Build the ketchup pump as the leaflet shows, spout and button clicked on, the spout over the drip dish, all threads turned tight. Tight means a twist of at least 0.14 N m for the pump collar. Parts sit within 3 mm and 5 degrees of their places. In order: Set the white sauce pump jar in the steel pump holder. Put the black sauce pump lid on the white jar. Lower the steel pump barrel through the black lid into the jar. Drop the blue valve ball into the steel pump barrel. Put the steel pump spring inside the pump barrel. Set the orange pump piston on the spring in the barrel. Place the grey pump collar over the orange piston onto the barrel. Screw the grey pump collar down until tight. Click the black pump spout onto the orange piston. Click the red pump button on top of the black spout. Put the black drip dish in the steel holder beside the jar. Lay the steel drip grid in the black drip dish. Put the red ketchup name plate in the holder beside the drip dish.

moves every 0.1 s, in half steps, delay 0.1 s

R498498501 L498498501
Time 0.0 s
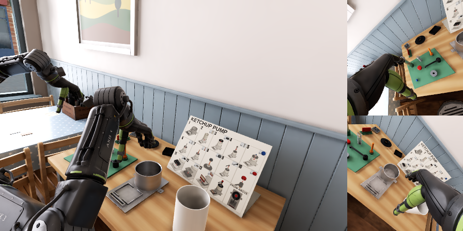C519 R472582392500600500549500587096t515488623i521606624m504606625r487607622l472604602e456575308 L395569453500600500451500413096t515512623i521394624m504394625r487393622l472396602e312539459

R495508504
R491524510
R489544516
R486562523
R483570527e521602550
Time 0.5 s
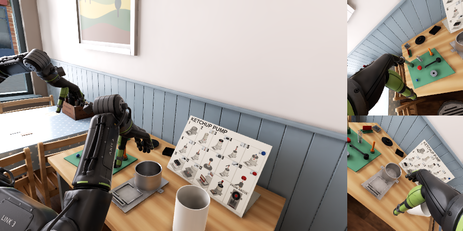C519 R471590394500600500549500587096t515488623i521606624m504606625r487607622l472604602e459583311 L395569453500600500451500413096t515512623i521394624m504394625r487393622l472396602e312539459

R483570527
R484558522
R487540516
R492522508
hold
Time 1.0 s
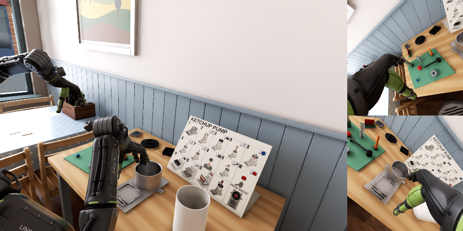C519 R467605400499600500549500587096t515488623i521606624m504606625r487607622l472604602e462603320 L395569453500600500451500413096t515512623i521394624m504394625r487393622l472396602e312539459

R496498502
hold
hold
R498494501 L497496499
R498484501e499486498 L497486499e502486499
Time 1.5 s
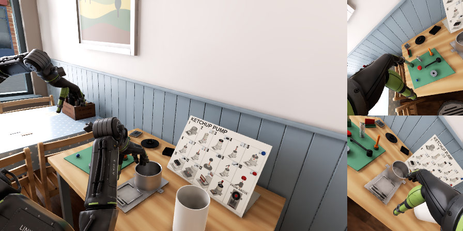C519 R467606400500600500549500587096t515488623i521606624m504606625r487607622l472604602e462604320 L395569453500600500451500413096t515512623i521394624m504394625r487393622l472396602e312539459

R497472499e500474500 L497470499e502472499
R497460499e500464500 L496458500e502462499
R498450501e502452499 L496452500e501458497
R498446501e501446497 L498448501e503456497
R498452501e500456500 L497454499e504458498
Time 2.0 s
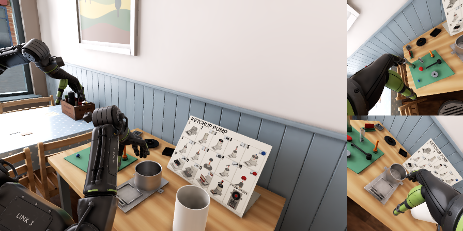C519 R467596400500600500549500587096t515488623i521606624m504606625r487607622l472604602e462594319 L395559453500600500451500413096t515512623i521394624m504394625r487393622l472396602e312531458

R498458501e501464502 L497458499e502458499
R498458501e501464502 L498460501e502458499
R496454500e500458500 L496456502e502458499
R496456500e500458500 L496456500e502458499
R496458500e501462502 L497458499e502458499
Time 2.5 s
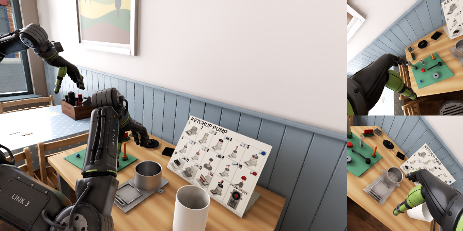C519 R467584400500600500549500587096t515488623i521606624m504606625r487607622l472604602e462582319 L395547453499600500451500413096t515512623i521394624m504394625r487393622l472396602e312520458

R498458501e501464502 L497458499e502458499
R498458501e501464502 L497458499e502460499
R497458499e501464502 L497460499e502460499
R497458499e501464502 L496460500e502460499
R497464499e499472503 L495466498e501462502
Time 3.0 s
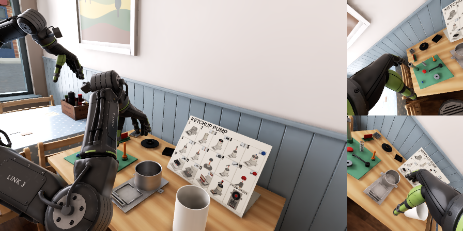C519 R467573400500600500549500587096t515488623i521606624m504606625r487607622l472604602e462571319 L395536453499600500451500413096t515512623i521394624m504394625r487393622l472396602e312508458

R496476500e498484505 L495476498e502470504
L497490499
hold
hold
hold
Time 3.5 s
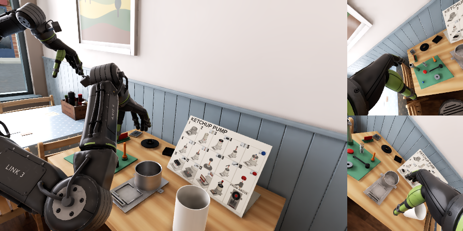C519 R467570401499600500549500587096t515488623i521606624m504606625r487607622l472604602e461567320 L395533453499600500451500413096t515512623i521394624m504394625r487393622l472396602e312502459

hold
B501499499
B505494493
B513485481
B523475468
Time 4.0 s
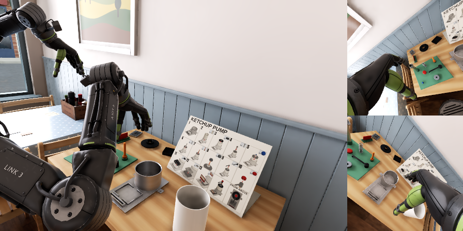C519 R468569399500600500550500587096t515488623i521606624m504606625r487607622l472604602e462567319 L397532453500600500450500413096t515512623i521394624m504394625r487393622l472396602e314502459

R512504502 B530466458
B535459451
B538455445
B539453443
B539454443
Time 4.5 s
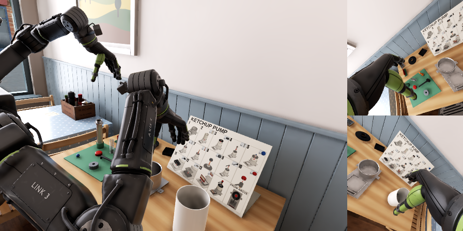C519 R501570379499600500565501576096t515488623i521606624m504606625r487607622l472604602e478567303 L441533445499600500435500424096t515512623i521394624m504394625r487393622l472396602e354502466

B536458448
B531463455
B525470464
B517480475
B509491487
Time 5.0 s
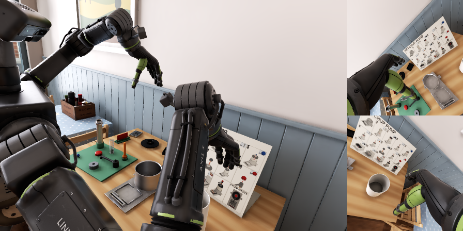C519 R528570354499600500577500564096t515488623i521606624m504606625r487607622l472604602e493567282 L480533429499600500423500436096t515512623i521394624m504394625r487393622l472396602e401502465

hold
hold
hold
hold
hold
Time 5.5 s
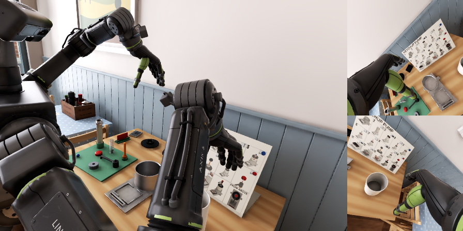C519 R528569353500600500578500563096t515488623i521606624m504606625r487607622l472604602e494567279 L480532429500600500422500437096t515512623i521394624m504394625r487393622l472396602e406502465

hold
hold
hold
hold
hold
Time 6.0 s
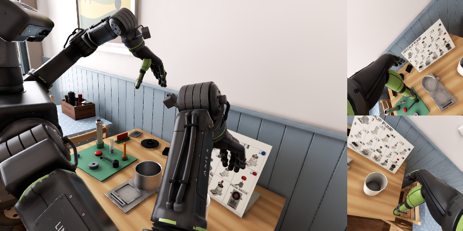C519 R529569353500600500578500563096t515488623i521606624m504606625r487607622l472604602e494567279 L481533428500600500422500437096t515512623i521394624m504394625r487393622l472396602e406502464

R499500503500498500500
R498508512498490501500
R494520527499476503500e507512510
R490530542499464503500e511522519
R486540554498452501500e512522523
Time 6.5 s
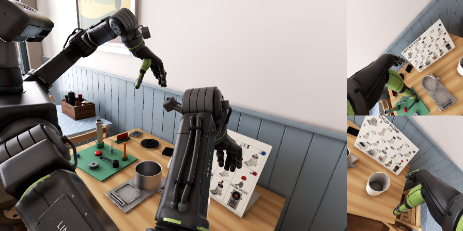C519 R528573356498600499569502572096t515488623i521606624m504606625r487607622l472604602e494567280 L482533428500600500422500437096t515512623i521394624m504394625r487393622l472396602e407503464

R483542562500446500500e513520525
R482544564503448501500e516518526
R481538561504452498500e515514524
R482530549506460498500e511512519
R486518534504472498500e507504512
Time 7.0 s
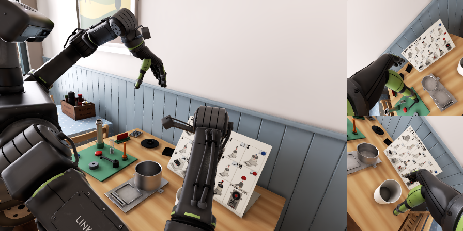C519 R524585373499600499528502596096t515488623i521606624m504606625r487607622l472604602e499573287 L482533428500600500422500437096t515512623i521394624m504394625r487393622l472396602e406503464

R492508517502486499500e502504506
R493500505
hold
hold
hold
hold
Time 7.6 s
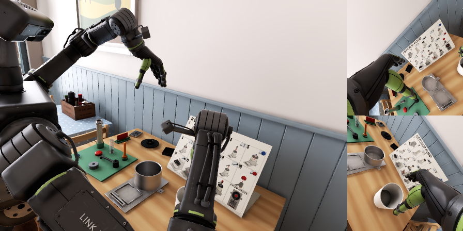C519 R523587376500600500519500598096t515488623i521606624m504606625r487607622l472604602e500573289 L481533428500600500422500437096t515512623i521394624m504394625r487393622l472396602e406502464

hold
R496496500
hold
hold
R496496502
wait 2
Rt500497499i500504498m500501499
Rt500490495i500512494m500508496r500504498l500502499
Rt500482490i500518489m500516490r500511493l499507495
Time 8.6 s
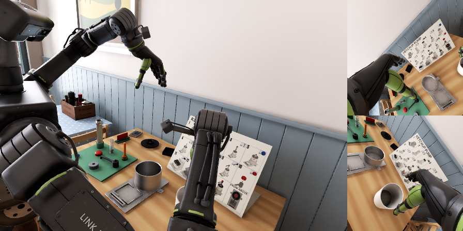C519 R523586376500600500519500598096t515487623i521606624m504606625r487607622l472604602e500573290 L481533428500600500422500437096t515512623i521394624m504394625r487393622l472396602e406502464

Rt498481486i500521486m500517488r500518488l499512491
Rt500485488i500517486m500516487r500518486l498517484
Rt500492492
Rr500507494
Rl499506493
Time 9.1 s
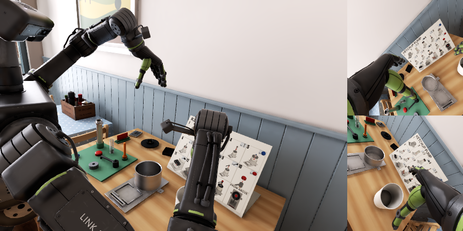C519 R523586376500600500519500598096t515464608i521629609m504628610r487627607l471620590e500573290 L481533428500600500422500437096t515512623i521394624m504394625r487393622l472396602e406502464

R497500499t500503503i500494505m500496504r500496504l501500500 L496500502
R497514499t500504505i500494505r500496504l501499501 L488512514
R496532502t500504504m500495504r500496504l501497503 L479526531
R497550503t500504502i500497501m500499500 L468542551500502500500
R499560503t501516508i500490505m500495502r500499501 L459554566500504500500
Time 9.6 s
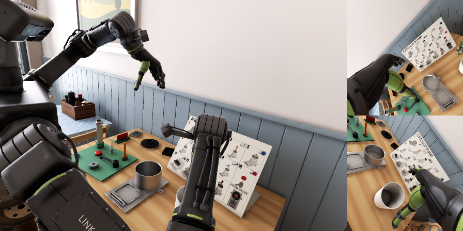C519 R523590376499600500519500598096t515467611i521624612m504626612r487626609l471621589e498574288 L480536431500600500422500437096t515512623i521394624m504394625r487393622l472396602e404504468

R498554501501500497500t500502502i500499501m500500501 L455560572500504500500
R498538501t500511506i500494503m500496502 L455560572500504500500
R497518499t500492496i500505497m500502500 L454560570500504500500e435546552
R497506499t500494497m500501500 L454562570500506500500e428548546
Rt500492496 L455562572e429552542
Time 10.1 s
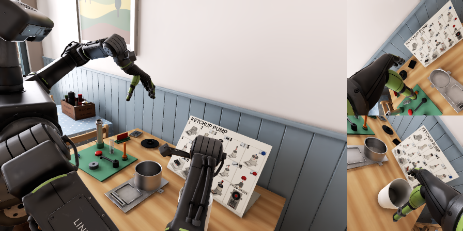C519 R523603377500600500519500598096t515477616i521618615m504622614r487625610l471620589e495577285 L469552451500600500420500440096t515512623i521394624m504394625r487393622l472396602e389517484

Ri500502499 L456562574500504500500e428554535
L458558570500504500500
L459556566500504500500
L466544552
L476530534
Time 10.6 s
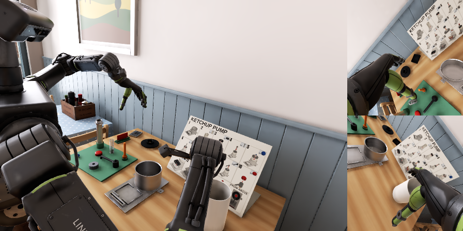C519 R523603377500600500519500598096t515469612i521624612m504624614r487625610l471620589e495577285 L458569470500600500417500444096t515512623i521394624m504394625r487393622l472396602e369531493

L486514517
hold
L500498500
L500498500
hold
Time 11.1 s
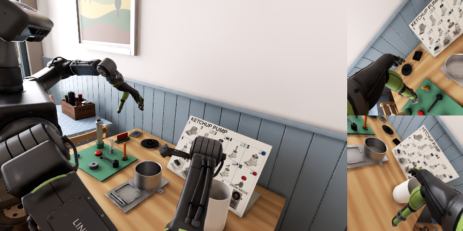C519 R523603377500600500519500598096t515469612i521624612m504624614r487625610l471620589e495577285 L454574475500600500417500444096t515512623i521394624m504394625r487393622l472396602e364535494

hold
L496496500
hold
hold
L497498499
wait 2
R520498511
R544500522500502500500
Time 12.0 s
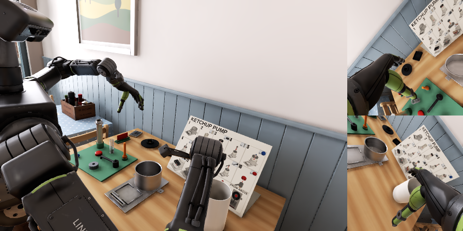C519 R523603377500600500519500598096t515469612i521624612m504624614r487625610l471620589e495577285 L454573475500600500417500444096t515512623i521394624m504394625r487393622l472396602e364535494

R567502534
R579504538
R569502533
R547500523
R522498510 L495496498
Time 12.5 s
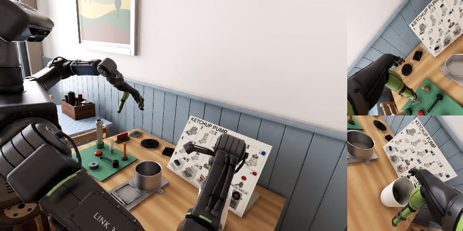C519 R540604385500600500519500598096t515469612i521624612m504624614r487625610l471620589e502583301 L455574475500600500417500444096t515512623i521394624m504394625r487393622l472396602e364535494

hold
R497498499
hold
hold
hold
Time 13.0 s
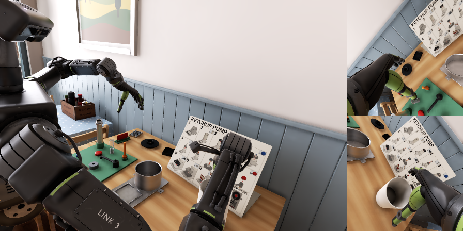C519 R543604387500600500519500598096t515469612i521624612m504624614r487625610l471620589e503584304 L454573475500600500417500444096t515512623i521394624m504394625r487393622l472396602e364535494

R497512499
R495526498
R495532498
R496532500
R498530501
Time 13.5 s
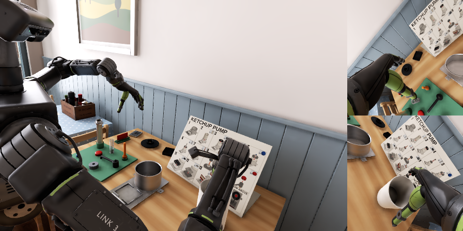C519 R543609387500600500519500598096t515469612i521624612m504624614r487625610l471620589e502585302 L454573475500600500417500444096t515512623i521394624m504394625r487393622l472396602e364535494

R498526501
R497516499
hold
hold
Rt500505503i500496504m500495504r500494504l501498502
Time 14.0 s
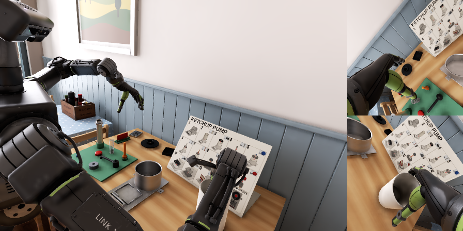C519 R542616387500600500519500598096t515469612i521624612m504624614r487625610l471620589e500587302 L454573475500600500417500444096t515512623i521394624m504394625r487393622l472396602e364535494

Ri500496503
Ri500495504m500494504r500495504
Rt500502501i500494504m500494504r500496503l500498502
Rm500495504r500495503l500498502
Rt500502501i500495504m500495504r500495503l500498503
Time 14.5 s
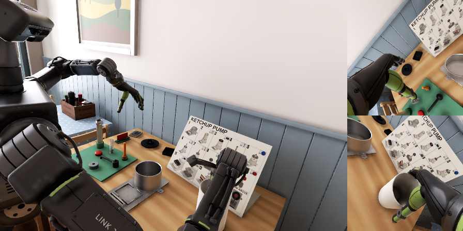C519 R543615387500600500519500598096t515475615i521617617m504617619r488618615l471618591e500587302 L454573475500600500417500444096t515512623i521394624m504394625r487393622l472396602e364535494

Rt500503502i501500500m500494503r500495503l500498502
Rt500504502i500501499m500493503r500496503l500497503
Rt500504502m500494503r500496503l500496503
Rt500504502m500495502r500495503l500496503
Rt500503502m500501499r500494502l500496504
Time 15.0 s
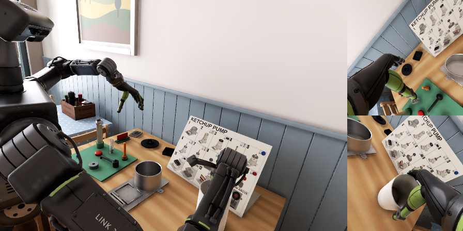C519 R543615387500600500519500598096t515480618i521617618m504608625r488611620l471613596e500587302 L454573475500600500417500444096t515512623i521394624m504394625r487393622l472396602e364535494

Rt500503502r500494501l500494505
Rt500503502r500495501
Rt500502500i500499500m500500501r500502500l501495503
Rt500506502i500496502m500497501
hold
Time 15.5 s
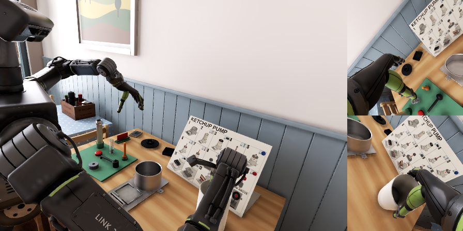C519 R542615387500600500519500598096t515483620i521616618m504609624r488606621l472605602e500587302 L454573475500600500417500444096t515512623i521394624m504394625r487393622l472396602e364535494

Rt500505502i500497502
Rt500506502i500497502m500496501r500499500l500500501
Rt500507502i500496501m500495501
Rt500508502i500495502m500493502r500498500l500499501
Rt500508502i500494502m500492502
Rt500509502i500494503m501491502
Rt499510502i500493503m501490502r500496501
R497496499
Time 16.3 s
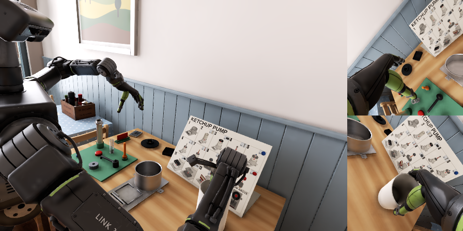C519 R543615387500600500519500598096t515489622i521613620m504609624r488606621l472604602e501587302 L454573475500600500417500444096t515512623i521394624m504394625r487393622l472396602e364535494

R497480499498500501500t499512503i500492503
R496460502
R492442506t499515503i499491503m500490501
R485430511498500501500t499517503r500498501
R471422523
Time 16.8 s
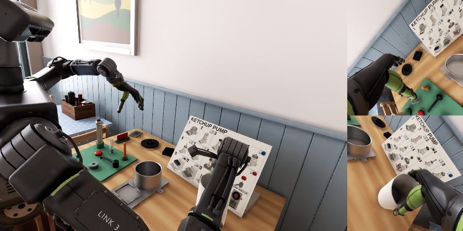C519 R542606387500600499519501598096t515488622i521611621m504609625r487605621l472604603e502585303 L454573475500600500417500444096t515512623i521394624m504394625r487393622l472396602e364535494

R455420537496500502500
R441430550494500501500i500491503m501488502r501496501
R430444561494500501500
R422458566494498502500
R421470569494498502500
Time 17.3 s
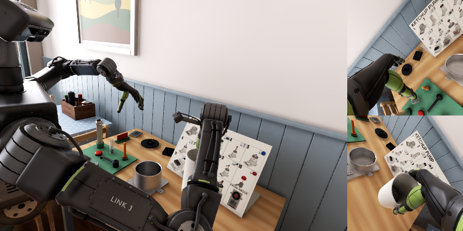C519 R527588400499600494519506598096t516490623i521612620m504610625r487606622l472604603e509580316 L454573475500600500417500444096t515512623i521394624m504394625r487393622l472396602e364535494

R419482570494500502500t497514502i499489504m501486502
R417490571494500502500
R417494571494500502500
R415498571494500502500
R417504571494500502500e496480576
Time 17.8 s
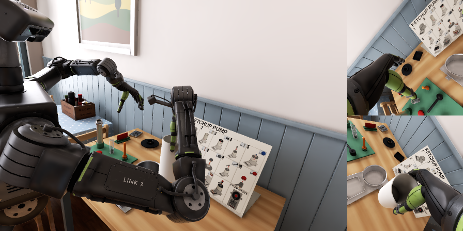C519 R505585420497599488519512597096t516490623i521613620m504610625r487606621l472604603e511579338 L454573475500600500417500444096t515512623i521394624m504394625r487393622l472396602e364535494

R419508570494500502500t496514502e491478576
R424510566496500502500e482492575
R430510559496500502500
R446508545
R461506532
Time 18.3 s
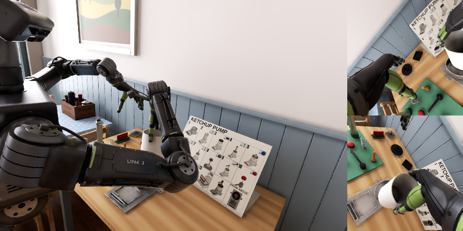C519 R484588438496599483519517597096t515490623i521613620m504610625r487606621l472604603e507576359 L454573476500600500417500444096t515512623i521394624m504394625r487393622l472396602e364535494

R482502514
Rt496513502r502495501
R500498496500500500500
hold
hold
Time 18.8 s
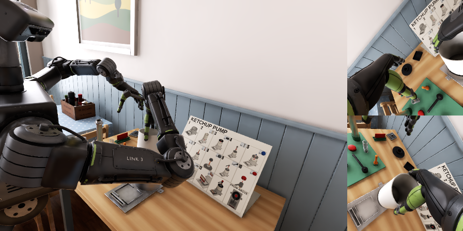C519 R481589441496599483519517597096t514489623i521612620m504610625r488606621l472604603e505576364 L454573475500600500417500444096t515512623i521394624m504394625r487393622l472396602e364535494

R499506498498500496500
R500516496496498495500
R500520496497498497500
R501516497499500498500t498513502r501495502
R501508502
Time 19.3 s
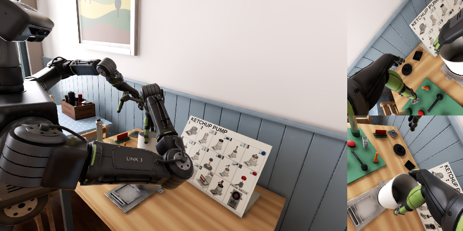C519 R481593441499598481519519596096t514489623i521612620m504610625r488606621l472604603e504577364 L454573476500600500417500444096t515512623i521394624m504394625r487393622l472396602e364535494

R502502504502500499500
R499504492510500498500
R496508476518500497500
R496508467522500495500t499513502
R495508467520500496500
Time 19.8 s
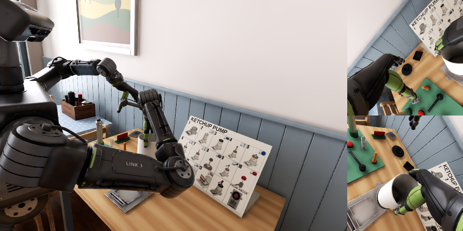C519 R481595439501600490519509598096t514489623i521612620m504610625r488606622l472604603e505580360 L454573476500600500417500444096t515512623i521394624m504394625r487393622l472396602e364535494

R495510478512500497500
R497510488
hold
hold
hold
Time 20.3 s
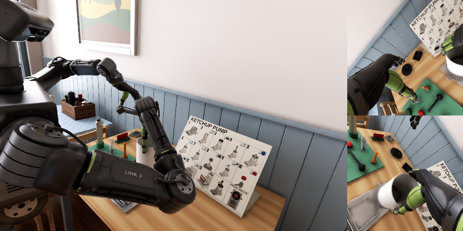C519 R480598436503600498519501598096t515489623i521612620m504610625r488606622l472604603e505585352 L454573476500600500417500444096t515512623i521394624m504394625r487393622l472396602e364535494

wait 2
R500514496
R500530496
R500544496
R500550496
R501544497
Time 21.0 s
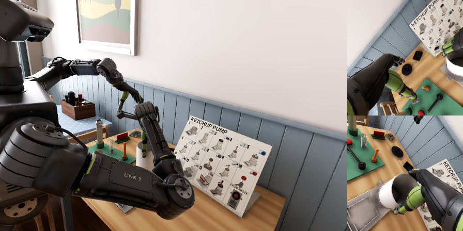C519 R480604436503600498519501598096t515489623i521612620m504610625r488606622l472604603e504588349 L454573476500600500417500444096t515512623i521394624m504394625r487393622l472396602e364535494

R501534497
R500526496
R498518496t499509502i499491503m500489502r500496501
R498510496t499503501i500497501m500497501r500499500
Rt500499500i500501499m500501499r500501499l500501499
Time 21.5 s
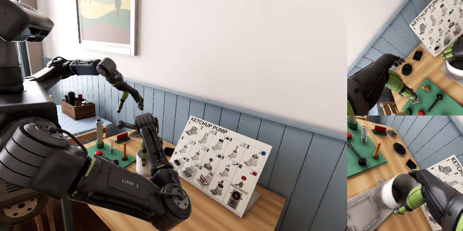C519 R480612436503600499519501598096t516489623i521612620m504610625r488606622l472604603e503593346 L454573475500600500417500444096t515512623i521394624m504394625r487393622l472396602e364535494

Rt500498500i500503498m500503498r500504498l500503498
Rt500497500i500505497m500505497r500506497l500504497
Rt500489494i500516487m500515488r500513491l499514490
Rt501483488i500517485m500512490r500510493
Rt501483487i500512490m500506494r500509493
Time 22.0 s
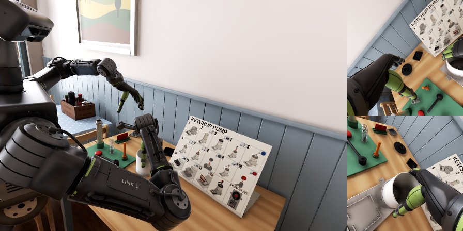C519 R480614435503600498519502598096t516482621i521620615m504617620r488613618l473607601e503593346 L454573476500600500417500444096t515512623i521394624m504394625r487393622l472396602e364535494

Rt503494495i500500501l500505495
Rt503502501i500493507m500498501l499504496
Rt502505503i500491508m500499501
Rt495504501
Rt496502501
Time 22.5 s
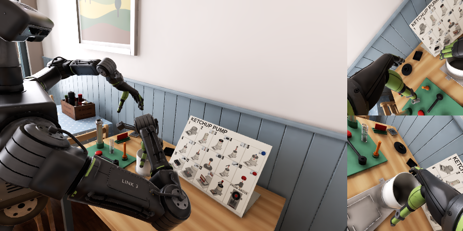C519 R480614435503600498519502598096t519469613i521625611m504623615r487622611l472616593e502593346 L454573475500600500417500444096t515512623i521394624m504394625r487393622l472396602e364535494

Rt497501500l500502498
hold
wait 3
R501498497
R503498497
hold
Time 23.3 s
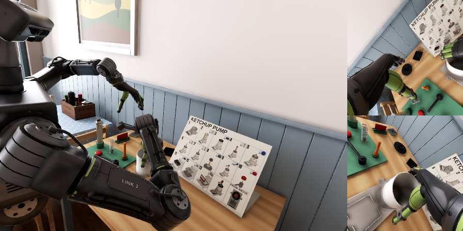C519 R480614435503600498519502598096t515472614i521622613m504623615r487622611l472618592e503593346 L454573476500600500417500444096t515512623i521394624m504394625r487393622l472396602e364535494

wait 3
Li501500500r500508501l500501501
Li502500500m501500500r500538496l502520507
Li502500500m502500500r502563471l505552498
Lr502554450l507563471
Lr502527451l505542452
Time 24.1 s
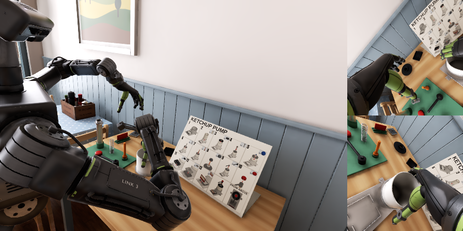C519 R481614435503600498519502598096t515472614i521622613m504623615r487622611l472618592e503593346 L454573476500600500417500444096t515512623i523395624m505394625r487433616l474419609e364535494

Lr501505472
Ll500500482
hold
R498490496 L502508506500502500500t500489501i501515501m500512500r500500499l501499498
R498472496 L509526520t500488501
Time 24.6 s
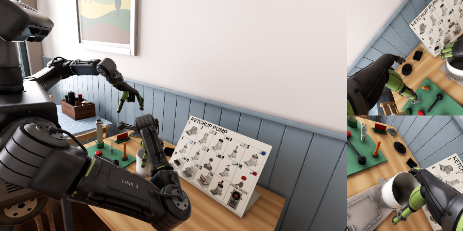C519 R481614435503600498519502598096t515472614i521622613m504623615r487622611l472618592e503593346 L454573476500600500417500444096t515512623i523394624m506394625r490460567l478462561e364535494

R499458498 L516546537500504500500t500487501i500513500m500512500
R499450498 L521564554500508500500t500488500i500504500m500512500
R503448492503494501500 L525574563500510500500t500494500i500505500m500505500e498534505
R510446483503484501500 L526578565501510497500t500495500m500505500e502530504
R522454464500478500500 L527576562501510497500t500493500i500504500m500503500r500500499l500500499
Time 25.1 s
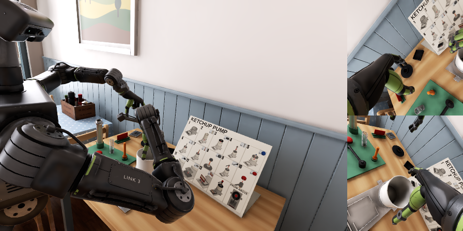C519 R481603435502600499517501599096t515472614i521622614m504623615r487622611l472618592e505588348 L459588488499600499414499449067t515494624i524411625m506412625r490460566l479461560e363542495

R533470446500472500500 L527576562502512499500t501474497i499512499m500513498r500500497l500500498
R541488439501468502500 L528578564502512499500t500489500i499506500m500506499r500500499l500500499
R543500438502466504500 L528578564502512499500t500506500i500497500m500498500r500500501l500500501
R540506441501466502500 L529578566502512499500
R538512442501466502500 L529578566501510497500
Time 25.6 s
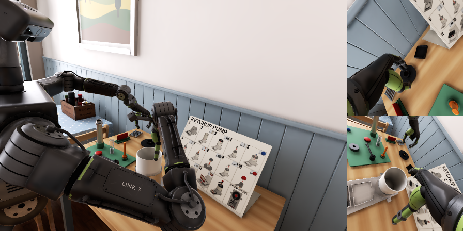C519 R490597422502600499490501599096t515472614i521622614m504623615r488622611l472618592e509584333 L467610506500600500409500458046t515481624i523420625m506419624r490460565l479461559e368551496

R538516442503466501500 L529576566501510497500e548536495
R538520442503464501500e494492441 L528574564502510499500e557538491
R539522439500466500500 L524562555502506499500t500501500
R543524438500468500500 L517546540501504497500
R536526443500472500500 L510528524
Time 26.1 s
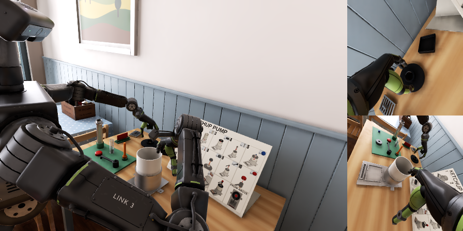C519 R501602406501600501458500591096t515472614i521622614m504623615r488622611l472618592e507582315 L474631523500600500406500466062t515491624i524414625m506415625r490460566l479461560e381562494

R527520456500480500500
R517512473498488501500 L500498500500500500500
R508504488
hold
hold
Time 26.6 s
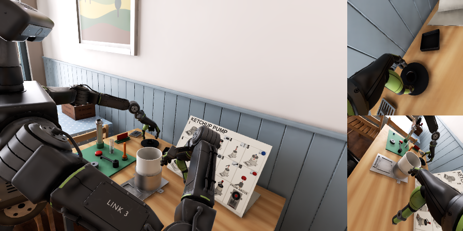C519 R508607396499600500444500583096t515472614i521622614m504623615r488622611l472618592e506582309 L476635527500600500406500467062t515492624i524414625m506415625r490460566l479461560e384565493

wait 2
R497498499
R496498500 L499496498
hold
L499496498
hold
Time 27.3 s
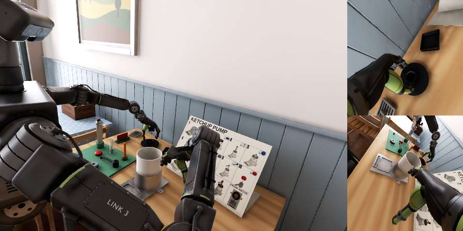C519 R508607396499600500444500583096t515472614i521622614m504623615r488622611l472618592e506582309 L476634527500600500406500467062t515492624i524414625m506415625r490460566l479461560e384565493

hold
L499510498
L498522496t500495500i500505500m500505500
L498528496
L499526498t500495500i500505500m500505500
L499514498t500496500i500505500m500505500
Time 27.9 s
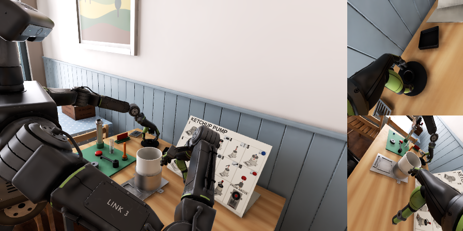C519 R508607396499600500444500583096t515472614i521622614m504623615r488622611l472618592e506582309 L476639526500600500406500467054t515488624i524419625m506419625r490460566l479461560e385567492

Lt500496500i500505500m500505500
Lt500496500i500505500m500505500
Lt500496500i500505500m501505500
Lt500496500i500505500m501505500
L497498499t500501500i500502500m500499500
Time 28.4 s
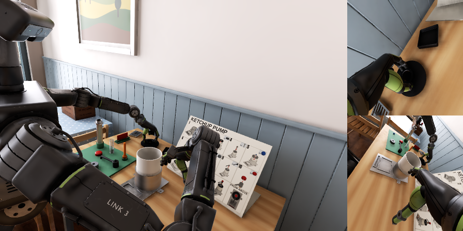C519 R508607396499600500444500583096t515472614i521622614m504623615r488622611l472618592e506582309 L476641526500600500406500467043t515484624i524425625m506425625r490460566l479461560e386569492

Lt500489499i500504500m500504499r500500499l500500499
Lt501478495i499508498m499509497r500500497l500500497
L497494499t502470492i499513497m499514496l501500497
L499478498r500500497
L499458498t502472492i498516496m500516495r500500497l501499498
L498440496l501500498e488466507
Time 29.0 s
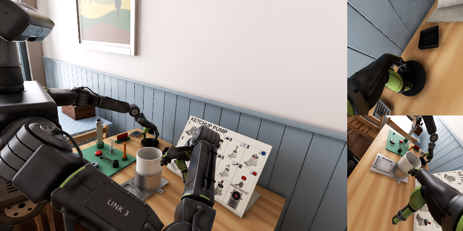C519 R508608396499600500444500583096t515472614i521622614m504623615r488622611l472618592e506582309 L476638526500600500406500467039t515480624i524426625m505426625r490460563l479461557e385568492

L499428492r500500497l500500498e489460509
L499412483r500500497l500500498e482456508
L501400473e483454507
L501398462r500499497l500499498e483448505
L503400451
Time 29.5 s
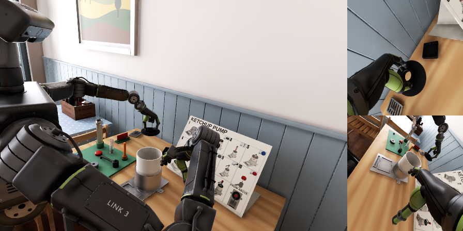C519 R508607396499600500444500583096t515472614i521622614m504623615r488622611l472618592e506582309 L476616522500600500406500467039t515481624i524427625m506426625r490460559l479460554e380557495

L503410436
L506422423r500499499l500499498
L507434410
L506448404
L508462397r499499499e511472495
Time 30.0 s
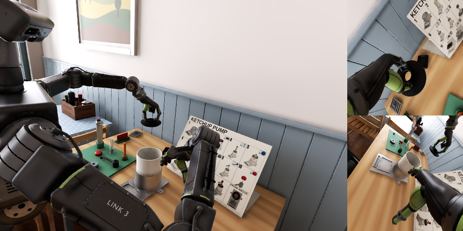C519 R508607396499600500444500583096t515472614i521622614m504623615r488622611l472618592e506582309 L478595502500600500406500467039t515481624i524427625m506426625r490459557l478458551e377545495

L508474392e519474494
L507484390e527478493
L509492389
L510500391
L508508392
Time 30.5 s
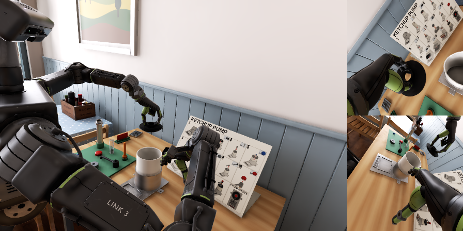C519 R508607396499600500444500583096t515472614i521622614m504623615r488622611l472618592e506582309 L480590473500600500406500467039t515481624i524427625m506426625r490458556l478458551e383539493

L507514390
L506516393e562494477
L507518399e566494471
L506520408
L502520429
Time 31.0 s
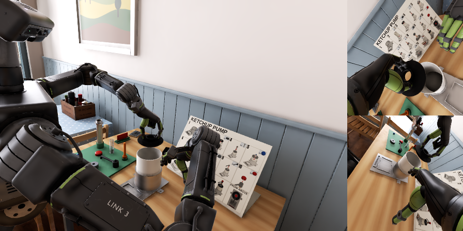C519 R508608396499600500444500583096t515472614i521622614m504623615r488622611l472618592e506582309 L483595444500600500406500467039t515481624i524427625m506426625r490458556l478458551e399537488

L501514452
L499506477
L497500493
hold
hold
hold
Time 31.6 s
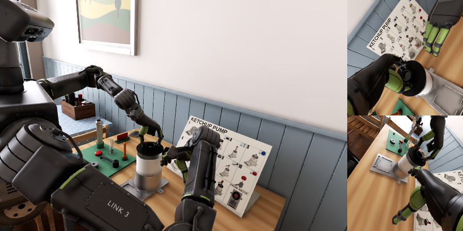C519 R508607396499600500444500583096t515472614i521622614m504623615r488622611l472618592e506582309 L483598434500600500406500467039t515481624i524427625m506426625r490458556l478458551e407539484

hold
hold
L497498503
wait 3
L496504500
L494514501
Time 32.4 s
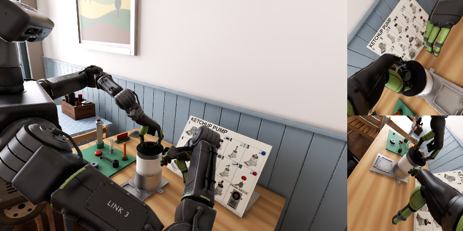C519 R508608396499600500444500583096t515472614i521622614m504623615r488622611l472618592e506582309 L483598435500600500406500467039t515481624i524427625m506426625r490458556l478458551e407539484

L494522501
L494522502
L496520502
L497518499
L496520500
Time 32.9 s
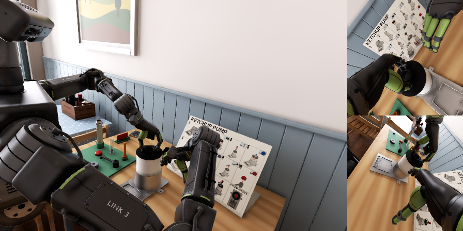C519 R508607396499600500444500583096t515472614i521622614m504623615r488622611l472618592e506582309 L483603435500600500405500467039t515481624i524427625m506427625r490458556l478458551e407542484

L496526502
L496528502
L494536502501500502500
L494540502
hold
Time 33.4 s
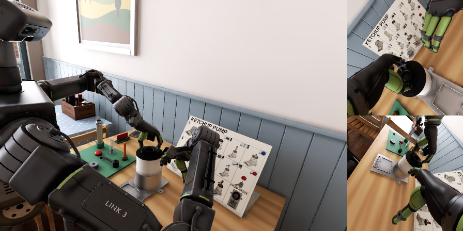C519 R507607396500600500444500583096t515472614i521622614m504623615r488622611l472618592e506582309 L483604435502600500406501467039t515482624i524428625m506427624r490458556l478458551e407544484

hold
L494528502
L492516501
L494506501
L494498501t502477495i499510498m500510497r500499500
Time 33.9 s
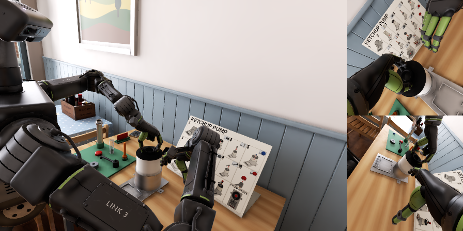C519 R508608396499600500444500583096t515472614i521622614m504623615r488622611l472618592e506582309 L483604435500600500405500467039t515482624i524428625m506427624r490458556l478458551e407544484

L494496501t501492499i500503499m500504499
Lt500501500i500499500m500499500r500501500
Lt500503500i500497500m500497500r500501500
Lt500505500i499495500m500495500
Lt500506500i499492500m500492500r500500503l500502504
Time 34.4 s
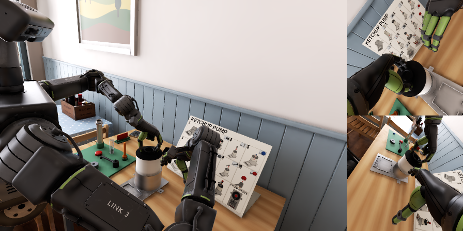C519 R508607396499600500444500583096t515472614i521622614m504623615r488622611l472618592e506582309 L482604435500600500406500467045t515485624i525425625m505425624r490458556l478458551e407544484

Lm501493501r500501504l500501503
Lt500502501m501496501r500501507l501502506
L498494501
L496476502r500500504l500500503
L494458502t500495500i500504501m500504500r500500503l500500503
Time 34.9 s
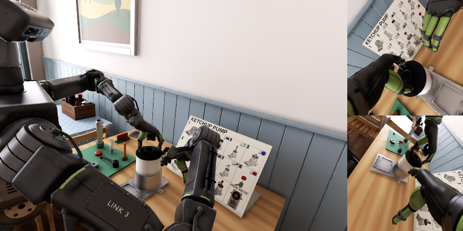C519 R508607396499600500444500583096t515472614i521622614m504623615r488622611l472618592e506582309 L482603435500600500406500467057t515490625i524418625m506417625r490460563l479461557e407544484

L482444510t500491499m500504499e477464508
L469436524t500496500m500503500e459460516
L447442545t500491499i500505499m500505499l501500500e431472528
L428456560t500502500i500500499m500501500l501500500e408482533
L418472568i500499500
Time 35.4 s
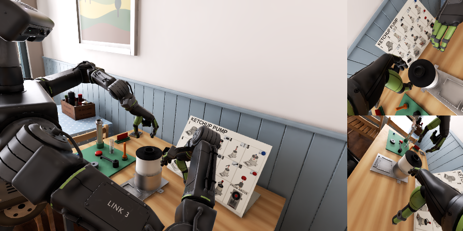C519 R508608396499600500444500583096t515472614i521622614m504623615r488622611l472618592e506582309 L474589442500600501406501467042t515481624i524424625m506423625r490460566l479461559e397536488

L415482571
L414492572
L415496571
L415502571
L415506571e375524489
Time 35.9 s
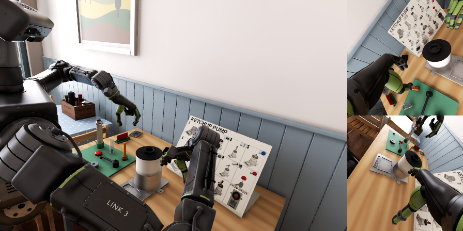C519 R508607396499600500444500583096t515472614i521622614m504623615r488622611l472618592e506582309 L451586463501600500406501467048t515485624i524422625m506422625r490460566l479461559e365539495

L415508571
L415510571
L417512571
L417514571
L417516571
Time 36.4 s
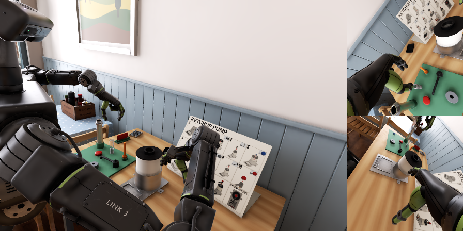C519 R508607396499600500444500583096t515472614i521622614m504623615r488622611l472618592e506582309 L428589483501600500406501467048t515485624i524422625m506422625r490460566l479461559e332547488

L417518571
L420518567
L425516563
L441514550
L459510535e479516476
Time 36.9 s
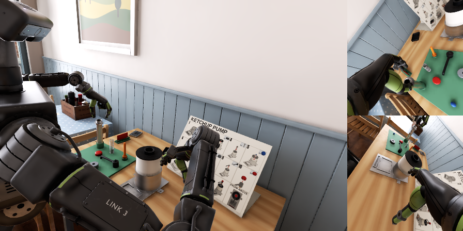C519 R508607397500600500444500583096t515472614i521622614m504623615r488622611l472618592e506582309 L407594502500600500406501467048t515485624i524422625m506422625r490460566l479461559e312554474

L479504516e492512491
hold
L501498497
hold
hold
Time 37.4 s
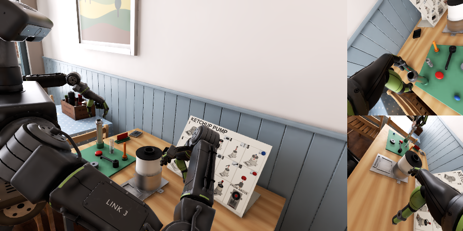C519 R508607397500600500444500583096t515472614i521622614m504623615r488622611l472618592e506582309 L403595505500600500406500467048t515485624i524422625m506422625r490460566l479461559e309555472

hold
hold
L500498496
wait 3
L504508498
L506518499
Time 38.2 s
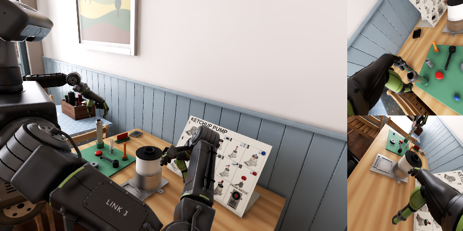C519 R508607396500600500444500583096t515472614i521622614m504623615r488622611l472618592e506582309 L403595505500600501406500467048t515485624i524422625m506422625r490460566l479461559e309555472

L504522500
L503522501t500495500i500505500m500504500
L502520499
L501518497i500505500m500504500
L499510498t500496500i500505500m500504500
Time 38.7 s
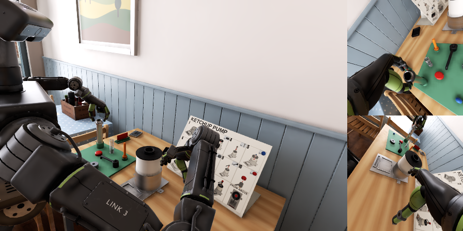C519 R508607397500600500444500583096t515472614i521622614m504623615r488622611l472618592e506582309 L405602505500600500406500467040t515481624i524426626m506426625r490460566l479461559e310555472

Lt500496500i500505500m500504500
Li500505500m500504500
Lt500496500i500506500m500504500
Lt500496500i500505500m500504500
Lt500501500i500506500m500499500
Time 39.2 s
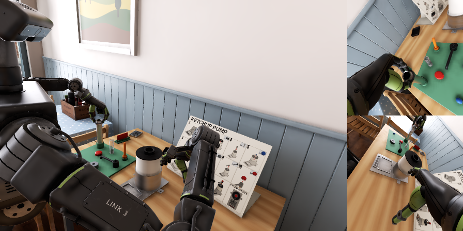C519 R508607396500600500444500583096t515472614i521622614m504623615r488622611l472618592e506582309 L405603505500600501406500467030t515477624i524433626m506430625r490460566l479461559e310555472

Lt500497499i500502499m500501499
Lt501490498i499504499m500504499r500500498l500500499
L498496496t501488498r500500497l500500497
L499484498t501493499m500502500
L499468498t501494499i499507498m500502500r500500497l501500497
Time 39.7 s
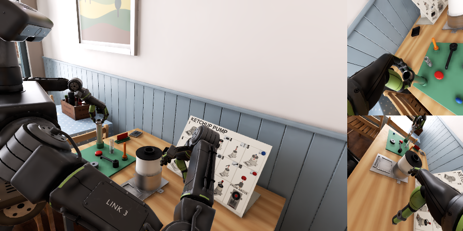C519 R508607397500600500444500583096t515472614i521622614m504623615r488622611l472618592e506582309 L404603505500600500406500467026t515474624i524433626m506433625r490460564l479461557e310555472

L501456497t501493499i499508498m500503499r500500497l501499498
L500454496l501499498
L501452497t500495499i500503499m500503499r500500497l500500498
L501452497t499500501i501501501m500502501r500500505l500501505
L501468497m500502501
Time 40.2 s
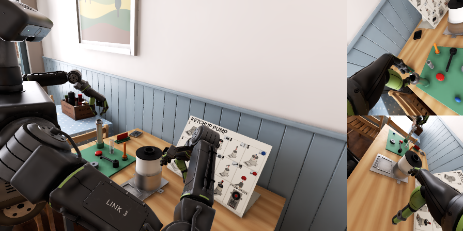C519 R508607396500600500444500583096t515472614i521622614m504623615r488622611l472618592e506582309 L405591505500600501406500467012t516466623i523442624m506437624r490460560l479460554e310554473

L501488497t499500501i501501501m500502501
Lt499497501i500504501m500504501
L499498498i500504500m500504500
Lt500496500i500506500m500505500
Lt500495500i500506500m500505500
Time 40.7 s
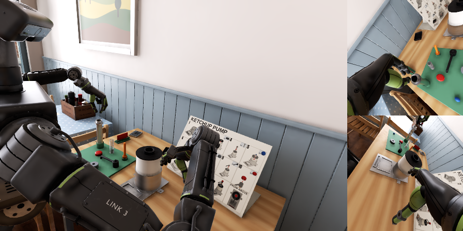C519 R508607397500600500444500583096t515472614i521622614m504623615r488622611l472618592e506582309 L405588505500600500406500467007t515465625i524445626m506441625r490460566l479461560e311554474

Lt500495500m500505500
Lt500495500m500505500
Lm500502500
Lt501493498i499503499m500503499l500500499
Lt501487495i498506497m499506497r500500497l500500497
Lt502485494i498508497m499507497l501500497
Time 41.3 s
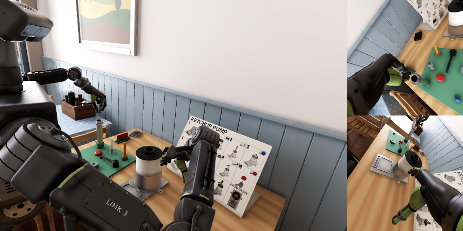C519 R508607397500600500444500583096t515472614i521622614m504623615r488622611l472618592e506582309 L405588505500600500406500467000t515458624i524450626m506448625r490460566l479461559e311554474

L499502498t501490496i499505498m500504498
L497516499t501502499i500495500m501494500r500500501l501500500
L497530497t500519501i500480501m501480501r500500502l500500502
L497532497t500527501i502475501m501475501
L497524499t500525501i500477500m500479501r500500502
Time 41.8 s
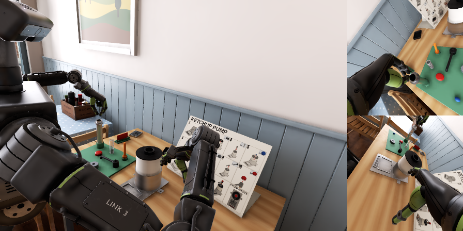C519 R508607397500600500444500583096t515472614i521622614m504623615r488622611l472618592e506582309 L405593505500600500406500467012t515465624i524439626m507437625r490460565l479461558e310554473

L497512499t500514500m499489500l500500501
L499502498
hold
hold
L499506498
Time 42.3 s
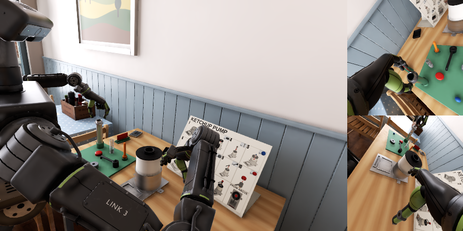C519 R508607396500600500444500583096t515472614i521622614m504623615r488622611l472618592e506582309 L404596505500600500406500467048t515485624i524422626m506422626r490460566l479461559e310554472

L501516497
L501520497
L498520496t500493500i500506500m500505500
L498520496
L499516498i500506500m500505500
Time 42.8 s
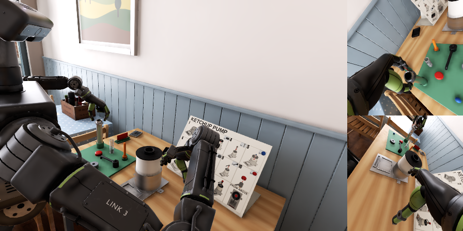C519 R508607397500600500444500583096t515472614i521622614m504623615r488622611l472618592e506582309 L405601505500600500406500467043t515482624i524425626m506424626r490460566l479461559e310554472

L499508498t500496500i500506500m500506500
L499502498t500496500i500506500m500506500
Li500506500m500506500
Lt500496500i500506500m500500499
Lt500501500i500507500
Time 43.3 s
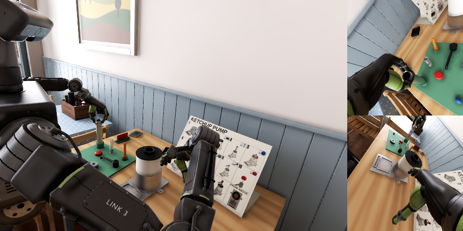C519 R508607396500600500444500583096t515472614i521622614m504623615r488622611l472618592e506582309 L405603505500600501406500467030t515477625i524433626m506431626r490460566l479461559e310554472

Li499505500
Lt501491498i499506498m500506499r500500499l500500499
Lt502481496i498509497m500510498r500500497l500500498
L499498498t502474493i498512496m500512497l501500497
L499484498t502478493i497515495r500500497
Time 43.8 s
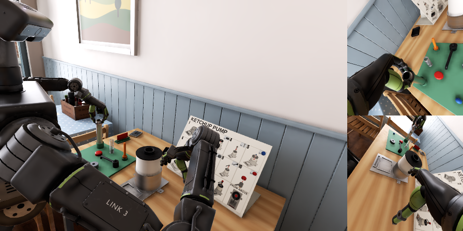C519 R508607396500600500444500583096t515472614i521622614m504623615r488622611l472618592e506582309 L405603505500600500406501467025t515475624i524434626m506435624r490460564l479461558e310554472

L499468498t503477493i497517494m500509497r500500497l501499497
L499456498r500500497
L499450498r500500497l500500498
L501448497r500500497l500500498
L502446495
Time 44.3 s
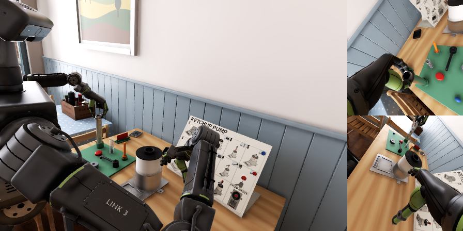C519 R508607397500600500444500583096t515472614i521622614m504623615r488622611l472618592e506582309 L405594505500600501406501467025t515475624i524434626m506436624r490460560l479460554e310554472

L509438490
L518428481i498513496m499509496r500499498l500499498
L532424469
L548422455
L559428446t502477493r499499499l500499499
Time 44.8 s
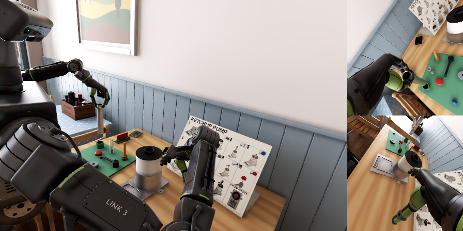C519 R507607397500600500444500583096t515472614i521622614m504623615r488622611l472618592e506582309 L410576500500600500406501467023t515474624i524436626m506436624r491459557l479459552e315552477

L566440441
L570452435e574460540
L573458431r500498499e579452536
L575464431
L576470430
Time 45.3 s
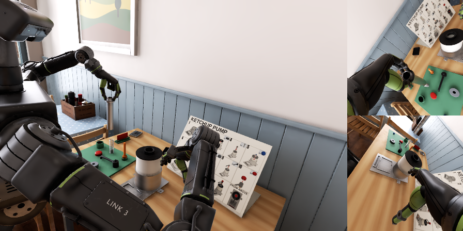C519 R508607397500600500444500583096t515472614i521622614m504623615r488622611l472618592e506582309 L429563483500600501406500467023t515474624i524436626m505436624r490458556l478458551e333543488

L578474429
L576478430
L576480430e599452503
L576484430e600454494
L578486429e602460489
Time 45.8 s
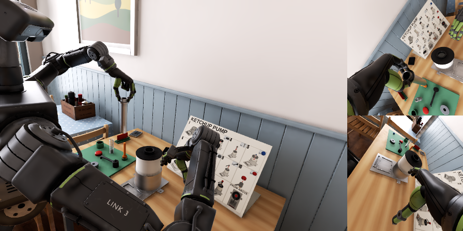C519 R508608396500600500444500583096t515472614i521622614m504623615r488622611l472618592e506582309 L451557464500600500406500467023t515474624i524436626m505436624r490457556l478458551e360530493

L578488429e601462481
L576492430
L573494431
L565494439
L554496448
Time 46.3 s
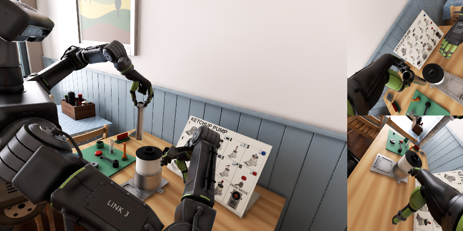C519 R508608396499600500444500583096t515472614i521622614m504623615r488622611l472618592e506582309 L472556445499600500406500467023t515474624i524436626m505436624r490457556l478458551e387520487

L542498460
L531498471
L522496480e525492483
L513496486e516492487
L505496491e510496493
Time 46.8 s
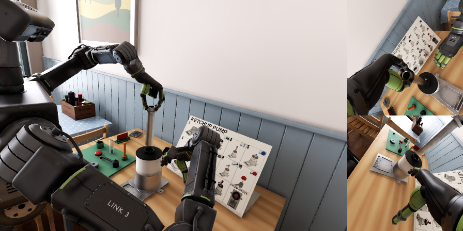C519 R508608396499600500444500583096t515472614i521622614m504623615r488622611l472618592e506582309 L483556436500600500406500467023t515474624i524436626m505436624r490457556l478458551e401518479

Le504500498
hold
hold
hold
hold
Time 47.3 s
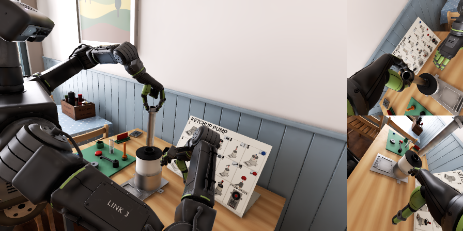C519 R508608396499600500444500583096t515472614i521622614m504623615r488622611l472618592e506582309 L484556435500600500406500467023t515474624i524436626m505436624r490457556l478458551e402517479

L494496502
hold
L494496502m500510496
hold
hold
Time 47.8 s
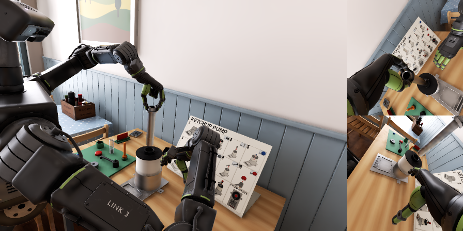C519 R508608396499600500444500583096t515472614i521622614m504623615r488622611l472618592e506582309 L483556435500600500406500467023t515474624i524436626m506436624r490457556l478458551e402517479

L496498500m500509497
L496500500
L496504500
L495506498497500499500
L493508499
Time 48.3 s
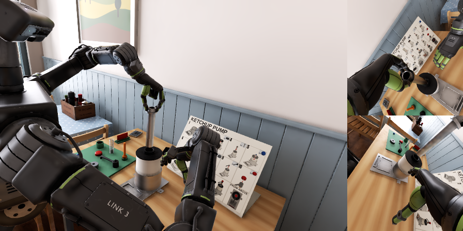C519 R508608396499600500444500583096t515472614i521622614m504623615r488622611l472618592e506582309 L483557435500600500405500467023t515474624i524436626m506436625r490457556l478458551e402518479

L494506501499500498500
L495506498
L495508498
L495508498
L496508500
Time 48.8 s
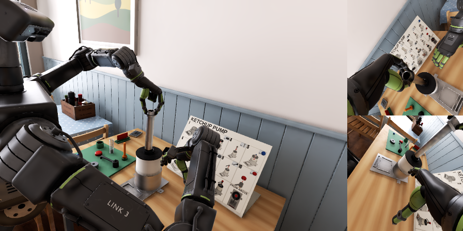C519 R508608396499600500444500583096t515472614i521622614m504623615r488622611l472618592e506582309 L482560435501600499405500467023t514474624i524436626m506435625r490457556l478458551e402519480

L498510501
L498510501
L496512500
L496514500
hold
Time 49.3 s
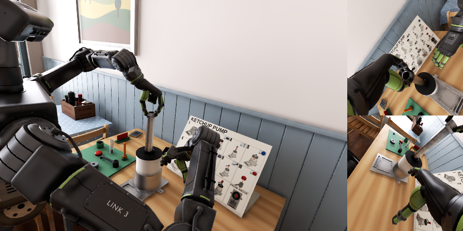C519 R508607396500600500444500583096t515472614i521622614m504623615r488622611l472618592e506582309 L483562435502600499406502467023t514474624i524436626m506435625r490457556l478458551e402520481

hold
L496504500
L494494501
L496484500
L496476500
L495472498499500498500
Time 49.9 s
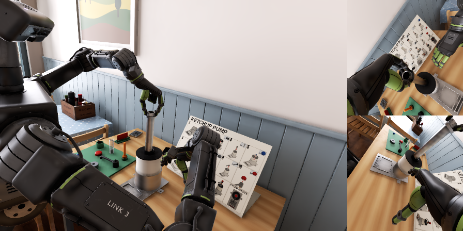C519 R508608396499600500444500583096t515472614i521622614m504623615r488622611l472618592e506582309 L482561435501600499406500467023t514474624i524436626m506435625r490457556l478458551e402520480

L496476500
L496484502
hold
L497496499
hold
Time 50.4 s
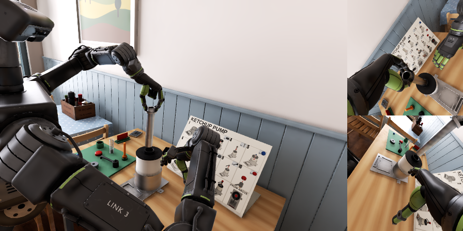C519 R508607396499600500444500583096t515472614i521622614m504623615r488622611l472618592e506582309 L482557435501600499406501467023t514474624i524436626m506435625r490457556l478458551e401519480

L498496501
L509500505499500507500
L521506508494500516500
L532512513492500523500
L538514516491500526500
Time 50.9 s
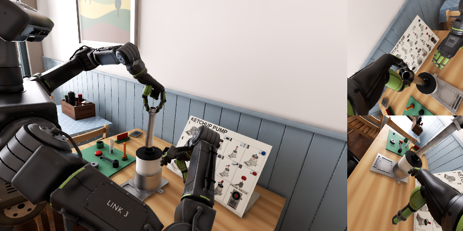C519 R508607396500600500444500583096t515472614i521622614m504623615r488622611l472618592e506582309 L485557436495600497406494467023t514474624i524436626m506435625r490457556l478458551e404519479

L539512516491500526500
L537512515491500526500
L530510513494500520500
L522508510496500515500
L509508505497500508500
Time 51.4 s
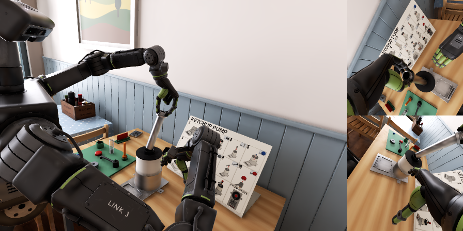C519 R508608396499600500444500583096t515472614i521622614m504623615r488622611l472618592e506582309 L495562439472595489410470469023t514474624i524436626m506435625r490457556l478458551e417523470

L500510500e507502495
L499506503
L504498505
L508498503
L505498502502498499500
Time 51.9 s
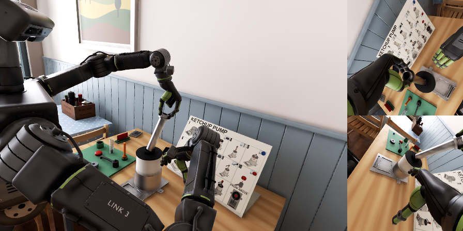C519 R508607396500600500444500583096t515472614i521622614m504623615r488622611l472618592e506582309 L497564440468594488411466469023t514474624i524436626m506435625r490457556l478458551e420524469

L488494497504500489500
L467488490506500480500
L456488489508500477500
L456490489508500477500
L460494487507500475500
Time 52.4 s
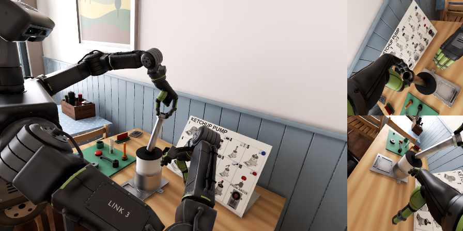C519 R508607396499600500444500583096t515472614i521622614m504623615r488622611l472618592e506582309 L493563439480598492408478468023t514474624i524436626m506435625r490457556l478458551e414523474

L461496486507500475500
L460498487508500477500e459490520
L460500487508500479500
L472504490505500487500
L485504496
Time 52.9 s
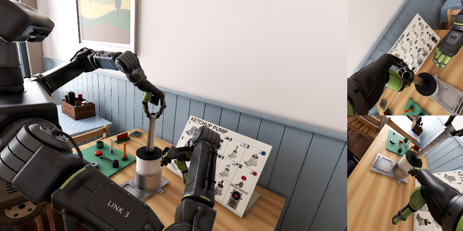C519 R508608396499600500444500583096t515472614i521622614m504623615r488622611l472618592e506582309 L484564436502600500406502467023t514474624i524436626m506435625r490457556l478458551e402521481

L496504500
hold
hold
hold
L494514501
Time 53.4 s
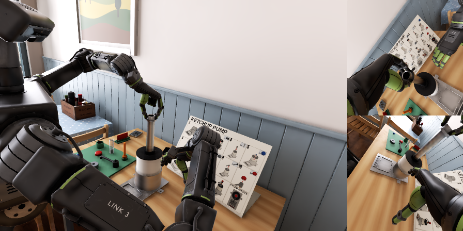C519 R508608396499600500444500583096t515472614i521622614m504623615r488622611l472618592e506582309 L483565435504600500406504467023t514474624i524436626m506435625r490457556l478458551e401521481

L496534502
L496554502
L496564502
L498570501e508532509
L497570499e509532507
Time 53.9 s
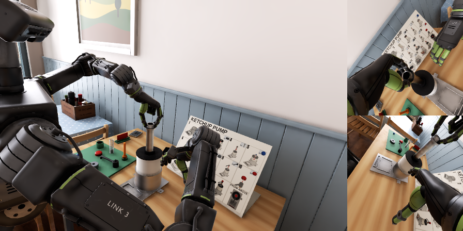C519 R508608396499600500444500583096t515472614i521622614m504623615r488622611l472618592e506582309 L482576435504600500406504467023t514474624i524436626m506435625r490457556l478458551e402527483

L496570500e509536507
L496568500e509538507
L498554501e507532506
L496542502e507526501
L496528500
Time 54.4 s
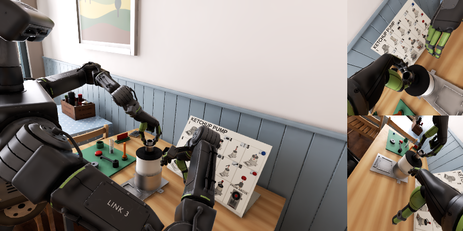C519 R508608396499600500444500583096t515472614i521622614m504623615r488622611l472618592e506582309 L482595435504600500406504467023t514474624i524436626m506435625r490457556l478458551e405536484

L497518499t501482495i498509497m500507497
L497510499t500494499i499503499m500503499
Lt500501500i500499500m500499500
L496506502t501504500i500497500m500497500
Lt501505500i500495500m500495500
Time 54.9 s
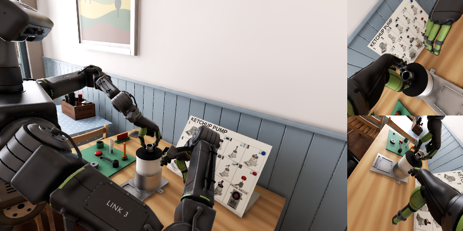C519 R508607396500600500444500583096t515472614i521622614m504623615r488622611l472618592e506582309 L482599435504600500406504467025t513475624i524436626m506434625r490457556l478458551e406539485

Lt501511500i500486500m500488500r500502504l500501504
Lt501511500i500484500m501488500l500501503
Lt501507500i499488500m501488500r500502507l501502506
Lt501499500i499499500m501497500l500500503
Li500503500m500502500r500500504l500500503
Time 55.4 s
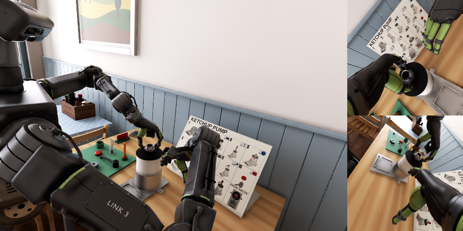C519 R508608396499600500444500583096t515472614i521622614m504623615r488622611l472618592e506582309 L482600435504600500406504467051t515487624i524420625m506421625r490459560l478460554e406539485

Lr500500502l500500502
Lt500498500i500502500m500503500r500500502
Li500501500r500500502
Ll501500501
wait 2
L496478502500502500500l500501501
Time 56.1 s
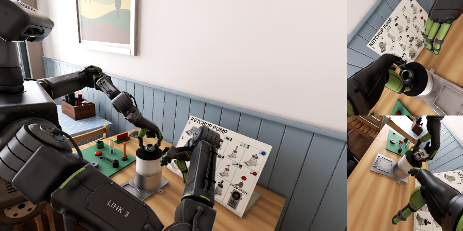C519 R508608396499600500444500583096t515472614i521622614m504623615r488622611l472618592e506582309 L482600435504600500406504467044t515483624i524424625m507424625r490459566l479460559e406539485

L494456502500504500500t500496500i500505500m500504500
L482448514500506500500
L464452528500510500500t500499500i500501500m500501500
L443472549500516500500t500494499i500503499m500502499l500500499e413490535
L426492565500522500500t499498500i500501500m500502500l501500500e387506540
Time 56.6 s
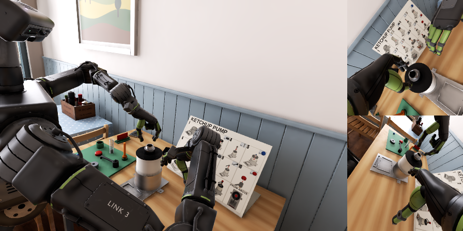C519 R508608396499600500444500583096t515472614i521622614m504623615r488622611l472618592e506582309 L479591438504600500404503472037t516480624i524428625m507427625r490459566l479461560e399535487

L416512569498524501500t500493499i500505499m500504499r500500499l500500499e372524538
L415526565499526503500t501486497i499508499m499507499r500500497l501499498e372532527
L412534560501530502500t500501501i500499501m500500501r500501500l500500501e373536514
L412538553501530502500i500496501l500500501e374536502
L410542548501530502500t499509502r500500502e382536490
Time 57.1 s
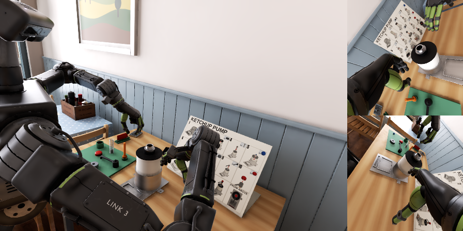C519 R508607396499600500444500583096t515472614i521622614m504623615r488622611l472618592e506582309 L457595456503600499400503495021t516469623i523434625m506432624r490460564l479461558e365541495

L408544544501532502500e385532480
L408546540501534502500m500499500
L408548535501534502500
L408550529501532502500
L406552523503532501500
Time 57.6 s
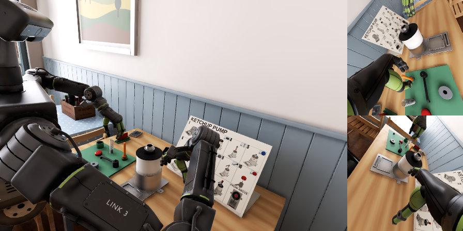C519 R508607396499600500444500583096t515472614i521622614m504623615r488622611l472618592e506582309 L432608468501600499403502525034t515478625i524428626m506429625r490460566l478461560e334550489

L405552517503532501500
L403552513501532502500
L404552511501530502500
L405552506503528501500
L408552503502524499500
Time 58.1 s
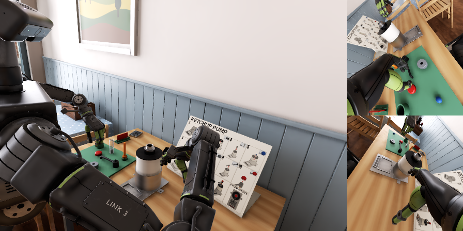C519 R508607396499600500444500583096t515472614i521622614m504623615r488622611l472618592e506582309 L406622474500600499414501551034t515478625i524428626m506428625r490460566l479461560e315554477

L413548501502520499500e462506458
L430538500501516502500
L454526498501512502500
L475514498
hold
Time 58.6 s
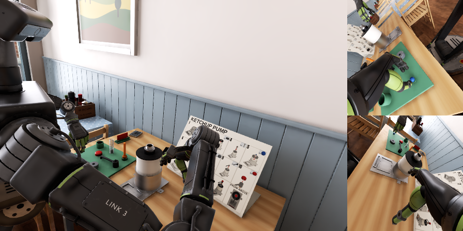C519 R507607396500600500444500583096t515472614i521622614m504623615r488622611l472618592e506582309 L385634474500600500424500565034t515478625i524428626m506428625r490460566l479461560e306554468

hold
hold
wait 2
L504498498
hold
hold
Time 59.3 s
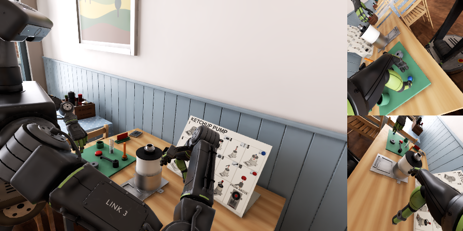C519 R507607396500600500444500583096t515472614i521622614m504623615r488622611l472618592e506582309 L385635474500600500424500565034t515478625i524428626m506428625r490460566l479461560e306554468

hold
L502508504
L503518507
L503522507
L502522506t500494500i500506500m500505500
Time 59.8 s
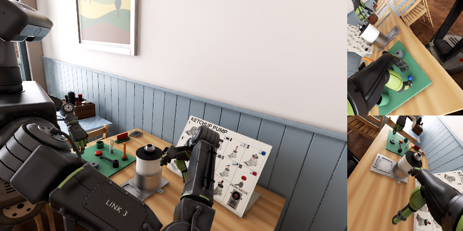C519 R507607396500600500444500583096t515472614i521622614m504623615r488622611l472618592e506582309 L385637475500600500424500565034t515478625i524428626m506428625r490460566l479461560e307554470

L501522502
L499518498t500494500i500506500m500505500
L499510498t500495500i500506500m500505500
Lt500495500i500506500m500505500
Li500506500m500505500
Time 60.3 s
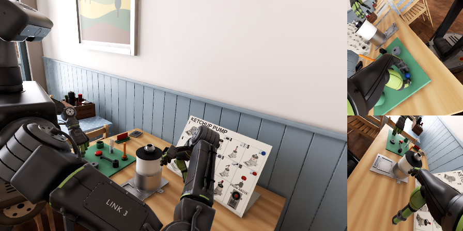C519 R508607396500600500444500583096t515472614i521622614m504623615r488622611l472618592e506582309 L386642476500600500424500565022t515472625i524435626m506434625r490460566l479461560e310554473

Lt500494500i500506500m500505500
Lt500494500i500506500m500505500
Lt500499499i500501499m500505499
Lm500506500
Lt500493498i499505498m500501499
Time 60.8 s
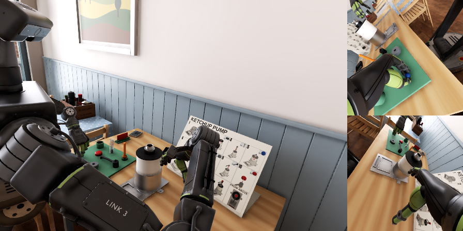C519 R508607396500600500444500583096t515472614i521622614m504623615r488622611l472618592e506582309 L386642476500600500424500565012t515469625i524441626m507442626r490460566l479461560e310554473

Lt501487498i499507499m500502499r500500498l500500499
Lt501483496i499509498m499503497r500500497l501500497
Lm499505498
Li498509497m499506497r500500497l501499497
Lr500500497l501499497
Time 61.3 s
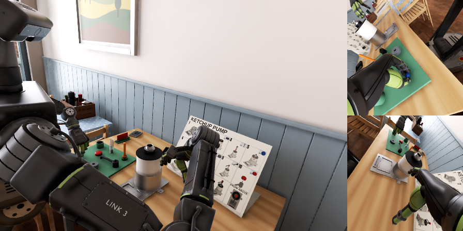C519 R507607396500600500444500583096t515472614i521622614m504623615r488622611l472618592e506582309 L386642476500600500424500565010t514467625i525442626m506442625r490460564l479461557e310554473

Lt503486496
L502486499r500500497l500500498
L502468499
L510454498500496500500r500499497l500500498
L523446497500492500500
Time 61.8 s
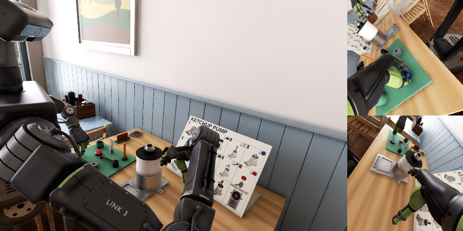C519 R508607397500600500444500583096t515472614i521622614m504623615r488622611l472618592e506582309 L386639476500600500424500565009t514467625i525442626m506443625r490460559l479460554e309554471

L541440495500490500500
L557434495500488500500i498510497r499499498l500499499
L571436493500484500500
L578438490500482500500
L583440486500482500500
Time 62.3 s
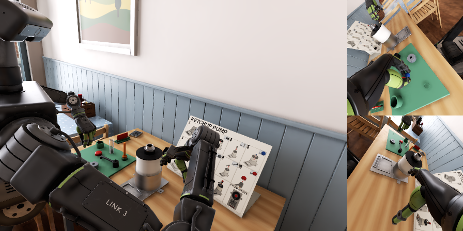C519 R508607396500600500444500583096t515472614i521622614m504623615r488622611l472618592e506582309 L398623475500600500418500557009t514467625i525442626m506443625r490458557l479459552e311554473

L585442481500480500500m500504498r500498499l500499499
L585448474500478500500
L583450471499478498500
Re500500500 L583452466499478498500t504485495i497510496e572480541
L583454460500476500500e581474541
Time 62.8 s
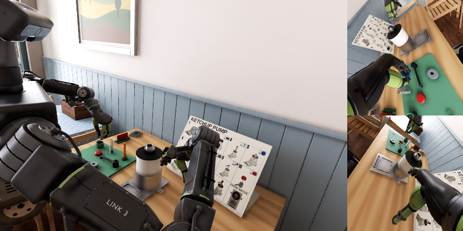C519 R508607397500600500444500583096t515472614i521622614m504623615r488622611l472618592e506582309 L422608470500600500409500540009t514467625i525442626m506443625r490457556l478458551e326552485

L580458454502476499500e588470536
L581460450499476498500
L579462446499476498500
L578466442500478500500
L577470441500478500500
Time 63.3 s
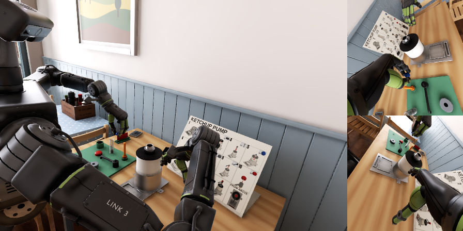C519 R508607396500600500444500583096t515472614i521622614m504623615r488622611l472618592e506582309 L445597457500600500402500520009t515467625i525442626m506443625r490457556l478458551e352544494

L579472440499478498500e618466497
L579478442499480498500e618468486
L582482443500482500500e617472478
L579490451500484500500e607482471
L575500461499486498500e591492469
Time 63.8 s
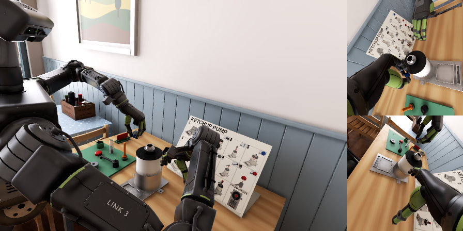C519 R508608396500600500444500583096t515472614i521622614m504623615r488622611l472618592e506582309 L467591441500600500400500501009t515467625i525442626m506443625r490457556l478458551e385535492

L560506476499490498500
L542510491500494500500t504486496i497512496m501504499
L522506499
hold
L496498500501500497500
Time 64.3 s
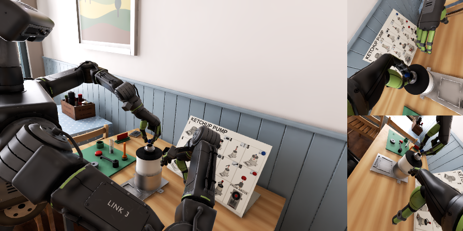C519 R508608396499600500444500583096t515472614i521622614m504623615r488622611l472618592e506582309 L482593435499600500400499493009t515467625i525442626m507443625r490457556l478458551e401535486

L496498500
hold
hold
hold
L496498500
L494498501
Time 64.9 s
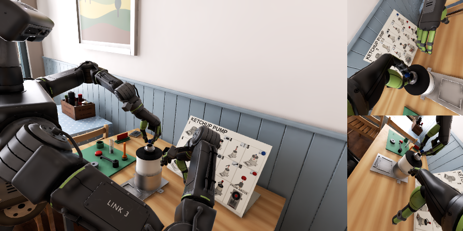C519 R508608396499600500444500583096t515472614i521622614m504623615r488622611l472618592e506582309 L482593435500600500400500493009t515467625i525442626m507443625r490457556l478458551e401535486

L494498502
hold
hold
L499504503
L500510504
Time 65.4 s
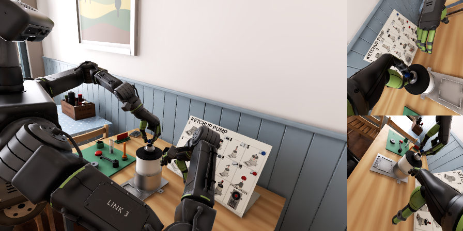C519 R508608396499600500444500583096t515472614i521622614m504623615r488622611l472618592e506582309 L482593435500600500400500493009t515467625i525442626m507443625r490457556l478458551e401535486

L499512503
L498510501t503489497i497508497m499502499
L498506501t501496499i499503499m500501499
Lt500501500i500499500m500499500
Lt500503500i500497500m501497500
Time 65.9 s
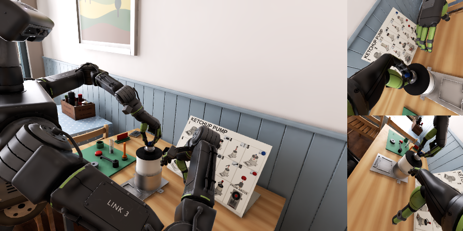C519 R508607396499600500444500583096t515472614i521622614m504623615r488622611l472618592e506582309 L482596436500600500400500493010t515468625i525442626m506443625r490457556l478458551e401537487

Lt500505500i500495500m500495500
Lt500509499i500488499m500489500r500502504l500502504
Lt500505499i499491499m500491500l500501503
Li499495499m500495500r500502507l501502506
Lt500499500i499500500r500500504
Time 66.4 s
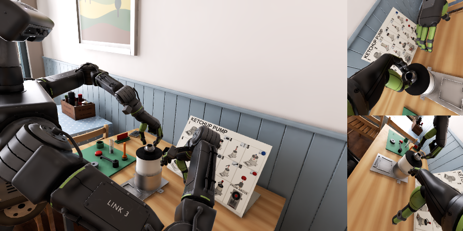C519 R508608396499600500444500583096t515472614i521622614m504623615r488622611l472618592e506582309 L482596436500600500400500493029t515476624i525431626m507432625r490459559l478460554e401537487

Li499502500r500500502l500500503
Lr500500502l500500502
Li500501500r500500502
Ll501501502
Lr500500502
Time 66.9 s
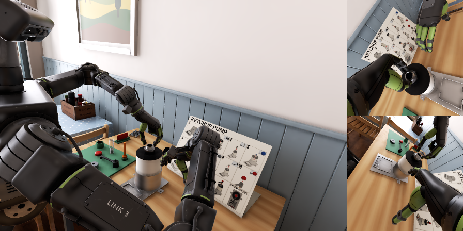C519 R508608396499600500444500583096t515472614i521622614m504623615r488622611l472618592e506582309 L482596436500600500400500493027t515475624i524432625m507432625r490459564l478461558e401537487

hold
L496494500r500501501
L496480500r500501501
L493464503t500506500i500494500m500494500
L481462517i500493500
L465468530
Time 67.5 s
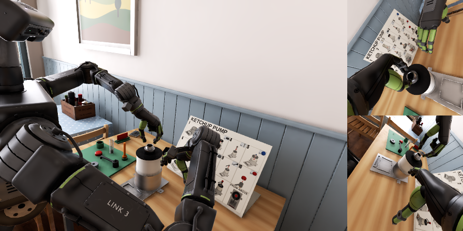C519 R508608396499600500444500583096t515472614i521622614m504623615r488622611l472618592e506582309 L482592436500600500400500493029t515476624i524431626m507431625r490460566l479461559e400535487

L448486546i500498500e432496525
L435504561e416506528
L428518566
L428528566498500501500
L430532565
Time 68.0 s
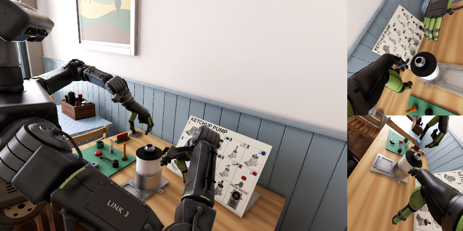C519 R508607396499600500444500583096t515472614i521622614m504623615r488622611l472618592e506582309 L468590450501600500400501493039t515480624i524426626m507426625r490460566l479461559e380536493

L432534564
L433538562
L433540562e410524493
L433540562
L435540561
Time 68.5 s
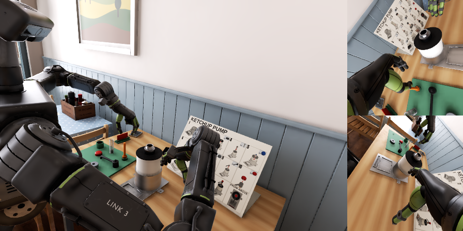C519 R508607396499600500444500583096t515472614i521622614m504623615r488622611l472618592e506582309 L450600468500600500400500493039t515480624i524426626m507426625r490460566l479461559e354545495

L435544561
L436542558
L438542557
L442540553
L455530541
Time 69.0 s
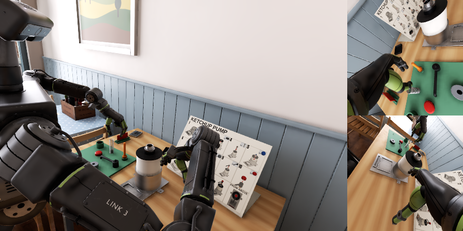C519 R508607396499600500444500583096t515472614i521622614m504623615r488622611l472618592e506582309 L432612485500600500400500493039t515480624i524426626m507426625r490460566l479461559e333551489

L470520526
L486510513
L494502502
hold
hold
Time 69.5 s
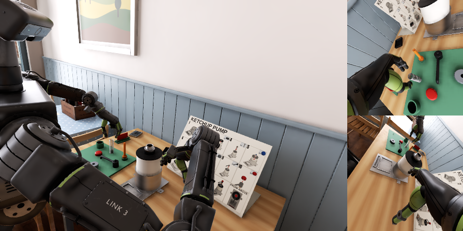C519 R508607397499600500444500583096t515472614i521622614m504623615r488622611l472618592e506582309 L425618492500600500400500493039t515480624i524426626m507426625r490460566l479461559e327552486

hold
hold
L501498497
hold
L501498497
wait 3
L497508497
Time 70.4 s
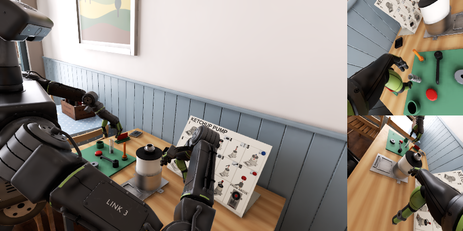C519 R508607396500600500444500583096t515472614i521622614m504623615r488622611l472618592e506582309 L425618492500600500400500493039t515480624i524426626m507426625r490460566l479461559e327552486

L497518497
L497522499
L497522499t500494500i500506500m499505500
L499522498
L499520498i500506500m500505500
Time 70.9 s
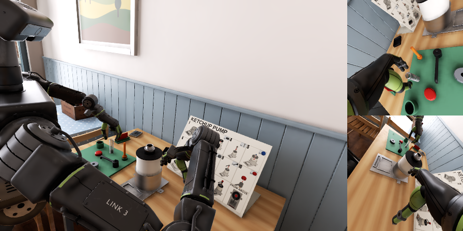C519 R508607396500600500444500583096t515472614i521622614m504623615r488622611l472618592e506582309 L425623491500600500400500493038t515480624i524427626m507427625r490460566l479461559e328553486

Lt500496500i500506500m500505500
L499502498t500496500i500506500m500505500
Lt500496500i500506500m500505500
Lt500496500i500506500m500505500
Lt500496500i500506500m500505500
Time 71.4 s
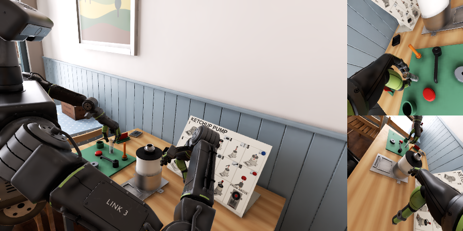C519 R508607396500600500444500583096t515472614i521622614m504623615r488622611l472618592e506582309 L425626491500600500400500493021t515472624i524437626m506436625r490460566l479461559e329554486

Lt500501500i500501500m500505500
Lt500496499i499503499m500501499
L499498498t501491497i499504498m500502498r500500498l500499499
L499494498t501489497i499505498r500500497l501500497
L499482498
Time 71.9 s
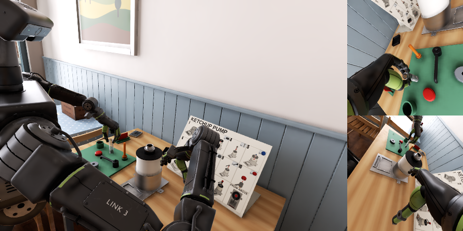C519 R508607396500600500444500583096t515472614i521622614m504623615r488622611l472618592e506582309 L425626491500600500400500493017t515471624i524440626m506439625r490460566l479461559e329554487

L499466498t501492498m500503499r500500497l501500497
L499458498r500500497
L499454498l500500498
L503448492t501491498m500504499r500500497l500500498
L507440486l500500498
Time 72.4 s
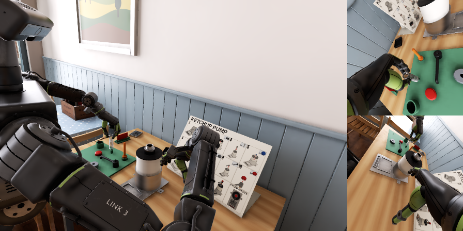C519 R508607396500600500444500583096t515472614i521622614m504623615r488622611l472618592e506582309 L425618491500600500400500493016t515470624i524439626m506438625r490460561l479461555e327553485

L515430474r500499497l500499498
L524422459i499506498l500499498
L533422444e532478514
L539428435t501490497r500499498l500499499e546472521
L546436430t502489497m500504498l500499499e560464524
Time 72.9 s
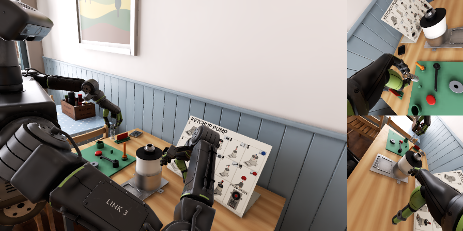C519 R508607396500600500444500583096t515472614i521622614m504623615r488622611l472618592e506582309 L430599483500600500400500493016t515470624i524440625m506438625r490459558l479460552e330549487

L550444428m500505498r499499499
L553448427r499498499l500499499
L556452423
L559458424
L561462425
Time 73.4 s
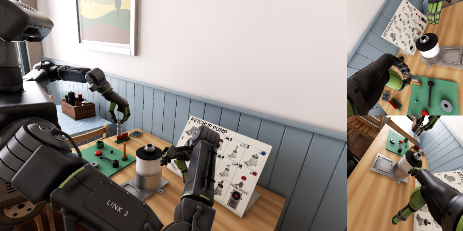C519 R508607396500600500444500583096t515472614i521622614m504623615r488622611l472618592e506582309 L445584463500600500400500493016t515470624i524440625m507439625r490457556l478458551e350539493

L567466428e607454495
L570470430e608452484
L574476435
L575482441
L570488455
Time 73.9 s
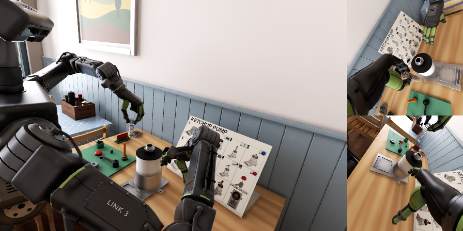C519 R508608396500600500444500583096t515472614i521622614m504623615r488622611l472618592e506582309 L464575443500600500400500493016t515470624i524440625m507439625r490457556l478458551e379527491

L563494469
L549498483
L537500490
L527500497
L517502499e516496491
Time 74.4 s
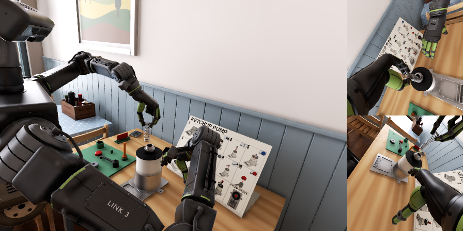C519 R508608396499600500444500583096t515472614i521622614m504623615r488622611l472618592e506582309 L480574435500600500400500493016t515470624i524440625m507439625r490457556l478458551e397525485

L507500501
L501498502
hold
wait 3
L496498500
L494498501
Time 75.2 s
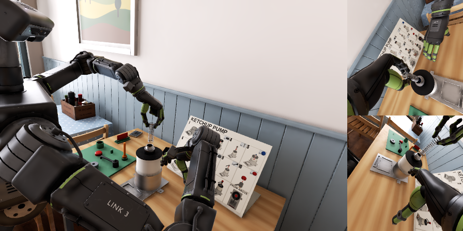C519 R508608396499600500444500583096t515472614i521622614m504623615r488622611l472618592e506582309 L483575435500600500400500493016t515470624i524440625m507439625r490457556l478458551e399524484

L494498502
hold
hold
hold
L497502499
L496508500
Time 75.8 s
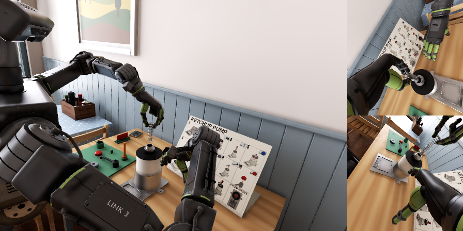C519 R508608396499600500444500583096t515472614i521622614m504623615r488622611l472618592e506582309 L483575436500600500400500493016t515470624i524440625m507439625r490457556l478458551e398524484

L496512500
L496512502
L496512502
L496512502
L496512500
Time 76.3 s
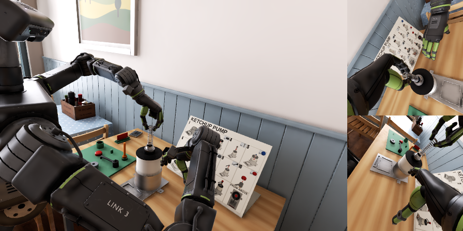C519 R508608396499600500444500583096t515472614i521622614m504623615r488622611l472618592e506582309 L483578436500600500400500493016t515470624i524440625m507439625r490457556l478458551e399526485

L496514500
L496510502
L498504501
hold
hold
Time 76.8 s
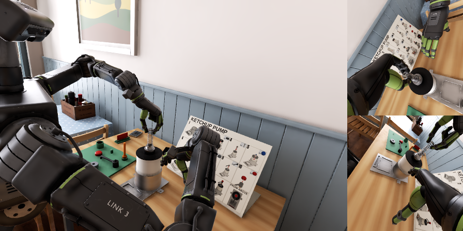C519 R508608396499600500444500583096t515472614i521622614m504623615r488622611l472618592e506582309 L483582436500600500400500493016t515470624i524440625m507439625r490457556l478458551e399528485

hold
L496518500
L496538500
L498548501
L498548501
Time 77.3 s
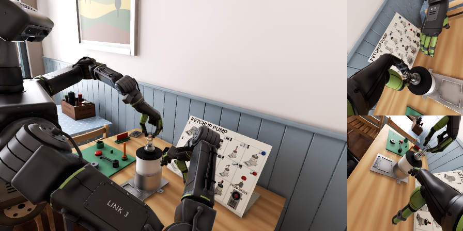C519 R508608396499600500444500583096t515472614i521622614m504623615r488622611l472618592e506582309 L483587436500600500400500493016t515470624i524440625m507439625r490457556l478458551e400530486

L496540502
L496526500t501492498i499505499m499503499
L496512500t500497500i500502500m500501500
Lt500501500i500499500m500499500e503494497
Lt500503500i500497500m501497500
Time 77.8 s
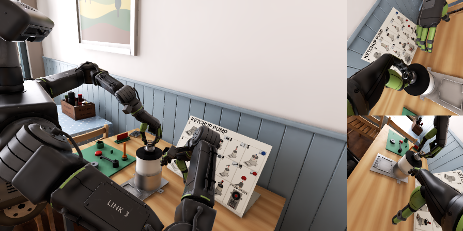C519 R508607396499600500444500583096t515472614i521622614m504623615r488622611l472618592e506582309 L483596436500600500400500493017t515471624i525439626m506438625r490457556l478458551e401536486

Lt500505500i500495500m500495500
Lt500508500i499489500m500491500r500502504l500502504
Lt500505500i499492500r500501504l500501503
Lt500502500m500496500r500502507l501502506
hold
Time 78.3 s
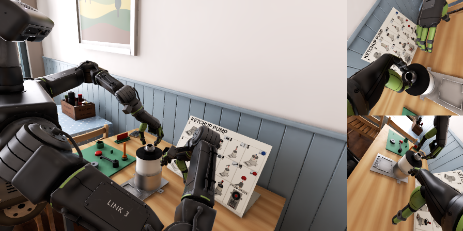C519 R508608396499600500444500583096t515472614i521622614m504623615r488622611l472618592e506582309 L483595436500600500400500493034t515478624i524429626m507429625r490459559l478459554e401535486

Lr500500504l500500503
Lr500500502l500500502
Lr500500502
Ll501501502
Lr500500502
hold
L498494501
L498480501
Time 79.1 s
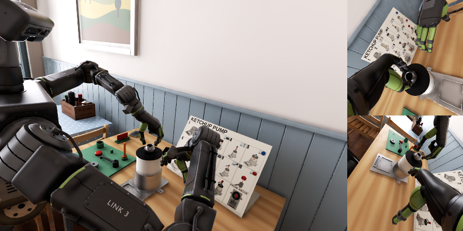C519 R508608396499600500444500583096t515472614i521622614m504623615r488622611l472618592e506582309 L483595436500600500400500493034t515478624i524429626m507429625r490459566l479461559e401535486

L494464502t500499500i500502500m500501500
L484458513502502499500t500495499i500504499m500502499r500500499
L473466527502504499500t500496500m500504500r500501500
L455488548500508500500t500496499i500503499m500502499r500500499
L443510564498510501500t500499500i500501500m500502500r500501500
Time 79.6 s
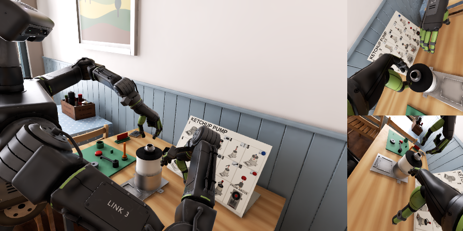C519 R508608396499600500444500583096t515472614i521622614m504623615r488622611l472618592e506582309 L480588439500600501400500494028t515474624i524432625m507431625r490460566l479461560e396531488

L439528570498512501500t500497500i500501500r500500499e411526530
L437538566500512500500t500502501i500498501m500499501r500500501
L439544566500514500500t500497500i500501500m500501500r500499500
L441548565500514500500t500501500i500500501m500500501
L443550564500512500500t500501500i500501500m500501500
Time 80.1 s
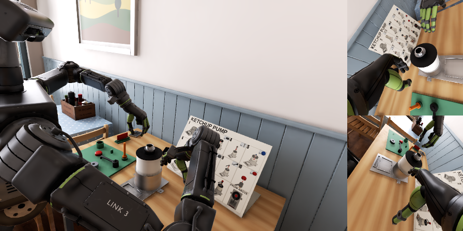C519 R508607396499600500444500583096t515472614i521622614m504623615r488622611l472618592e506582309 L464596457500600500400500506026t515473624i524432625m507432625r490460566l479461560e372539495

L442550562500512500500
L446550561500512500500r500501500e435524495
L449548555502510499500e447518493
L461538541503506501500
L473526529501504502500
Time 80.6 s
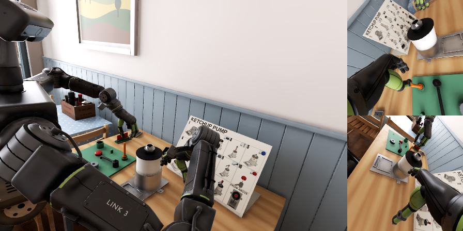C519 R508607396500600500444500583096t515472614i521622614m504623615r488622611l472618592e506582309 L450610474501600500401501517026t515474624i523433625m507433625r490460566l479461560e352547495

L487512514
hold
hold
hold
hold
hold
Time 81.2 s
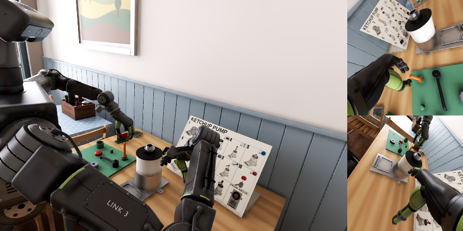C519 R508607396499600500444500583096t515472614i521622614m504623615r488622611l472618592e506582309 L446614478500600500402500518026t515474624i523433625m507433625r490460566l479461560e349549494

L501498497
hold
hold
L499498498
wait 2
L499508498
L498520496
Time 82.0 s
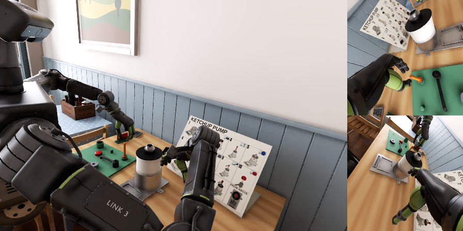C519 R508607396500600500444500583096t515472614i521622614m504623615r488622611l472618592e506582309 L446614478500600500402500518026t515474624i523433625m507433625r490460566l479461560e349549494

L498524496
L499524498t500495500i500505500m500505500
L497524499
L497520499t500495500i500505500m500505500
L499510498t500496500i500506500m500505500
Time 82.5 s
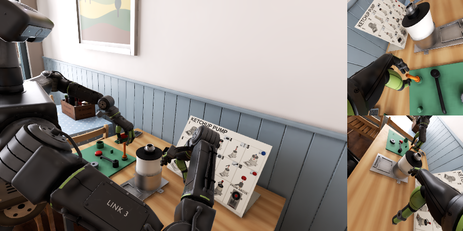C519 R508607396499600500444500583096t515472614i521622614m504623615r488622611l472618592e506582309 L446620478500600500402500519019t515470624i524437626m507436625r490460566l479461560e350551495

Lt500496500i500505500m500505500
Lt500496500i500506500m500505500
Lt500496500i500506500m500505500
Lt500495500i500506500m500505500
Lt499500500i500501500m500506500
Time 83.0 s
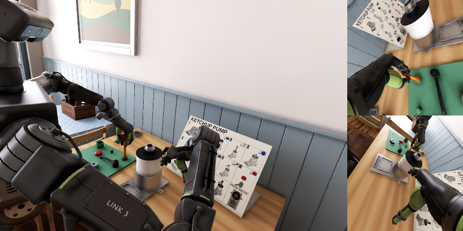C519 R508607396500600500444500583096t515472614i521622614m504623615r488622611l472618592e506582309 L446622478500600500402500519007t515465625i524444626m507443626r490460566l479461560e351552495

Lt500495499i499503499m499502499
Lt501489496i499505497m499503497r500499498l500499498
Lt501487495i499506497r500500497l501500497
Lt501489496i499506498m500503498r500500497l501500497
L497490499t501490497i498507498m500506498r500500497l501499497
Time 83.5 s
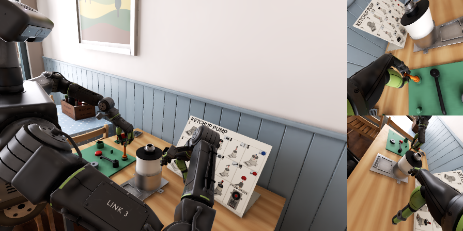C519 R508607396499600500444500583096t515472614i521622614m504623615r488622611l472618592e506582309 L446622478500600500402500518002t515463624i524446625m506445625r490460564l479461558e351552495

L497474499r500500497l501500498
L498460496t501489497r500500497l500500498
L501456493r500500497l500500498
L504450485500498500500t501488496l500500498
L508442473500496500500r500499497l500499498e509476500
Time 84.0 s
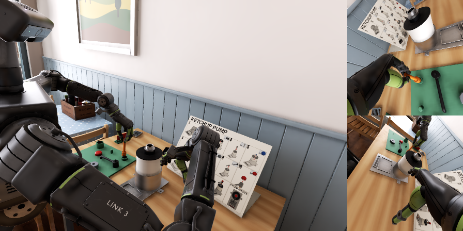C519 R508607396500600500444500583096t515472614i521622614m504623615r488622611l472618592e506582309 L447615477500600500402500518002t515463624i524447626m506446625r490460560l479461554e350550494

L512432458500494500500t501488496m500506497l500499498e516470502
L516426447500492500500e525470502
L520424441500490500500t501487496i498507497r500499499l500499499e536468502
L523424438500490500500t502486495i498508497m499507496l500499499e544460501
L528424433500490500500r499498499
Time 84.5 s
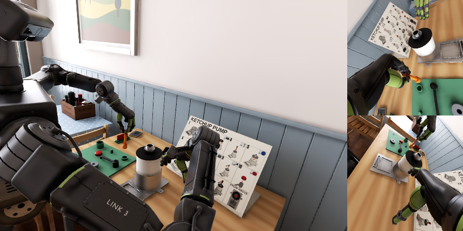C519 R508608396499600500444500583096t515472614i521622614m504623615r488622611l472618592e506582309 L451597466500600500401500512002t515463624i524447626m507446625r490459557l478459551e354542495

L532426434500488500500
L537432434500488500500
L543436433500490500500
L550442435500490500500e584446477
L559450440499490498500e583448471
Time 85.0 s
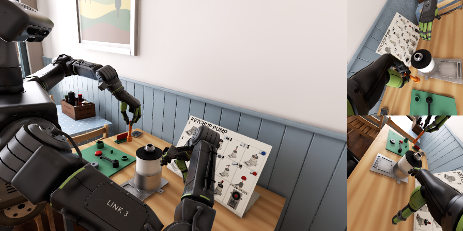C519 R508607396500600500444500583096t515472614i521622614m504623615r488622611l472618592e506582309 L460578448500600501400500502001t515463624i524447626m506446625r490457556l478458551e372529493

L561464450499492498500e580460468
L558478464500494500500
L550492479500496500500
L539502490499496498500
L530506498
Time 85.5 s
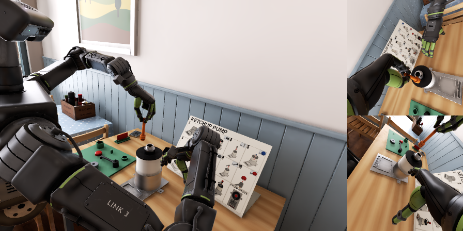C519 R508608396499600500444500583096t515472614i521622614m504623615r488622611l472618592e506582309 L477570435500600500400500495001t515463624i524447626m506446625r490457556l478458551e393520485

L522506499
L513504501
hold
L498498501500498500500
hold
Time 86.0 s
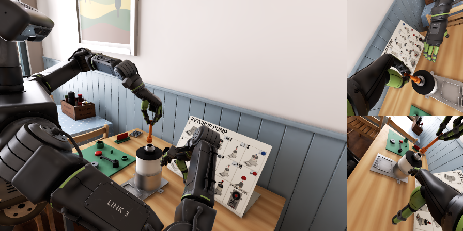C519 R508608396499600500444500583096t515472614i521622614m504623615r488622611l472618592e506582309 L483572435500600500400500493001t515463624i524447626m506446625r490457556l478458551e398521483

hold
L496500500499500498500
L494504501
L494508501500500496500
L494510502499500494500
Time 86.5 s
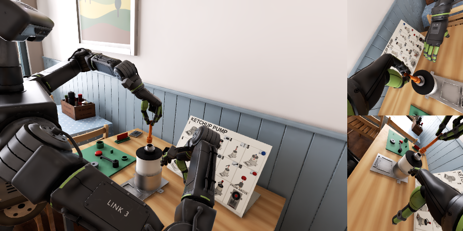C519 R508608396499600500444500583096t515472614i521622614m504623615r488622611l472618592e506582309 L482572435501600500400501493001t515463624i524447626m506446625r490457556l478458551e397521483

L493510503499500494500
L494510502
L496510500499500498500
L497512499
L498514501
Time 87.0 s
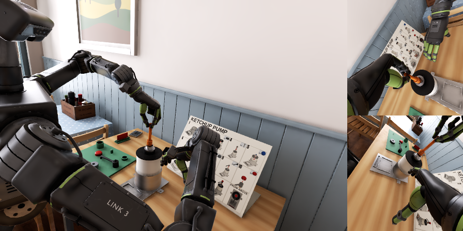C519 R508607396499600500444500583096t515472614i521622614m504623615r488622611l472618592e506582309 L482575435505600500400505493001t515463624i524447626m506446625r490457556l478458551e396523485

L498514501
L496514500
hold
hold
L496508502
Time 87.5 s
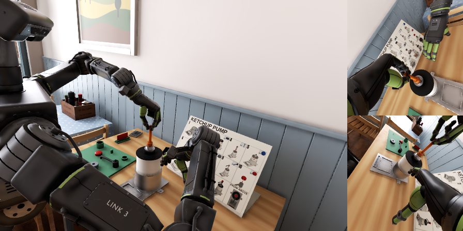C519 R508607396499600500444500583096t515472614i521622614m504623615r488622611l472618592e506582309 L482578435506600499400505493001t516462624i524447626m506446625r490457556l478458551e396525485

hold
L496514502t501484495i497509497m500507497
L496524502t501484494
L496536500i497509496
L496544500
L496542500
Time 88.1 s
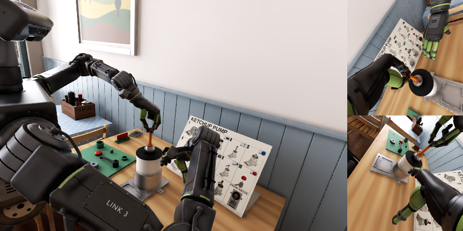C519 R508607396499600500444500583096t515472614i521622614m504623615r488622611l472618592e506582309 L482581435506600499400506493001t516462624i524446626m506446625r490457556l478458551e397527486

L494538501
L494528501
hold
hold
hold
L496520502
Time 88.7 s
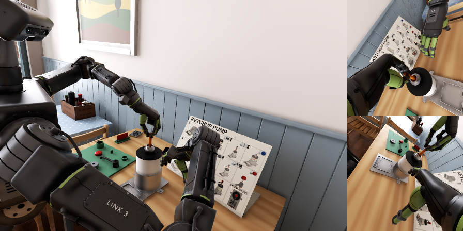C519 R508607396499600500444500583096t515472614i521622614m504623615r488622611l472618592e506582309 L482586435506600500400506493001t516461624i524446626m506446625r490457556l478458551e398530486

L496528502
L496532500
L494530501
L494526501
hold
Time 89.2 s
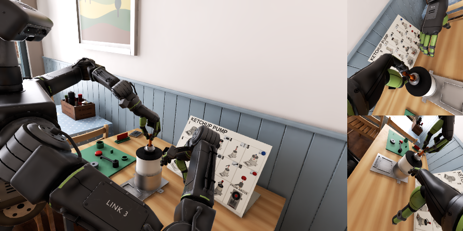C519 R508607396500600500444500583096t515472614i521622614m504623615r488622611l472618592e506582309 L482589435506600500400506493000t515461624i524446626m506446625r490457556l478458551e398532487

hold
L496508500
L496502500
L496500500t501491497i498505498m500503498r500501502l500501501
Lt500502499i500496499m500495499r500501503l501502506
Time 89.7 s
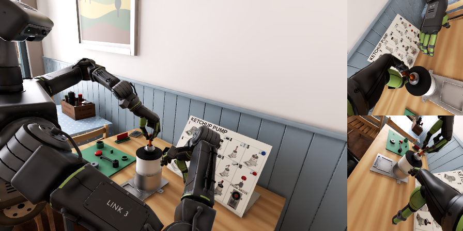C519 R508608396499600500444500583096t515472614i521622614m504623615r488622611l472618592e506582309 L482590436505600499400505493000t515461624i524446626m506446625r490457556l478458551e398532487

Lt500510501i501490500m501490500r500502508l501502505
Lt500511501i501490500m501489501r500501505l501501507
Li500491500m501491501
Li499497500m500497501r500500502l500501502
Lt500501500r500500502l500500501
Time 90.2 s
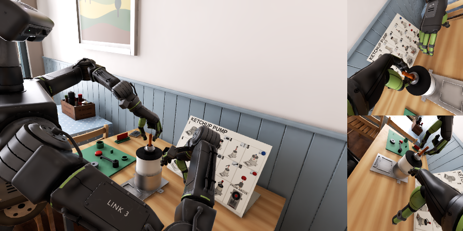C519 R508607396499600500444500583096t515472614i521622614m504623615r488622611l472618592e506582309 L482590435505600499400505493023t515472624i525434625m507434625r490459563l479461559e398532487

L497494499m500501500r500500502
L497478499r500500502
L496460502500502500500
L487450506500506500500
L471450508500512500500t500506500i500494500m500494500e464478507
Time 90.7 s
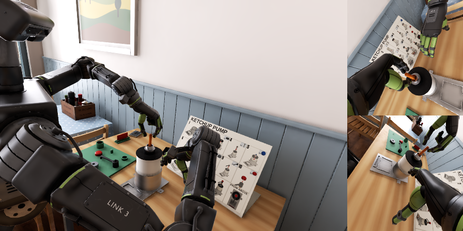C519 R508608396499600500444500583096t515472614i521622614m504623615r488622611l472618592e506582309 L482584436505600499400505494023t515472624i524434625m507434625r490460566l478461559e398530486

L444464516500520500500t500518500i500482500m500482500e436488519
L419482524500528500500t500518500i500482500m500482500e412506527
L405504528500532500500
L403520529501536502500
L409528526499538503500
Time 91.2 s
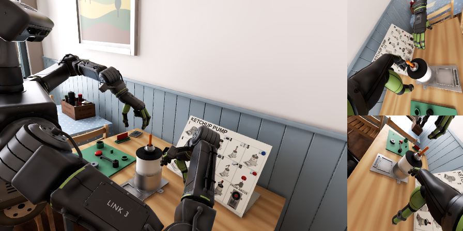C519 R508607396499600500444500583096t515472614i521622614m504623615r488622611l472618592e506582309 L463580441505600499402505517059t515490624i524416626m507416625r490460566l478461559e378529492

L416534523499536503500
L423540523501536502500
L426542521503538501500
L430544519503538501500
L432548519502538504500
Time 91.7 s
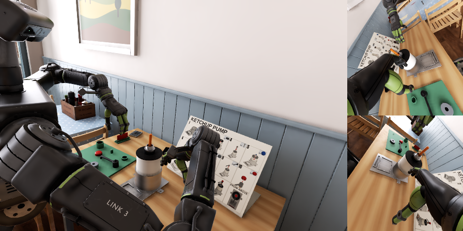C519 R508607396499600500444500583096t515472614i521622614m504623615r488622611l472618592e506582309 L441590448503600498413503550061t515491624i524416625m507415625r490460566l478461559e353542494

L434552520502538504500
L438556518503538501500
L442560516503538501500
L444566516503538501500
L448576516502538499500
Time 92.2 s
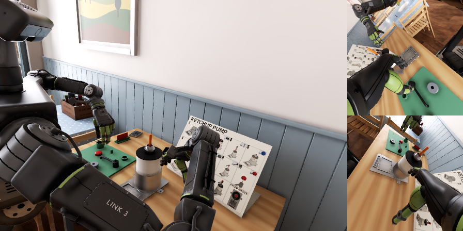C519 R508607396499600500444500583096t515472614i521622614m504623615r488622611l472618592e506582309 L424606453501600499436501577061t515491624i524416625m507415625r490460566l478461559e339551491

L452584514502536499500
L461588510503534501500e508514503
L473586507503530501500e521512508
L485570505502522499500
L491552500500514500500
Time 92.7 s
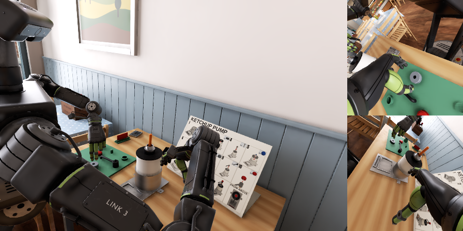C519 R508607396500600500444500583096t515472614i521622614m504623615r488622611l472618592e506582309 L414630457500600500463500593061t515491624i524416625m507415625r490460566l478461559e338555491

L496526500500508500500
hold
L499498498
hold
hold
L500506496
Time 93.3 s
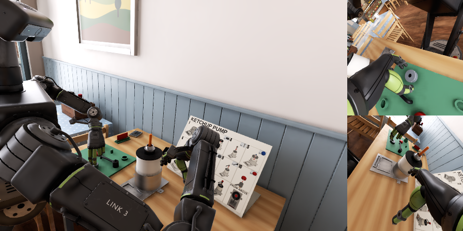C519 R508607396500600500444500583096t515472614i521622614m504623615r488622611l472618592e506582309 L413635457500600500468500595061t515491624i524416625m507415625r490460566l478461559e340558491

L502516495
L500520496
L500520496t500493500i500505500m500505500
L500520496
L499516498i500505500m500505500
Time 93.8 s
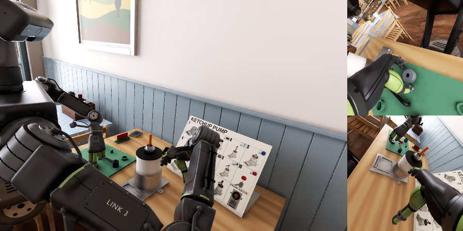C519 R508607396500600500444500583096t515472614i521622614m504623615r488622611l472618592e506582309 L414640456500600500468500595055t515488624i524418625m507418625r490460566l478461559e342559492

L497508499t500496500i500505500m500505500
Lt500496500i500505500m500505500
Li500505500m500505500
Lt500496500i500506500m500505500
Lt500496500i500505500m500505500
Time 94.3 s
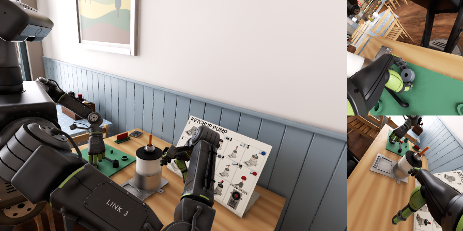C519 R508607396500600500444500583096t515472614i521622614m504623615r488622611l472618592e506582309 L414642456500600500468500595041t515482624i524425626m507425625r490460566l478461559e343560492

Lt500501500i500501500m500505500
Lt500499500i499502500m500501500
Lt500490499i499505499m499504499r500500499l501500499
L499496498t501482496i499509498m499506497r500500497l501500497
L499482498500498500500t501485497i499507498m500505498
L500464500t501485497i499508498m500506498r500500497
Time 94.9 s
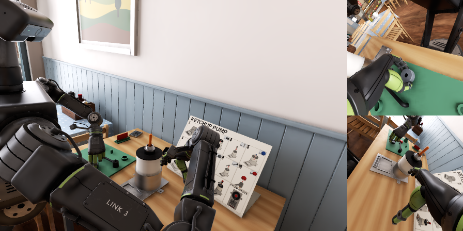C519 R508607396499600500444500583096t515472614i521622614m504623615r488622611l472618592e506582309 L414641456500600500467500595037t515480624i524428625m506429625r490460564l479461558e343560492

L503448497500494500500t501485497r500500497l501500498
L508436494500490500500m500507498l501500498
L518422492500486500500t501484497i499509498r500500497l500500498
L530414489500482500500l500500498e503472503
L544410485501480502500t501483497r500499497l500500498
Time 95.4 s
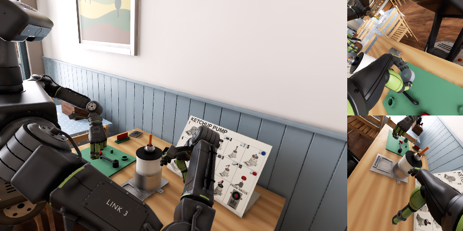C519 R508607396500600500444500583096t515472614i521622614m504623615r488622611l472618592e506582309 L417624455501600500459500591037t515480624i524428625m506429625r490460560l479461555e339556491

L554412483500478500500t502482496i499510498m500508498l500499498
L561420480500476500500r500499498l500499498
L567424480500474500500t502481496r500499498
L573428477500472500500m500508497l500499499
L575432476500472500500t502480495i498511498m500509497r499499499
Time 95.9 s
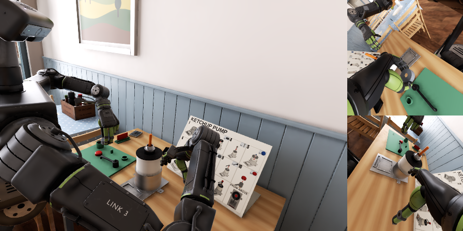C519 R508607396500600500444500583096t515472614i521622614m504623615r488622611l472618592e506582309 L433602450500600500439500579036t515480624i524428625m506429625r490459557l478460552e348549494

L579436477500472500500r499499499l500499499e570456507
L581440476499472498500r500498499
L583444475499474498500t502479495
L585448474500474500500
L587450473502476499500
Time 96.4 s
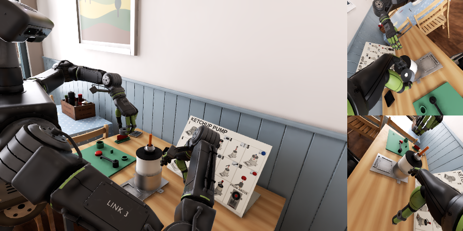C519 R508607396500600500444500583096t515472614i521622614m504623615r488622611l472618592e506582309 L456585443500600500421500561036t515480624i524428625m506429625r490457556l478458551e369538495

L587452473501478497500e583454475
L583458475499480498500e577458471
L574464479499484498500
L558472484499488498500
L540480487502492499500
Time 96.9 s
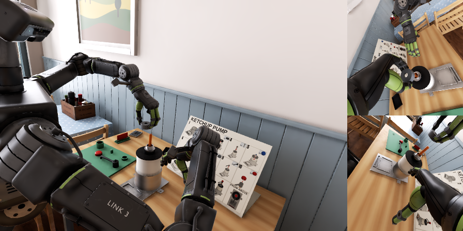C519 R508608396499600500444500583096t515472614i521622614m504623615r488622611l472618592e506582309 L479574437500600500411500546036t515480624i524428625m506429625r490457556l478458551e391527488

L519490494502496499500
hold
L496498502499500498500
hold
L496498500
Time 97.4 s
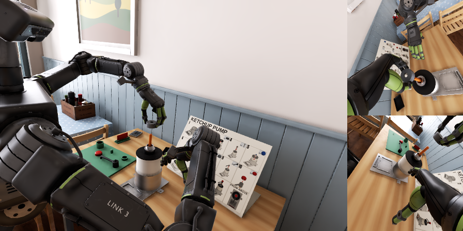C519 R508607396499600500444500583096t515472614i521622614m504623615r488622611l472618592e506582309 L483573435500600501410500543036t515480624i524428625m506429625r490457556l478458551e396525485

hold
L496508500
L494526502
L493540505
L495542504
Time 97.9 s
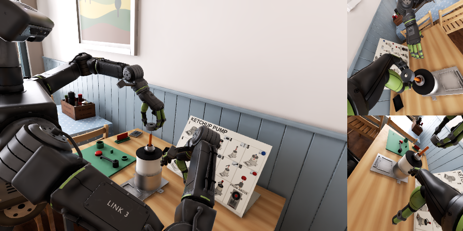C519 R508607396499600500444500583096t515472614i521622614m504623615r488622611l472618592e506582309 L483577436500600501410500543036t515480624i524428625m506429625r490457556l478458551e396526486

L496536502
L496528500
L496518500
L497514499
L497512499
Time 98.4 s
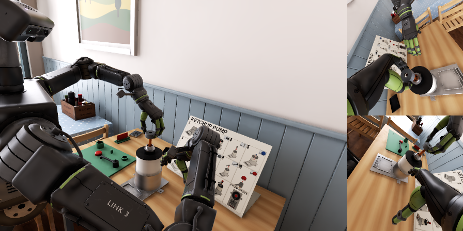C519 R508607396499600500444500583096t515472614i521622614m504623615r488622611l472618592e506582309 L483585436500600501410500543036t515480624i524428625m506429625r490457556l478458551e396531487

L498512501
L498510501
hold
hold
hold
L496504500
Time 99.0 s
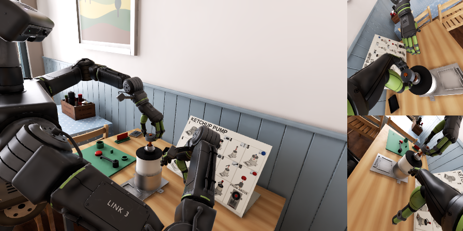C519 R508608396499600500444500583096t515472614i521622614m504623615r488622611l472618592e506582309 L483588436500600501410500544036t515480624i524428626m506429625r490457556l478458551e397532488

L496514500
L496524502
L498526501
L497524499
L496522500
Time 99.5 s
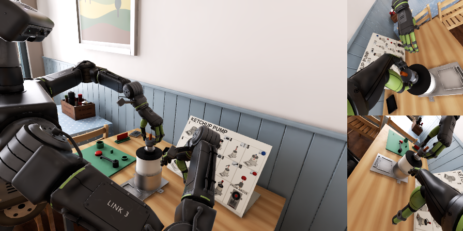C519 R508608396499600500444500583096t515472614i521622614m504623615r488622611l472618592e506582309 L483594436500600500410500543036t515480624i524428626m506429625r490457556l478458551e397535488

L496520500
L496516500
L497510499
hold
hold
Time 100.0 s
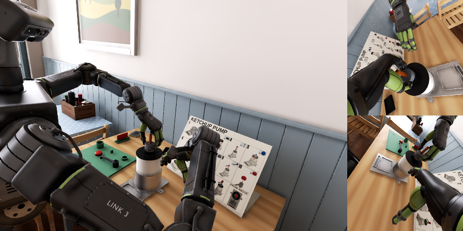C519 R508607396499600500444500583096t515472614i521622614m504623615r488622611l472618592e506582309 L483598436501600500410500544036t515480624i524428625m506429625r490457556l478458551e398537488

L496504502500506500500
L496504502501538502500
L496504502501572502500
L496506502501590502500
L497506503500592500500
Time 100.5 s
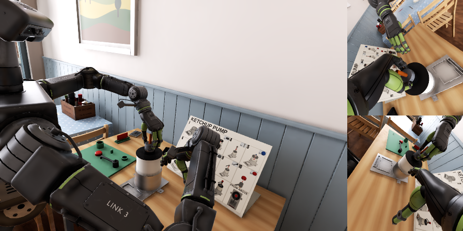C519 R508608396499600500444500583096t515472614i521622614m504623615r488622611l472618592e506582309 L483598436500600501431500572036t516479624i524428626m506429625r490457556l478458551e399543489

L496506502500594500500
L496506502501594502500
L497506503501594502500
L497506503501594502500t499480495
L497506503501592502500
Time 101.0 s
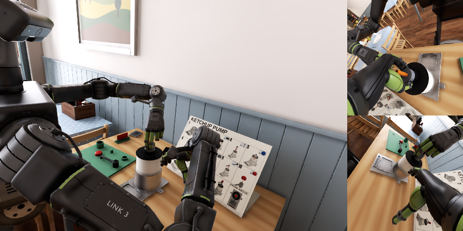C519 R508607396500600500444500583096t515472614i521622614m504623615r488622611l472618592e506582309 L483598435500600500511500599036t517479624i524428626m506429625r490457556l478458551e415553480

L497506503500592500500
L497504503500586500500
L499504503503554501500
L499504503503520501500
hold
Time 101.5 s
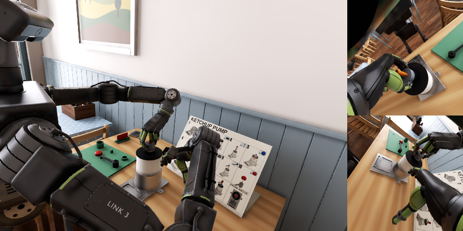C519 R508608396499600500444500583096t515472614i521622614m504623615r488622611l472618592e506582309 L483598435500600500570500571036t515479624i524428626m506428625r490457556l478458551e430553465

hold
L498496501t501485497i499509498m500508498
L499494503t500495499i500503499m500503499e502490499
Lt500501500i500499500m500499500e500486500
L496494502499492498500t500503500i500497500m500497500
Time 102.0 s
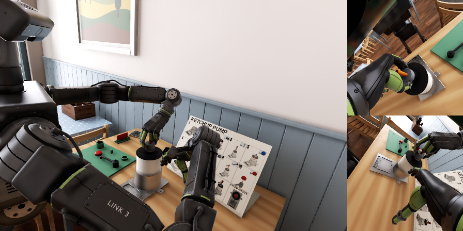C519 R508607396499600500444500583096t515472614i521622614m504623615r488622611l472618592e506582309 L483598436500600500570500571037t515479624i524426625m506427625r490457556l478458551e430552464

Re502500499 L494496502499454498500t500505500i499496500m500496500e472496536
L494498502500414500500t500509500i499492500m500492500r500502504l500501504
L494496501500394500500t500506500i500494500l500501503
L496496500499390498500m500496500r500502507l501502506
L497496499499388498500r500501504l500500503
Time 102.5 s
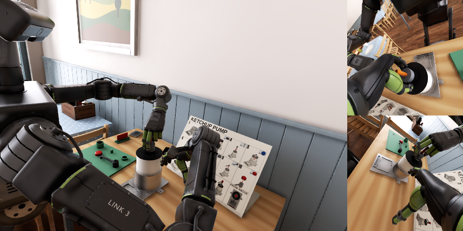C519 R508607396499600500444500583096t515472614i521622614m504623615r488622611l472618592e506582309 L482597436500600501513499599054t515488624i524418626m506419625r490458559l478460554e420552476

L497496497499392498500r500500504l500500503e420484552
L497496497499402498500r500500502l500500502
L497496497498410496500r500500502
L497496499498416496500r500500502e462454514
L497496499497422499500l501500501
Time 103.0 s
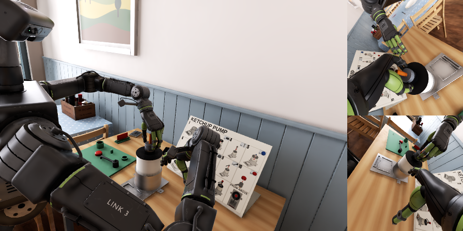C519 R508607396499600500444500583096t515472614i521622614m504623615r488622611l472618592e506582309 L482597436500600501428499569055t515488624i524418626m506418625r490459564l478460558e400547489

L497496499498426501500r500501501
L497498499500424500500e508478492
L499498498500420500500l500501501
L500498500499416498500
L498498501499406498500
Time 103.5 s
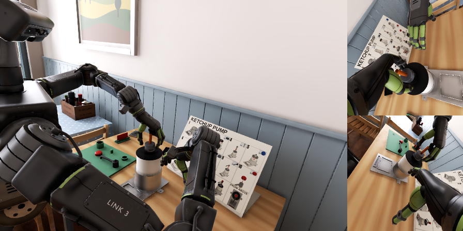C519 R508608396499600500444500583096t515472614i521622614m504623615r488622611l472618592e506582309 L482597436499600500400499504055t515488624i524418626m506418625r490460566l479461559e399538488

L498498501500394500500
L500496500500390500500
L500496500502390499500t500496500i500504500m500504500e583490436
L498498501500390500500t500495500i500505500m500505500
L496498500501392502500t500495500i500505500m500505500e569490429
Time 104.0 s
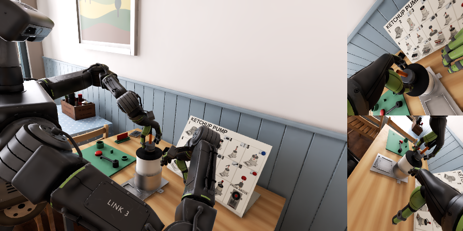C519 R508607396499600500444500583096t515472614i521622614m504623615r488622611l472618592e506582309 L483597436501600500441501419051t515486624i524420626m506420625r490460566l479461560e417535476

L495500498501426502500t500496500i500505500m500505500e547482443
L497498499501470502500t500496500i500505500m500505500
Li500506500m500505500
L494498502500500500500t500501500i500506500m500505500
L496498500t500499500i500501500m500501500
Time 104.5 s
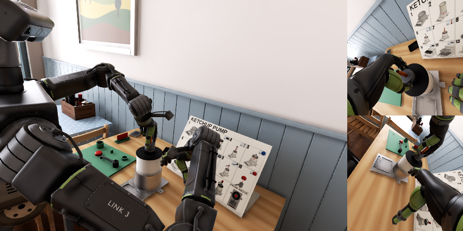C519 R508607396499600500444500583096t515472614i521622614m504623615r488622611l472618592e506582309 L483597436500600500482500402039t515482624i524427626m506427626r490460566l479461560e426533466

Lt500490499i499504499m500503499r500500499l500499499
Lt501480496i499507498m500506497r500500497l501500497
Lt501477495i499510497m500510496
L496498502t502479495r500500497l501499497
Lt502479495i498512497m499511497r500500497l501500497
L496498502
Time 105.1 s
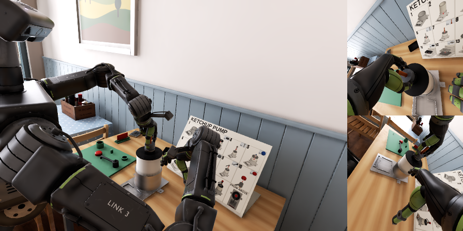C519 R508608396499600500444500583096t515472614i521622614m504623615r488622611l472618592e506582309 L482597436500600501482501402036t515480624i524428625m507429625r491460563l479461557e426533466

Lr500500497l500500498
hold
Lt502478495r499500497l500499498
L496500502500514500500
L496502502500550500500
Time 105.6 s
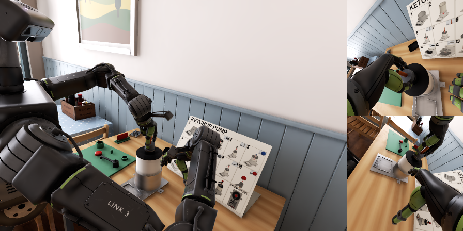C519 R508608396499600500444500583096t515472614i521622614m504623615r488622611l472618592e506582309 L482597436500600501480501402036t515480624i523429625m505429625r490460558l479460553e426533466

L496504502500580500500t501478495r500499499l500499499
L496504500498590501500
L496506500498590501500
L496506500500592500500t500478495i499512498r500498499l500499499
L496506500500592500500
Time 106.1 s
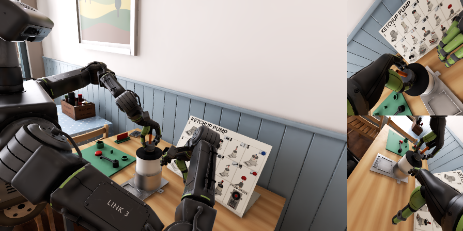C519 R508607396499600500444500583096t515472614i521622614m504623615r488622611l472618592e506582309 L482597436500600500419500441036t516480624i523429625m505429625r490459557l478459552e414533478

L496506500500594500500
L494506501498594501500
L494506501498592501500
L496508500500592500500
L496508500500592500500
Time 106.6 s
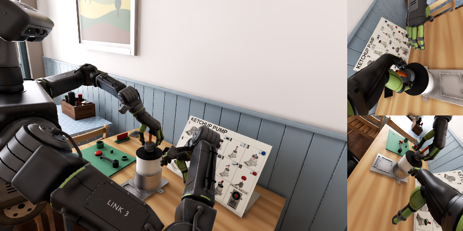C519 R508608396499600500444500583096t515472614i521622614m504623615r488622611l472618592e506582309 L482597436500600501403500524036t515480624i524428625m505429625r490458556l478458551e399538488

L496506502500592500500
L496508502499592503500
L496508502499592503500t499479495m501510497r499499499
L496508502498594501500
L496508502500594500500
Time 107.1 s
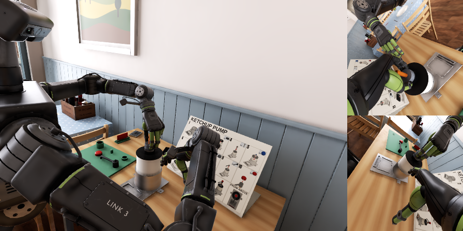C519 R508607396500600500444500583096t515472614i521622614m504623615r488622611l472618592e506582309 L482598436500600501455499589036t515480624i524429625m506429625r490457556l478458551e403550487

L496508502500594500500
L496506502501594502500
L497506503501592502500
L497506503501592502500
L497506503501592502500
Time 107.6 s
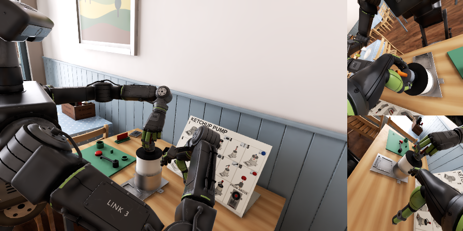C519 R508608396499600500444500583096t515472614i521622614m504623615r488622611l472618592e506582309 L482598436501600500539500592036t514480624i524429626m506429625r489457556l478458551e421555475

L498506501501566502500
L498506501
L496506502502506499500
hold
Lt502479495
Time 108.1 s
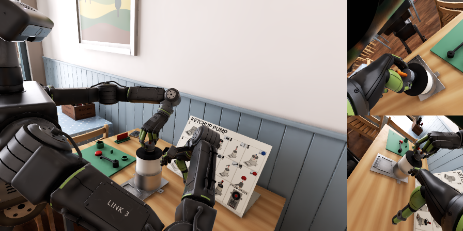C519 R508607396499600500444500583096t515472614i521622614m504623615r488622611l472618592e506582309 L482598436500600500571500571036t513480624i524429625m506429625r489457556l478458551e430554465

L497498499500500500500t502481496i498510498m500509498
L498498501t501491499i499505499m500504499
L498498501t500501500i500499500m500499500
Lt500503500i500498500m500498500e502486499
L498498501500498500500t500504500i500496500m500496500
L499498503500466500500t500508500i500490500m500491500r500501502l500501501
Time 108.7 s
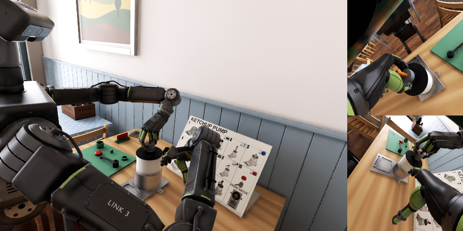C519 R508607396499600500444500583096t515472614i521622614m504623615r488622611l472618592e506582309 L482597436500600500571500571040t514482624i524427626m506427625r489457556l478458551e430552465

Re501500502 L496500502502422499500t501506500m500491500r500502506l501502505e452504556
L494498502500398500500i500495500m500495500r500501505l500501504
L494496501499392498500r500501503l501502504
L496496500499388498500t501500500r500500502l501502503
L497498497499390498500l501501503
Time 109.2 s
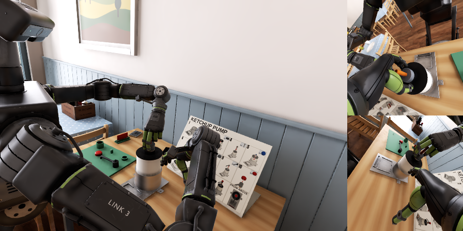C519 R508607396499600500444500583096t515472614i521622614m504623615r488622611l472618592e506582309 L482598436500600501510499600055t514488624i524418626m506418625r490459561l478460555e416553479

L497498497499398498500r500500502
L497496499498408496500r500500502l500500502e445466528
L497496499498414496500r500500502
L497498499497420499500r500500502
L497496499497424499500
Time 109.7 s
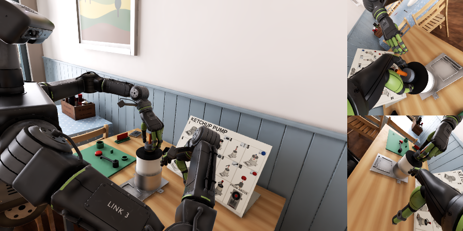C519 R508608396499600500444500583096t515472614i521622614m504623615r488622611l472618592e506583309 L482598436500600501426499567055t515488624i524418626m506418625r490459564l478461559e399547489

L497498499498424501500e502488499
L497498499500420500500r500501501
L500498500499418498500
L500498500500412500500
L498496501500400500500
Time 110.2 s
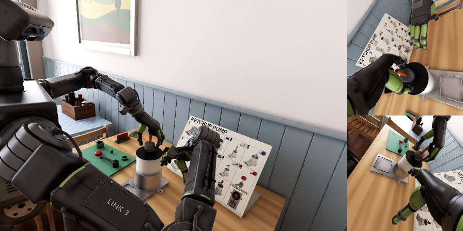C519 R508608396499600500444500583096t515472614i521622614m504623615r488622611l472618592e506582309 L482598436500600500400500500055t515488624i524418626m506418625r490460566l478462559e400542488

L498498501502392499500
L500498500502390499500e583490440
L500498500500390500500t500495500i500505500m500505500
L497498499501390502500e575470422
L496498500501414502500t500495500i500505500m500505500e552454434
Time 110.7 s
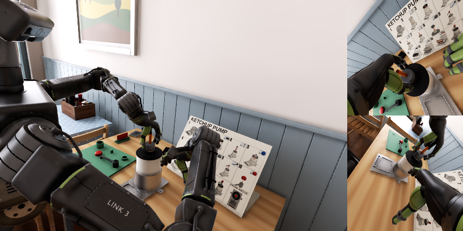C519 R508608396499600500444500583096t515472614i521622614m504623615r488622611l472618592e506582309 L483597436501600500445500416053t515487624i524419626m506419625r490460566l478462559e419540475

L496494500502458499500t500496500i500506500m500505500
L494498501500488500500t500496500i500506500m500505500
Li500506500m500505500
Lt500501500i500507500m500505500
Li499501500m500505500
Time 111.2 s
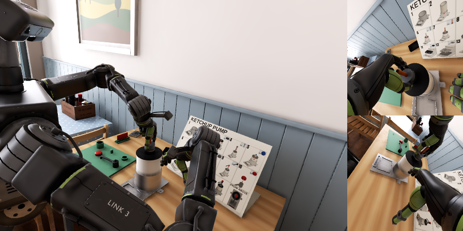C519 R508607396499600500444500583096t515472614i521622614m504623615r488622611l472618592e506582309 L482597436500600501482501402040t515482624i524428626m506427625r490460566l478462559e426534466

Lt500498500i499503500m500501500
Lt500488498i499506498m500503498r500499499l500499499
L497502499t501480496i499510497m500507497r500500497l501499498
L497504499500522500500t501483497l501499497
L497502499500558500500i499509498r500500497
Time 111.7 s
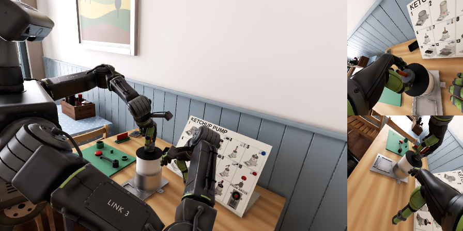C519 R508607396499600500444500583096t515472614i521622614m504623615r488622611l472618592e506582309 L482598436500600501480501402036t515481624i524429625m506430625r490460564l479461558e426534466

L498504501498582501500t502483497i499510498r500500497l501500498
L497504499498592501500t502481496i499511497m499509497r500500497l500500498
L497504499500594500500t502478495i498512497r500500497l500500498
L497504497500594500500r500499497l500500498
L497504497500594500500r500499497l500499498
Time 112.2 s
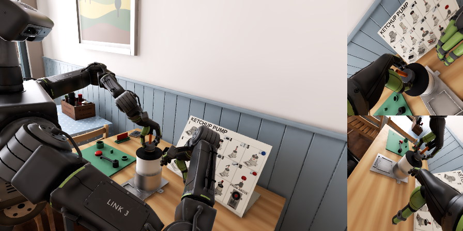C519 R508607396499600500444500583096t515472614i521622614m504623615r488622611l472618592e506582309 L483598436500600501417500444036t515481624i524429625m506430625r490460560l479460554e414535478

L497506497498592501500l500499498
L495506498498592501500
L494504496500594500500r500499498l500499498
L494504496500592500500
L495506498498592501500
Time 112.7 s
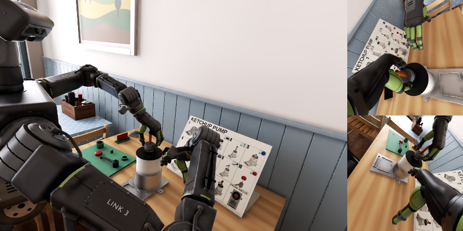C519 R508608396499600500444500583096t515472614i521622614m504623615r488622611l472618592e506582309 L483598435499600501404499528036t515481624i523429625m505430625r490459557l478459551e399539488

L496506500498592501500r500498499
L496506500500594500500
L496506500500594500500
L496506500498592501500
L494506501498594501500
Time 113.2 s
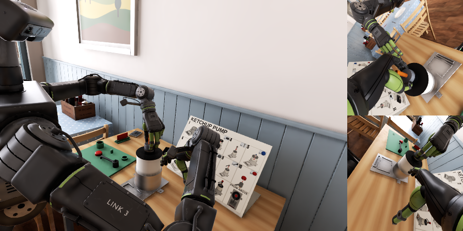C519 R508607396500600500444500583096t515472614i521622614m504623615r488622611l472618592e506582309 L483598435500600501458499591036t515481624i523429625m505430624r490457556l478459551e404550487

L494506501500594500500
L494506501501592502500
L494506502501592502500
L494506502501594502500t500479495
L494506502501588502500
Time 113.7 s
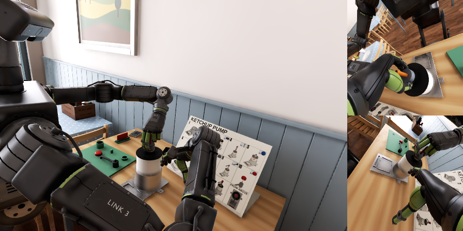C519 R508608396499600500444500583096t515472614i521622614m504623615r488622611l472618592e506581309 L482598435501600500542500591036t515481624i523429625m505430624r490457556l478459551e422555474

L494506502501558502500
hold
hold
hold
L496496502500500500500t501483497i499509499m501507499
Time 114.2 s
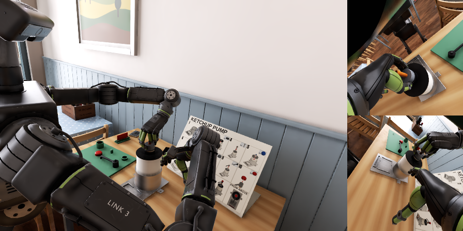C519 R508607396499600500444500583096t515472614i521622614m504623615r488622611l472618592e506582309 L482598435500600500570500571036t514481624i523430625m505430624r490457556l478459551e430554465

L496494502t501493499i500504499m500503499e504488498
L500494504t500501500i500499500m500499500e505484496
L502496506500492500500t500503500i500497500m499497500e502490499
L501496502499454498500t500505500i500495500m500496500e478500529
L498498501501414497500t501508500i500490500m500490500r500501502l500501501
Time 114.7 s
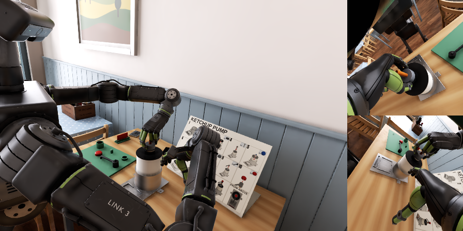C519 R508607396499600500444500583096t515472614i521622614m504623615r488622611l472618592e506581309 L483598435500600500565500576041t514483624i524427626m505427625r490457556l478459551e430552465

L494498502500394500500t501504500m501492500r500502506l501502505
L494496502500390500500i500495500r500502504l500501504
L496498500499390498500r500502507l501501506
L497496497498390496500e419484555
L497496497499400498500r500501505l501501504
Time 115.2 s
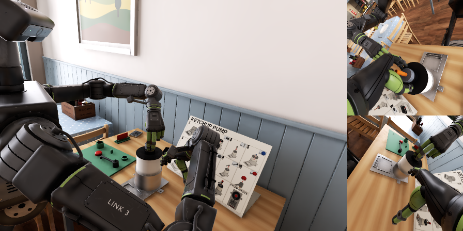C519 R508607396499600500444500583096t515472614i521622614m504623615r488622611l472618592e506582309 L482598436499600501472499596055t515488624i524418626m506419625r490460562l478461556e411554483

L497496499499410498500l500500502
L497498499498416496500
L497498499497420497500
L497498499497424499500
L497496499500424500500e508486494
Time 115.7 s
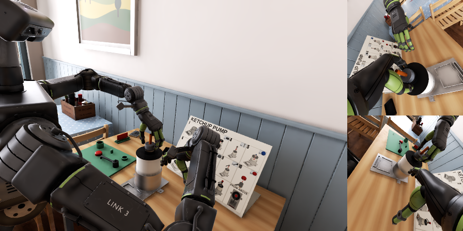C519 R508607396499600500444500583096t515472614i521622614m504623615r488622611l472618592e506582309 L482598436500600500411500545054t515488624i524418626m506419625r490460566l479461559e398545489

L497496499500422500500
L499498498500418500500
L500498500500408500500
L498498501500396500500
L498496501499390498500e579488446
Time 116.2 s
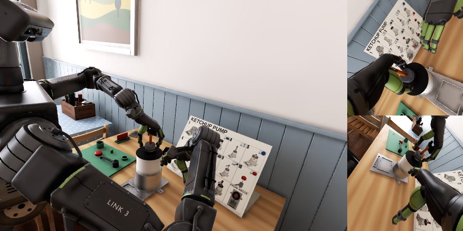C519 R508607396499600500444500583096t515472614i521622614m504623615r488622611l472618592e506582309 L482598436499600500405499468054t515488624i524418626m506419625r490460566l479461559e404541486

L500496500502390499500t500496500i500504500m500503500
L498498501501390502500t500495500i500505500m500505500e579492431
L496500500501392502500t500495500i500505500e568466425
L496498500502426499500t500496500i500505500m500505500e543460442
L497496499502470499500t500496500i500505500m500505500
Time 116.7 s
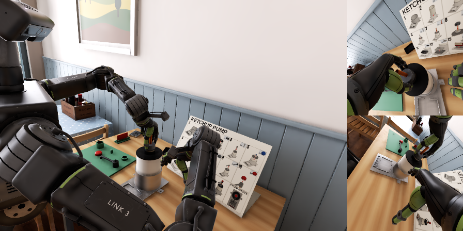C519 R508608396499600500444500583096t515472614i521622614m504623615r488622611l472618592e506581309 L483598436500600500476501403045t515483624i524423626m506423625r490460566l479461559e424537469

Li500506500m500505500
Lt500496500i500506500m500505500
Lt500498500i500502500m500501500
Lt501489499i499504499m500504499r500499498l500500499
L497500499500502500500t501480496i499508498m500507497r500500497l501500497
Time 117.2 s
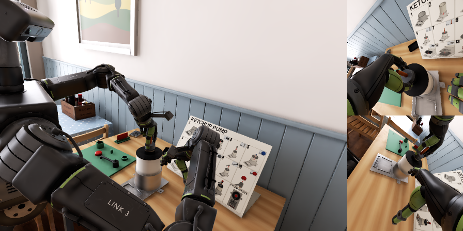C519 R508607396499600500444500583096t515472614i521622614m504623615r488622611l472618592e506582309 L483597436500600501482501402039t515482624i524428626m506427626r490460566l479461559e426534466

L497502499498532501500t502478495i499510498m500509497
L498502501498568501500t501478494i499512497m500511496r500500497
L496502502500586500500r500500497l501500498
L496504500500592500500l500500498
L497504499500594500500r500500497l500500498
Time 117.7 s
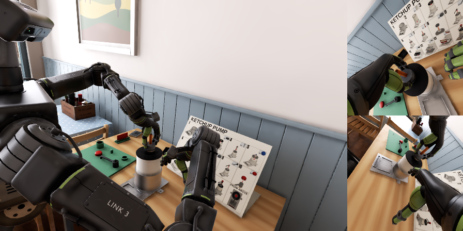C519 R508607396499600500444500583096t515472614i521622614m504623615r488622611l472618592e506582309 L483598435500600501437500422036t515480624i524429625m507428625r491460561l479461556e420534473

L497504499498594501500l500500498
L497506497498592501500t502478495m499511498r500500497l500499498
L497506497500592500500
L495504498500592500500
L495506498498592501500m500510497r499499499l500499499
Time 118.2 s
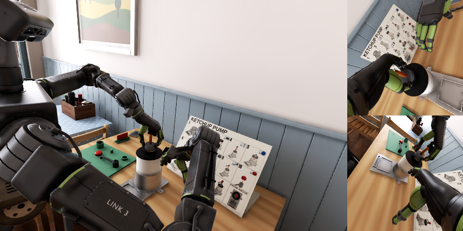C519 R508607396499600500444500583096t515472614i521622614m504623615r488622611l472618592e506582309 L483598435500600501400500498036t514480624i524429625m506428625r491460558l479460553e403538486

L497506497498594501500
L497506499498592501500
L497506499498592501500r500499499l500499499
L497504497500592500500
L497506497500594500500
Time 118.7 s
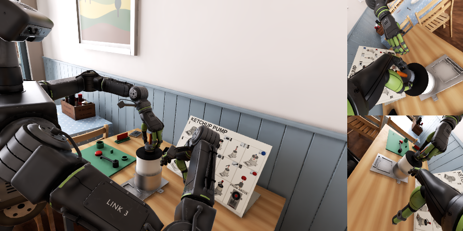C519 R508607396500600500444500583096t515472614i521622614m504623615r488622611l472618592e506582309 L483598435500600501433499574036t515480624i524430625m506429625r490459557l478458551e400546489

L497506497498594501500r500498499
L497506497499594503500
L497506497499594503500
L497506497500592500500
L497506497500592500500
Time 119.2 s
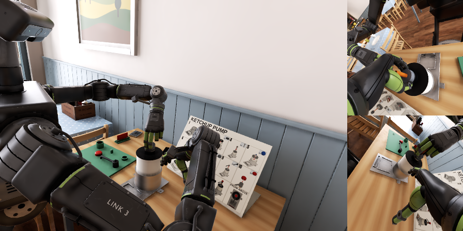C519 R508607396500600500444500583096t515472614i521622614m504623615r488622611l472618592e506582309 L482598435500600500514500599036t516481624i524430625m506429624r490457556l478458551e416555479

L497506497501594502500
L497504497501582502500
L497504497501546502500
hold
hold
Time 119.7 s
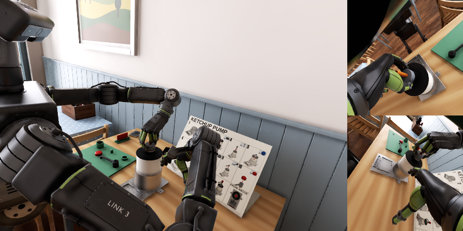C519 R508608396499600500444500583096t515472614i521622614m504623615r488622611l472618592e506582309 L482598435500600501570499571036t516481624i524430625m506429624r490457556l478458551e430554465

hold
hold
L497498499t500485497i499506499m500505499
Lt500496500i500501500m500501500e501492497
L496498502t500502500i500499500m500499500
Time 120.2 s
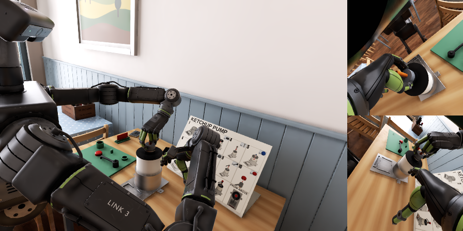C519 R508608396499600500444500583096t515472614i521622614m504623615r488622611l472618592e506582309 L482598435500600501570499571036t516481624i524429625m506429625r490457556l478458551e430554464

L497498503500494500500t500504500i500497500m500497500e497490503
L497500503500456500500t500506500i500493500m500493500r500501501l500500501e472498532
L497498503499412498500t499507500i500490500m500490500r500502504l501502503
L495498504499392498500t499504500m500493500l500501503
L494496502499390498500t499501500i500496500r500501507l501502505
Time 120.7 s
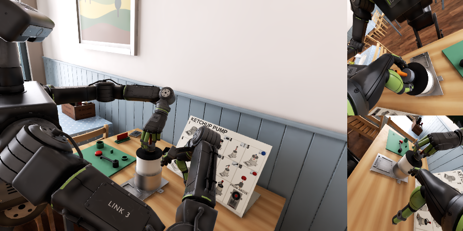C519 R508608396499600500444500583096t515472614i521622614m504623615r488622611l472618592e506582309 L483598436500600501534499594053t516488624i524420625m506420625r490459558l478459553e424553472

L495496498499390498500r500501505l500501503
L498496496499392498500r500501504e420488552
L498496496497400499500r500500502l500500502
L497496499497410497500r500500502
L498496501498416496500e460456517
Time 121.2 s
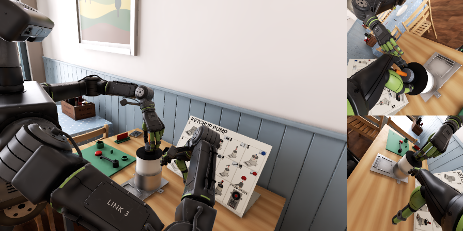C519 R508607396499600500444500583096t515472614i521622614m504623615r488622611l472618592e506582309 L482598436499600501440499580055t515488624i524418625m506418625r490460564l478461557e403552487

L497498499499422498500l500500502
L497498499500426500500e491450500
L497498499498426501500
L497496499500422500500l501500500e518466486
L497498499500418500500
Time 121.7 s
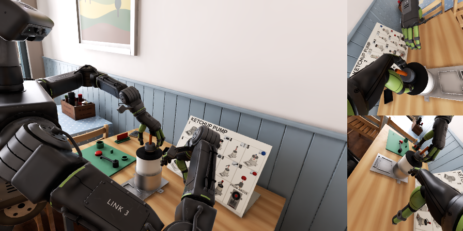C519 R508608396499600500444500583096t515472614i521622614m504623615r488622611l472618592e506581309 L482598436499600500402499520055t515488624i524418625m506418625r490460566l478461560e398540489

L500498500499408498500
L500496500499398498500e567484458
L498498501500392500500
L498498501500388500500t500497500i499503500m500502500
L498498501500388500500t500495500i499505500m500505500e581500430
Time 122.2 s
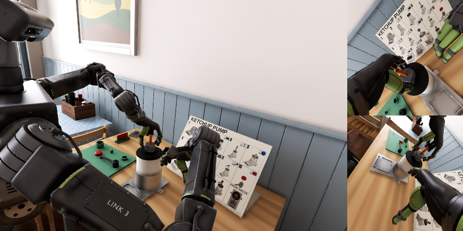C519 R508607396499600500444500583096t515472614i521622614m504623615r488622611l472618592e506582309 L482598436500600500425500434055t515488624i524418625m506418625r490460566l479461559e412535480

L497498499501392502500t500495500i500505500e572498430
L496498500501422502500t500495500i500505500m500504500e549496446
L495500498501466502500t500496500i500505500m500504500
Lt500496500i500505500m500504500
Lt500501500i500505500m500504500
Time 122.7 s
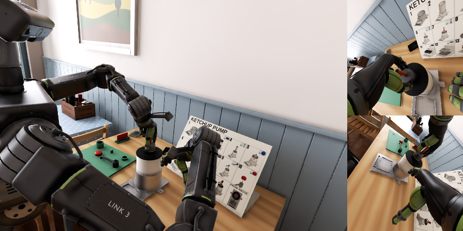C519 R508608396499600500444500583096t515472614i521622614m504623615r488622611l472618592e506582309 L482598435500600501482501402041t515482625i524426625m506425625r490460566l479461559e426534466

L496498502i500499500m500504500
Li500499500m500504500
Lm500504500
L497500499t500493499i500504499m500502499
L497502499t501485498i499508499m500505498r500500497l500500498
L497504499500528500500t501483497i499509499m500506498
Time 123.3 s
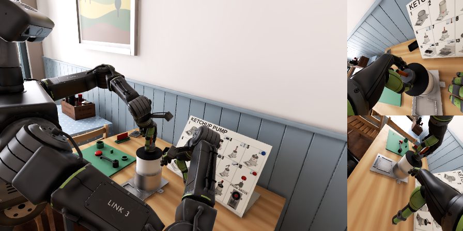C519 R508607396499600500444500583096t515472614i521622614m504623615r488622611l472618592e506582309 L482598436500600501481500402039t515482624i524428625m506429625r490460566l479461559e426534466

L498504501500564500500m500507498r500500497l501500497
L498504501498586501500t501482496i499509498m500508497r500500497
L497504499498592501500t501480496i499510498m500509498l501500498
L498504496498594501500m500509497r500500497l500500498
L498504496500592500500r500500497l500500498
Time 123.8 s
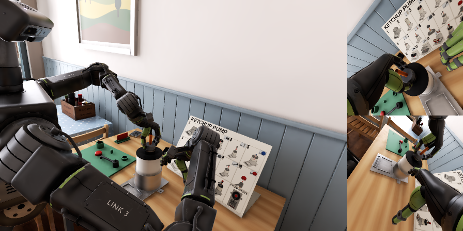C519 R508607396499600500444500583096t515472614i521622614m504623615r488622611l472618592e506582309 L483598436500600501425500434037t515481624i524429625m506429625r491460561l479460556e417534476

L496506495500592500500l500500498
L496506495498592501500
L496506495498594501500r499499498l500499498
L494506496498594501500
L494506496498592501500
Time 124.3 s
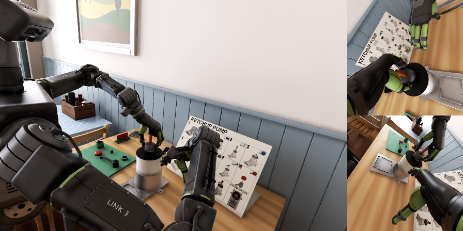C519 R508607396499600500444500583096t515472614i521622614m504623615r488622611l472618592e506582309 L483598435500600501401499514036t514481624i524429625m506429624r490460558l479460553e401539487

L495506498498592501500
L495506498498592501500t503480496m500509498r500498499l500499499
L494506496498594501500
L494508496498594501500
L495508498498594501500
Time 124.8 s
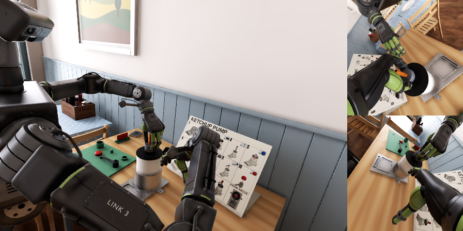C519 R508608396499600500444500583096t515472614i521622614m504623615r488622611l472618592e506582309 L483599435500600501446499584036t514481624i524429625m506429624r490458556l478458551e402549488

L493506499500594500500
L493506499501592502500
L493506499501594502500
L493506499501594502500
L492506501501594502500
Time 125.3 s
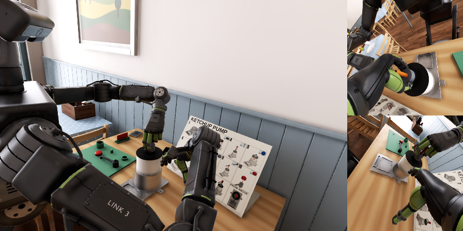C519 R508608396499600500444500583096t515472614i521622614m504623615r488622611l472618592e506582309 L483599435501600501529499596036t515481624i524429625m506430624r490458556l478458551e419555476

L492506501501584502500
L494506501501550502500
L494506501501518502500t503479495m500508498r500499500
hold
hold
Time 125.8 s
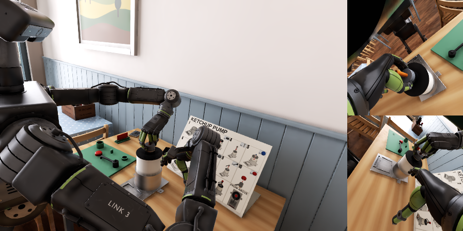C519 R508608396499600500444500583096t515472614i521622614m504623615r488622611l472618592e506582309 L482599434500600500570500571036t515482624i524430625m506430624r490457556l478458551e430554465

L496496502500500500500t501484497i499506498m500505499
L496494502t500496500i500502500m500502500e504488498
L498494505t500502500i500499500m500499500e503484497
L499494507500492500500t500504500i500497500m500497500e501490502
L498496505500454500500t500505500i500494500m500494500r500501500e477496532
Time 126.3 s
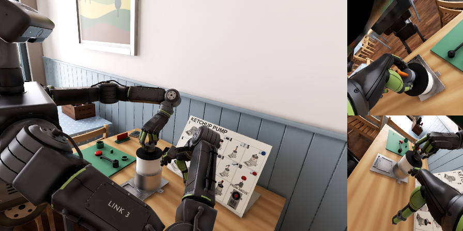C519 R508607396499600500444500583096t515472614i521622614m504623615r488622611l472618592e506582309 L482598435500600500570500571040t515483624i524428626m506429625r490457556l478458551e430552465

L497500503500414500500t500506500i500490500m500490500r500500503l500502504
L497498503499394498500t500503500i500492500m500492500r500502506l500501503
L496498502499390498500i500496500r500501504l501502506
L496496500499388498500m500499500r500503504
L497496497499390498500r500502503l501501504
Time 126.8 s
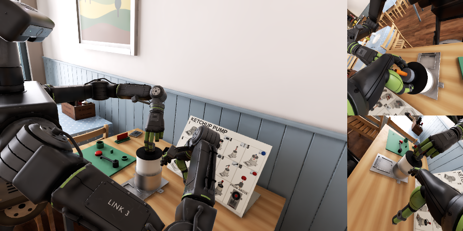C519 R508607396499600500444500583096t515472614i521622614m504623615r488622611l472618592e506582309 L483598436500600501493499600055t515488624i524418625m506418625r490459561l479461556e415554480

L497496497499400498500r500501503e434478539
L497498497497412499500l500500502
L497498499499418498500r500500502e465458515
L497500499499422498500r500500502
L497496499499426498500
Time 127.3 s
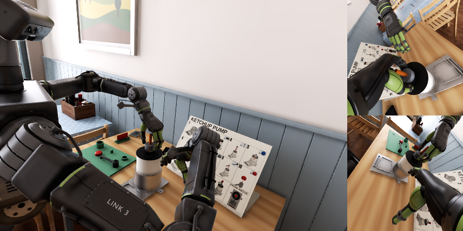C519 R508608396499600500444500583096t515472614i521622614m504623615r488622611l472618592e506581309 L482598436500600501419499558055t515488624i524419625m506418625r490460565l479461560e399547489

L497496499497426499500r500499501e505488496
L497498499500422500500
L498498501500418500500
L500496500499410498500
L499498498499398498500
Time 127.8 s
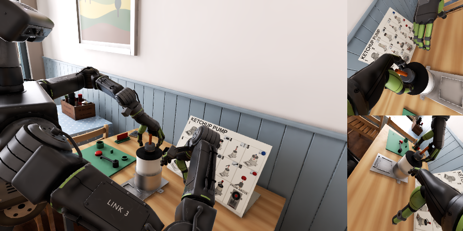C519 R508607396499600500444500583096t515472614i521622614m504623615r488622611l472618592e506582309 L482598436500600500401500488055t515488624i524419625m506418625r490460566l479461560e401542488

L500498500500390500500
L498498501500388500500t500497500i500502500m500502500e584494437
L498498501501390502500t500495500i500505500m500505500e579488431
L497498499501392502500t500495500i500505500e572466421
L496498500501422502500t500495500i500505500m500505500e547460438
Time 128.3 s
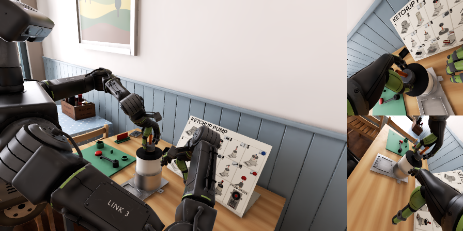C519 R508608396499600500444500583096t515472614i521622614m504623615r488622611l472618592e506582309 L483598436500600500458500409048t515485624i524422625m506422625r490460566l479461560e421540474

L496496500502466499500t500496500i500505500m500505500
Lt500496500i500505500
Lt500496500i500505500m500505500
Lt499501500i500505500m500499500
L497498499t500493499i499503499m500502499r500500499l500500499
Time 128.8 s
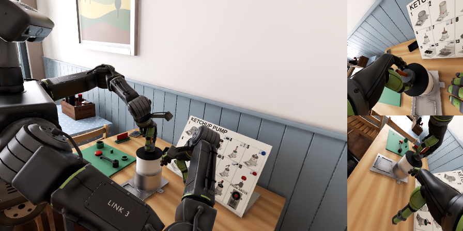C519 R508607396500600500444500583096t515472614i521622614m504623615r488622611l472618592e506582309 L482598436501600501482501402039t516482625i524428626m506427625r490460566l479461560e426535466

Lt500482496i499507498m500506498r500500497l500500497
L497500499t502473493i498511497m500512496l501500497
L496502502500502500500i499512497r500500497
L496502502500528500500t502475493i499514497m500513496r500500497l501499497
L498504501498566501500
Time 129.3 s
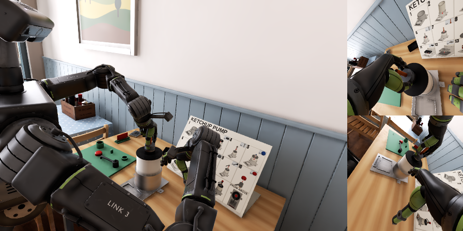C519 R508607396499600500444500583096t515472614i521622614m504623615r488622611l472618592e506582309 L483598435500600501479501402036t516479624i524429625m506428624r490460563l479461557e426535466

L498504501498588501500r500500497
L497504499500594500500r500500497l500500498
L497504499500594500500
L497504499500594500500m499512497r499499497l500500498
L497506497500594500500
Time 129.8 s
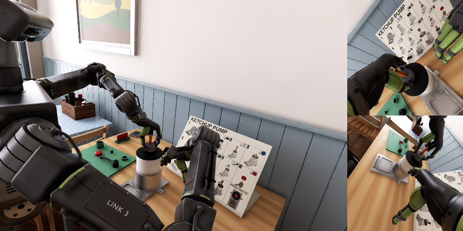C519 R508607396499600500444500583096t515472614i521622614m504623615r488622611l472618592e506582309 L483598436500600500414500448035t516479624i524429625m506428624r491460559l479460553e413535479

L497506497498596501500
L497504497498596501500t502474493i498512497r500499499l500499499
L497504497498596501500
L497506497500594500500
L497506499500594500500r500499499l500499499
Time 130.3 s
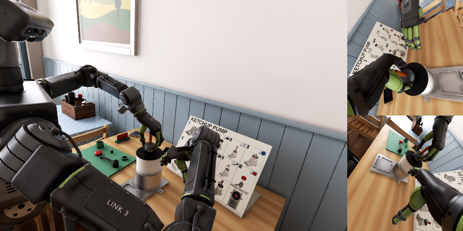C519 R508607396499600500444500583096t515472614i521622614m504623615r488622611l472618592e506582309 L483598435499600501406499534035t516479624i524430625m505429625r490458557l478459551e399540488

L497506499498594501500
L496506500498596501500
L496506500498596501500
L496506500498596501500
L496506500500594500500
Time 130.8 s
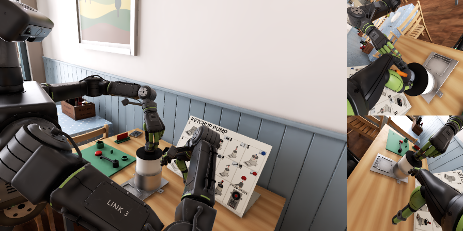C519 R508608396500600500444500583096t515472614i521622614m504623615r488622611l472618592e506582309 L483598435500600501466499594035t517479624i524429625m505429625r490458556l478458551e405552486

L496506500500586500500
L496506500501552502500t499474493m501511497r500499500
L496506500501520502500
hold
hold
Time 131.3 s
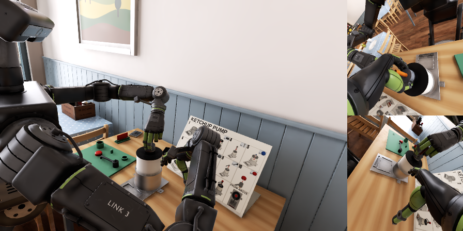C519 R508608396499600500444500583096t515472614i521622614m504623615r488622611l472618592e506582309 L482598435500600500515500599035t517480624i524430625m506429625r490457556l478458551e418555478

L496506500500500500500
hold
L496512502
L496518502500502500500
L496520502500510500500
L496522502501520502500
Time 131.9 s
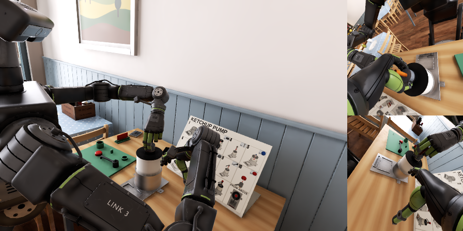C519 R508607396500600500444500583096t515472614i521622614m504623615r488622611l472618592e506582309 L482599435501600500515500599035t516480624i524430625m506429625r490457556l478458551e418555478

L496524502501528502500t501474493
L496524502501534502500
L496522502501536502500
L496522502503538501500
L496522502503538501500
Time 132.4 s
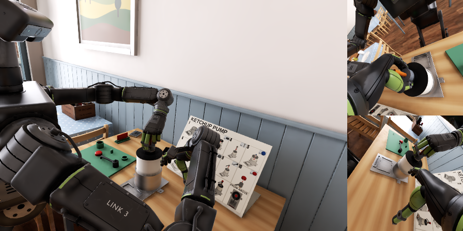C519 R508608396499600500444500583096t515472614i521622614m504623615r488622611l472618592e506582309 L482600435500600500540500592035t518480624i524430625m506429624r490457556l478458551e423556472

L497520503501538502500
L497522503500538500500
L497522503500534500500
L494522502501522502500
hold
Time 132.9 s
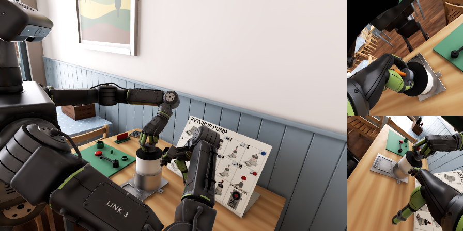C519 R508607396500600500444500583096t515472614i521622614m504623615r488622611l472618592e506582309 L482601435501600499568500574035t520480624i524430625m506430624r490457556l478458551e429556465

hold
L496502502500496500500t498469491i499514497m500512496
L496504502500490500500t499462486i498518495m499516494e492496508
Re500500500 L496502502500490500500t500461486i498519495m499517494e495490509
L496496500502490499500t501470491i498514496m500514495e497486508
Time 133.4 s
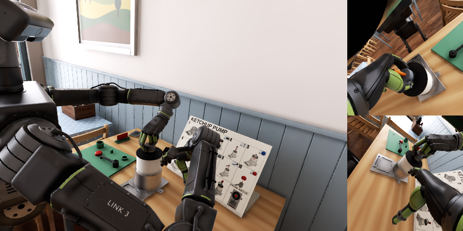C519 R508608396499600500444500583096t515472614i521622614m504623615r488622611l472618592e506581309 L482600435500600500567500574035t518479624i524430625m506429624r490457556l478458551e429555465

L497496499t501490498i499505499m501505499
Lt502501500i500499500m501499500
Lt501503500i500496500m500497500
Lt501505500i500495500m500495500
Lt499508500i500489500m500490500r500502503l500502504
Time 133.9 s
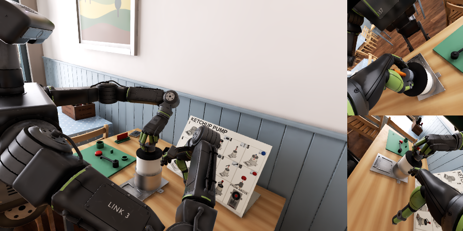C519 R508607396499600500444500583096t515472614i521622614m504623615r488622611l472618592e506582309 L482600435500600501564500577039t518482624i524428625m506427625r490457556l478458551e429553466

Lt498506500i500492500m500492500r500503504l500501503
Lt497503500m500496500r500502507l501502506
Ll500500503
Lr500500504l500500503
L496494500l500500502
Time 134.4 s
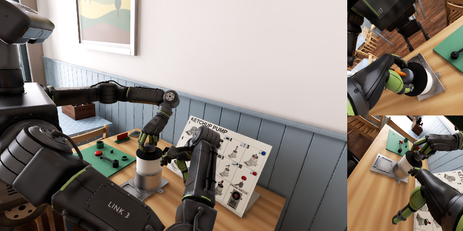C519 R508607396499600500444500583096t515472614i521622614m504623615r488622611l472618592e506582309 L482600435500600501564500577055t516488624i524419625m506418625r490460563l478460556e428553467

L497482499r500500502
L498470501500494500500r500500502
L497478499500464500500l500500501
L496492500500434500500t499495500i500505500m500504500l501501502
L494498502499420498500e445502559
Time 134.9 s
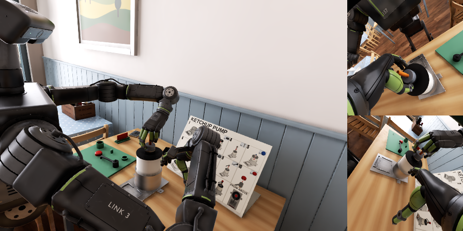C519 R508608396499600500444500583096t515472614i521622614m504623615r488622611l472618592e506582309 L482596435500600501555499584054t515488624i524418625m506419625r490460566l478460558e427552469

L496498502499424498500t500495500i500505500m500504500
L497498499497452499500t500496500i500505500m500504500
L497500497t500496500i500505500m500504500
L497498499500498500500t500496500i500505500m500504500
Lt500496500i500505500m500504500
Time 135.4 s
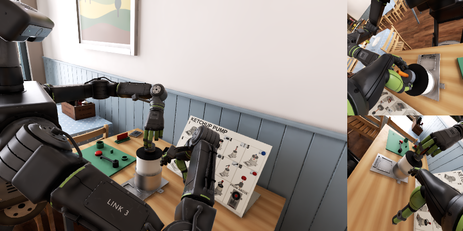C519 R508608396499600500444500583096t515472614i521622614m504623615r488622611l472618592e506582309 L482596435500600500507500600041t515482624i524426625m506425625r490460566l479461560e416552479

Lt500501500i500505500m500504500
Li499500500m500504500
Lt500492498i499503499m500502499r500500499l500499499
Lt501490498r500500498l500499498
Li500504499m500502499
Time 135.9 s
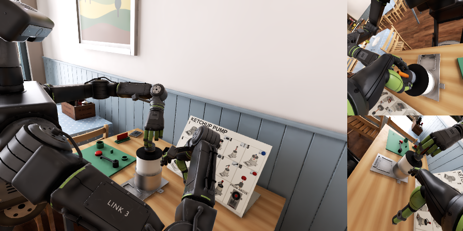C519 R508607396499600500444500583096t515472614i521622614m504623615r488622611l472618592e506582309 L482596435500600500507500600035t515479624i523430625m506428625r490460565l479461559e416552479

L498500501t500494499m500503499r500500498l500500498
L498500501
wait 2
L498502501
L496508502
L496514502
L498518501
L499520503500504500500
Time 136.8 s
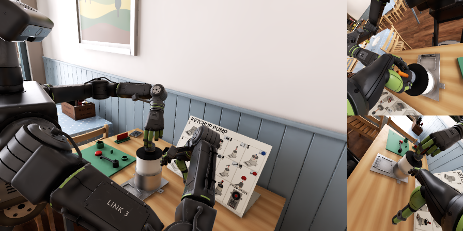C519 R508607396500600500444500583096t515472614i521622614m504623615r488622611l472618592e506582309 L482596435500600500507500600035t515479624i524430625m506428624r490460563l479461557e416553479

L499520503500514500500t500492499
L498514501500524500500t500490499i499505499m500504499r500500499
L496512502500528500500
L496514502500532500500t499488498i499507499m500505499l500500499
L496516502502536499500t499487498m500506499r500499499
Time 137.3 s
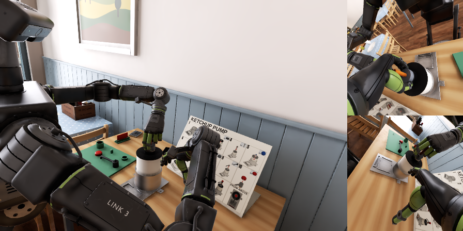C519 R508608396499600500444500583096t515472614i521622614m504623615r488622611l472618592e506582309 L482599435500600500522500598037t516480624i524429625m506428624r490460563l479461557e419555476

L498516501502538499500t499486498i499508499
L498516501501538502500t498485497m500507499r499499499l500499499
L498518501501538502500t498483497i499509498r499500499
L496520502501538502500
L496520502500530500500t499480496m500507499r500500499l501500499
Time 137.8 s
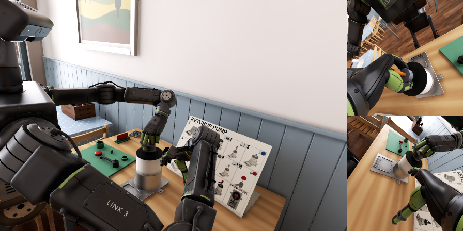C519 R508607396500600500444500583096t515472614i521622614m504623615r488622611l472618592e506582309 L482601435500600500553500585036t517480624i524429625m506429624r490459562l478460556e426555469

L496520502500516500500
Lt498478495i499510498m500508498r500499499
hold
hold
L498498501500492500500i498510498
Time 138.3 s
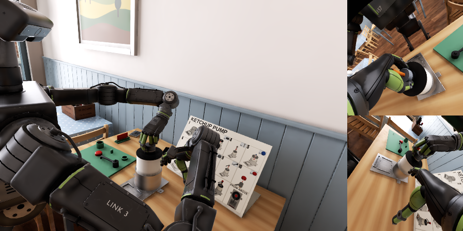C519 R508607396500600500444500583096t515472614i521622614m504623615r488622611l472618592e506582309 L482601435501600500563500577036t519480624i525430625m505429624r490458560l479460555e428555466

L498498501501488502500t498484497i498507499m500506499
L497502499500492500500t500495499i499502499m500503499
Lt501502500i500499500m500500499
Lt502504500i500497500m500498500
L497500499500500500500t501505500i500495500m500496500
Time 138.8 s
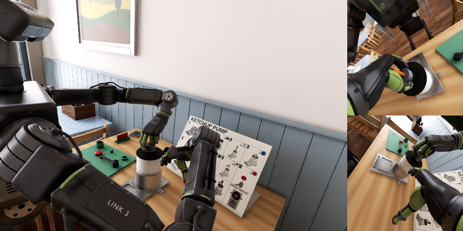C519 R508607396499600500444500583096t515472614i521622614m504623615r488622611l472618592e506582309 L482601435500600500559500581038t518481624i525428625m505427624r490458560l479460555e427555468

Lt499508500i500490500m500492501r500500502l500500502
Lt497506500i499491500m501493501r500502503l500501503
Lt497503500i499495500r500502503l500502503
L496498500r500501503l500501503
Lt498499500
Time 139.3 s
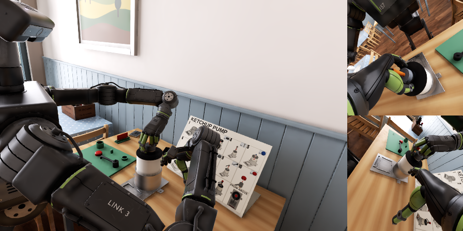C519 R508607396499600500444500583096t515472614i521622614m504623615r488622611l472618592e506582309 L482601435500600500559500581055t516488624i524418625m506419625r490460563l478461558e427555468

L496496502r500500502
L498484501
L498474501500494500500r500500501
L497480499500468500500
L496492500500442500500e461504541
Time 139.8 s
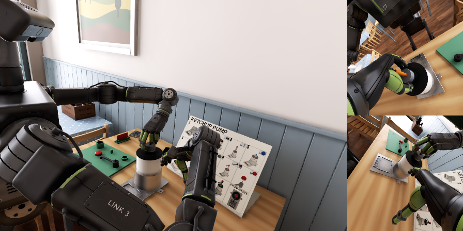C519 R508608396499600500444500583096t515472614i521622614m504623615r488622611l472618592e506582309 L483598435500600500555500584054t515488624i524418625m506419625r490460566l478461559e427554468

L494498501499430498500e448506551
L496498500499432498500
L497498499500458500500
L497498499500486500500
hold
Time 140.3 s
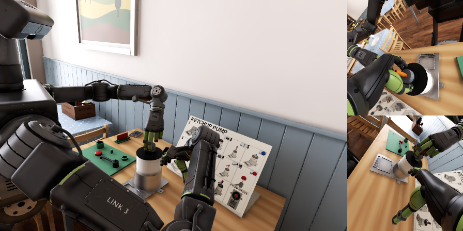C519 R508608396500600500444500583096t515472614i521622614m504623615r488622611l472618592e506581309 L482598435500600501507499600054t515488624i524418625m506419625r490460566l478461559e416556479

Lt500495500i500505500m500505500
hold
Lt500495500i500505500m500505500
Lt500496500i500505500m500505500
Lt500496500i500505500m500505500
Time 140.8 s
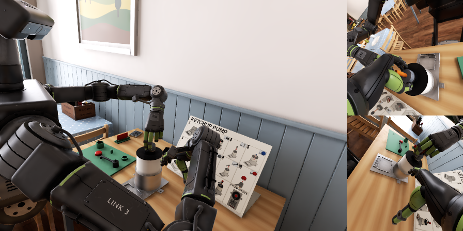C519 R508608396499600500444500583096t515472614i521622614m504623615r488622611l472618592e506581309 L482598435500600500507500600044t515483624i524423625m506424625r490460566l478461559e416556479

Li500505500m500505500
Lt500501500i500505500m500499500
Li500502500m500499500
Lt501483496i499507498m500509497r500500499l501500499
Lt503466490i498515496m499517494r500500497l501500497
Lt502469491m499515495
Lm499515495r500500497
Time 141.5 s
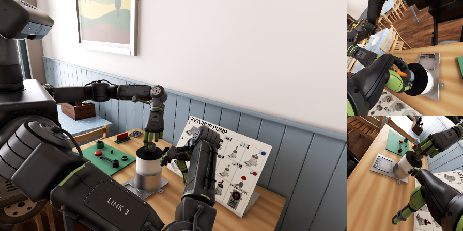C519 R508608396499600500444500583096t515472614i521622614m504623615r488622611l472618592e506581309 L482598435500600500507500600035t516479624i524429625m506428625r490460564l479461557e416556479

Lt502469491i498516496m500516495r500500497l501499498
Lt502469490l501499498
Lr500500497l500499498
Lr500500497l500500498
hold
Lt501469490r500499498l500499498
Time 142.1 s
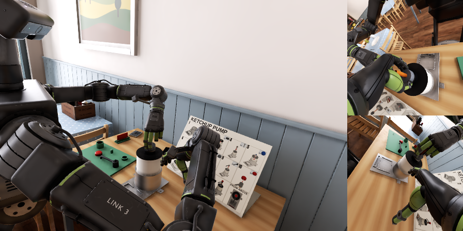C519 R508607396499600500444500583096t515472614i521622614m504623615r488622611l472618592e506581309 L482598435500600500507500600035t516479624i523429625m506428625r490460560l479460554e416556479

hold
Lt502463486i498519494m500519493r500499498l500499498
L498504501t503458483i498521493m500521491r500499499l500499499
L498510501t503457482i498522493m499522491l500499499
L498514501500508500500t503457481r499499499
L498518501500520500500r499499499
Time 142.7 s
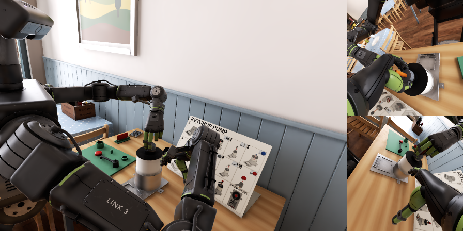C519 R508607396500600500444500583096t515472614i521622614m504623615r488622611l472618592e506581309 L482598435500600500508500600034t516478624i525431625m506428625r490459557l478458551e416556479

L500520500500528500500
L500522500501532502500
L498522501501534502500t501458481i496520493r500499500
L497522499501536502500
L497524499501528502500
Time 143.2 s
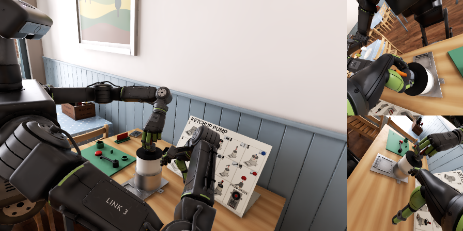C519 R508607396500600500444500583096t515472614i521622614m504623615r488622611l472618592e506581309 L482599435501600500534500594032t523477623i525431625m504429624r490458556l478458551e421556474

L496522502503518501500
L494522502503516501500
L494524502503516501500
L496524502503514501500
L494524502503514501500
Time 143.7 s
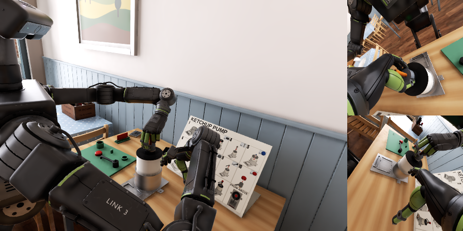C519 R508607396499600500444500583096t515472614i521622614m504623615r488622611l472618592e506581309 L483599435501600500549500587031t526477623i524431624m503431623r490457556l478458551e425556470

L494522502503514501500
L494524502503514501500
L498498501500496500500
L498498501500490500500
Lt496459482
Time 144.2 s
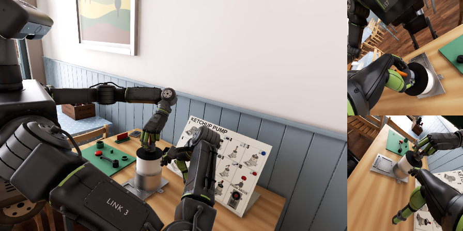C519 R508608396499600500444500583096t515472614i521622614m504623615r488622611l472618592e506581309 L483598435501600499552501586031t525476623i524430624m503430624r490457556l478458551e426556469

hold
hold
L496502500
L494500501t498468489i498516496m501515495
Lt499488498i499505499m501505499
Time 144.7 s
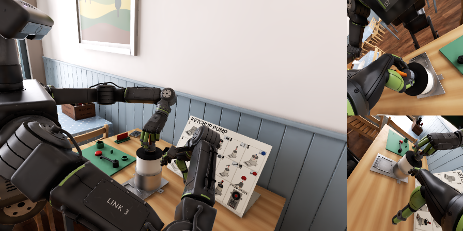C519 R508607396499600500444500583096t515472614i521622614m504623615r488622611l472618592e506581309 L482598435501600499551500586031t525477623i524430624m503430624r490457556l478458551e426556470

Lt500501500i500499500m500499500
Lt500503500i500497500m500497500
Lt500504499i500495500m500495500
Lt495512500i500486501m501486501r500501502l501502502
Lt492511500i499490500m502488501r500502506l500501503
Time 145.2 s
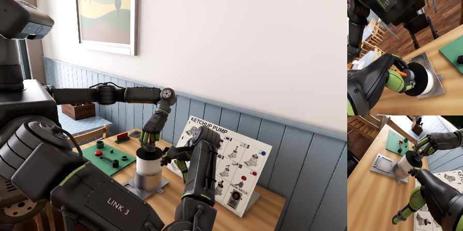C519 R508607396499600500444500583096t515472614i521622614m504623615r488622611l472618592e506581309 L482599435501600499551500586040t525481623i524426625m503426624r490457556l478458551e425556470

Lt492507501i499494500m502494501r500501504l501502506
Lt495501500m502500500r500501503l500501503
Lr500500502
L496496502t498498500l500500502
L496482502r500500502
L497466499r500500502
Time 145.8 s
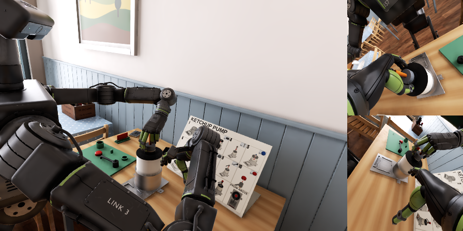C519 R508607396499600500444500583096t515472614i521622614m504623615r488622611l472618592e506581309 L482599435501600499552500586057t516490624i523417625m506417625r490459562l478460556e425556470

L497454499r500500502l500500502
Re500500500 L496448500r500500502e503460497
L496444500r500500502e499450498
L496444500l501501501e498460496
L487452506500496500500e495474504
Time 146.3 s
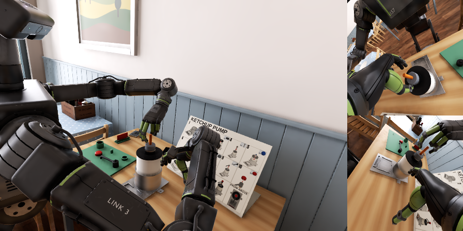C519 R508607396499600500444500583096t515472614i521622614m504623615r488622611l472618592e506581309 L482587435501600499551500586056t515489624i523417625m506417625r490459565l478460559e426548470

L473462514500492500500t500495500i500505500m500505500
L447482529500486500500
L424504541500480500500t500499500i500501500m500501500
L414526548500474500500t501488499i500505500m500505499r500500499l500500499e403522573
L414542548500470500500t500499500i500501500m500501500r500501500e393524566
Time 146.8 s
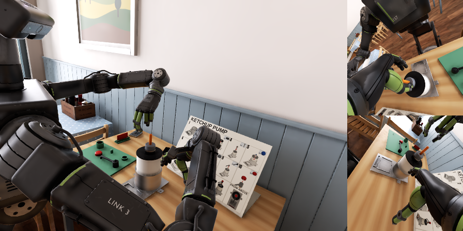C519 R508608396499600500444500583096t515472614i521622614m504623615r488622611l472618592e506581309 L472580441501600500542500591048t515485624i523422625m506421625r490459566l479461560e414546480

L417556545498468501500t501483497i499509499m500509498r500500499l500499498
L424564541498466501500t499505501i500499501m500499501r500500501l500500501
L432574538501466502500i500498501l500500501
L439580535501466502500
L447588529500466500500e412532512
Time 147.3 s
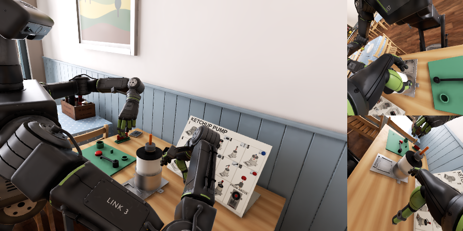C519 R508607396499600500444500583096t515472614i521622614m504623615r488622611l472618592e506581308 L451596454501600500513499599041t515480624i523424626m506424625r490460566l478461560e385555494

L456594525500468500500e428528505
L467596519500472500500
L477592512500476500500
L487574506500482500500
L494552502500490500500
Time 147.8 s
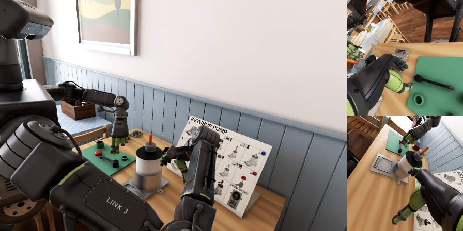C519 R508607396500600500444500583096t515472614i521622614m504623615r488622611l472618592e506581309 L441622460500600500484500599046t515484625i523423626m506423625r490460566l478461560e367564495

L497526499500496500500
L499508498
hold
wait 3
L499496498
L501496497
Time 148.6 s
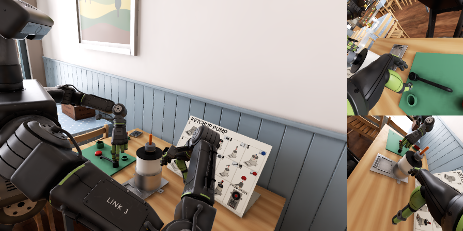C519 R508607396499600500444500583096t515472614i521622614m504623615r488622611l472618592e506581309 L440630460500600500479500598046t515484625i523423626m506423625r490460566l478461560e365567494

hold
hold
hold
L495510498501500497500
L492524497
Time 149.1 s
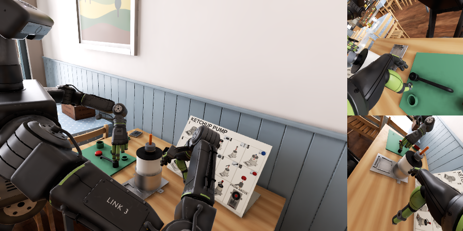C519 R508607396499600500444500583096t515472614i521622614m504623615r488622611l472618592e506581309 L440630460500600500479500598046t515484625i523423626m506423625r490460566l478461560e366567494

L492532497499500498500
L495532498t500493500i500507500m500505500
L497530499499500498500
L500526500i500507500m500505500
L499516498t500494500i500507500m500505500e506500499
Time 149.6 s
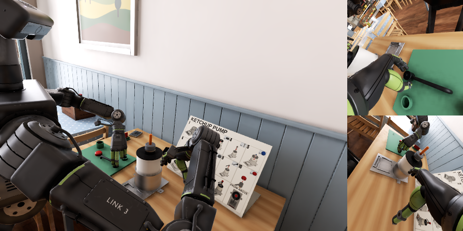C519 R508607396499600500444500583096t515472614i521622614m504623615r488622611l472618592e506581309 L439638460502600500479501598035t515478625i523429626m506427625r490460566l478461560e365571494

Lt500495500i500507500m500505500e503496501
Lt500494500i500507500m500505500
L497498499t500499499i500502499m500505499
Lm500505500
Lm500505500
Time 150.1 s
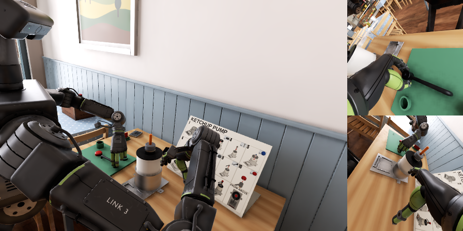C519 R508607396499600500444500583096t515472614i521622614m504623615r488622611l472618592e506581309 L439640460502600500479500598026t514475625i524434626m506434625r490460566l478461560e365571494

Lm500499500
Lt502484496i499509498m500505497r500500498l501500499
L498496501t503472491i498515496m500511495r500500497l501500497
L498482501t503471490i498515495m500512495
L499466498i498516495m499512495r500500497l501500497
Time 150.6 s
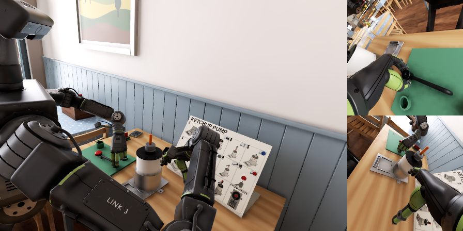C519 R508607396499600500444500583096t515472614i521622614m504623615r488622611l472618592e506581309 L439639460502600500479500598022t514472624i524435626m506436625r490460564l479461558e365571494

L499454498500496500500t503472490i498517494m499513495r500500497l501500497
L499450498500492500500
L499442498500484500500t504471489i497517494m500513494r500500497l500500498
L502432495500476500500t505470489l500500498
L506424493500470500500t505469488i496517494m499514494r500499497l500500498e480466504
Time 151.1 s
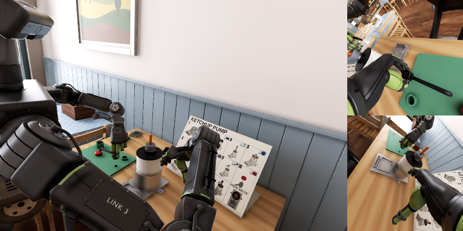C519 R508607396499600500444500583096t515472614i521622614m504623615r488622611l472618592e506581309 L440626460502600500470500595021t514472624i525435625m506437625r490460560l479461554e362566495

L509422492500466500500t505468488i497518494l500499498e486462504
L515424489500464500500t504468487r500499498
L519430488500464500500t505467486i497519493m500514493
L520434487498464501500r499499499l500499499
L522438486498462501500
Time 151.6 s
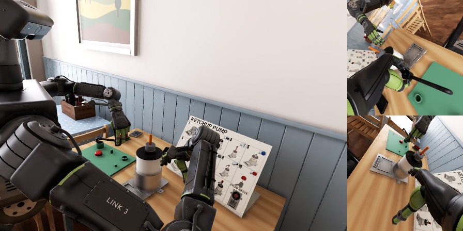C519 R508607396499600500444500583096t515472614i521622614m504623615r488622611l472618592e506581309 L444606457502600501441500581021t514472624i524435626m506437625r490459557l479460552e358557495

L525442483500462500500t505466485i498521492m499516492r500499499l500499499
L528444479500464500500t504465485i498521492r500499499
L532446479500464500500
L536450478500462500500t505464484r500499499l500499500
L539454474500462500500e542468501
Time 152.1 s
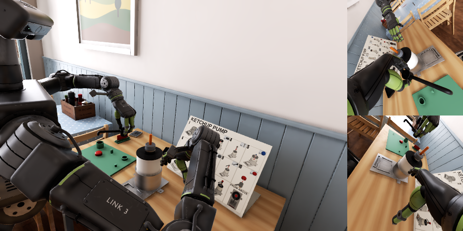C519 R508607396500600500444500583096t515472614i521622614m504623615r488622611l472618592e506581309 L452591452501600501417500556020t514472624i525435626m505437624r490458556l478459551e362551496

L541456474497464499500e549460496
L545460474497464499500e556462493
L548462470500462500500e568470490
L556462467500462500500e575468487
L559466466500464500500i495522491e582460478
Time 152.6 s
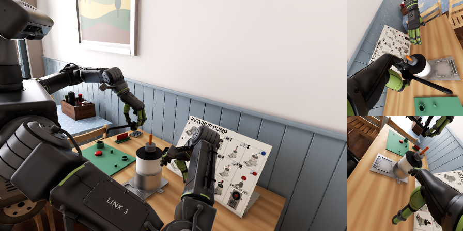C519 R508607396500600500444500583096t515472614i521622614m504623615r488622611l472618592e506581309 L465579445500600501403500524020t514471624i525435626m505437624r490457556l478458551e377541495

L562474462500464500500
L563476460499466498500
L553482466499474498500
L538490477500484500500
L519496489500492500500
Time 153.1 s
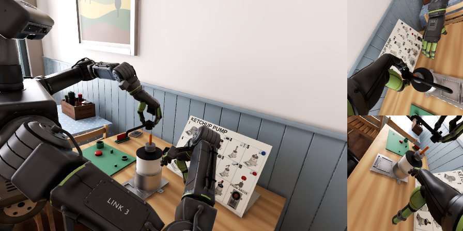C519 R508608396499600500444500583096t515472614i521622614m504623615r488622611l472618592e506581309 L481574435500600501400500495021t514472624i523435626m505437624r490457556l478458551e398533487

hold
hold
L496498500499500498500
hold
Lt504464484
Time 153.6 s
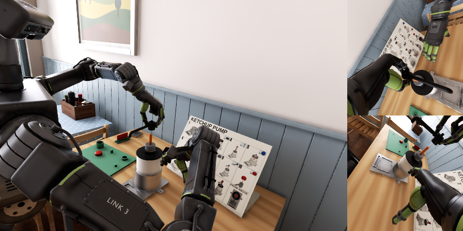C519 R508607396500600500444500583096t515472614i521622614m504623615r488622611l472618592e506581309 L483574434501600500400501492021t514472624i523435626m505437624r490457556l478458551e402532485

hold
hold
L494498502
hold
hold
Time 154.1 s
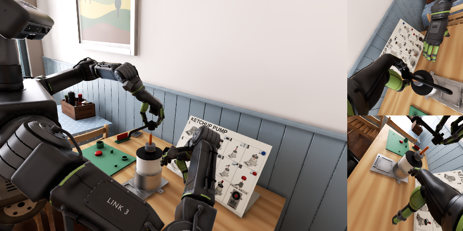C519 R508608396499600500444500583096t515472614i521622614m504623615r488622611l472618592e506581309 L483574434501600500400501492021t514472624i523435626m505437624r490457556l478458551e402532486

L496498500
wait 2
L496504502t506464484i498521493
L496516506
L496522506498500501500
L495520504
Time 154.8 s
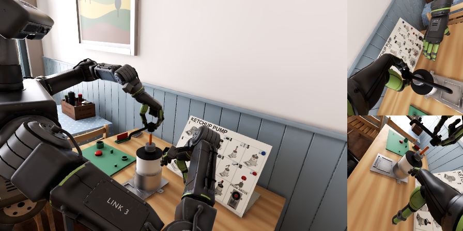C519 R508608396499600500444500583096t515472614i521622614m504623615r488622611l472618592e506581309 L483576435500600500400500492020t515471624i524435626m505437624r490457556l478458551e401533486

L496516502
L496512500
L497512499
L498512501
L496510502
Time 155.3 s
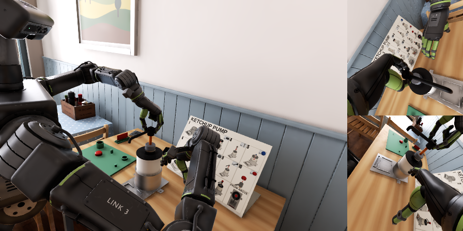C519 R508607396499600500444500583096t515472614i521622614m504623615r488622611l472618592e506581309 L483581435500600500400500493020t515471624i525435626m505437624r490457556l478458551e401536487

L496504502
hold
hold
L498504501
L498512501
L496516502
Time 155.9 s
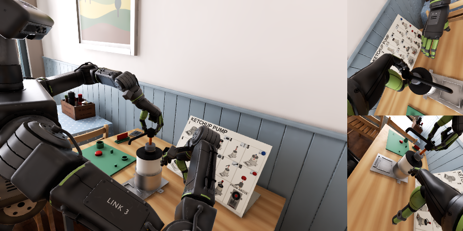C519 R508607396499600500444500583096t515472614i521622614m504623615r488622611l472618592e506581309 L483583435500600500400500492020t515471624i525435626m505437624r490457556l478458551e401537487

L496518500
L496524500
L496530500
L496536502
L496538502
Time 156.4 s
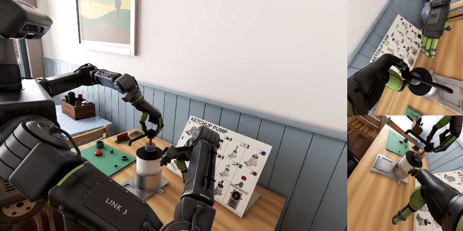C519 R507607396500600500444500583096t515472614i521622614m504623615r488622611l472618592e506581309 L483584435502600500400502492020t515471624i525435626m505437624r490457556l478458551e401539487

hold
L494534501
hold
hold
L494512501
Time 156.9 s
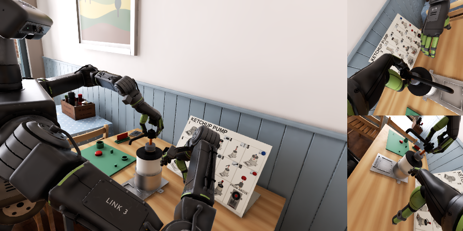C519 R508607396500600500444500583096t515472614i521622614m504623615r488622611l472618592e506581309 L483586436502600500400502492020t514471624i525436626m504437623r490457556l478458551e401540488

L494500501t504472490i497515495m501512496
L496500500t501490498i499505499m500504499
Lt500501500i500499500m500499500
Lt500503500i500497500m499497500
Lt500504500i500495500m500495500
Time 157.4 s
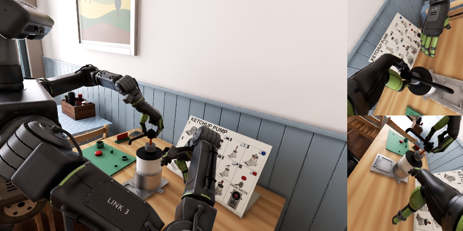C519 R508608396499600500444500583096t515472614i521622614m504623615r488622611l472618592e506581309 L483586436500600500400500492023t514473624i525434626m504436624r490457556l478458551e401540487

Lt500510500i499488499m501487501r500502504l501502503
Lt501508500i499490499r500501504l500501503
Lt501505500i499495499m501494501r500502507l500501504
Li499500500m501499501l500501502
Lr500500504l501502504
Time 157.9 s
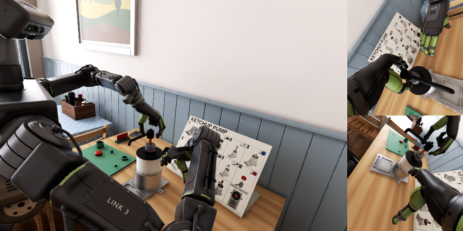C519 R508607396499600500444500583096t515472614i521622614m504623615r488622611l472618592e506581309 L483586436500600500400500492043t515482624i524424625m505424625r490459561l478459555e401540487

L497494499r500500502
L497478499r500500502l501501503
L496460502
L494448502r500500502l500500502e496468495
L489446505t500506500i500494500m500494500r500500501
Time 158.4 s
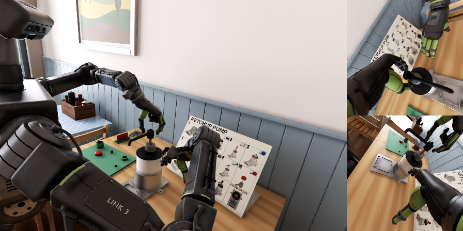C519 R508608396499600500444500583096t515472614i521622614m504623615r488622611l472618592e506581309 L483581436500600500400500493043t515482624i524425625m506424625r490460565l479461558e401538487

L472450516500502500500
L453460531500504500500
L432480545500504500500t500502500
L418504553500506500500
L413524555500508500500
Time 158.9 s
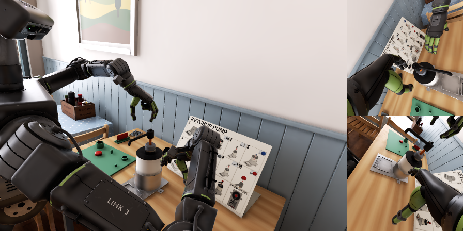C519 R508608396499600500444500583096t515472614i521622614m504623615r488622611l472618592e506581309 L471571443500600500400500495054t515488624i524419625m506419625r490459566l479461560e390533491

L415534554500508500500e393534520
L417542551501506502500e392532512
L421546549501508502500e392536503
L423550549500508500500e390536493
L425554548500508500500
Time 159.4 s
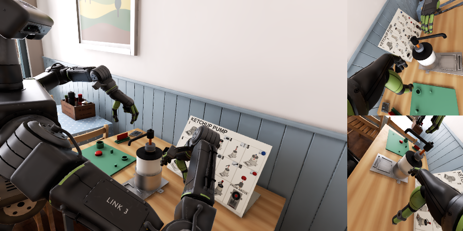C519 R508608396499600500444500583096t515472614i521622614m504623615r488622611l472618592e506581309 L449582458500600500400500503054t515488624i524419625m506418625r490459566l479461560e360543495

L427558547501508502500
L430560545501508502500
L432562545500508500500
L433564542500508500500
L435568541500508500500
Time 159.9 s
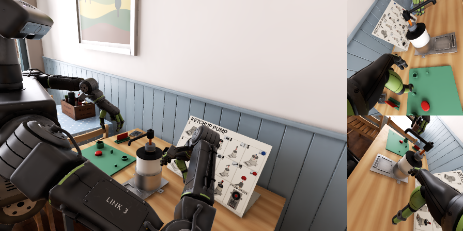C519 R508607396499600500444500583096t515472614i521622614m504623615r488622611l472618592e506581309 L429599472500600500400500510054t515488624i524419625m506418625r490459566l479461560e332550488

L437574540500508500500
L442576538500506500500
L447578534500506500500
L454582529501506502500
L464582522503506501500
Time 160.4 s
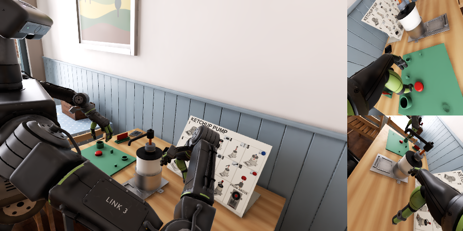C519 R508607396500600500444500583096t515472614i521622614m504623615r488622611l472618592e506581309 L413621482500600499401500516054t515488624i524419625m506418625r490459566l479461560e318552480

L480566513
L489548505
L496524500500502500500
hold
hold
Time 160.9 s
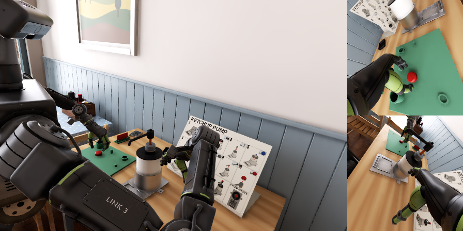C519 R508607397500600500444500583096t515472614i521622614m504623615r488622611l472618592e506581309 L409635485500600500402500519054t515488624i524419625m506418625r490459566l479461560e319553481

hold
hold
hold
L503496497
hold
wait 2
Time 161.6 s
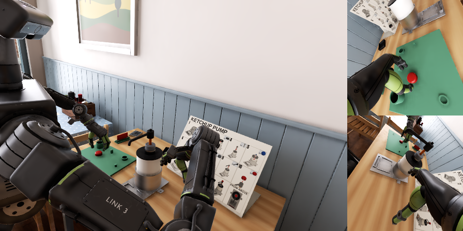C519 R508607396500600500444500583096t515472614i521622614m504623615r488622611l472618592e506581309 L410635485500600500402500519054t515488624i524419625m506418625r490459566l479461560e320553481

L497508499
L496520500
L496524500
L497524499t500494500i500505500m500505500
L499522498
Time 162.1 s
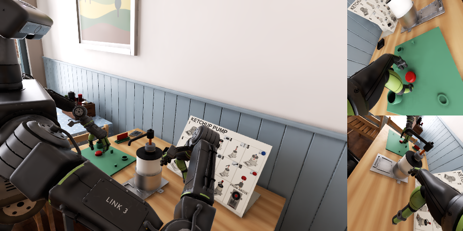C519 R508607396500600500444500583096t515472614i521622614m504623615r488622611l472618592e506581309 L409638485500600500402500519054t515488624i524419625m506418625r490459566l479461560e321554481

L499518498i500505500m500505500
L500510500t500496500i500505500m500505500
Lt500497500i500505500m500505500
Lt500497500i500505500m500505500
Lt500497500i500505500m500505500
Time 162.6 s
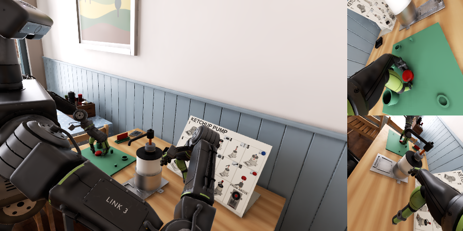C519 R508607396500600500444500583096t515472614i521622614m504623615r488622611l472618592e506581309 L410643485500600500402500519040t515481624i524427625m506426625r490459566l479461560e322555483

Lt500496500i500505500m500505500
Lt500496500i500505500m500505500
Lt500501500i500499500m500505500
Lt500496499i500502499m500501499
L497496499t501489498i499505499m500503498r500500498l500499498
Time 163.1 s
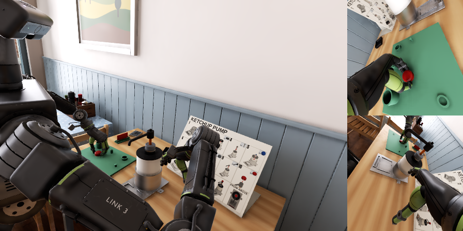C519 R508607396500600500444500583096t515472614i521622614m504623615r488622611l472618592e506581309 L410642485500600500402500519034t515481624i524431626m506433626r490459566l479461560e322555483

L497480499t501483496i499508498m500505497r500500497l501500497
L501460497t501487498i499506499m500505499l501499497
L503444497500498500500i499507499m500506499r500500497l501499497
L502434495500496500500t501488498r500500497
L508420492500496500500m500506498l500500498
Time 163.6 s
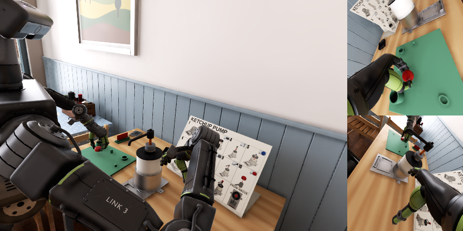C519 R508607397500600500444500583096t515472614i521622614m504623615r488622611l472618592e506581309 L410633485500600500402500518031t515478624i524431626m506432625r490459562l479460556e320553481

L512408488500496500500t501487497i499507498r500500497l500500498
L521402482500494500500t501486497l500500498
L528402479500494500500r500500497l500499498
L536404473500494500500t501485497i499508498m500506498l500499498
L545410468500494500500r499499498
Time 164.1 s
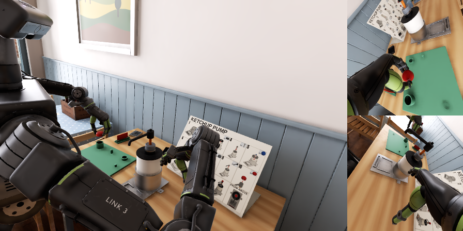C519 R508607396500600500444500583096t515472614i521622614m504623615r488622611l472618592e506581309 L415608481500600500401500513031t515478624i524431625m506433625r490460558l479459553e316550478

L552416464500494500500t501484497m500507498l500499499
Re501500502 L557422460500492500500l500499499e561492541
L563430455500492500500t501483496m500507497r500499499
L568436451500494500500i499509498
L574444449500492500500r500499499
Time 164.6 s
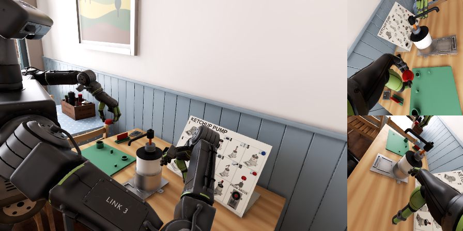C519 R508607397500600500444500583096t515472614i521622614m504623615r488622611l472618592e506581309 L431587470500600501400500507031t515478624i524432625m506433625r490458557l478458551e331549488

L577448447499492498500r500499499
L578456444499492498500e612468523
L578464444500492500500e615464514
L581470441500494500500e617464504
L581476441499494498500e614466492
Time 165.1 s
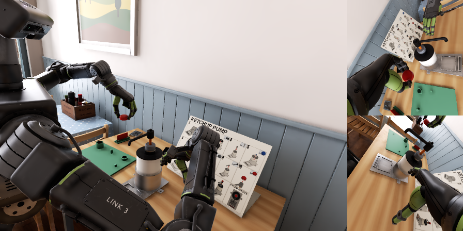C519 R508608396500600500444500583096t515472614i521622614m504623615r488622611l472618592e506581309 L453575456500600500400500499031t515478624i524432625m506433625r490457556l478458551e361541495

L584478442499494498500e613472484
L582484443500494500500e612478476
L578488444e602480469
L570494450501496497500
L555496461
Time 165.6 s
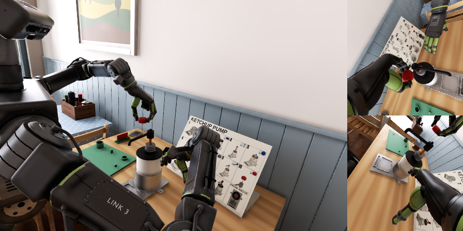C519 R508608396499600500444500583096t515472614i521622614m504623615r488622611l472618592e506581309 L476571440499600500400499495031t515478624i524432625m506433625r490457556l478458551e391533490

L536498473499498498500
L516500487
hold
L496498502
hold
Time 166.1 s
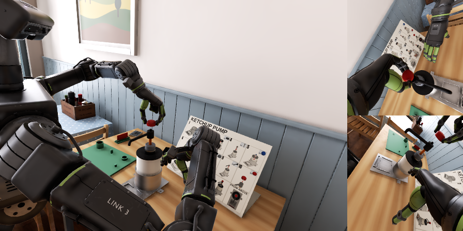C519 R508607396499600500444500583096t515472614i521622614m504623615r488622611l472618592e506581309 L483571435500600500400500493031t515478624i524432625m506433625r490457556l478458551e402532485

hold
hold
L496498502
L494498502
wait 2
L496498500
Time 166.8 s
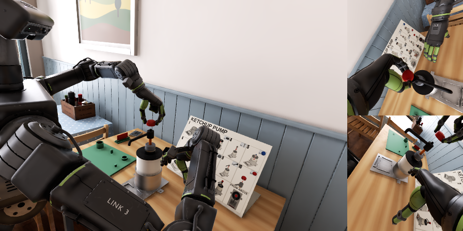C519 R508608396499600500444500583096t515472614i521622614m504623615r488622611l472618592e506581309 L483571435500600500400500493031t515478624i524432625m506433625r490457556l478458551e401532486

hold
L496504502
L497514503
L497518503
L496516502
L496514500
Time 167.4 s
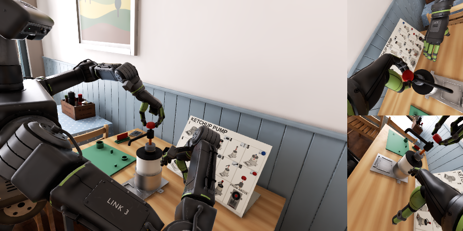C519 R508608396499600500444500583096t515472614i521622614m504623615r488622611l472618592e506581309 L483574435500600500400500493031t515478624i524432625m506433625r490457556l478458551e401534486

L497512499
L498510501
L498510501
L496508502
hold
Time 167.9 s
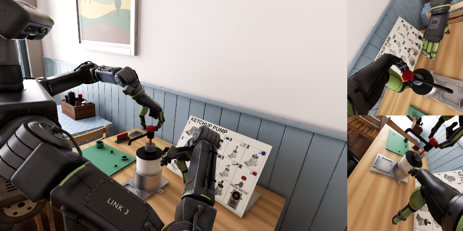C519 R508608396499600500444500583096t515472614i521622614m504623615r488622611l472618592e506581309 L483578435500600500400500493031t515478624i524432625m506433625r490457556l478458551e401536487

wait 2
Lt501491498i499504499m500504499
Lt499500500i500501500m500501500
Lt500502500i500498500m500498500
Lt500504500i500496500m500496500
Lt500509500i500488500m500487500r500501502l500501501
Lt500511500i500487500m500486500r500503503l500500503
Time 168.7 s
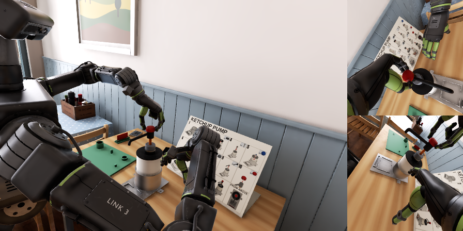C519 R508608396499600500444500583096t515472614i521622614m504623615r488622611l472618592e506581309 L483578436500600500400500493036t515481624i524429625m506431625r490457556l478458551e401536487

Lt500507500i500491500m500490500r500502506l500501504
Lt500502500r500501504l501502506
Lr500500503
Lr500500502l500501502
L497492499r500500502l500500502
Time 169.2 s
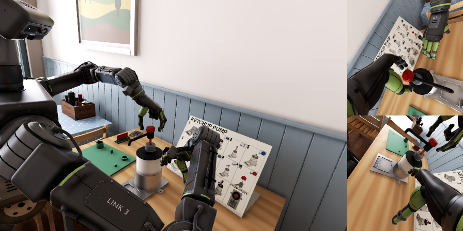C519 R508608396499600500444500583096t515472614i521622614m504623615r488622611l472618592e506581309 L483578436500600500400500493057t515489624i524418626m506417625r490460562l479460557e401536487

L497480499r500500502
L497472499r500500502
L496470500r500500502
L487476499r500500502
L471488497
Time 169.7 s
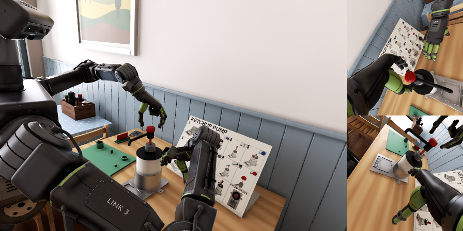C519 R508608396499600500444500583096t515472614i521622614m504623615r488622611l472618592e506581309 L483574435500600500400500493057t515489624i524418626m506417625r490460565l478460559e401534486

L460498498
L457498497
L468502496
L484512498
L496522500
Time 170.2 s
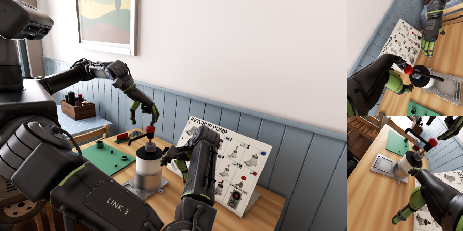C519 R508607396499600500444500583096t515472614i521622614m504623615r488622611l472618592e506581309 L474573434501600500400501493057t515489624i524418626m506417625r490460566l478460559e396534489

L498524501
L496530500e501508502
L494538501
L494540502
Lm500501502
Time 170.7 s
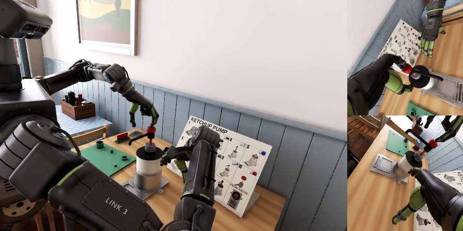C519 R508607396500600500444500583096t515472614i521622614m504623615r488622611l472618592e506581309 L475575434505600500400505493057t515489624i524417625m506417624r490460566l478460559e395535489

Li500501501
hold
hold
L494528501m500500503
L494518501
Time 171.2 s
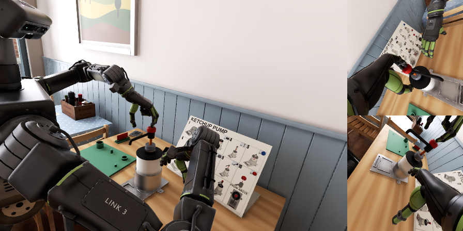C519 R507607396500600500444500583096t515472614i521622614m504623615r488622611l472618592e506581309 L475575435507600500400507493056t515489624i524418625m506418624r490460566l478460559e394536490

L494510501
L496500500
L496484500
L494468502m501499501
L494462522m500499499
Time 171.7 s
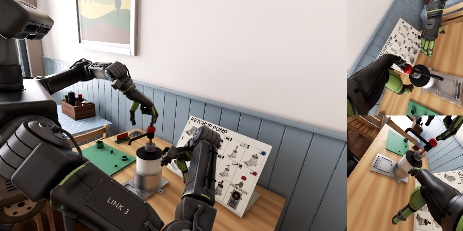C519 R508608396499600500444500583096t515472614i521622614m504623615r488622611l472618592e506581309 L474573435501600500400501493056t515489624i524418626m506418627r490460566l478460559e395534489

L493468549m500500499
L492488577m500500499
L494506596m500500499
L493524601e447526519
L493534599
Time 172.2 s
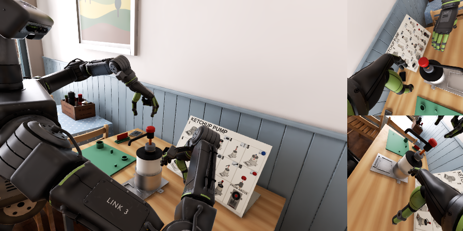C519 R508607396499600500444500583096t515472614i521622614m504623615r488622611l472618592e506581309 L473569453500600500400500493056t515489624i524418626m506418625r490460566l478460559e386535492

L493544595
L492554588
L492564582
L494572577
L495582565
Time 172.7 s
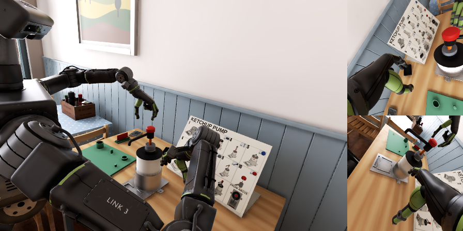C519 R508607396499600500444500583096t515472614i521622614m504623615r488622611l472618592e506581309 L472584478500600500400500493056t515489624i524418626m506417625r490460566l478460559e374545496

L496590552e486532502
L495594539e496532500
L496588526
L497572512
L498550505
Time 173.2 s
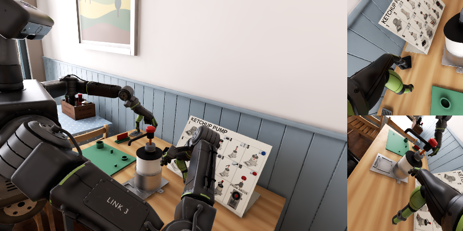C519 R508607396499600500444500583096t515472614i521622614m504623615r488622611l472618592e506581309 L472609490500600500400500493056t515489624i524418626m506417625r490460566l478460559e371555496

L500526500
hold
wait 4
L499496498
hold
hold
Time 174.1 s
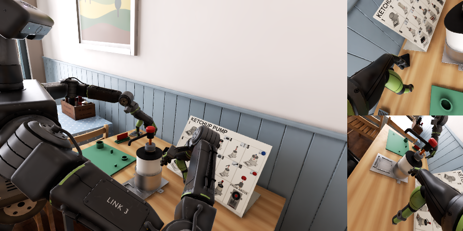C519 R508607396500600500444500583096t515472614i521622614m504623615r488622611l472618592e506581309 L472614490500600500400500493056t515489624i524418626m506417625r490460566l478460559e371558496

hold
B500501496
B498504483
B496509466
B495513451
B495516441
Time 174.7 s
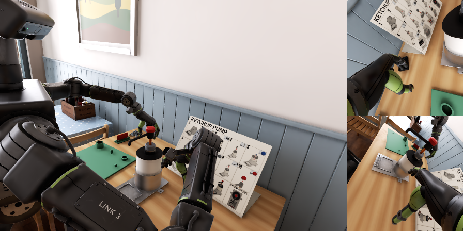C519 R508608391499600500448500586096t515472614i521622614m504623615r488622611l472618592e501581304 L477614487500600500400500498056t515489624i524418626m506417625r490460566l478460559e376558498

B494517435
B494517436
B494515443
B495512455
B497508469
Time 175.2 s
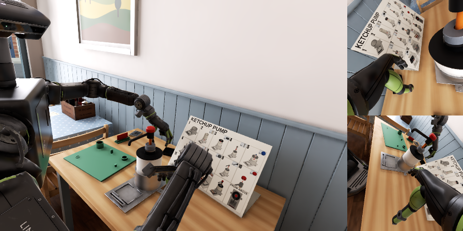C519 R502607370499600500469500595096t515472614i521622614m504623615r488622611l472618592e475581286 L494614470500600500402500521056t515489624i524418626m506417625r490460566l478460559e399558503

L499498498 B499504486
hold
hold
hold
hold
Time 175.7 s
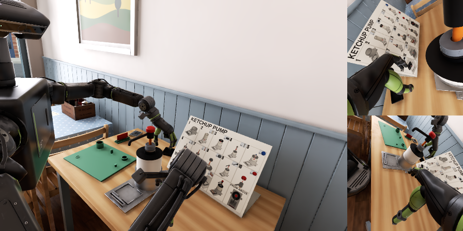C519 R500608365499600500475500597096t515472614i521622614m504623615r488622611l472618592e469581283 L497614466500600500404500527056t515489624i524418626m506417625r490460566l478460559e404558504

hold
hold
hold
L487502516t500505500i500495500m500495500
L474506535t500517500i500483500m500483500
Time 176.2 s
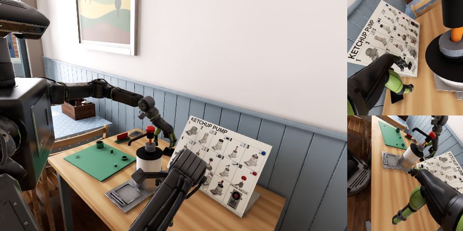C519 R500607365499600500475500597096t515472614i521622614m504623615r488622611l472618592e469581283 L497614466500600500404500527056t515489624i524418626m506417625r490460566l478460559e404558504

L464512559t500522498i500479499m500477500
L465520576i500485499
L480526585i500492498
L499532583
L528534575
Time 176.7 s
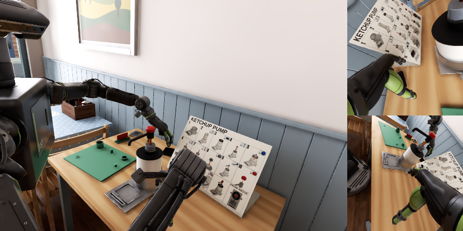C519 R500607365499600500475500597096t515472614i521622614m504623615r488622611l472618592e469581283 L490619482500600500404500527096t515511623i524396625m506394625r490460566l478460559e394560508

L552538565i500497499
L563542549
L562542537502502499500e572524465
L543538523
L524528511502500499500
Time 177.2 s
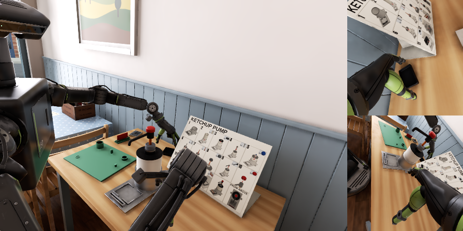C519 R500608365499600500475500597096t515472614i521622614m504623615r488622611l472618592e469581283 L504631499500600499404500527096t515512623i524395625m506394625r490460566l478460559e407567502

L508516503
L500504500
hold
hold
hold
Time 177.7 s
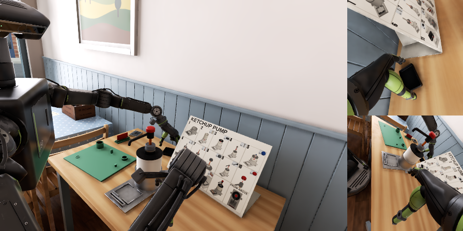C519 R500607365499600500475500597096t515472614i521622614m504623615r488622611l472618592e469581283 L507635500500600500404500527096t515512623i524395625m506394625r490460566l478460559e411569499

hold
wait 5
L500508496
L503518492501502502500
L504522489
L503522492502502499500t500490502i500505501m500505500
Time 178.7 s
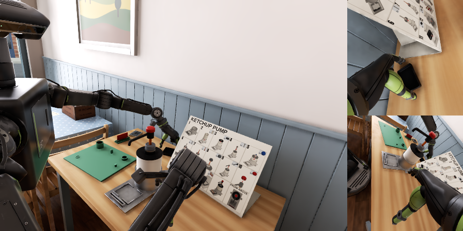C519 R500607365499600500475500597096t515472614i521622614m504623615r488622611l472618592e469581283 L508638500499600500404499528096t515512622i524395625m506394625r490460566l478460559e413570498

L500524496t500488502
L497522499500500500500i500504500m500505500
Lt500496500i500498499m500505500
L497506499t500498500i500495498m500505500
Lm500505500
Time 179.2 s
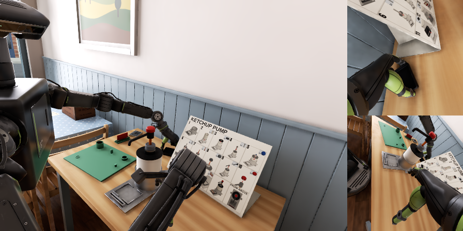C519 R500607365499600500475500597096t515472614i521622614m504623615r488622611l472618592e469581283 L508643499500600500404500528088t515504624i523401626m506401625r490460566l478460559e414573496

Lm500501500
Lt500489501i501500500m500503500r500500499
Lt500481501i500504501m500507500r500500497l501500498
L497498497t501474501i500507502m500511500
L494488501t501476501i499508502r500500497l501500497
L487476506500502500500t501476501i500509502m500512500r500500497
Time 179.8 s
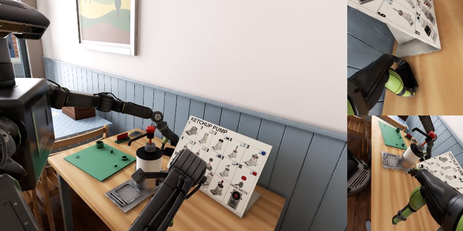C519 R500607365499600500475500597096t515472614i521622614m504623615r488622611l472618592e469581283 L508643499499600500404499529086t515502624i523400626m506402625r490460564l479460558e414574496

L466472508r500500497l500500498
L444474507500504500500r500500497l500500498
L424476491500506500500
L412476473500506500500r500499497l500499498e415472539
L408480455500508500500e420472532
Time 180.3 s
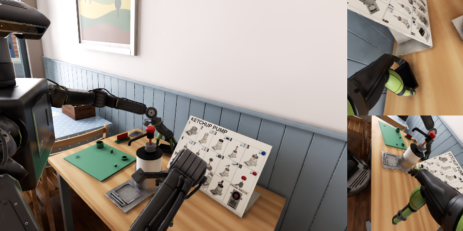C519 R500607365499600500475500597096t515472614i521622614m504623615r488622611l472618592e469581283 L497637499500600501405499532085t515502624i524401626m507402625r490460560l479460554e402570503

L412482442498510501500e421476523
L414488433498510501500r500499498l500499498e433480516
L418490426498510501500
L425490421498512501500
L428492418498512501500i499509502r499498499
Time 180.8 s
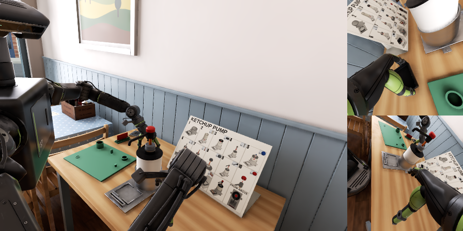C519 R500607365499600500475500597096t515472614i521622614m504623615r488622611l472618592e469581283 L473633484500600501408500539085t515502624i524401626m507402625r490459557l478459552e381563509

L432494414500512500500
L436494412500512500500
L442496407498512501500
L448498405499512503500
L455498400500512500500
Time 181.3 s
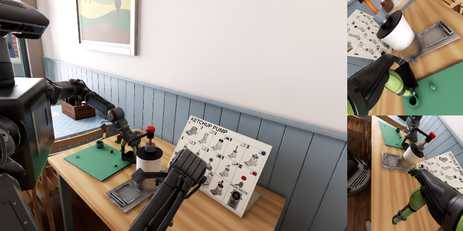C519 R500607365499600500475500597096t515472614i521622614m504623615r488622611l472618592e469581283 L455632461500600501413500549085t515502624i523400626m507402625r490457556l478458551e372562510

L463500398500512500500
L475502397498512501500e555532491
L490502396498510501500e574540485
L509504396500510500500e594550475
L529506400500510500500
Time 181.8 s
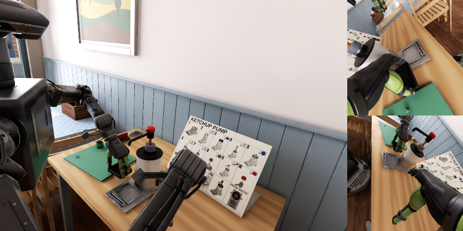C519 R500607365499600500475500597096t515472614i521622614m504623615r488622611l472618592e469581283 L447633433500600500419500559085t515502624i523400626m507402625r490457556l478458551e383570508

L547508417500508500500
L557506434499506498500
L553504455499504498500
L541502474500504500500
L521500489
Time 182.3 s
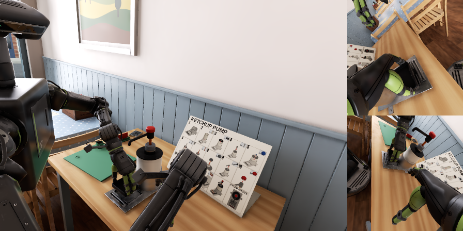C519 R500608365499600500475500597096t515472614i521622614m504623615r488622611l472618592e469581283 L459635412500600500423500564085t515502624i523400626m507402625r490457556l478458551e407581497

hold
hold
hold
hold
hold
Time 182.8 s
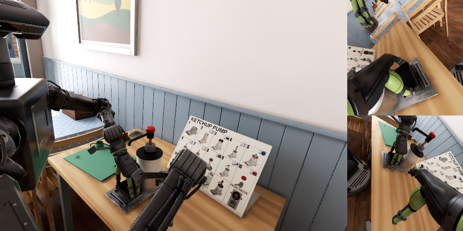C519 R500608365499600500475500597096t515472614i521622614m504623615r488622611l472618592e469581283 L462635410500600500424500565085t515502624i523400626m507402625r490457556l478458551e410581495

L496500502
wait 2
L498498501
hold
L498498501499500498500
L497500503500500491500
L493504505500500485500
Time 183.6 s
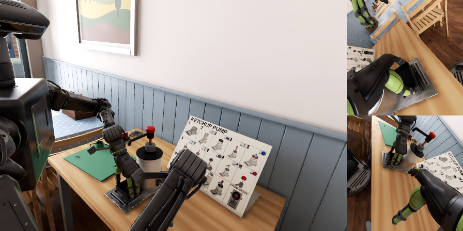C519 R500608365499600500475500597096t515472614i521622614m504623615r488622611l472618592e469581283 L462636410501600500424501565085t515502624i523400626m507402625r490457556l478458551e410581495

L493506505501500482500
L495506504499500483500
L497506503500500489500
L498508501
L497510499
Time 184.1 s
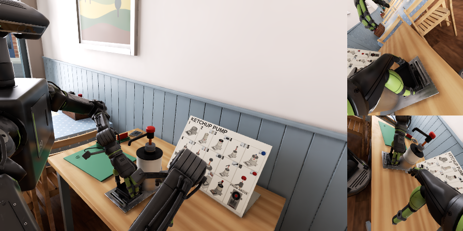C519 R500607365499600500475500597096t515472614i521622614m504623615r488622611l472618592e469581283 L462638411514599500425510565085t515502624i523400626m507402625r490457556l478458551e404585497

L496508500
L491504500
L489502500
L494502501498500510500
L501504502495502518500e520478502
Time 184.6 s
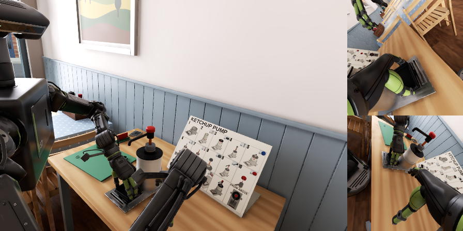C519 R500607365499600500475500597096t515472614i521622614m504623615r488622611l472618592e469581283 L460640411513599500425510565085t515502624i523400626m507402625r490457556l478458551e403586496

L505506502495502519500t502478500m499513500
L505506502496500517500
L503502501498500510500
hold
hold
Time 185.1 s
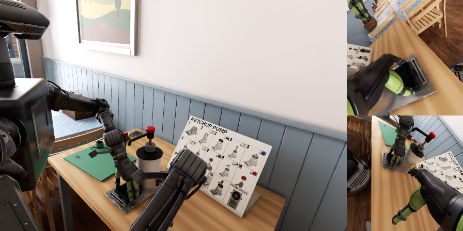C519 R500607365499600500475500597096t515472614i521622614m504623615r488622611l472618592e469581283 L461641411499600497424501565085t516502624i523400626m506402625r490457556l478458551e407582496

Lt500483501i500507502m500510501
Lt500494501i500502501m500503501
Lt500501500i500499500m500499500
Lt500503500i500498500m500497500
Lt500505500m500495500
Lt500510498i500497499m500492500r500502504l500501501
Lt500507499i500496499m500495500r500501504l501502505
Lm500498500r500502507l500501504
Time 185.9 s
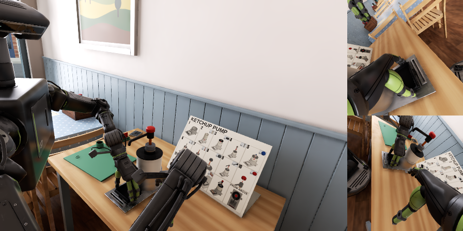C519 R500608365499600500475500597096t515472614i521622614m504623615r488622611l472618592e469581283 L461641411499600497424501565096t515508624i523398626m506396626r490458557l478459551e407582496

Lt500500501l500501503
Lr500500503l500500502
L498496501r500500502
L494482502r500500502l501500502
L492466506t500493502i500505501m500506500r500501503l501501503
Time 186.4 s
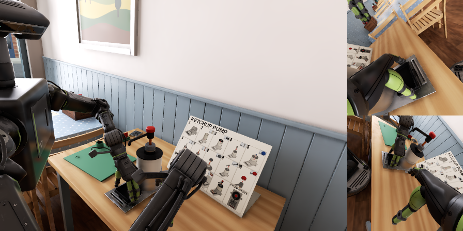C519 R500608365499600500475500597096t515472614i521622614m504623615r488622611l472618592e469581283 L461641411499600497424501565096t515512623i523395625m506394626r490459564l478460557e407582496

L476462521500498500500t499486501i500512501m500512500
L459466537t500486501i500512501r500500501
L444470557502496499500i500510500m500511500
L434472570502496499500i500510500m500511500
L431478578502496499500i500509500m500512500
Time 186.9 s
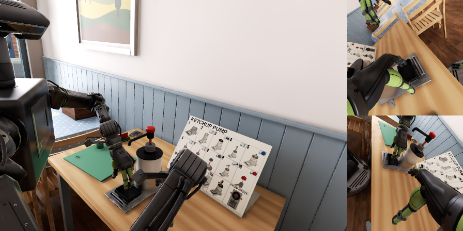C519 R500608365499600500475500597096t515472614i521622614m504623615r488622611l472618592e469581283 L454633419499600497423501564075t515498626i523408626m506406626r490460566l479461559e397575503

L433482581502494499500t499499498i500509500m500512500
L434488583502494499500t499492499i500510499m500512499
L434490585504496498500t500490500i500511500m500512500
L440492587504494498500t500489500i500512500m500512500
L446496591502494499500t500489500i500511500m500510500
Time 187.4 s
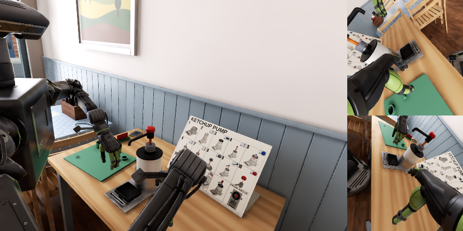C519 R500607365499600500475500597096t515472614i521622614m504623615r488622611l472618592e469581283 L436628442502600499420502560050t515490624i523424625m506425625r490460566l479461559e364560510

L449498594502494499500t500489500i500506500m500506500
L454498596504494498500t500489500i500504500
L462500599504494500500t500499500m500501500e435464469
L469502600504494500500t500494498i500506498m500504498r500500498l500500499e447478473
L477502604504494498500t500497499i500502499m500501499r500500499l500499500
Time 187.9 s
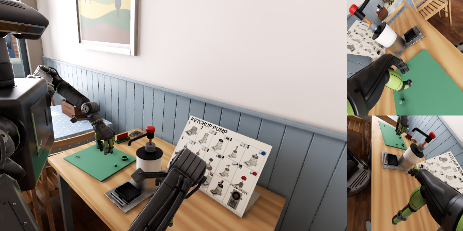C519 R500607365499600500475500597096t515472614i521622614m504623615r488622611l472618592e469581283 L423628469503600502416501555025t515475625i523435626m506435626r490460566l479461559e338546502

L484504605504494498500t501489498i500504499m500504499r500500498l500500499
L495504605504494498500t501485496i499505498m500506498r500500497l501500498
L501504604504494498500t501483495i499507498m500508497l501500497
L512506604504494498500t499505502i501496501m500496501r500500502l500500501
L518506603504494498500r500500502
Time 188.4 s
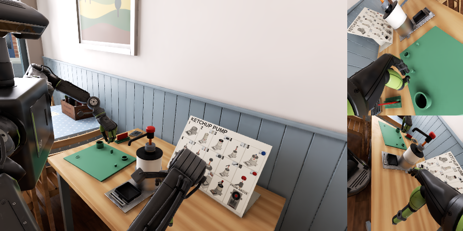C519 R500607365499600500475500597096t515472614i521622614m504623615r488622611l472618592e469581283 L420629498504600505413501549002t516460620i523443623m506443623r490460563l479461557e333545499

L527506602504494498500i501493502r500500502l500500502
L532506599504494500500r500500501l500500501
L539508596504494500500
L543508595504494498500
L548506595504494498500
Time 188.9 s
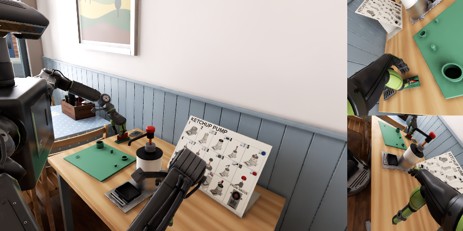C519 R500607365499600500475500597096t515472614i521622614m504623615r488622611l472618592e469581283 L428632527504600508410501545020t515471624i524436625m506436625r490460566l478461559e345551506

L550506591504494500500
L553506586504496500500
L551506583504496498500
L539504566504496498500
L525502544
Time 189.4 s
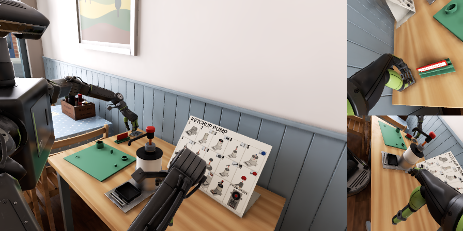C519 R500607365499600500475500597096t515472614i521622614m504623615r488622611l472618592e469581283 L442634551505599510409501541020t515471624i524436625m506436625r490460566l478461559e370559510

L511498521
L502496506
hold
hold
L499498498
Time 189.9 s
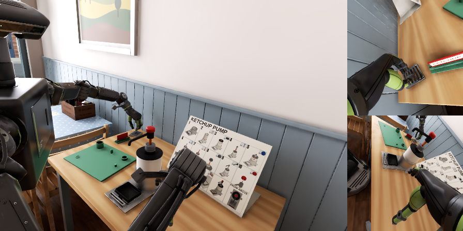C519 R500607365499600500475500597096t515472614i521622614m504623615r488622611l472618592e469581283 L446635558505599511408501540020t515471624i524436625m506436625r490460566l478461559e379563510

hold
hold
L500496496
hold
L498496496
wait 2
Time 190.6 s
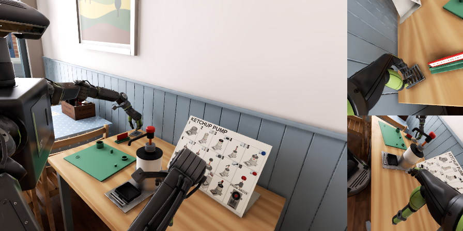C519 R500607365499600500475500597096t515472614i521622614m504623615r488622611l472618592e469581283 L446635557505599511408500540020t515471624i524436625m506436625r490460566l478461559e379563510

L504508498502498499500
L509518500t500495500i500504500m500504500
L508524499
L504522498t500495500i500505500m500504500
L499512498t500495500i500505500m500504500
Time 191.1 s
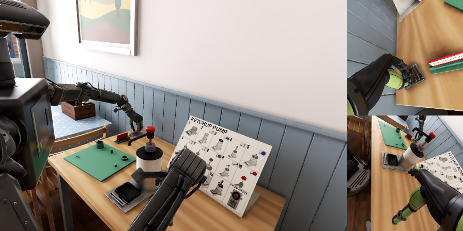C519 R500607365499600500475500597096t515472614i521622614m504623615r488622611l472618592e469581283 L448640558505599512408500539013t515467624i524439625m506439625r490460566l478461559e382565509

Lt500496500i500505500m500504500
Lt500496500i500505500m500504500
Lt500495500i500505500m500504500
L499498498t500500499i500501500m500504500
Lt500498499i499502499m501500500
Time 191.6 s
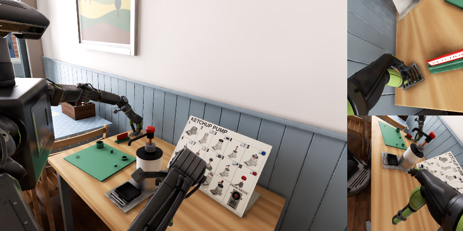C519 R500607365499600500475500597096t515472614i521622614m504623615r488622611l472618592e469581283 L448641558506599512408501539003t515463625i524445626m506444625r490460566l478461559e382566509

Lt501493498i499504499m500501499r500500499l501500499
Lt501487496i499506498m500503498r500500497l501500497
L498494496t502485495m499505497
L498478496500498500500i498507497r500500497
L499460494500496500500m500506497r500500497l501499497
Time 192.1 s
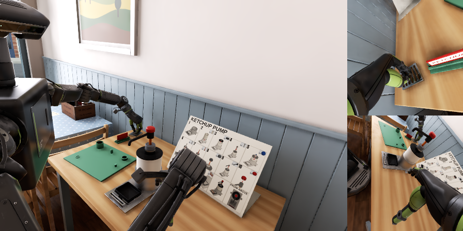C519 R500607365499600500475500597096t515472614i521622614m504623615r488622611l472618592e469581283 L448640558505599512408500539001t515461624i524446626m506444625r490460563l479461557e382566509

L500446485500494500500
L499440472500490500500r500500497
L500436450500486500500r500499497l500500498
L501440426500484500500
L502452408500480500500
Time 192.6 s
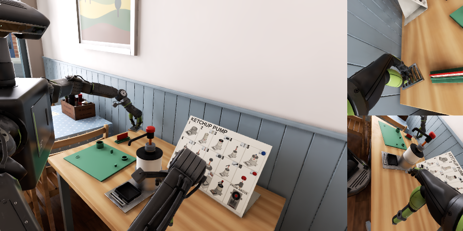C519 R500607365499600500475500597096t515472614i521622614m504623615r488622611l472618592e469581283 L448626550504599512405500530001t515461624i523446626m507444625r490460559l479460553e369557510

L503462396499478498500t502487496r500499498l500499498
L503472392497476499500
L503480392498476501500
L505488391498474501500r499499499l500499499
L505492391498472501500
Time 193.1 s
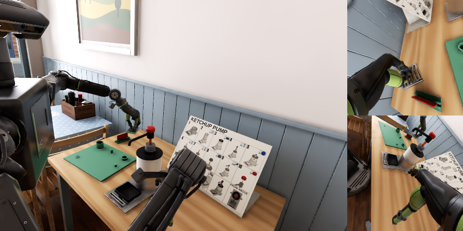C519 R500607365499600500475500597096t515472614i521622614m504623615r488622611l472618592e469581283 L449618522501599513400500509001t515461624i523445626m507444625r490459557l479459551e352552508

L503494392498472501500
L504498394500472500500
L504502394500472500500
L506502393500470500500
L507502395499470498500e575512513
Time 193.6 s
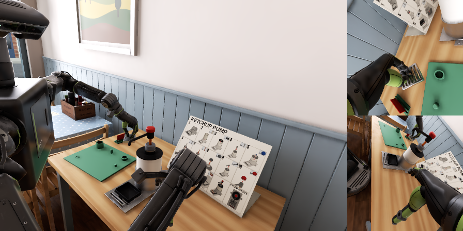C519 R500607365499600500475500597096t515472614i521622614m504623615r488622611l472618592e469581283 L450618493497599513401500483001t515461624i523445626m507444625r490458556l478458551e354553508

L508506397499470498500
L508506397500470500500
L505510395498470501500
L507512395498470501500
L507514395500472500500
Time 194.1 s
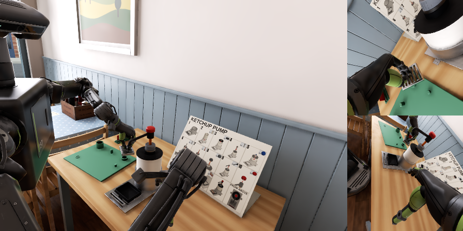C519 R500607365499600500475500597096t515472614i521622614m504623615r488622611l472618592e469581283 L452621464495599511410500456001t515461624i523445626m507444625r490458556l478458551e381559510

L510514398500472500500e648548438
L510514398500474500500e639546423
L512516397501476502500e633530410
L515518398501476502500e625510400
L518518401500478500500e609496394
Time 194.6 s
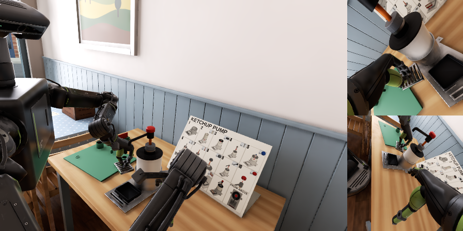C519 R500608365499600500475500597096t515472614i521622614m504623615r488622611l472618592e469581283 L455626435492599509424500436001t515461624i523445626m507444625r490458556l478458551e420571492

L521520404500480500500e593488392
L527520416500482500500e573480403
L529518437497486499500e551474421
L529512472497492499500e529466457
L527504501498496501500e513466486
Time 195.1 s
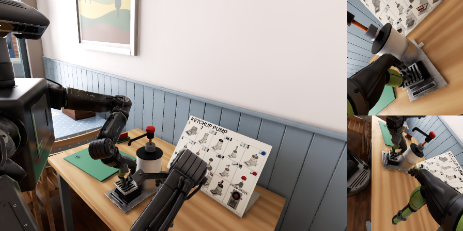C519 R500608365499600500475500597096t515472614i521622614m504623615r488622611l472618592e469581283 L462631413491599508435500424001t515461624i523445626m507444625r490458556l478458551e443568466

L515500509e505480496
L502498506499498498500
hold
hold
hold
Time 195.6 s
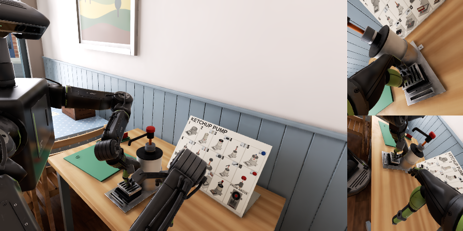C519 R500607365499600500475500597096t515472614i521622614m504623615r488622611l472618592e469581283 L465632415491599508437500422001t515461624i523445626m507444625r490458556l478458551e445563464

hold
hold
L497498503
hold
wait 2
L496496500502500495500
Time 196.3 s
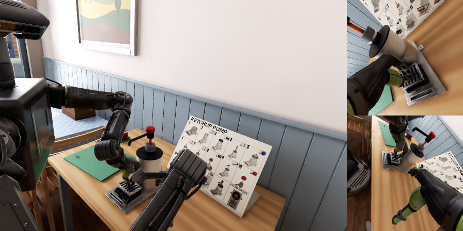C519 R500608365499600500475500597096t515472614i521622614m504623615r488622611l472618592e469581283 L465632415491599508437500422001t515461624i523445626m507444625r490458556l478458551e445563464

L493496499503498488500
L492496497505496482500t503488496i499506498m499507497r500499500
L490496498506496480500
L493496499505496482500
L494496501503496486500
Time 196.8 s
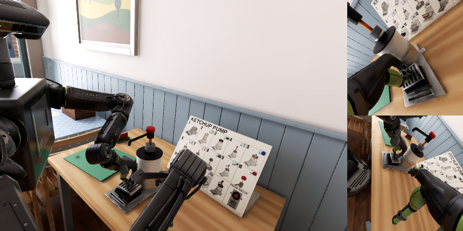C519 R500608365499600500475500597096t515472614i521622614m504623615r488622611l472618592e469581283 L464631414504599512440512421001t516461624i524445626m507445625r490457556l478458551e446565462

L496502500
L496510502
L498512501
L496510502
L491506500
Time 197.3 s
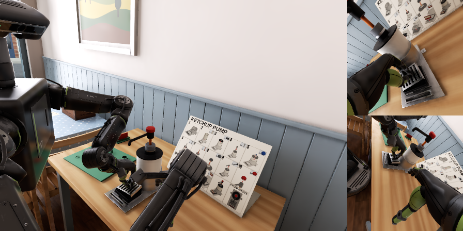C519 R500608365499600500475500597096t515472614i521622614m504623615r488622611l472618592e469581283 L464633414508599512442515420001t516461624i524445626m507445625r490457556l478458551e446567460

L487502499
L489502500501500502500
L496506502500500504500
L503510503497500512500t501488495m499506497e500492504
L506512504497502519500
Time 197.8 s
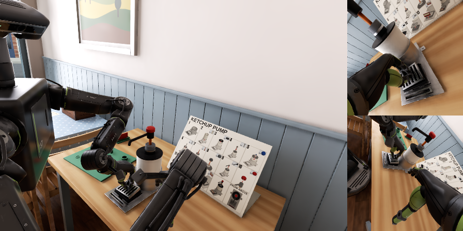C519 R500608365499600500475500597096t515472614i521622614m504623615r488622611l472618592e469581283 L463636414505599512441513420001t516462624i524445626m507445625r490457556l478458551e446568460

L509510505496502521500
L508512503495500519500
L505506502498500512500
hold
hold
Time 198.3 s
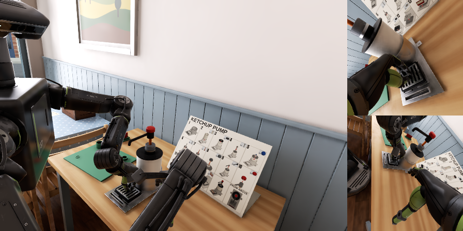C519 R500608365499600500475500597096t515472614i521622614m504623615r488622611l472618592e469581283 L464638414490599510439502421001t515462624i524446625m506445625r490457556l478458551e445567461

L498500501t501490497i499504498m500504498
Lt500497499i500501499m500501499
Lt500501500i500499500m500499500
Lt500503500i500497500m500497500
Lt500505500i500495500m500495500
Lt501506500i500492500m500494500r500501502l500501504
Lt500504500i500494500r500502506l500501503
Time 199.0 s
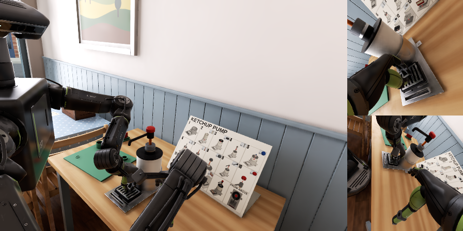C519 R500608365499600500475500597096t515472614i521622614m504623615r488622611l472618592e469581283 L464638414490599510439502421009t515466624i524442625m506441624r490457556l478458551e445567461

Lt500501500m500496501r500501504l501502506
L499494503r500501503l500500503
L493484505m500497501r500500502l500500503
L484472509t500502500i500498500m500494501l500500502
L464472518r500500502e496478521
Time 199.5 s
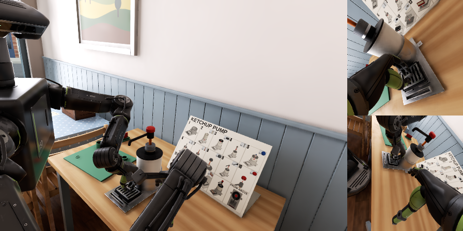C519 R500608365499600500475500597096t515472614i521622614m504623615r488622611l472618592e469581283 L463636415491599510439502421016t515469624i524437625m506438625r490459562l478460557e445567462

L445478528m500498500r500500502e496464526
L438484549500502500500m500501500r500500502l501500501e487462536
L443492566500504500500r500500502e480450550
L467504584498508501500e463452571
L493512595498514501500l500501501e440474589
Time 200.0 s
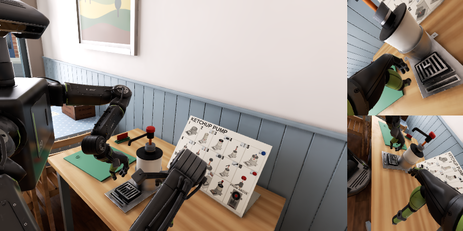C519 R500607365499600500475500597096t515472614i521622614m504623615r488622611l472618592e469581283 L450633427491599510437502422020t515471624i524436625m506435626r490459565l479460559e442557471

L513514601498520501500r500501501e425476593
L522512602499526498500
L524504601498534496500e392478593
L520496602497540497500e358496596
L512488604497544497500e331506588
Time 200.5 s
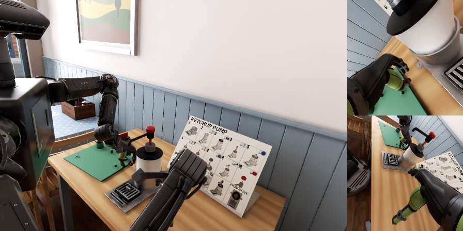C519 R500607365499600500475500597096t515472614i521622614m504623615r488622611l472618592e469581283 L456636455494599510420501440020t515471624i524436625m506435626r490460566l478461560e420550496

L504482605497548497500e318510568
L494476603495550498500e316508538
L486470598496552500500e337506516
L481470587497548499500e373500503
L481472571497542497500e406498495
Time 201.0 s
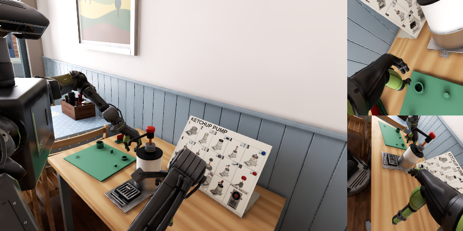C519 R500607365499600500475500597096t515472614i521622614m504623615r488622611l472618592e469581283 L455630483498600508402500482020t515471624i524436625m506435626r490460566l478461560e374551511

L479474562497538499500
L477476558497536499500
L474478555497534499500
L472478556498534501500
L466480558498536501500
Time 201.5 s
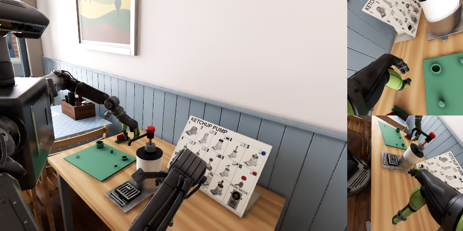C519 R500607365499600500475500597096t515472614i521622614m504623615r488622611l472618592e469581283 L449624500501600504401501515020t515471624i524436625m506435626r490460566l478461560e354551508

L463478562498540501500
L458482568496542502500
L450488576496544502500
L448502581496544502500
L454520579498538501500
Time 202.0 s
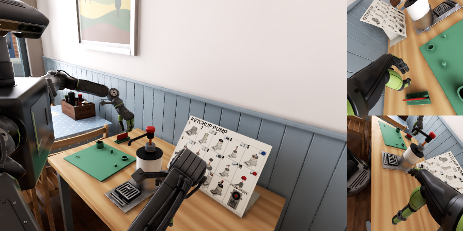C519 R500607365499600500475500597096t515472614i521622614m504623615r488622611l472618592e469581283 L437620520501600501414500551020t515471624i524436625m506435626r490460566l478461560e350552507

L461534567501528502500
L477538547501516502500
L490530526
L495514509
hold
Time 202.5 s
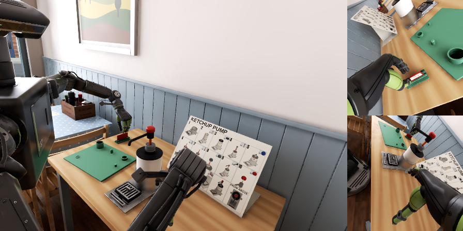C519 R500607365499600500475500597096t515472614i521622614m504623615r488622611l472618592e469581283 L431629534500600500424500565020t515471624i524436625m506435626r490460566l478461560e360552510

hold
hold
hold
L501498497
L500498496
hold
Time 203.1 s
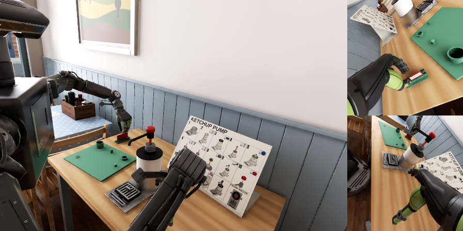C519 R500607365499600500475500597096t515472614i521622614m504623615r488622611l472618592e469581283 L431629533500600500424500565020t515471624i524436625m506435626r490460566l478461560e360552510

hold
L499496498
Re503508501 Le497512499
L499504498500502500500
L497514499502506499500
L500518500
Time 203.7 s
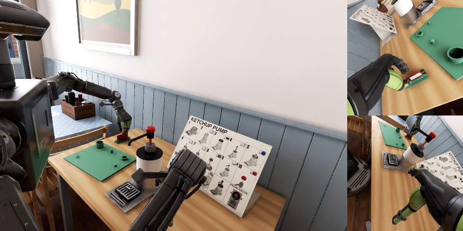C519 R500608365499600500475500597096t515472614i521622614m504623615r488622611l472618592e469582283 L431630533500600500424500566020t515471624i524436625m506435626r490460566l478461560e360554510

L500522500500504500500t500497500i500503500m500504499
L498520501t500496500i500504500m500506499
L499516498t500496500i500504500m500505500
L499510498t500496500i500504500m500504500
Lt500496500i500504500m500504500
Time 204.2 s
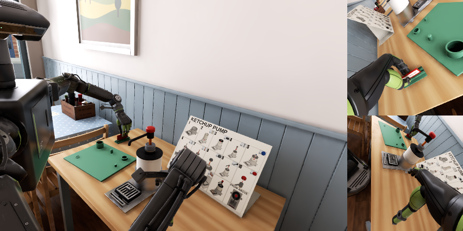C519 R500607365499600500475500597096t515472614i521622614m504623615r488622611l472618592e469581283 L431636534500600500427500568013t515467624i524439625m506440625r490460566l478461560e364555510

Li500505500m500505500
Lt500496500i500505500m500504500
Lt500496500i500505500m500505500
Lt500496500i500505500m500505500
Lt500498499i499501499m500501499
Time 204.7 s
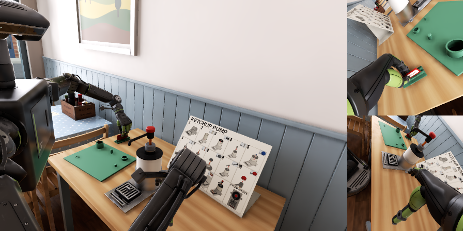C519 R500607365499600500475500597096t515472614i521622614m504623615r488622611l472618592e469581283 L431636534500600500427500568002t515463624i524445626m506446625r490460566l478461560e364555510

Lt501493497i499502498m500502498r500499498l501499498
Lt501489496i499503498m500503497r500500497
L498484496t501490497r500500497l501500497
L498466496i499504499m499505498r500500497l501500497
L503458488502496499500r500500497
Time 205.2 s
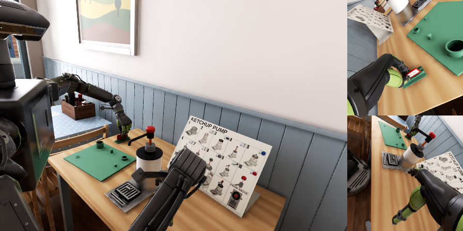C519 R500607365499600500475500597096t515472614i521622614m504623615r488622611l472618592e469581283 L431636534500600500427500568000t515461624i524446625m507446625r490460563l479460557e363555510

L508458473503490501500t501492497i499505498r500500497l500500498
L514454457503482503500r500500497l500500498
L523450442505476502500
L534450428506468504500i499504499m500504498r500499497l500499498
L543454418507460506500
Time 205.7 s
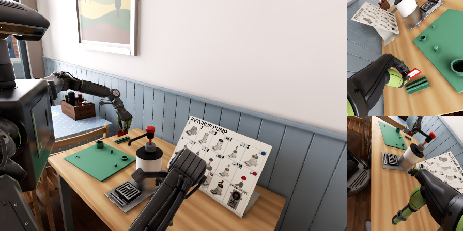C519 R500607365499600500475500597096t515472614i521622614m504623615r488622611l472618592e469581283 L434624525499600504419497558000t515462624i524446625m506447625r490460559l479460554e353553508

L549460411507456506500
L549468411505454507500r500499499l500499499
L546474410504452509500
L544478409506450508500
L538482407506448508500r499499499l500499499
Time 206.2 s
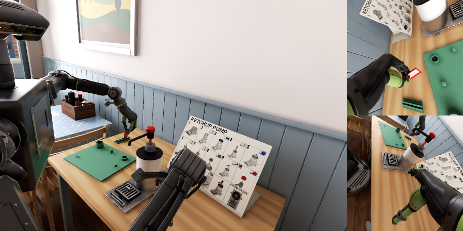C519 R500607365499600500475500597096t515472614i521622614m504623615r488622611l472618592e469581283 L446614502490599507403488521000t515461624i524446625m506447625r490459557l478459552e353552508

Re500502500 L535484404504448509500e588476512
L527486401502448510500e603470508
L519486398502450510500e615468498
L509490396500454511500
L500492395500456509500
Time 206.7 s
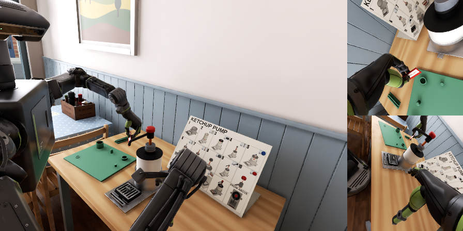C519 R500607365499600500475500597096t515472614i521622614m504623615r488622611l472618592e469582283 L454611476478597504405479475000t515461624i524446625m506447625r490458556l478458551e378546510

L492496397499460507500
L488498396499464507500
L486502397497470508500
L486508397498474505500e608494442
L489516400498478505500e605500431
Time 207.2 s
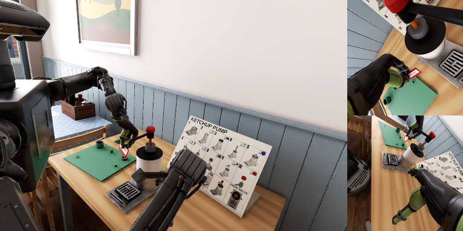C519 R500607365499600500475500597096t515472614i521622614m504623615r488622611l472618592e469582283 L453610446471596494422473444000t515461624i524446625m506447625r490458556l478458551e409542502

L492524401498480505500
L499534402497484503500
L508542407498490501500
L517548419498492501500
L523550431
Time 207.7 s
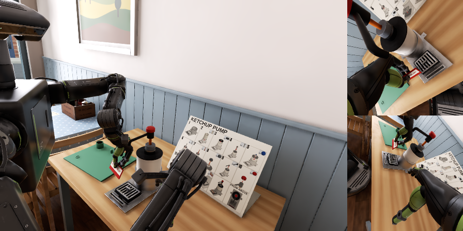C519 R500608365499600500475500597096t515472614i521622614m504623615r488622611l472618592e469582283 L452618419469594488433470432000t515461624i524446625m506447625r490458556l478458551e435547481

L523544447498498501500e536530441
L519534463
L512518482
L502506495
hold
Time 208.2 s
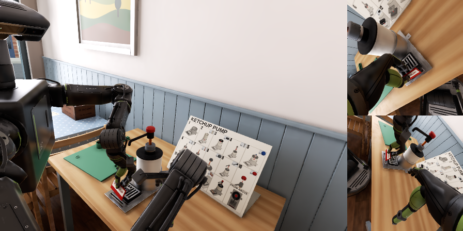C519 R500608365499600500475500597096t515472614i521622614m504623615r488622611l472618592e469582283 L458629405468594487435468431000t515461624i524446625m506447625r490458556l478458551e444555468

hold
hold
hold
L499498503
L498498505
L497498503502498499500
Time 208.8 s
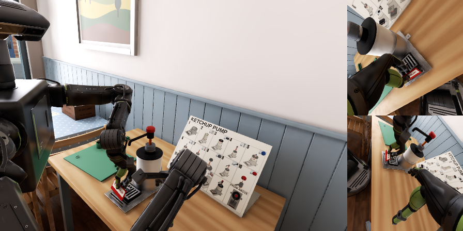C519 R500608365499600500475500597096t515472614i521622614m504623615r488622611l472618592e469582283 L458629406468594487435468431000t515461624i524446625m506447625r490458556l478458551e444555468

L496498502
L498498501500500500500
hold
L496500502
L496504500500500496500t500492498r500499500
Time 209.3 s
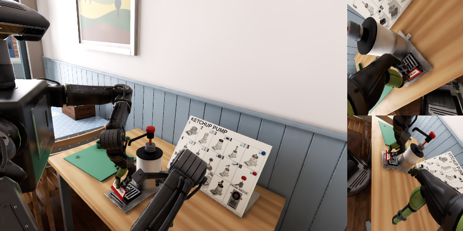C519 R500608365499600500475500597096t515472614i521622614m504623615r488622611l472618592e469582283 L458629406469594487435469431000t515461624i524446625m506447625r490458556l478458551e444555468

L496506500501502493500
L496506500501502493500
L496508500499500494500
L496512502500500496500
L497512503
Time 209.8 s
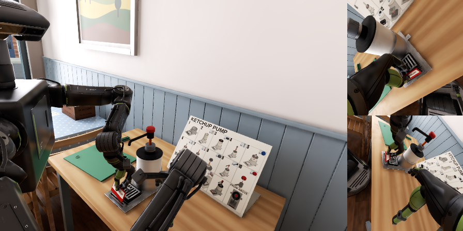C519 R500608365499600500475500597096t515472614i521622614m504623615r488622611l472618592e469582283 L457632406473596488433473431000t515462624i524446625m506447625r490457556l478458551e444556467

L501506502505500496500
L500502500509500492500
L497500493518500486500
L494500485524500481500
L494500481527500477500
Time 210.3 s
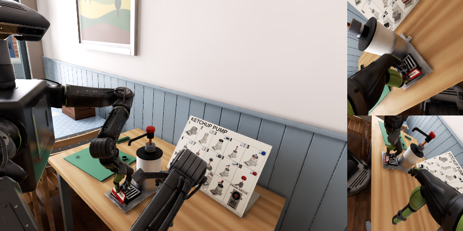C519 R500607365499600500475500597096t515472614i521622614m504623615r488622611l472618592e469582283 L458634405482598498431486429000t515461624i524446625m506447625r490457556l478458551e447557462

L492502482523500477500e518520431
L489504490508500479500e503536472
L487508501496500480500e492542508
L486510508489500481500e491530519
L486510508488502483500
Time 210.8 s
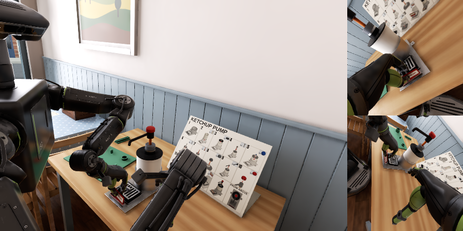C519 R500607365499600500475500597096t515472614i521622614m504623615r488622611l472618592e469582283 L456635403502600508431507428000t514461624i524446625m506447625r490457556l478458551e449564451

hold
L496500502497500497500
L496500502
L496500502t502492497
hold
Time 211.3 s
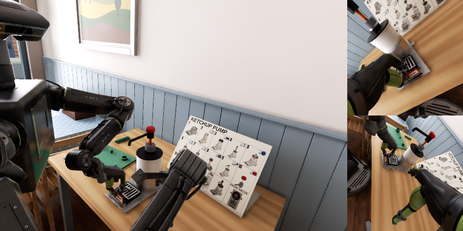C519 R500608365499600500475500597096t515472614i521622614m504623615r488622611l472618592e469582283 L455636403508600503431508428000t514462624i524446625m506447625r490457556l478458551e448566454

hold
Lt501496499i499502499m500502499
Lt499500500i500499500m500499500
Lt500502500i500497500m500497500
Lt500504500i500496500m500495500
Lt500507500i500493500m500493500r500501502l500501502
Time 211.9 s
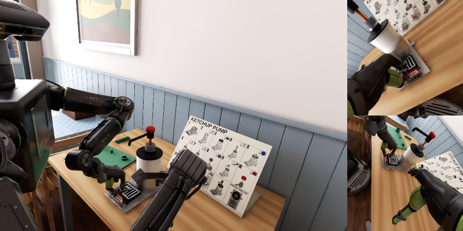C519 R500608365499600500475500597096t515472614i521622614m504623615r488622611l472618592e469582283 L455636403508600503431507428003t514463624i524445625m506445625r490457556l478458551e448566454

Lt501505500r500503504l500501503
Lr500502506l501502505
Lt501500500i500499500r500500504l501501503
L498488501r500500503l501502504
L498470501t500501500i500499500m500498500r500500502
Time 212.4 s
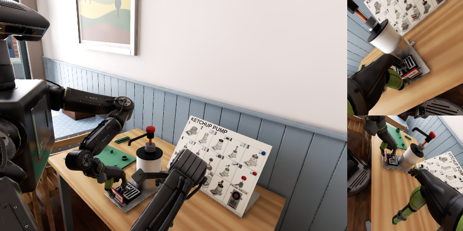C519 R500608365499600500475500597096t515472614i521622614m504623615r488622611l472618592e469582283 L455636403508600503431507428015t515468624i524438625m506438625r490459562l478460555e448566454

L493456509502496499500t500513500i500487500m500486500r500500502l501501503
L486452523502488499500t500517500i500483500m500483500r500500502l500500502
L480460544500484500500t500515500m500486500r500500502e491480534
L478476564500482500500e484478548
L480500580500484500500e474482566
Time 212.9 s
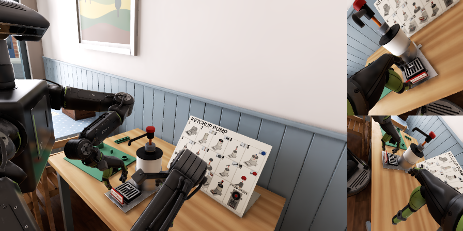C519 R500608365499600500475500597096t515472614i521622614m504623615r488622611l472618592e469582283 L453626408508600504436508423045t515483624i524423625m506423625r490459565l479461559e448562458

L489524590500490500500e462490579
L498536592500500500500e453488583
L505542592500510500500e445484585
L514538592500520500500e434476585
L520528592498530501500e407486597
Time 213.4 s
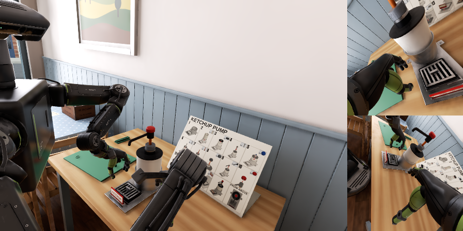C519 R500607365499600500475500597096t515472614i521622614m504623615r488622611l472618592e469582283 L452633432507600504440508421050t515486624i524421625m506421625r490459565l478461559e436558479

L525510587499540503500e381490604
L526492580500546504500e370482593
L524472570498550505500e369476574
L518462562500552504500e368476557
L508462560500550504500e371486540
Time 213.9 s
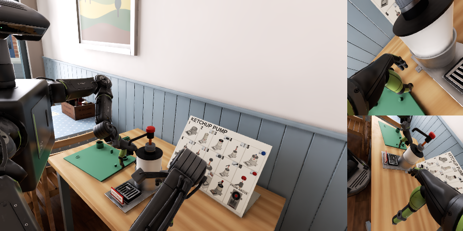C519 R500607365499600500475500597096t515472614i521622614m504623615r488622611l472618592e469581283 L458634455504600501414504449050t515486624i524421625m506421625r490459565l478461559e405552504

L500466561500548504500e378494526
L492478556499540503500e399502513
L487492545500528500500e425504508
L487500532500514500500e455506502
hold
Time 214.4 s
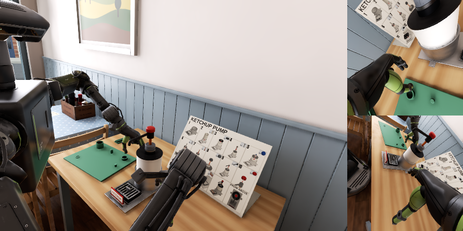C519 R500607365499600500475500597096t515472614i521622614m504623615r488622611l472618592e469582283 L458628470501600500401500485050t515486624i524421625m506421625r490459565l478461559e376551511

L498500501503502501500
hold
L498498496500500500500
hold
L497498499
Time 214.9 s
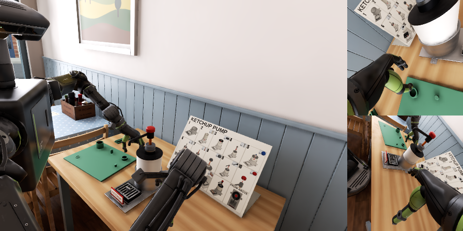C519 R500608365499600500475500597096t515472614i521622614m504623615r488622611l472618592e469581283 L458628472500600500401500488050t515486624i524421625m506421625r490459565l478461559e374551511

hold
hold
hold
hold
hold
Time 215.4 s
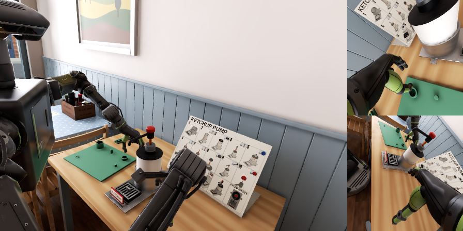C519 R500607365499600500475500597096t515472614i521622614m504623615r488622611l472618592e469581283 L457628472500600500401500488050t515486624i524421625m506421625r490459565l478461559e374551511

hold
hold
hold
hold
hold
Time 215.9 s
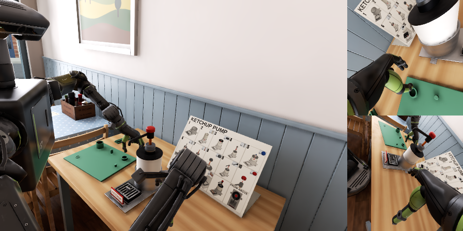C519 R500607365499600500475500597096t515472614i521622614m504623615r488622611l472618592e469581283 L457628472500600500401500488050t515486624i524421625m506421625r490459565l478461559e374551511

done
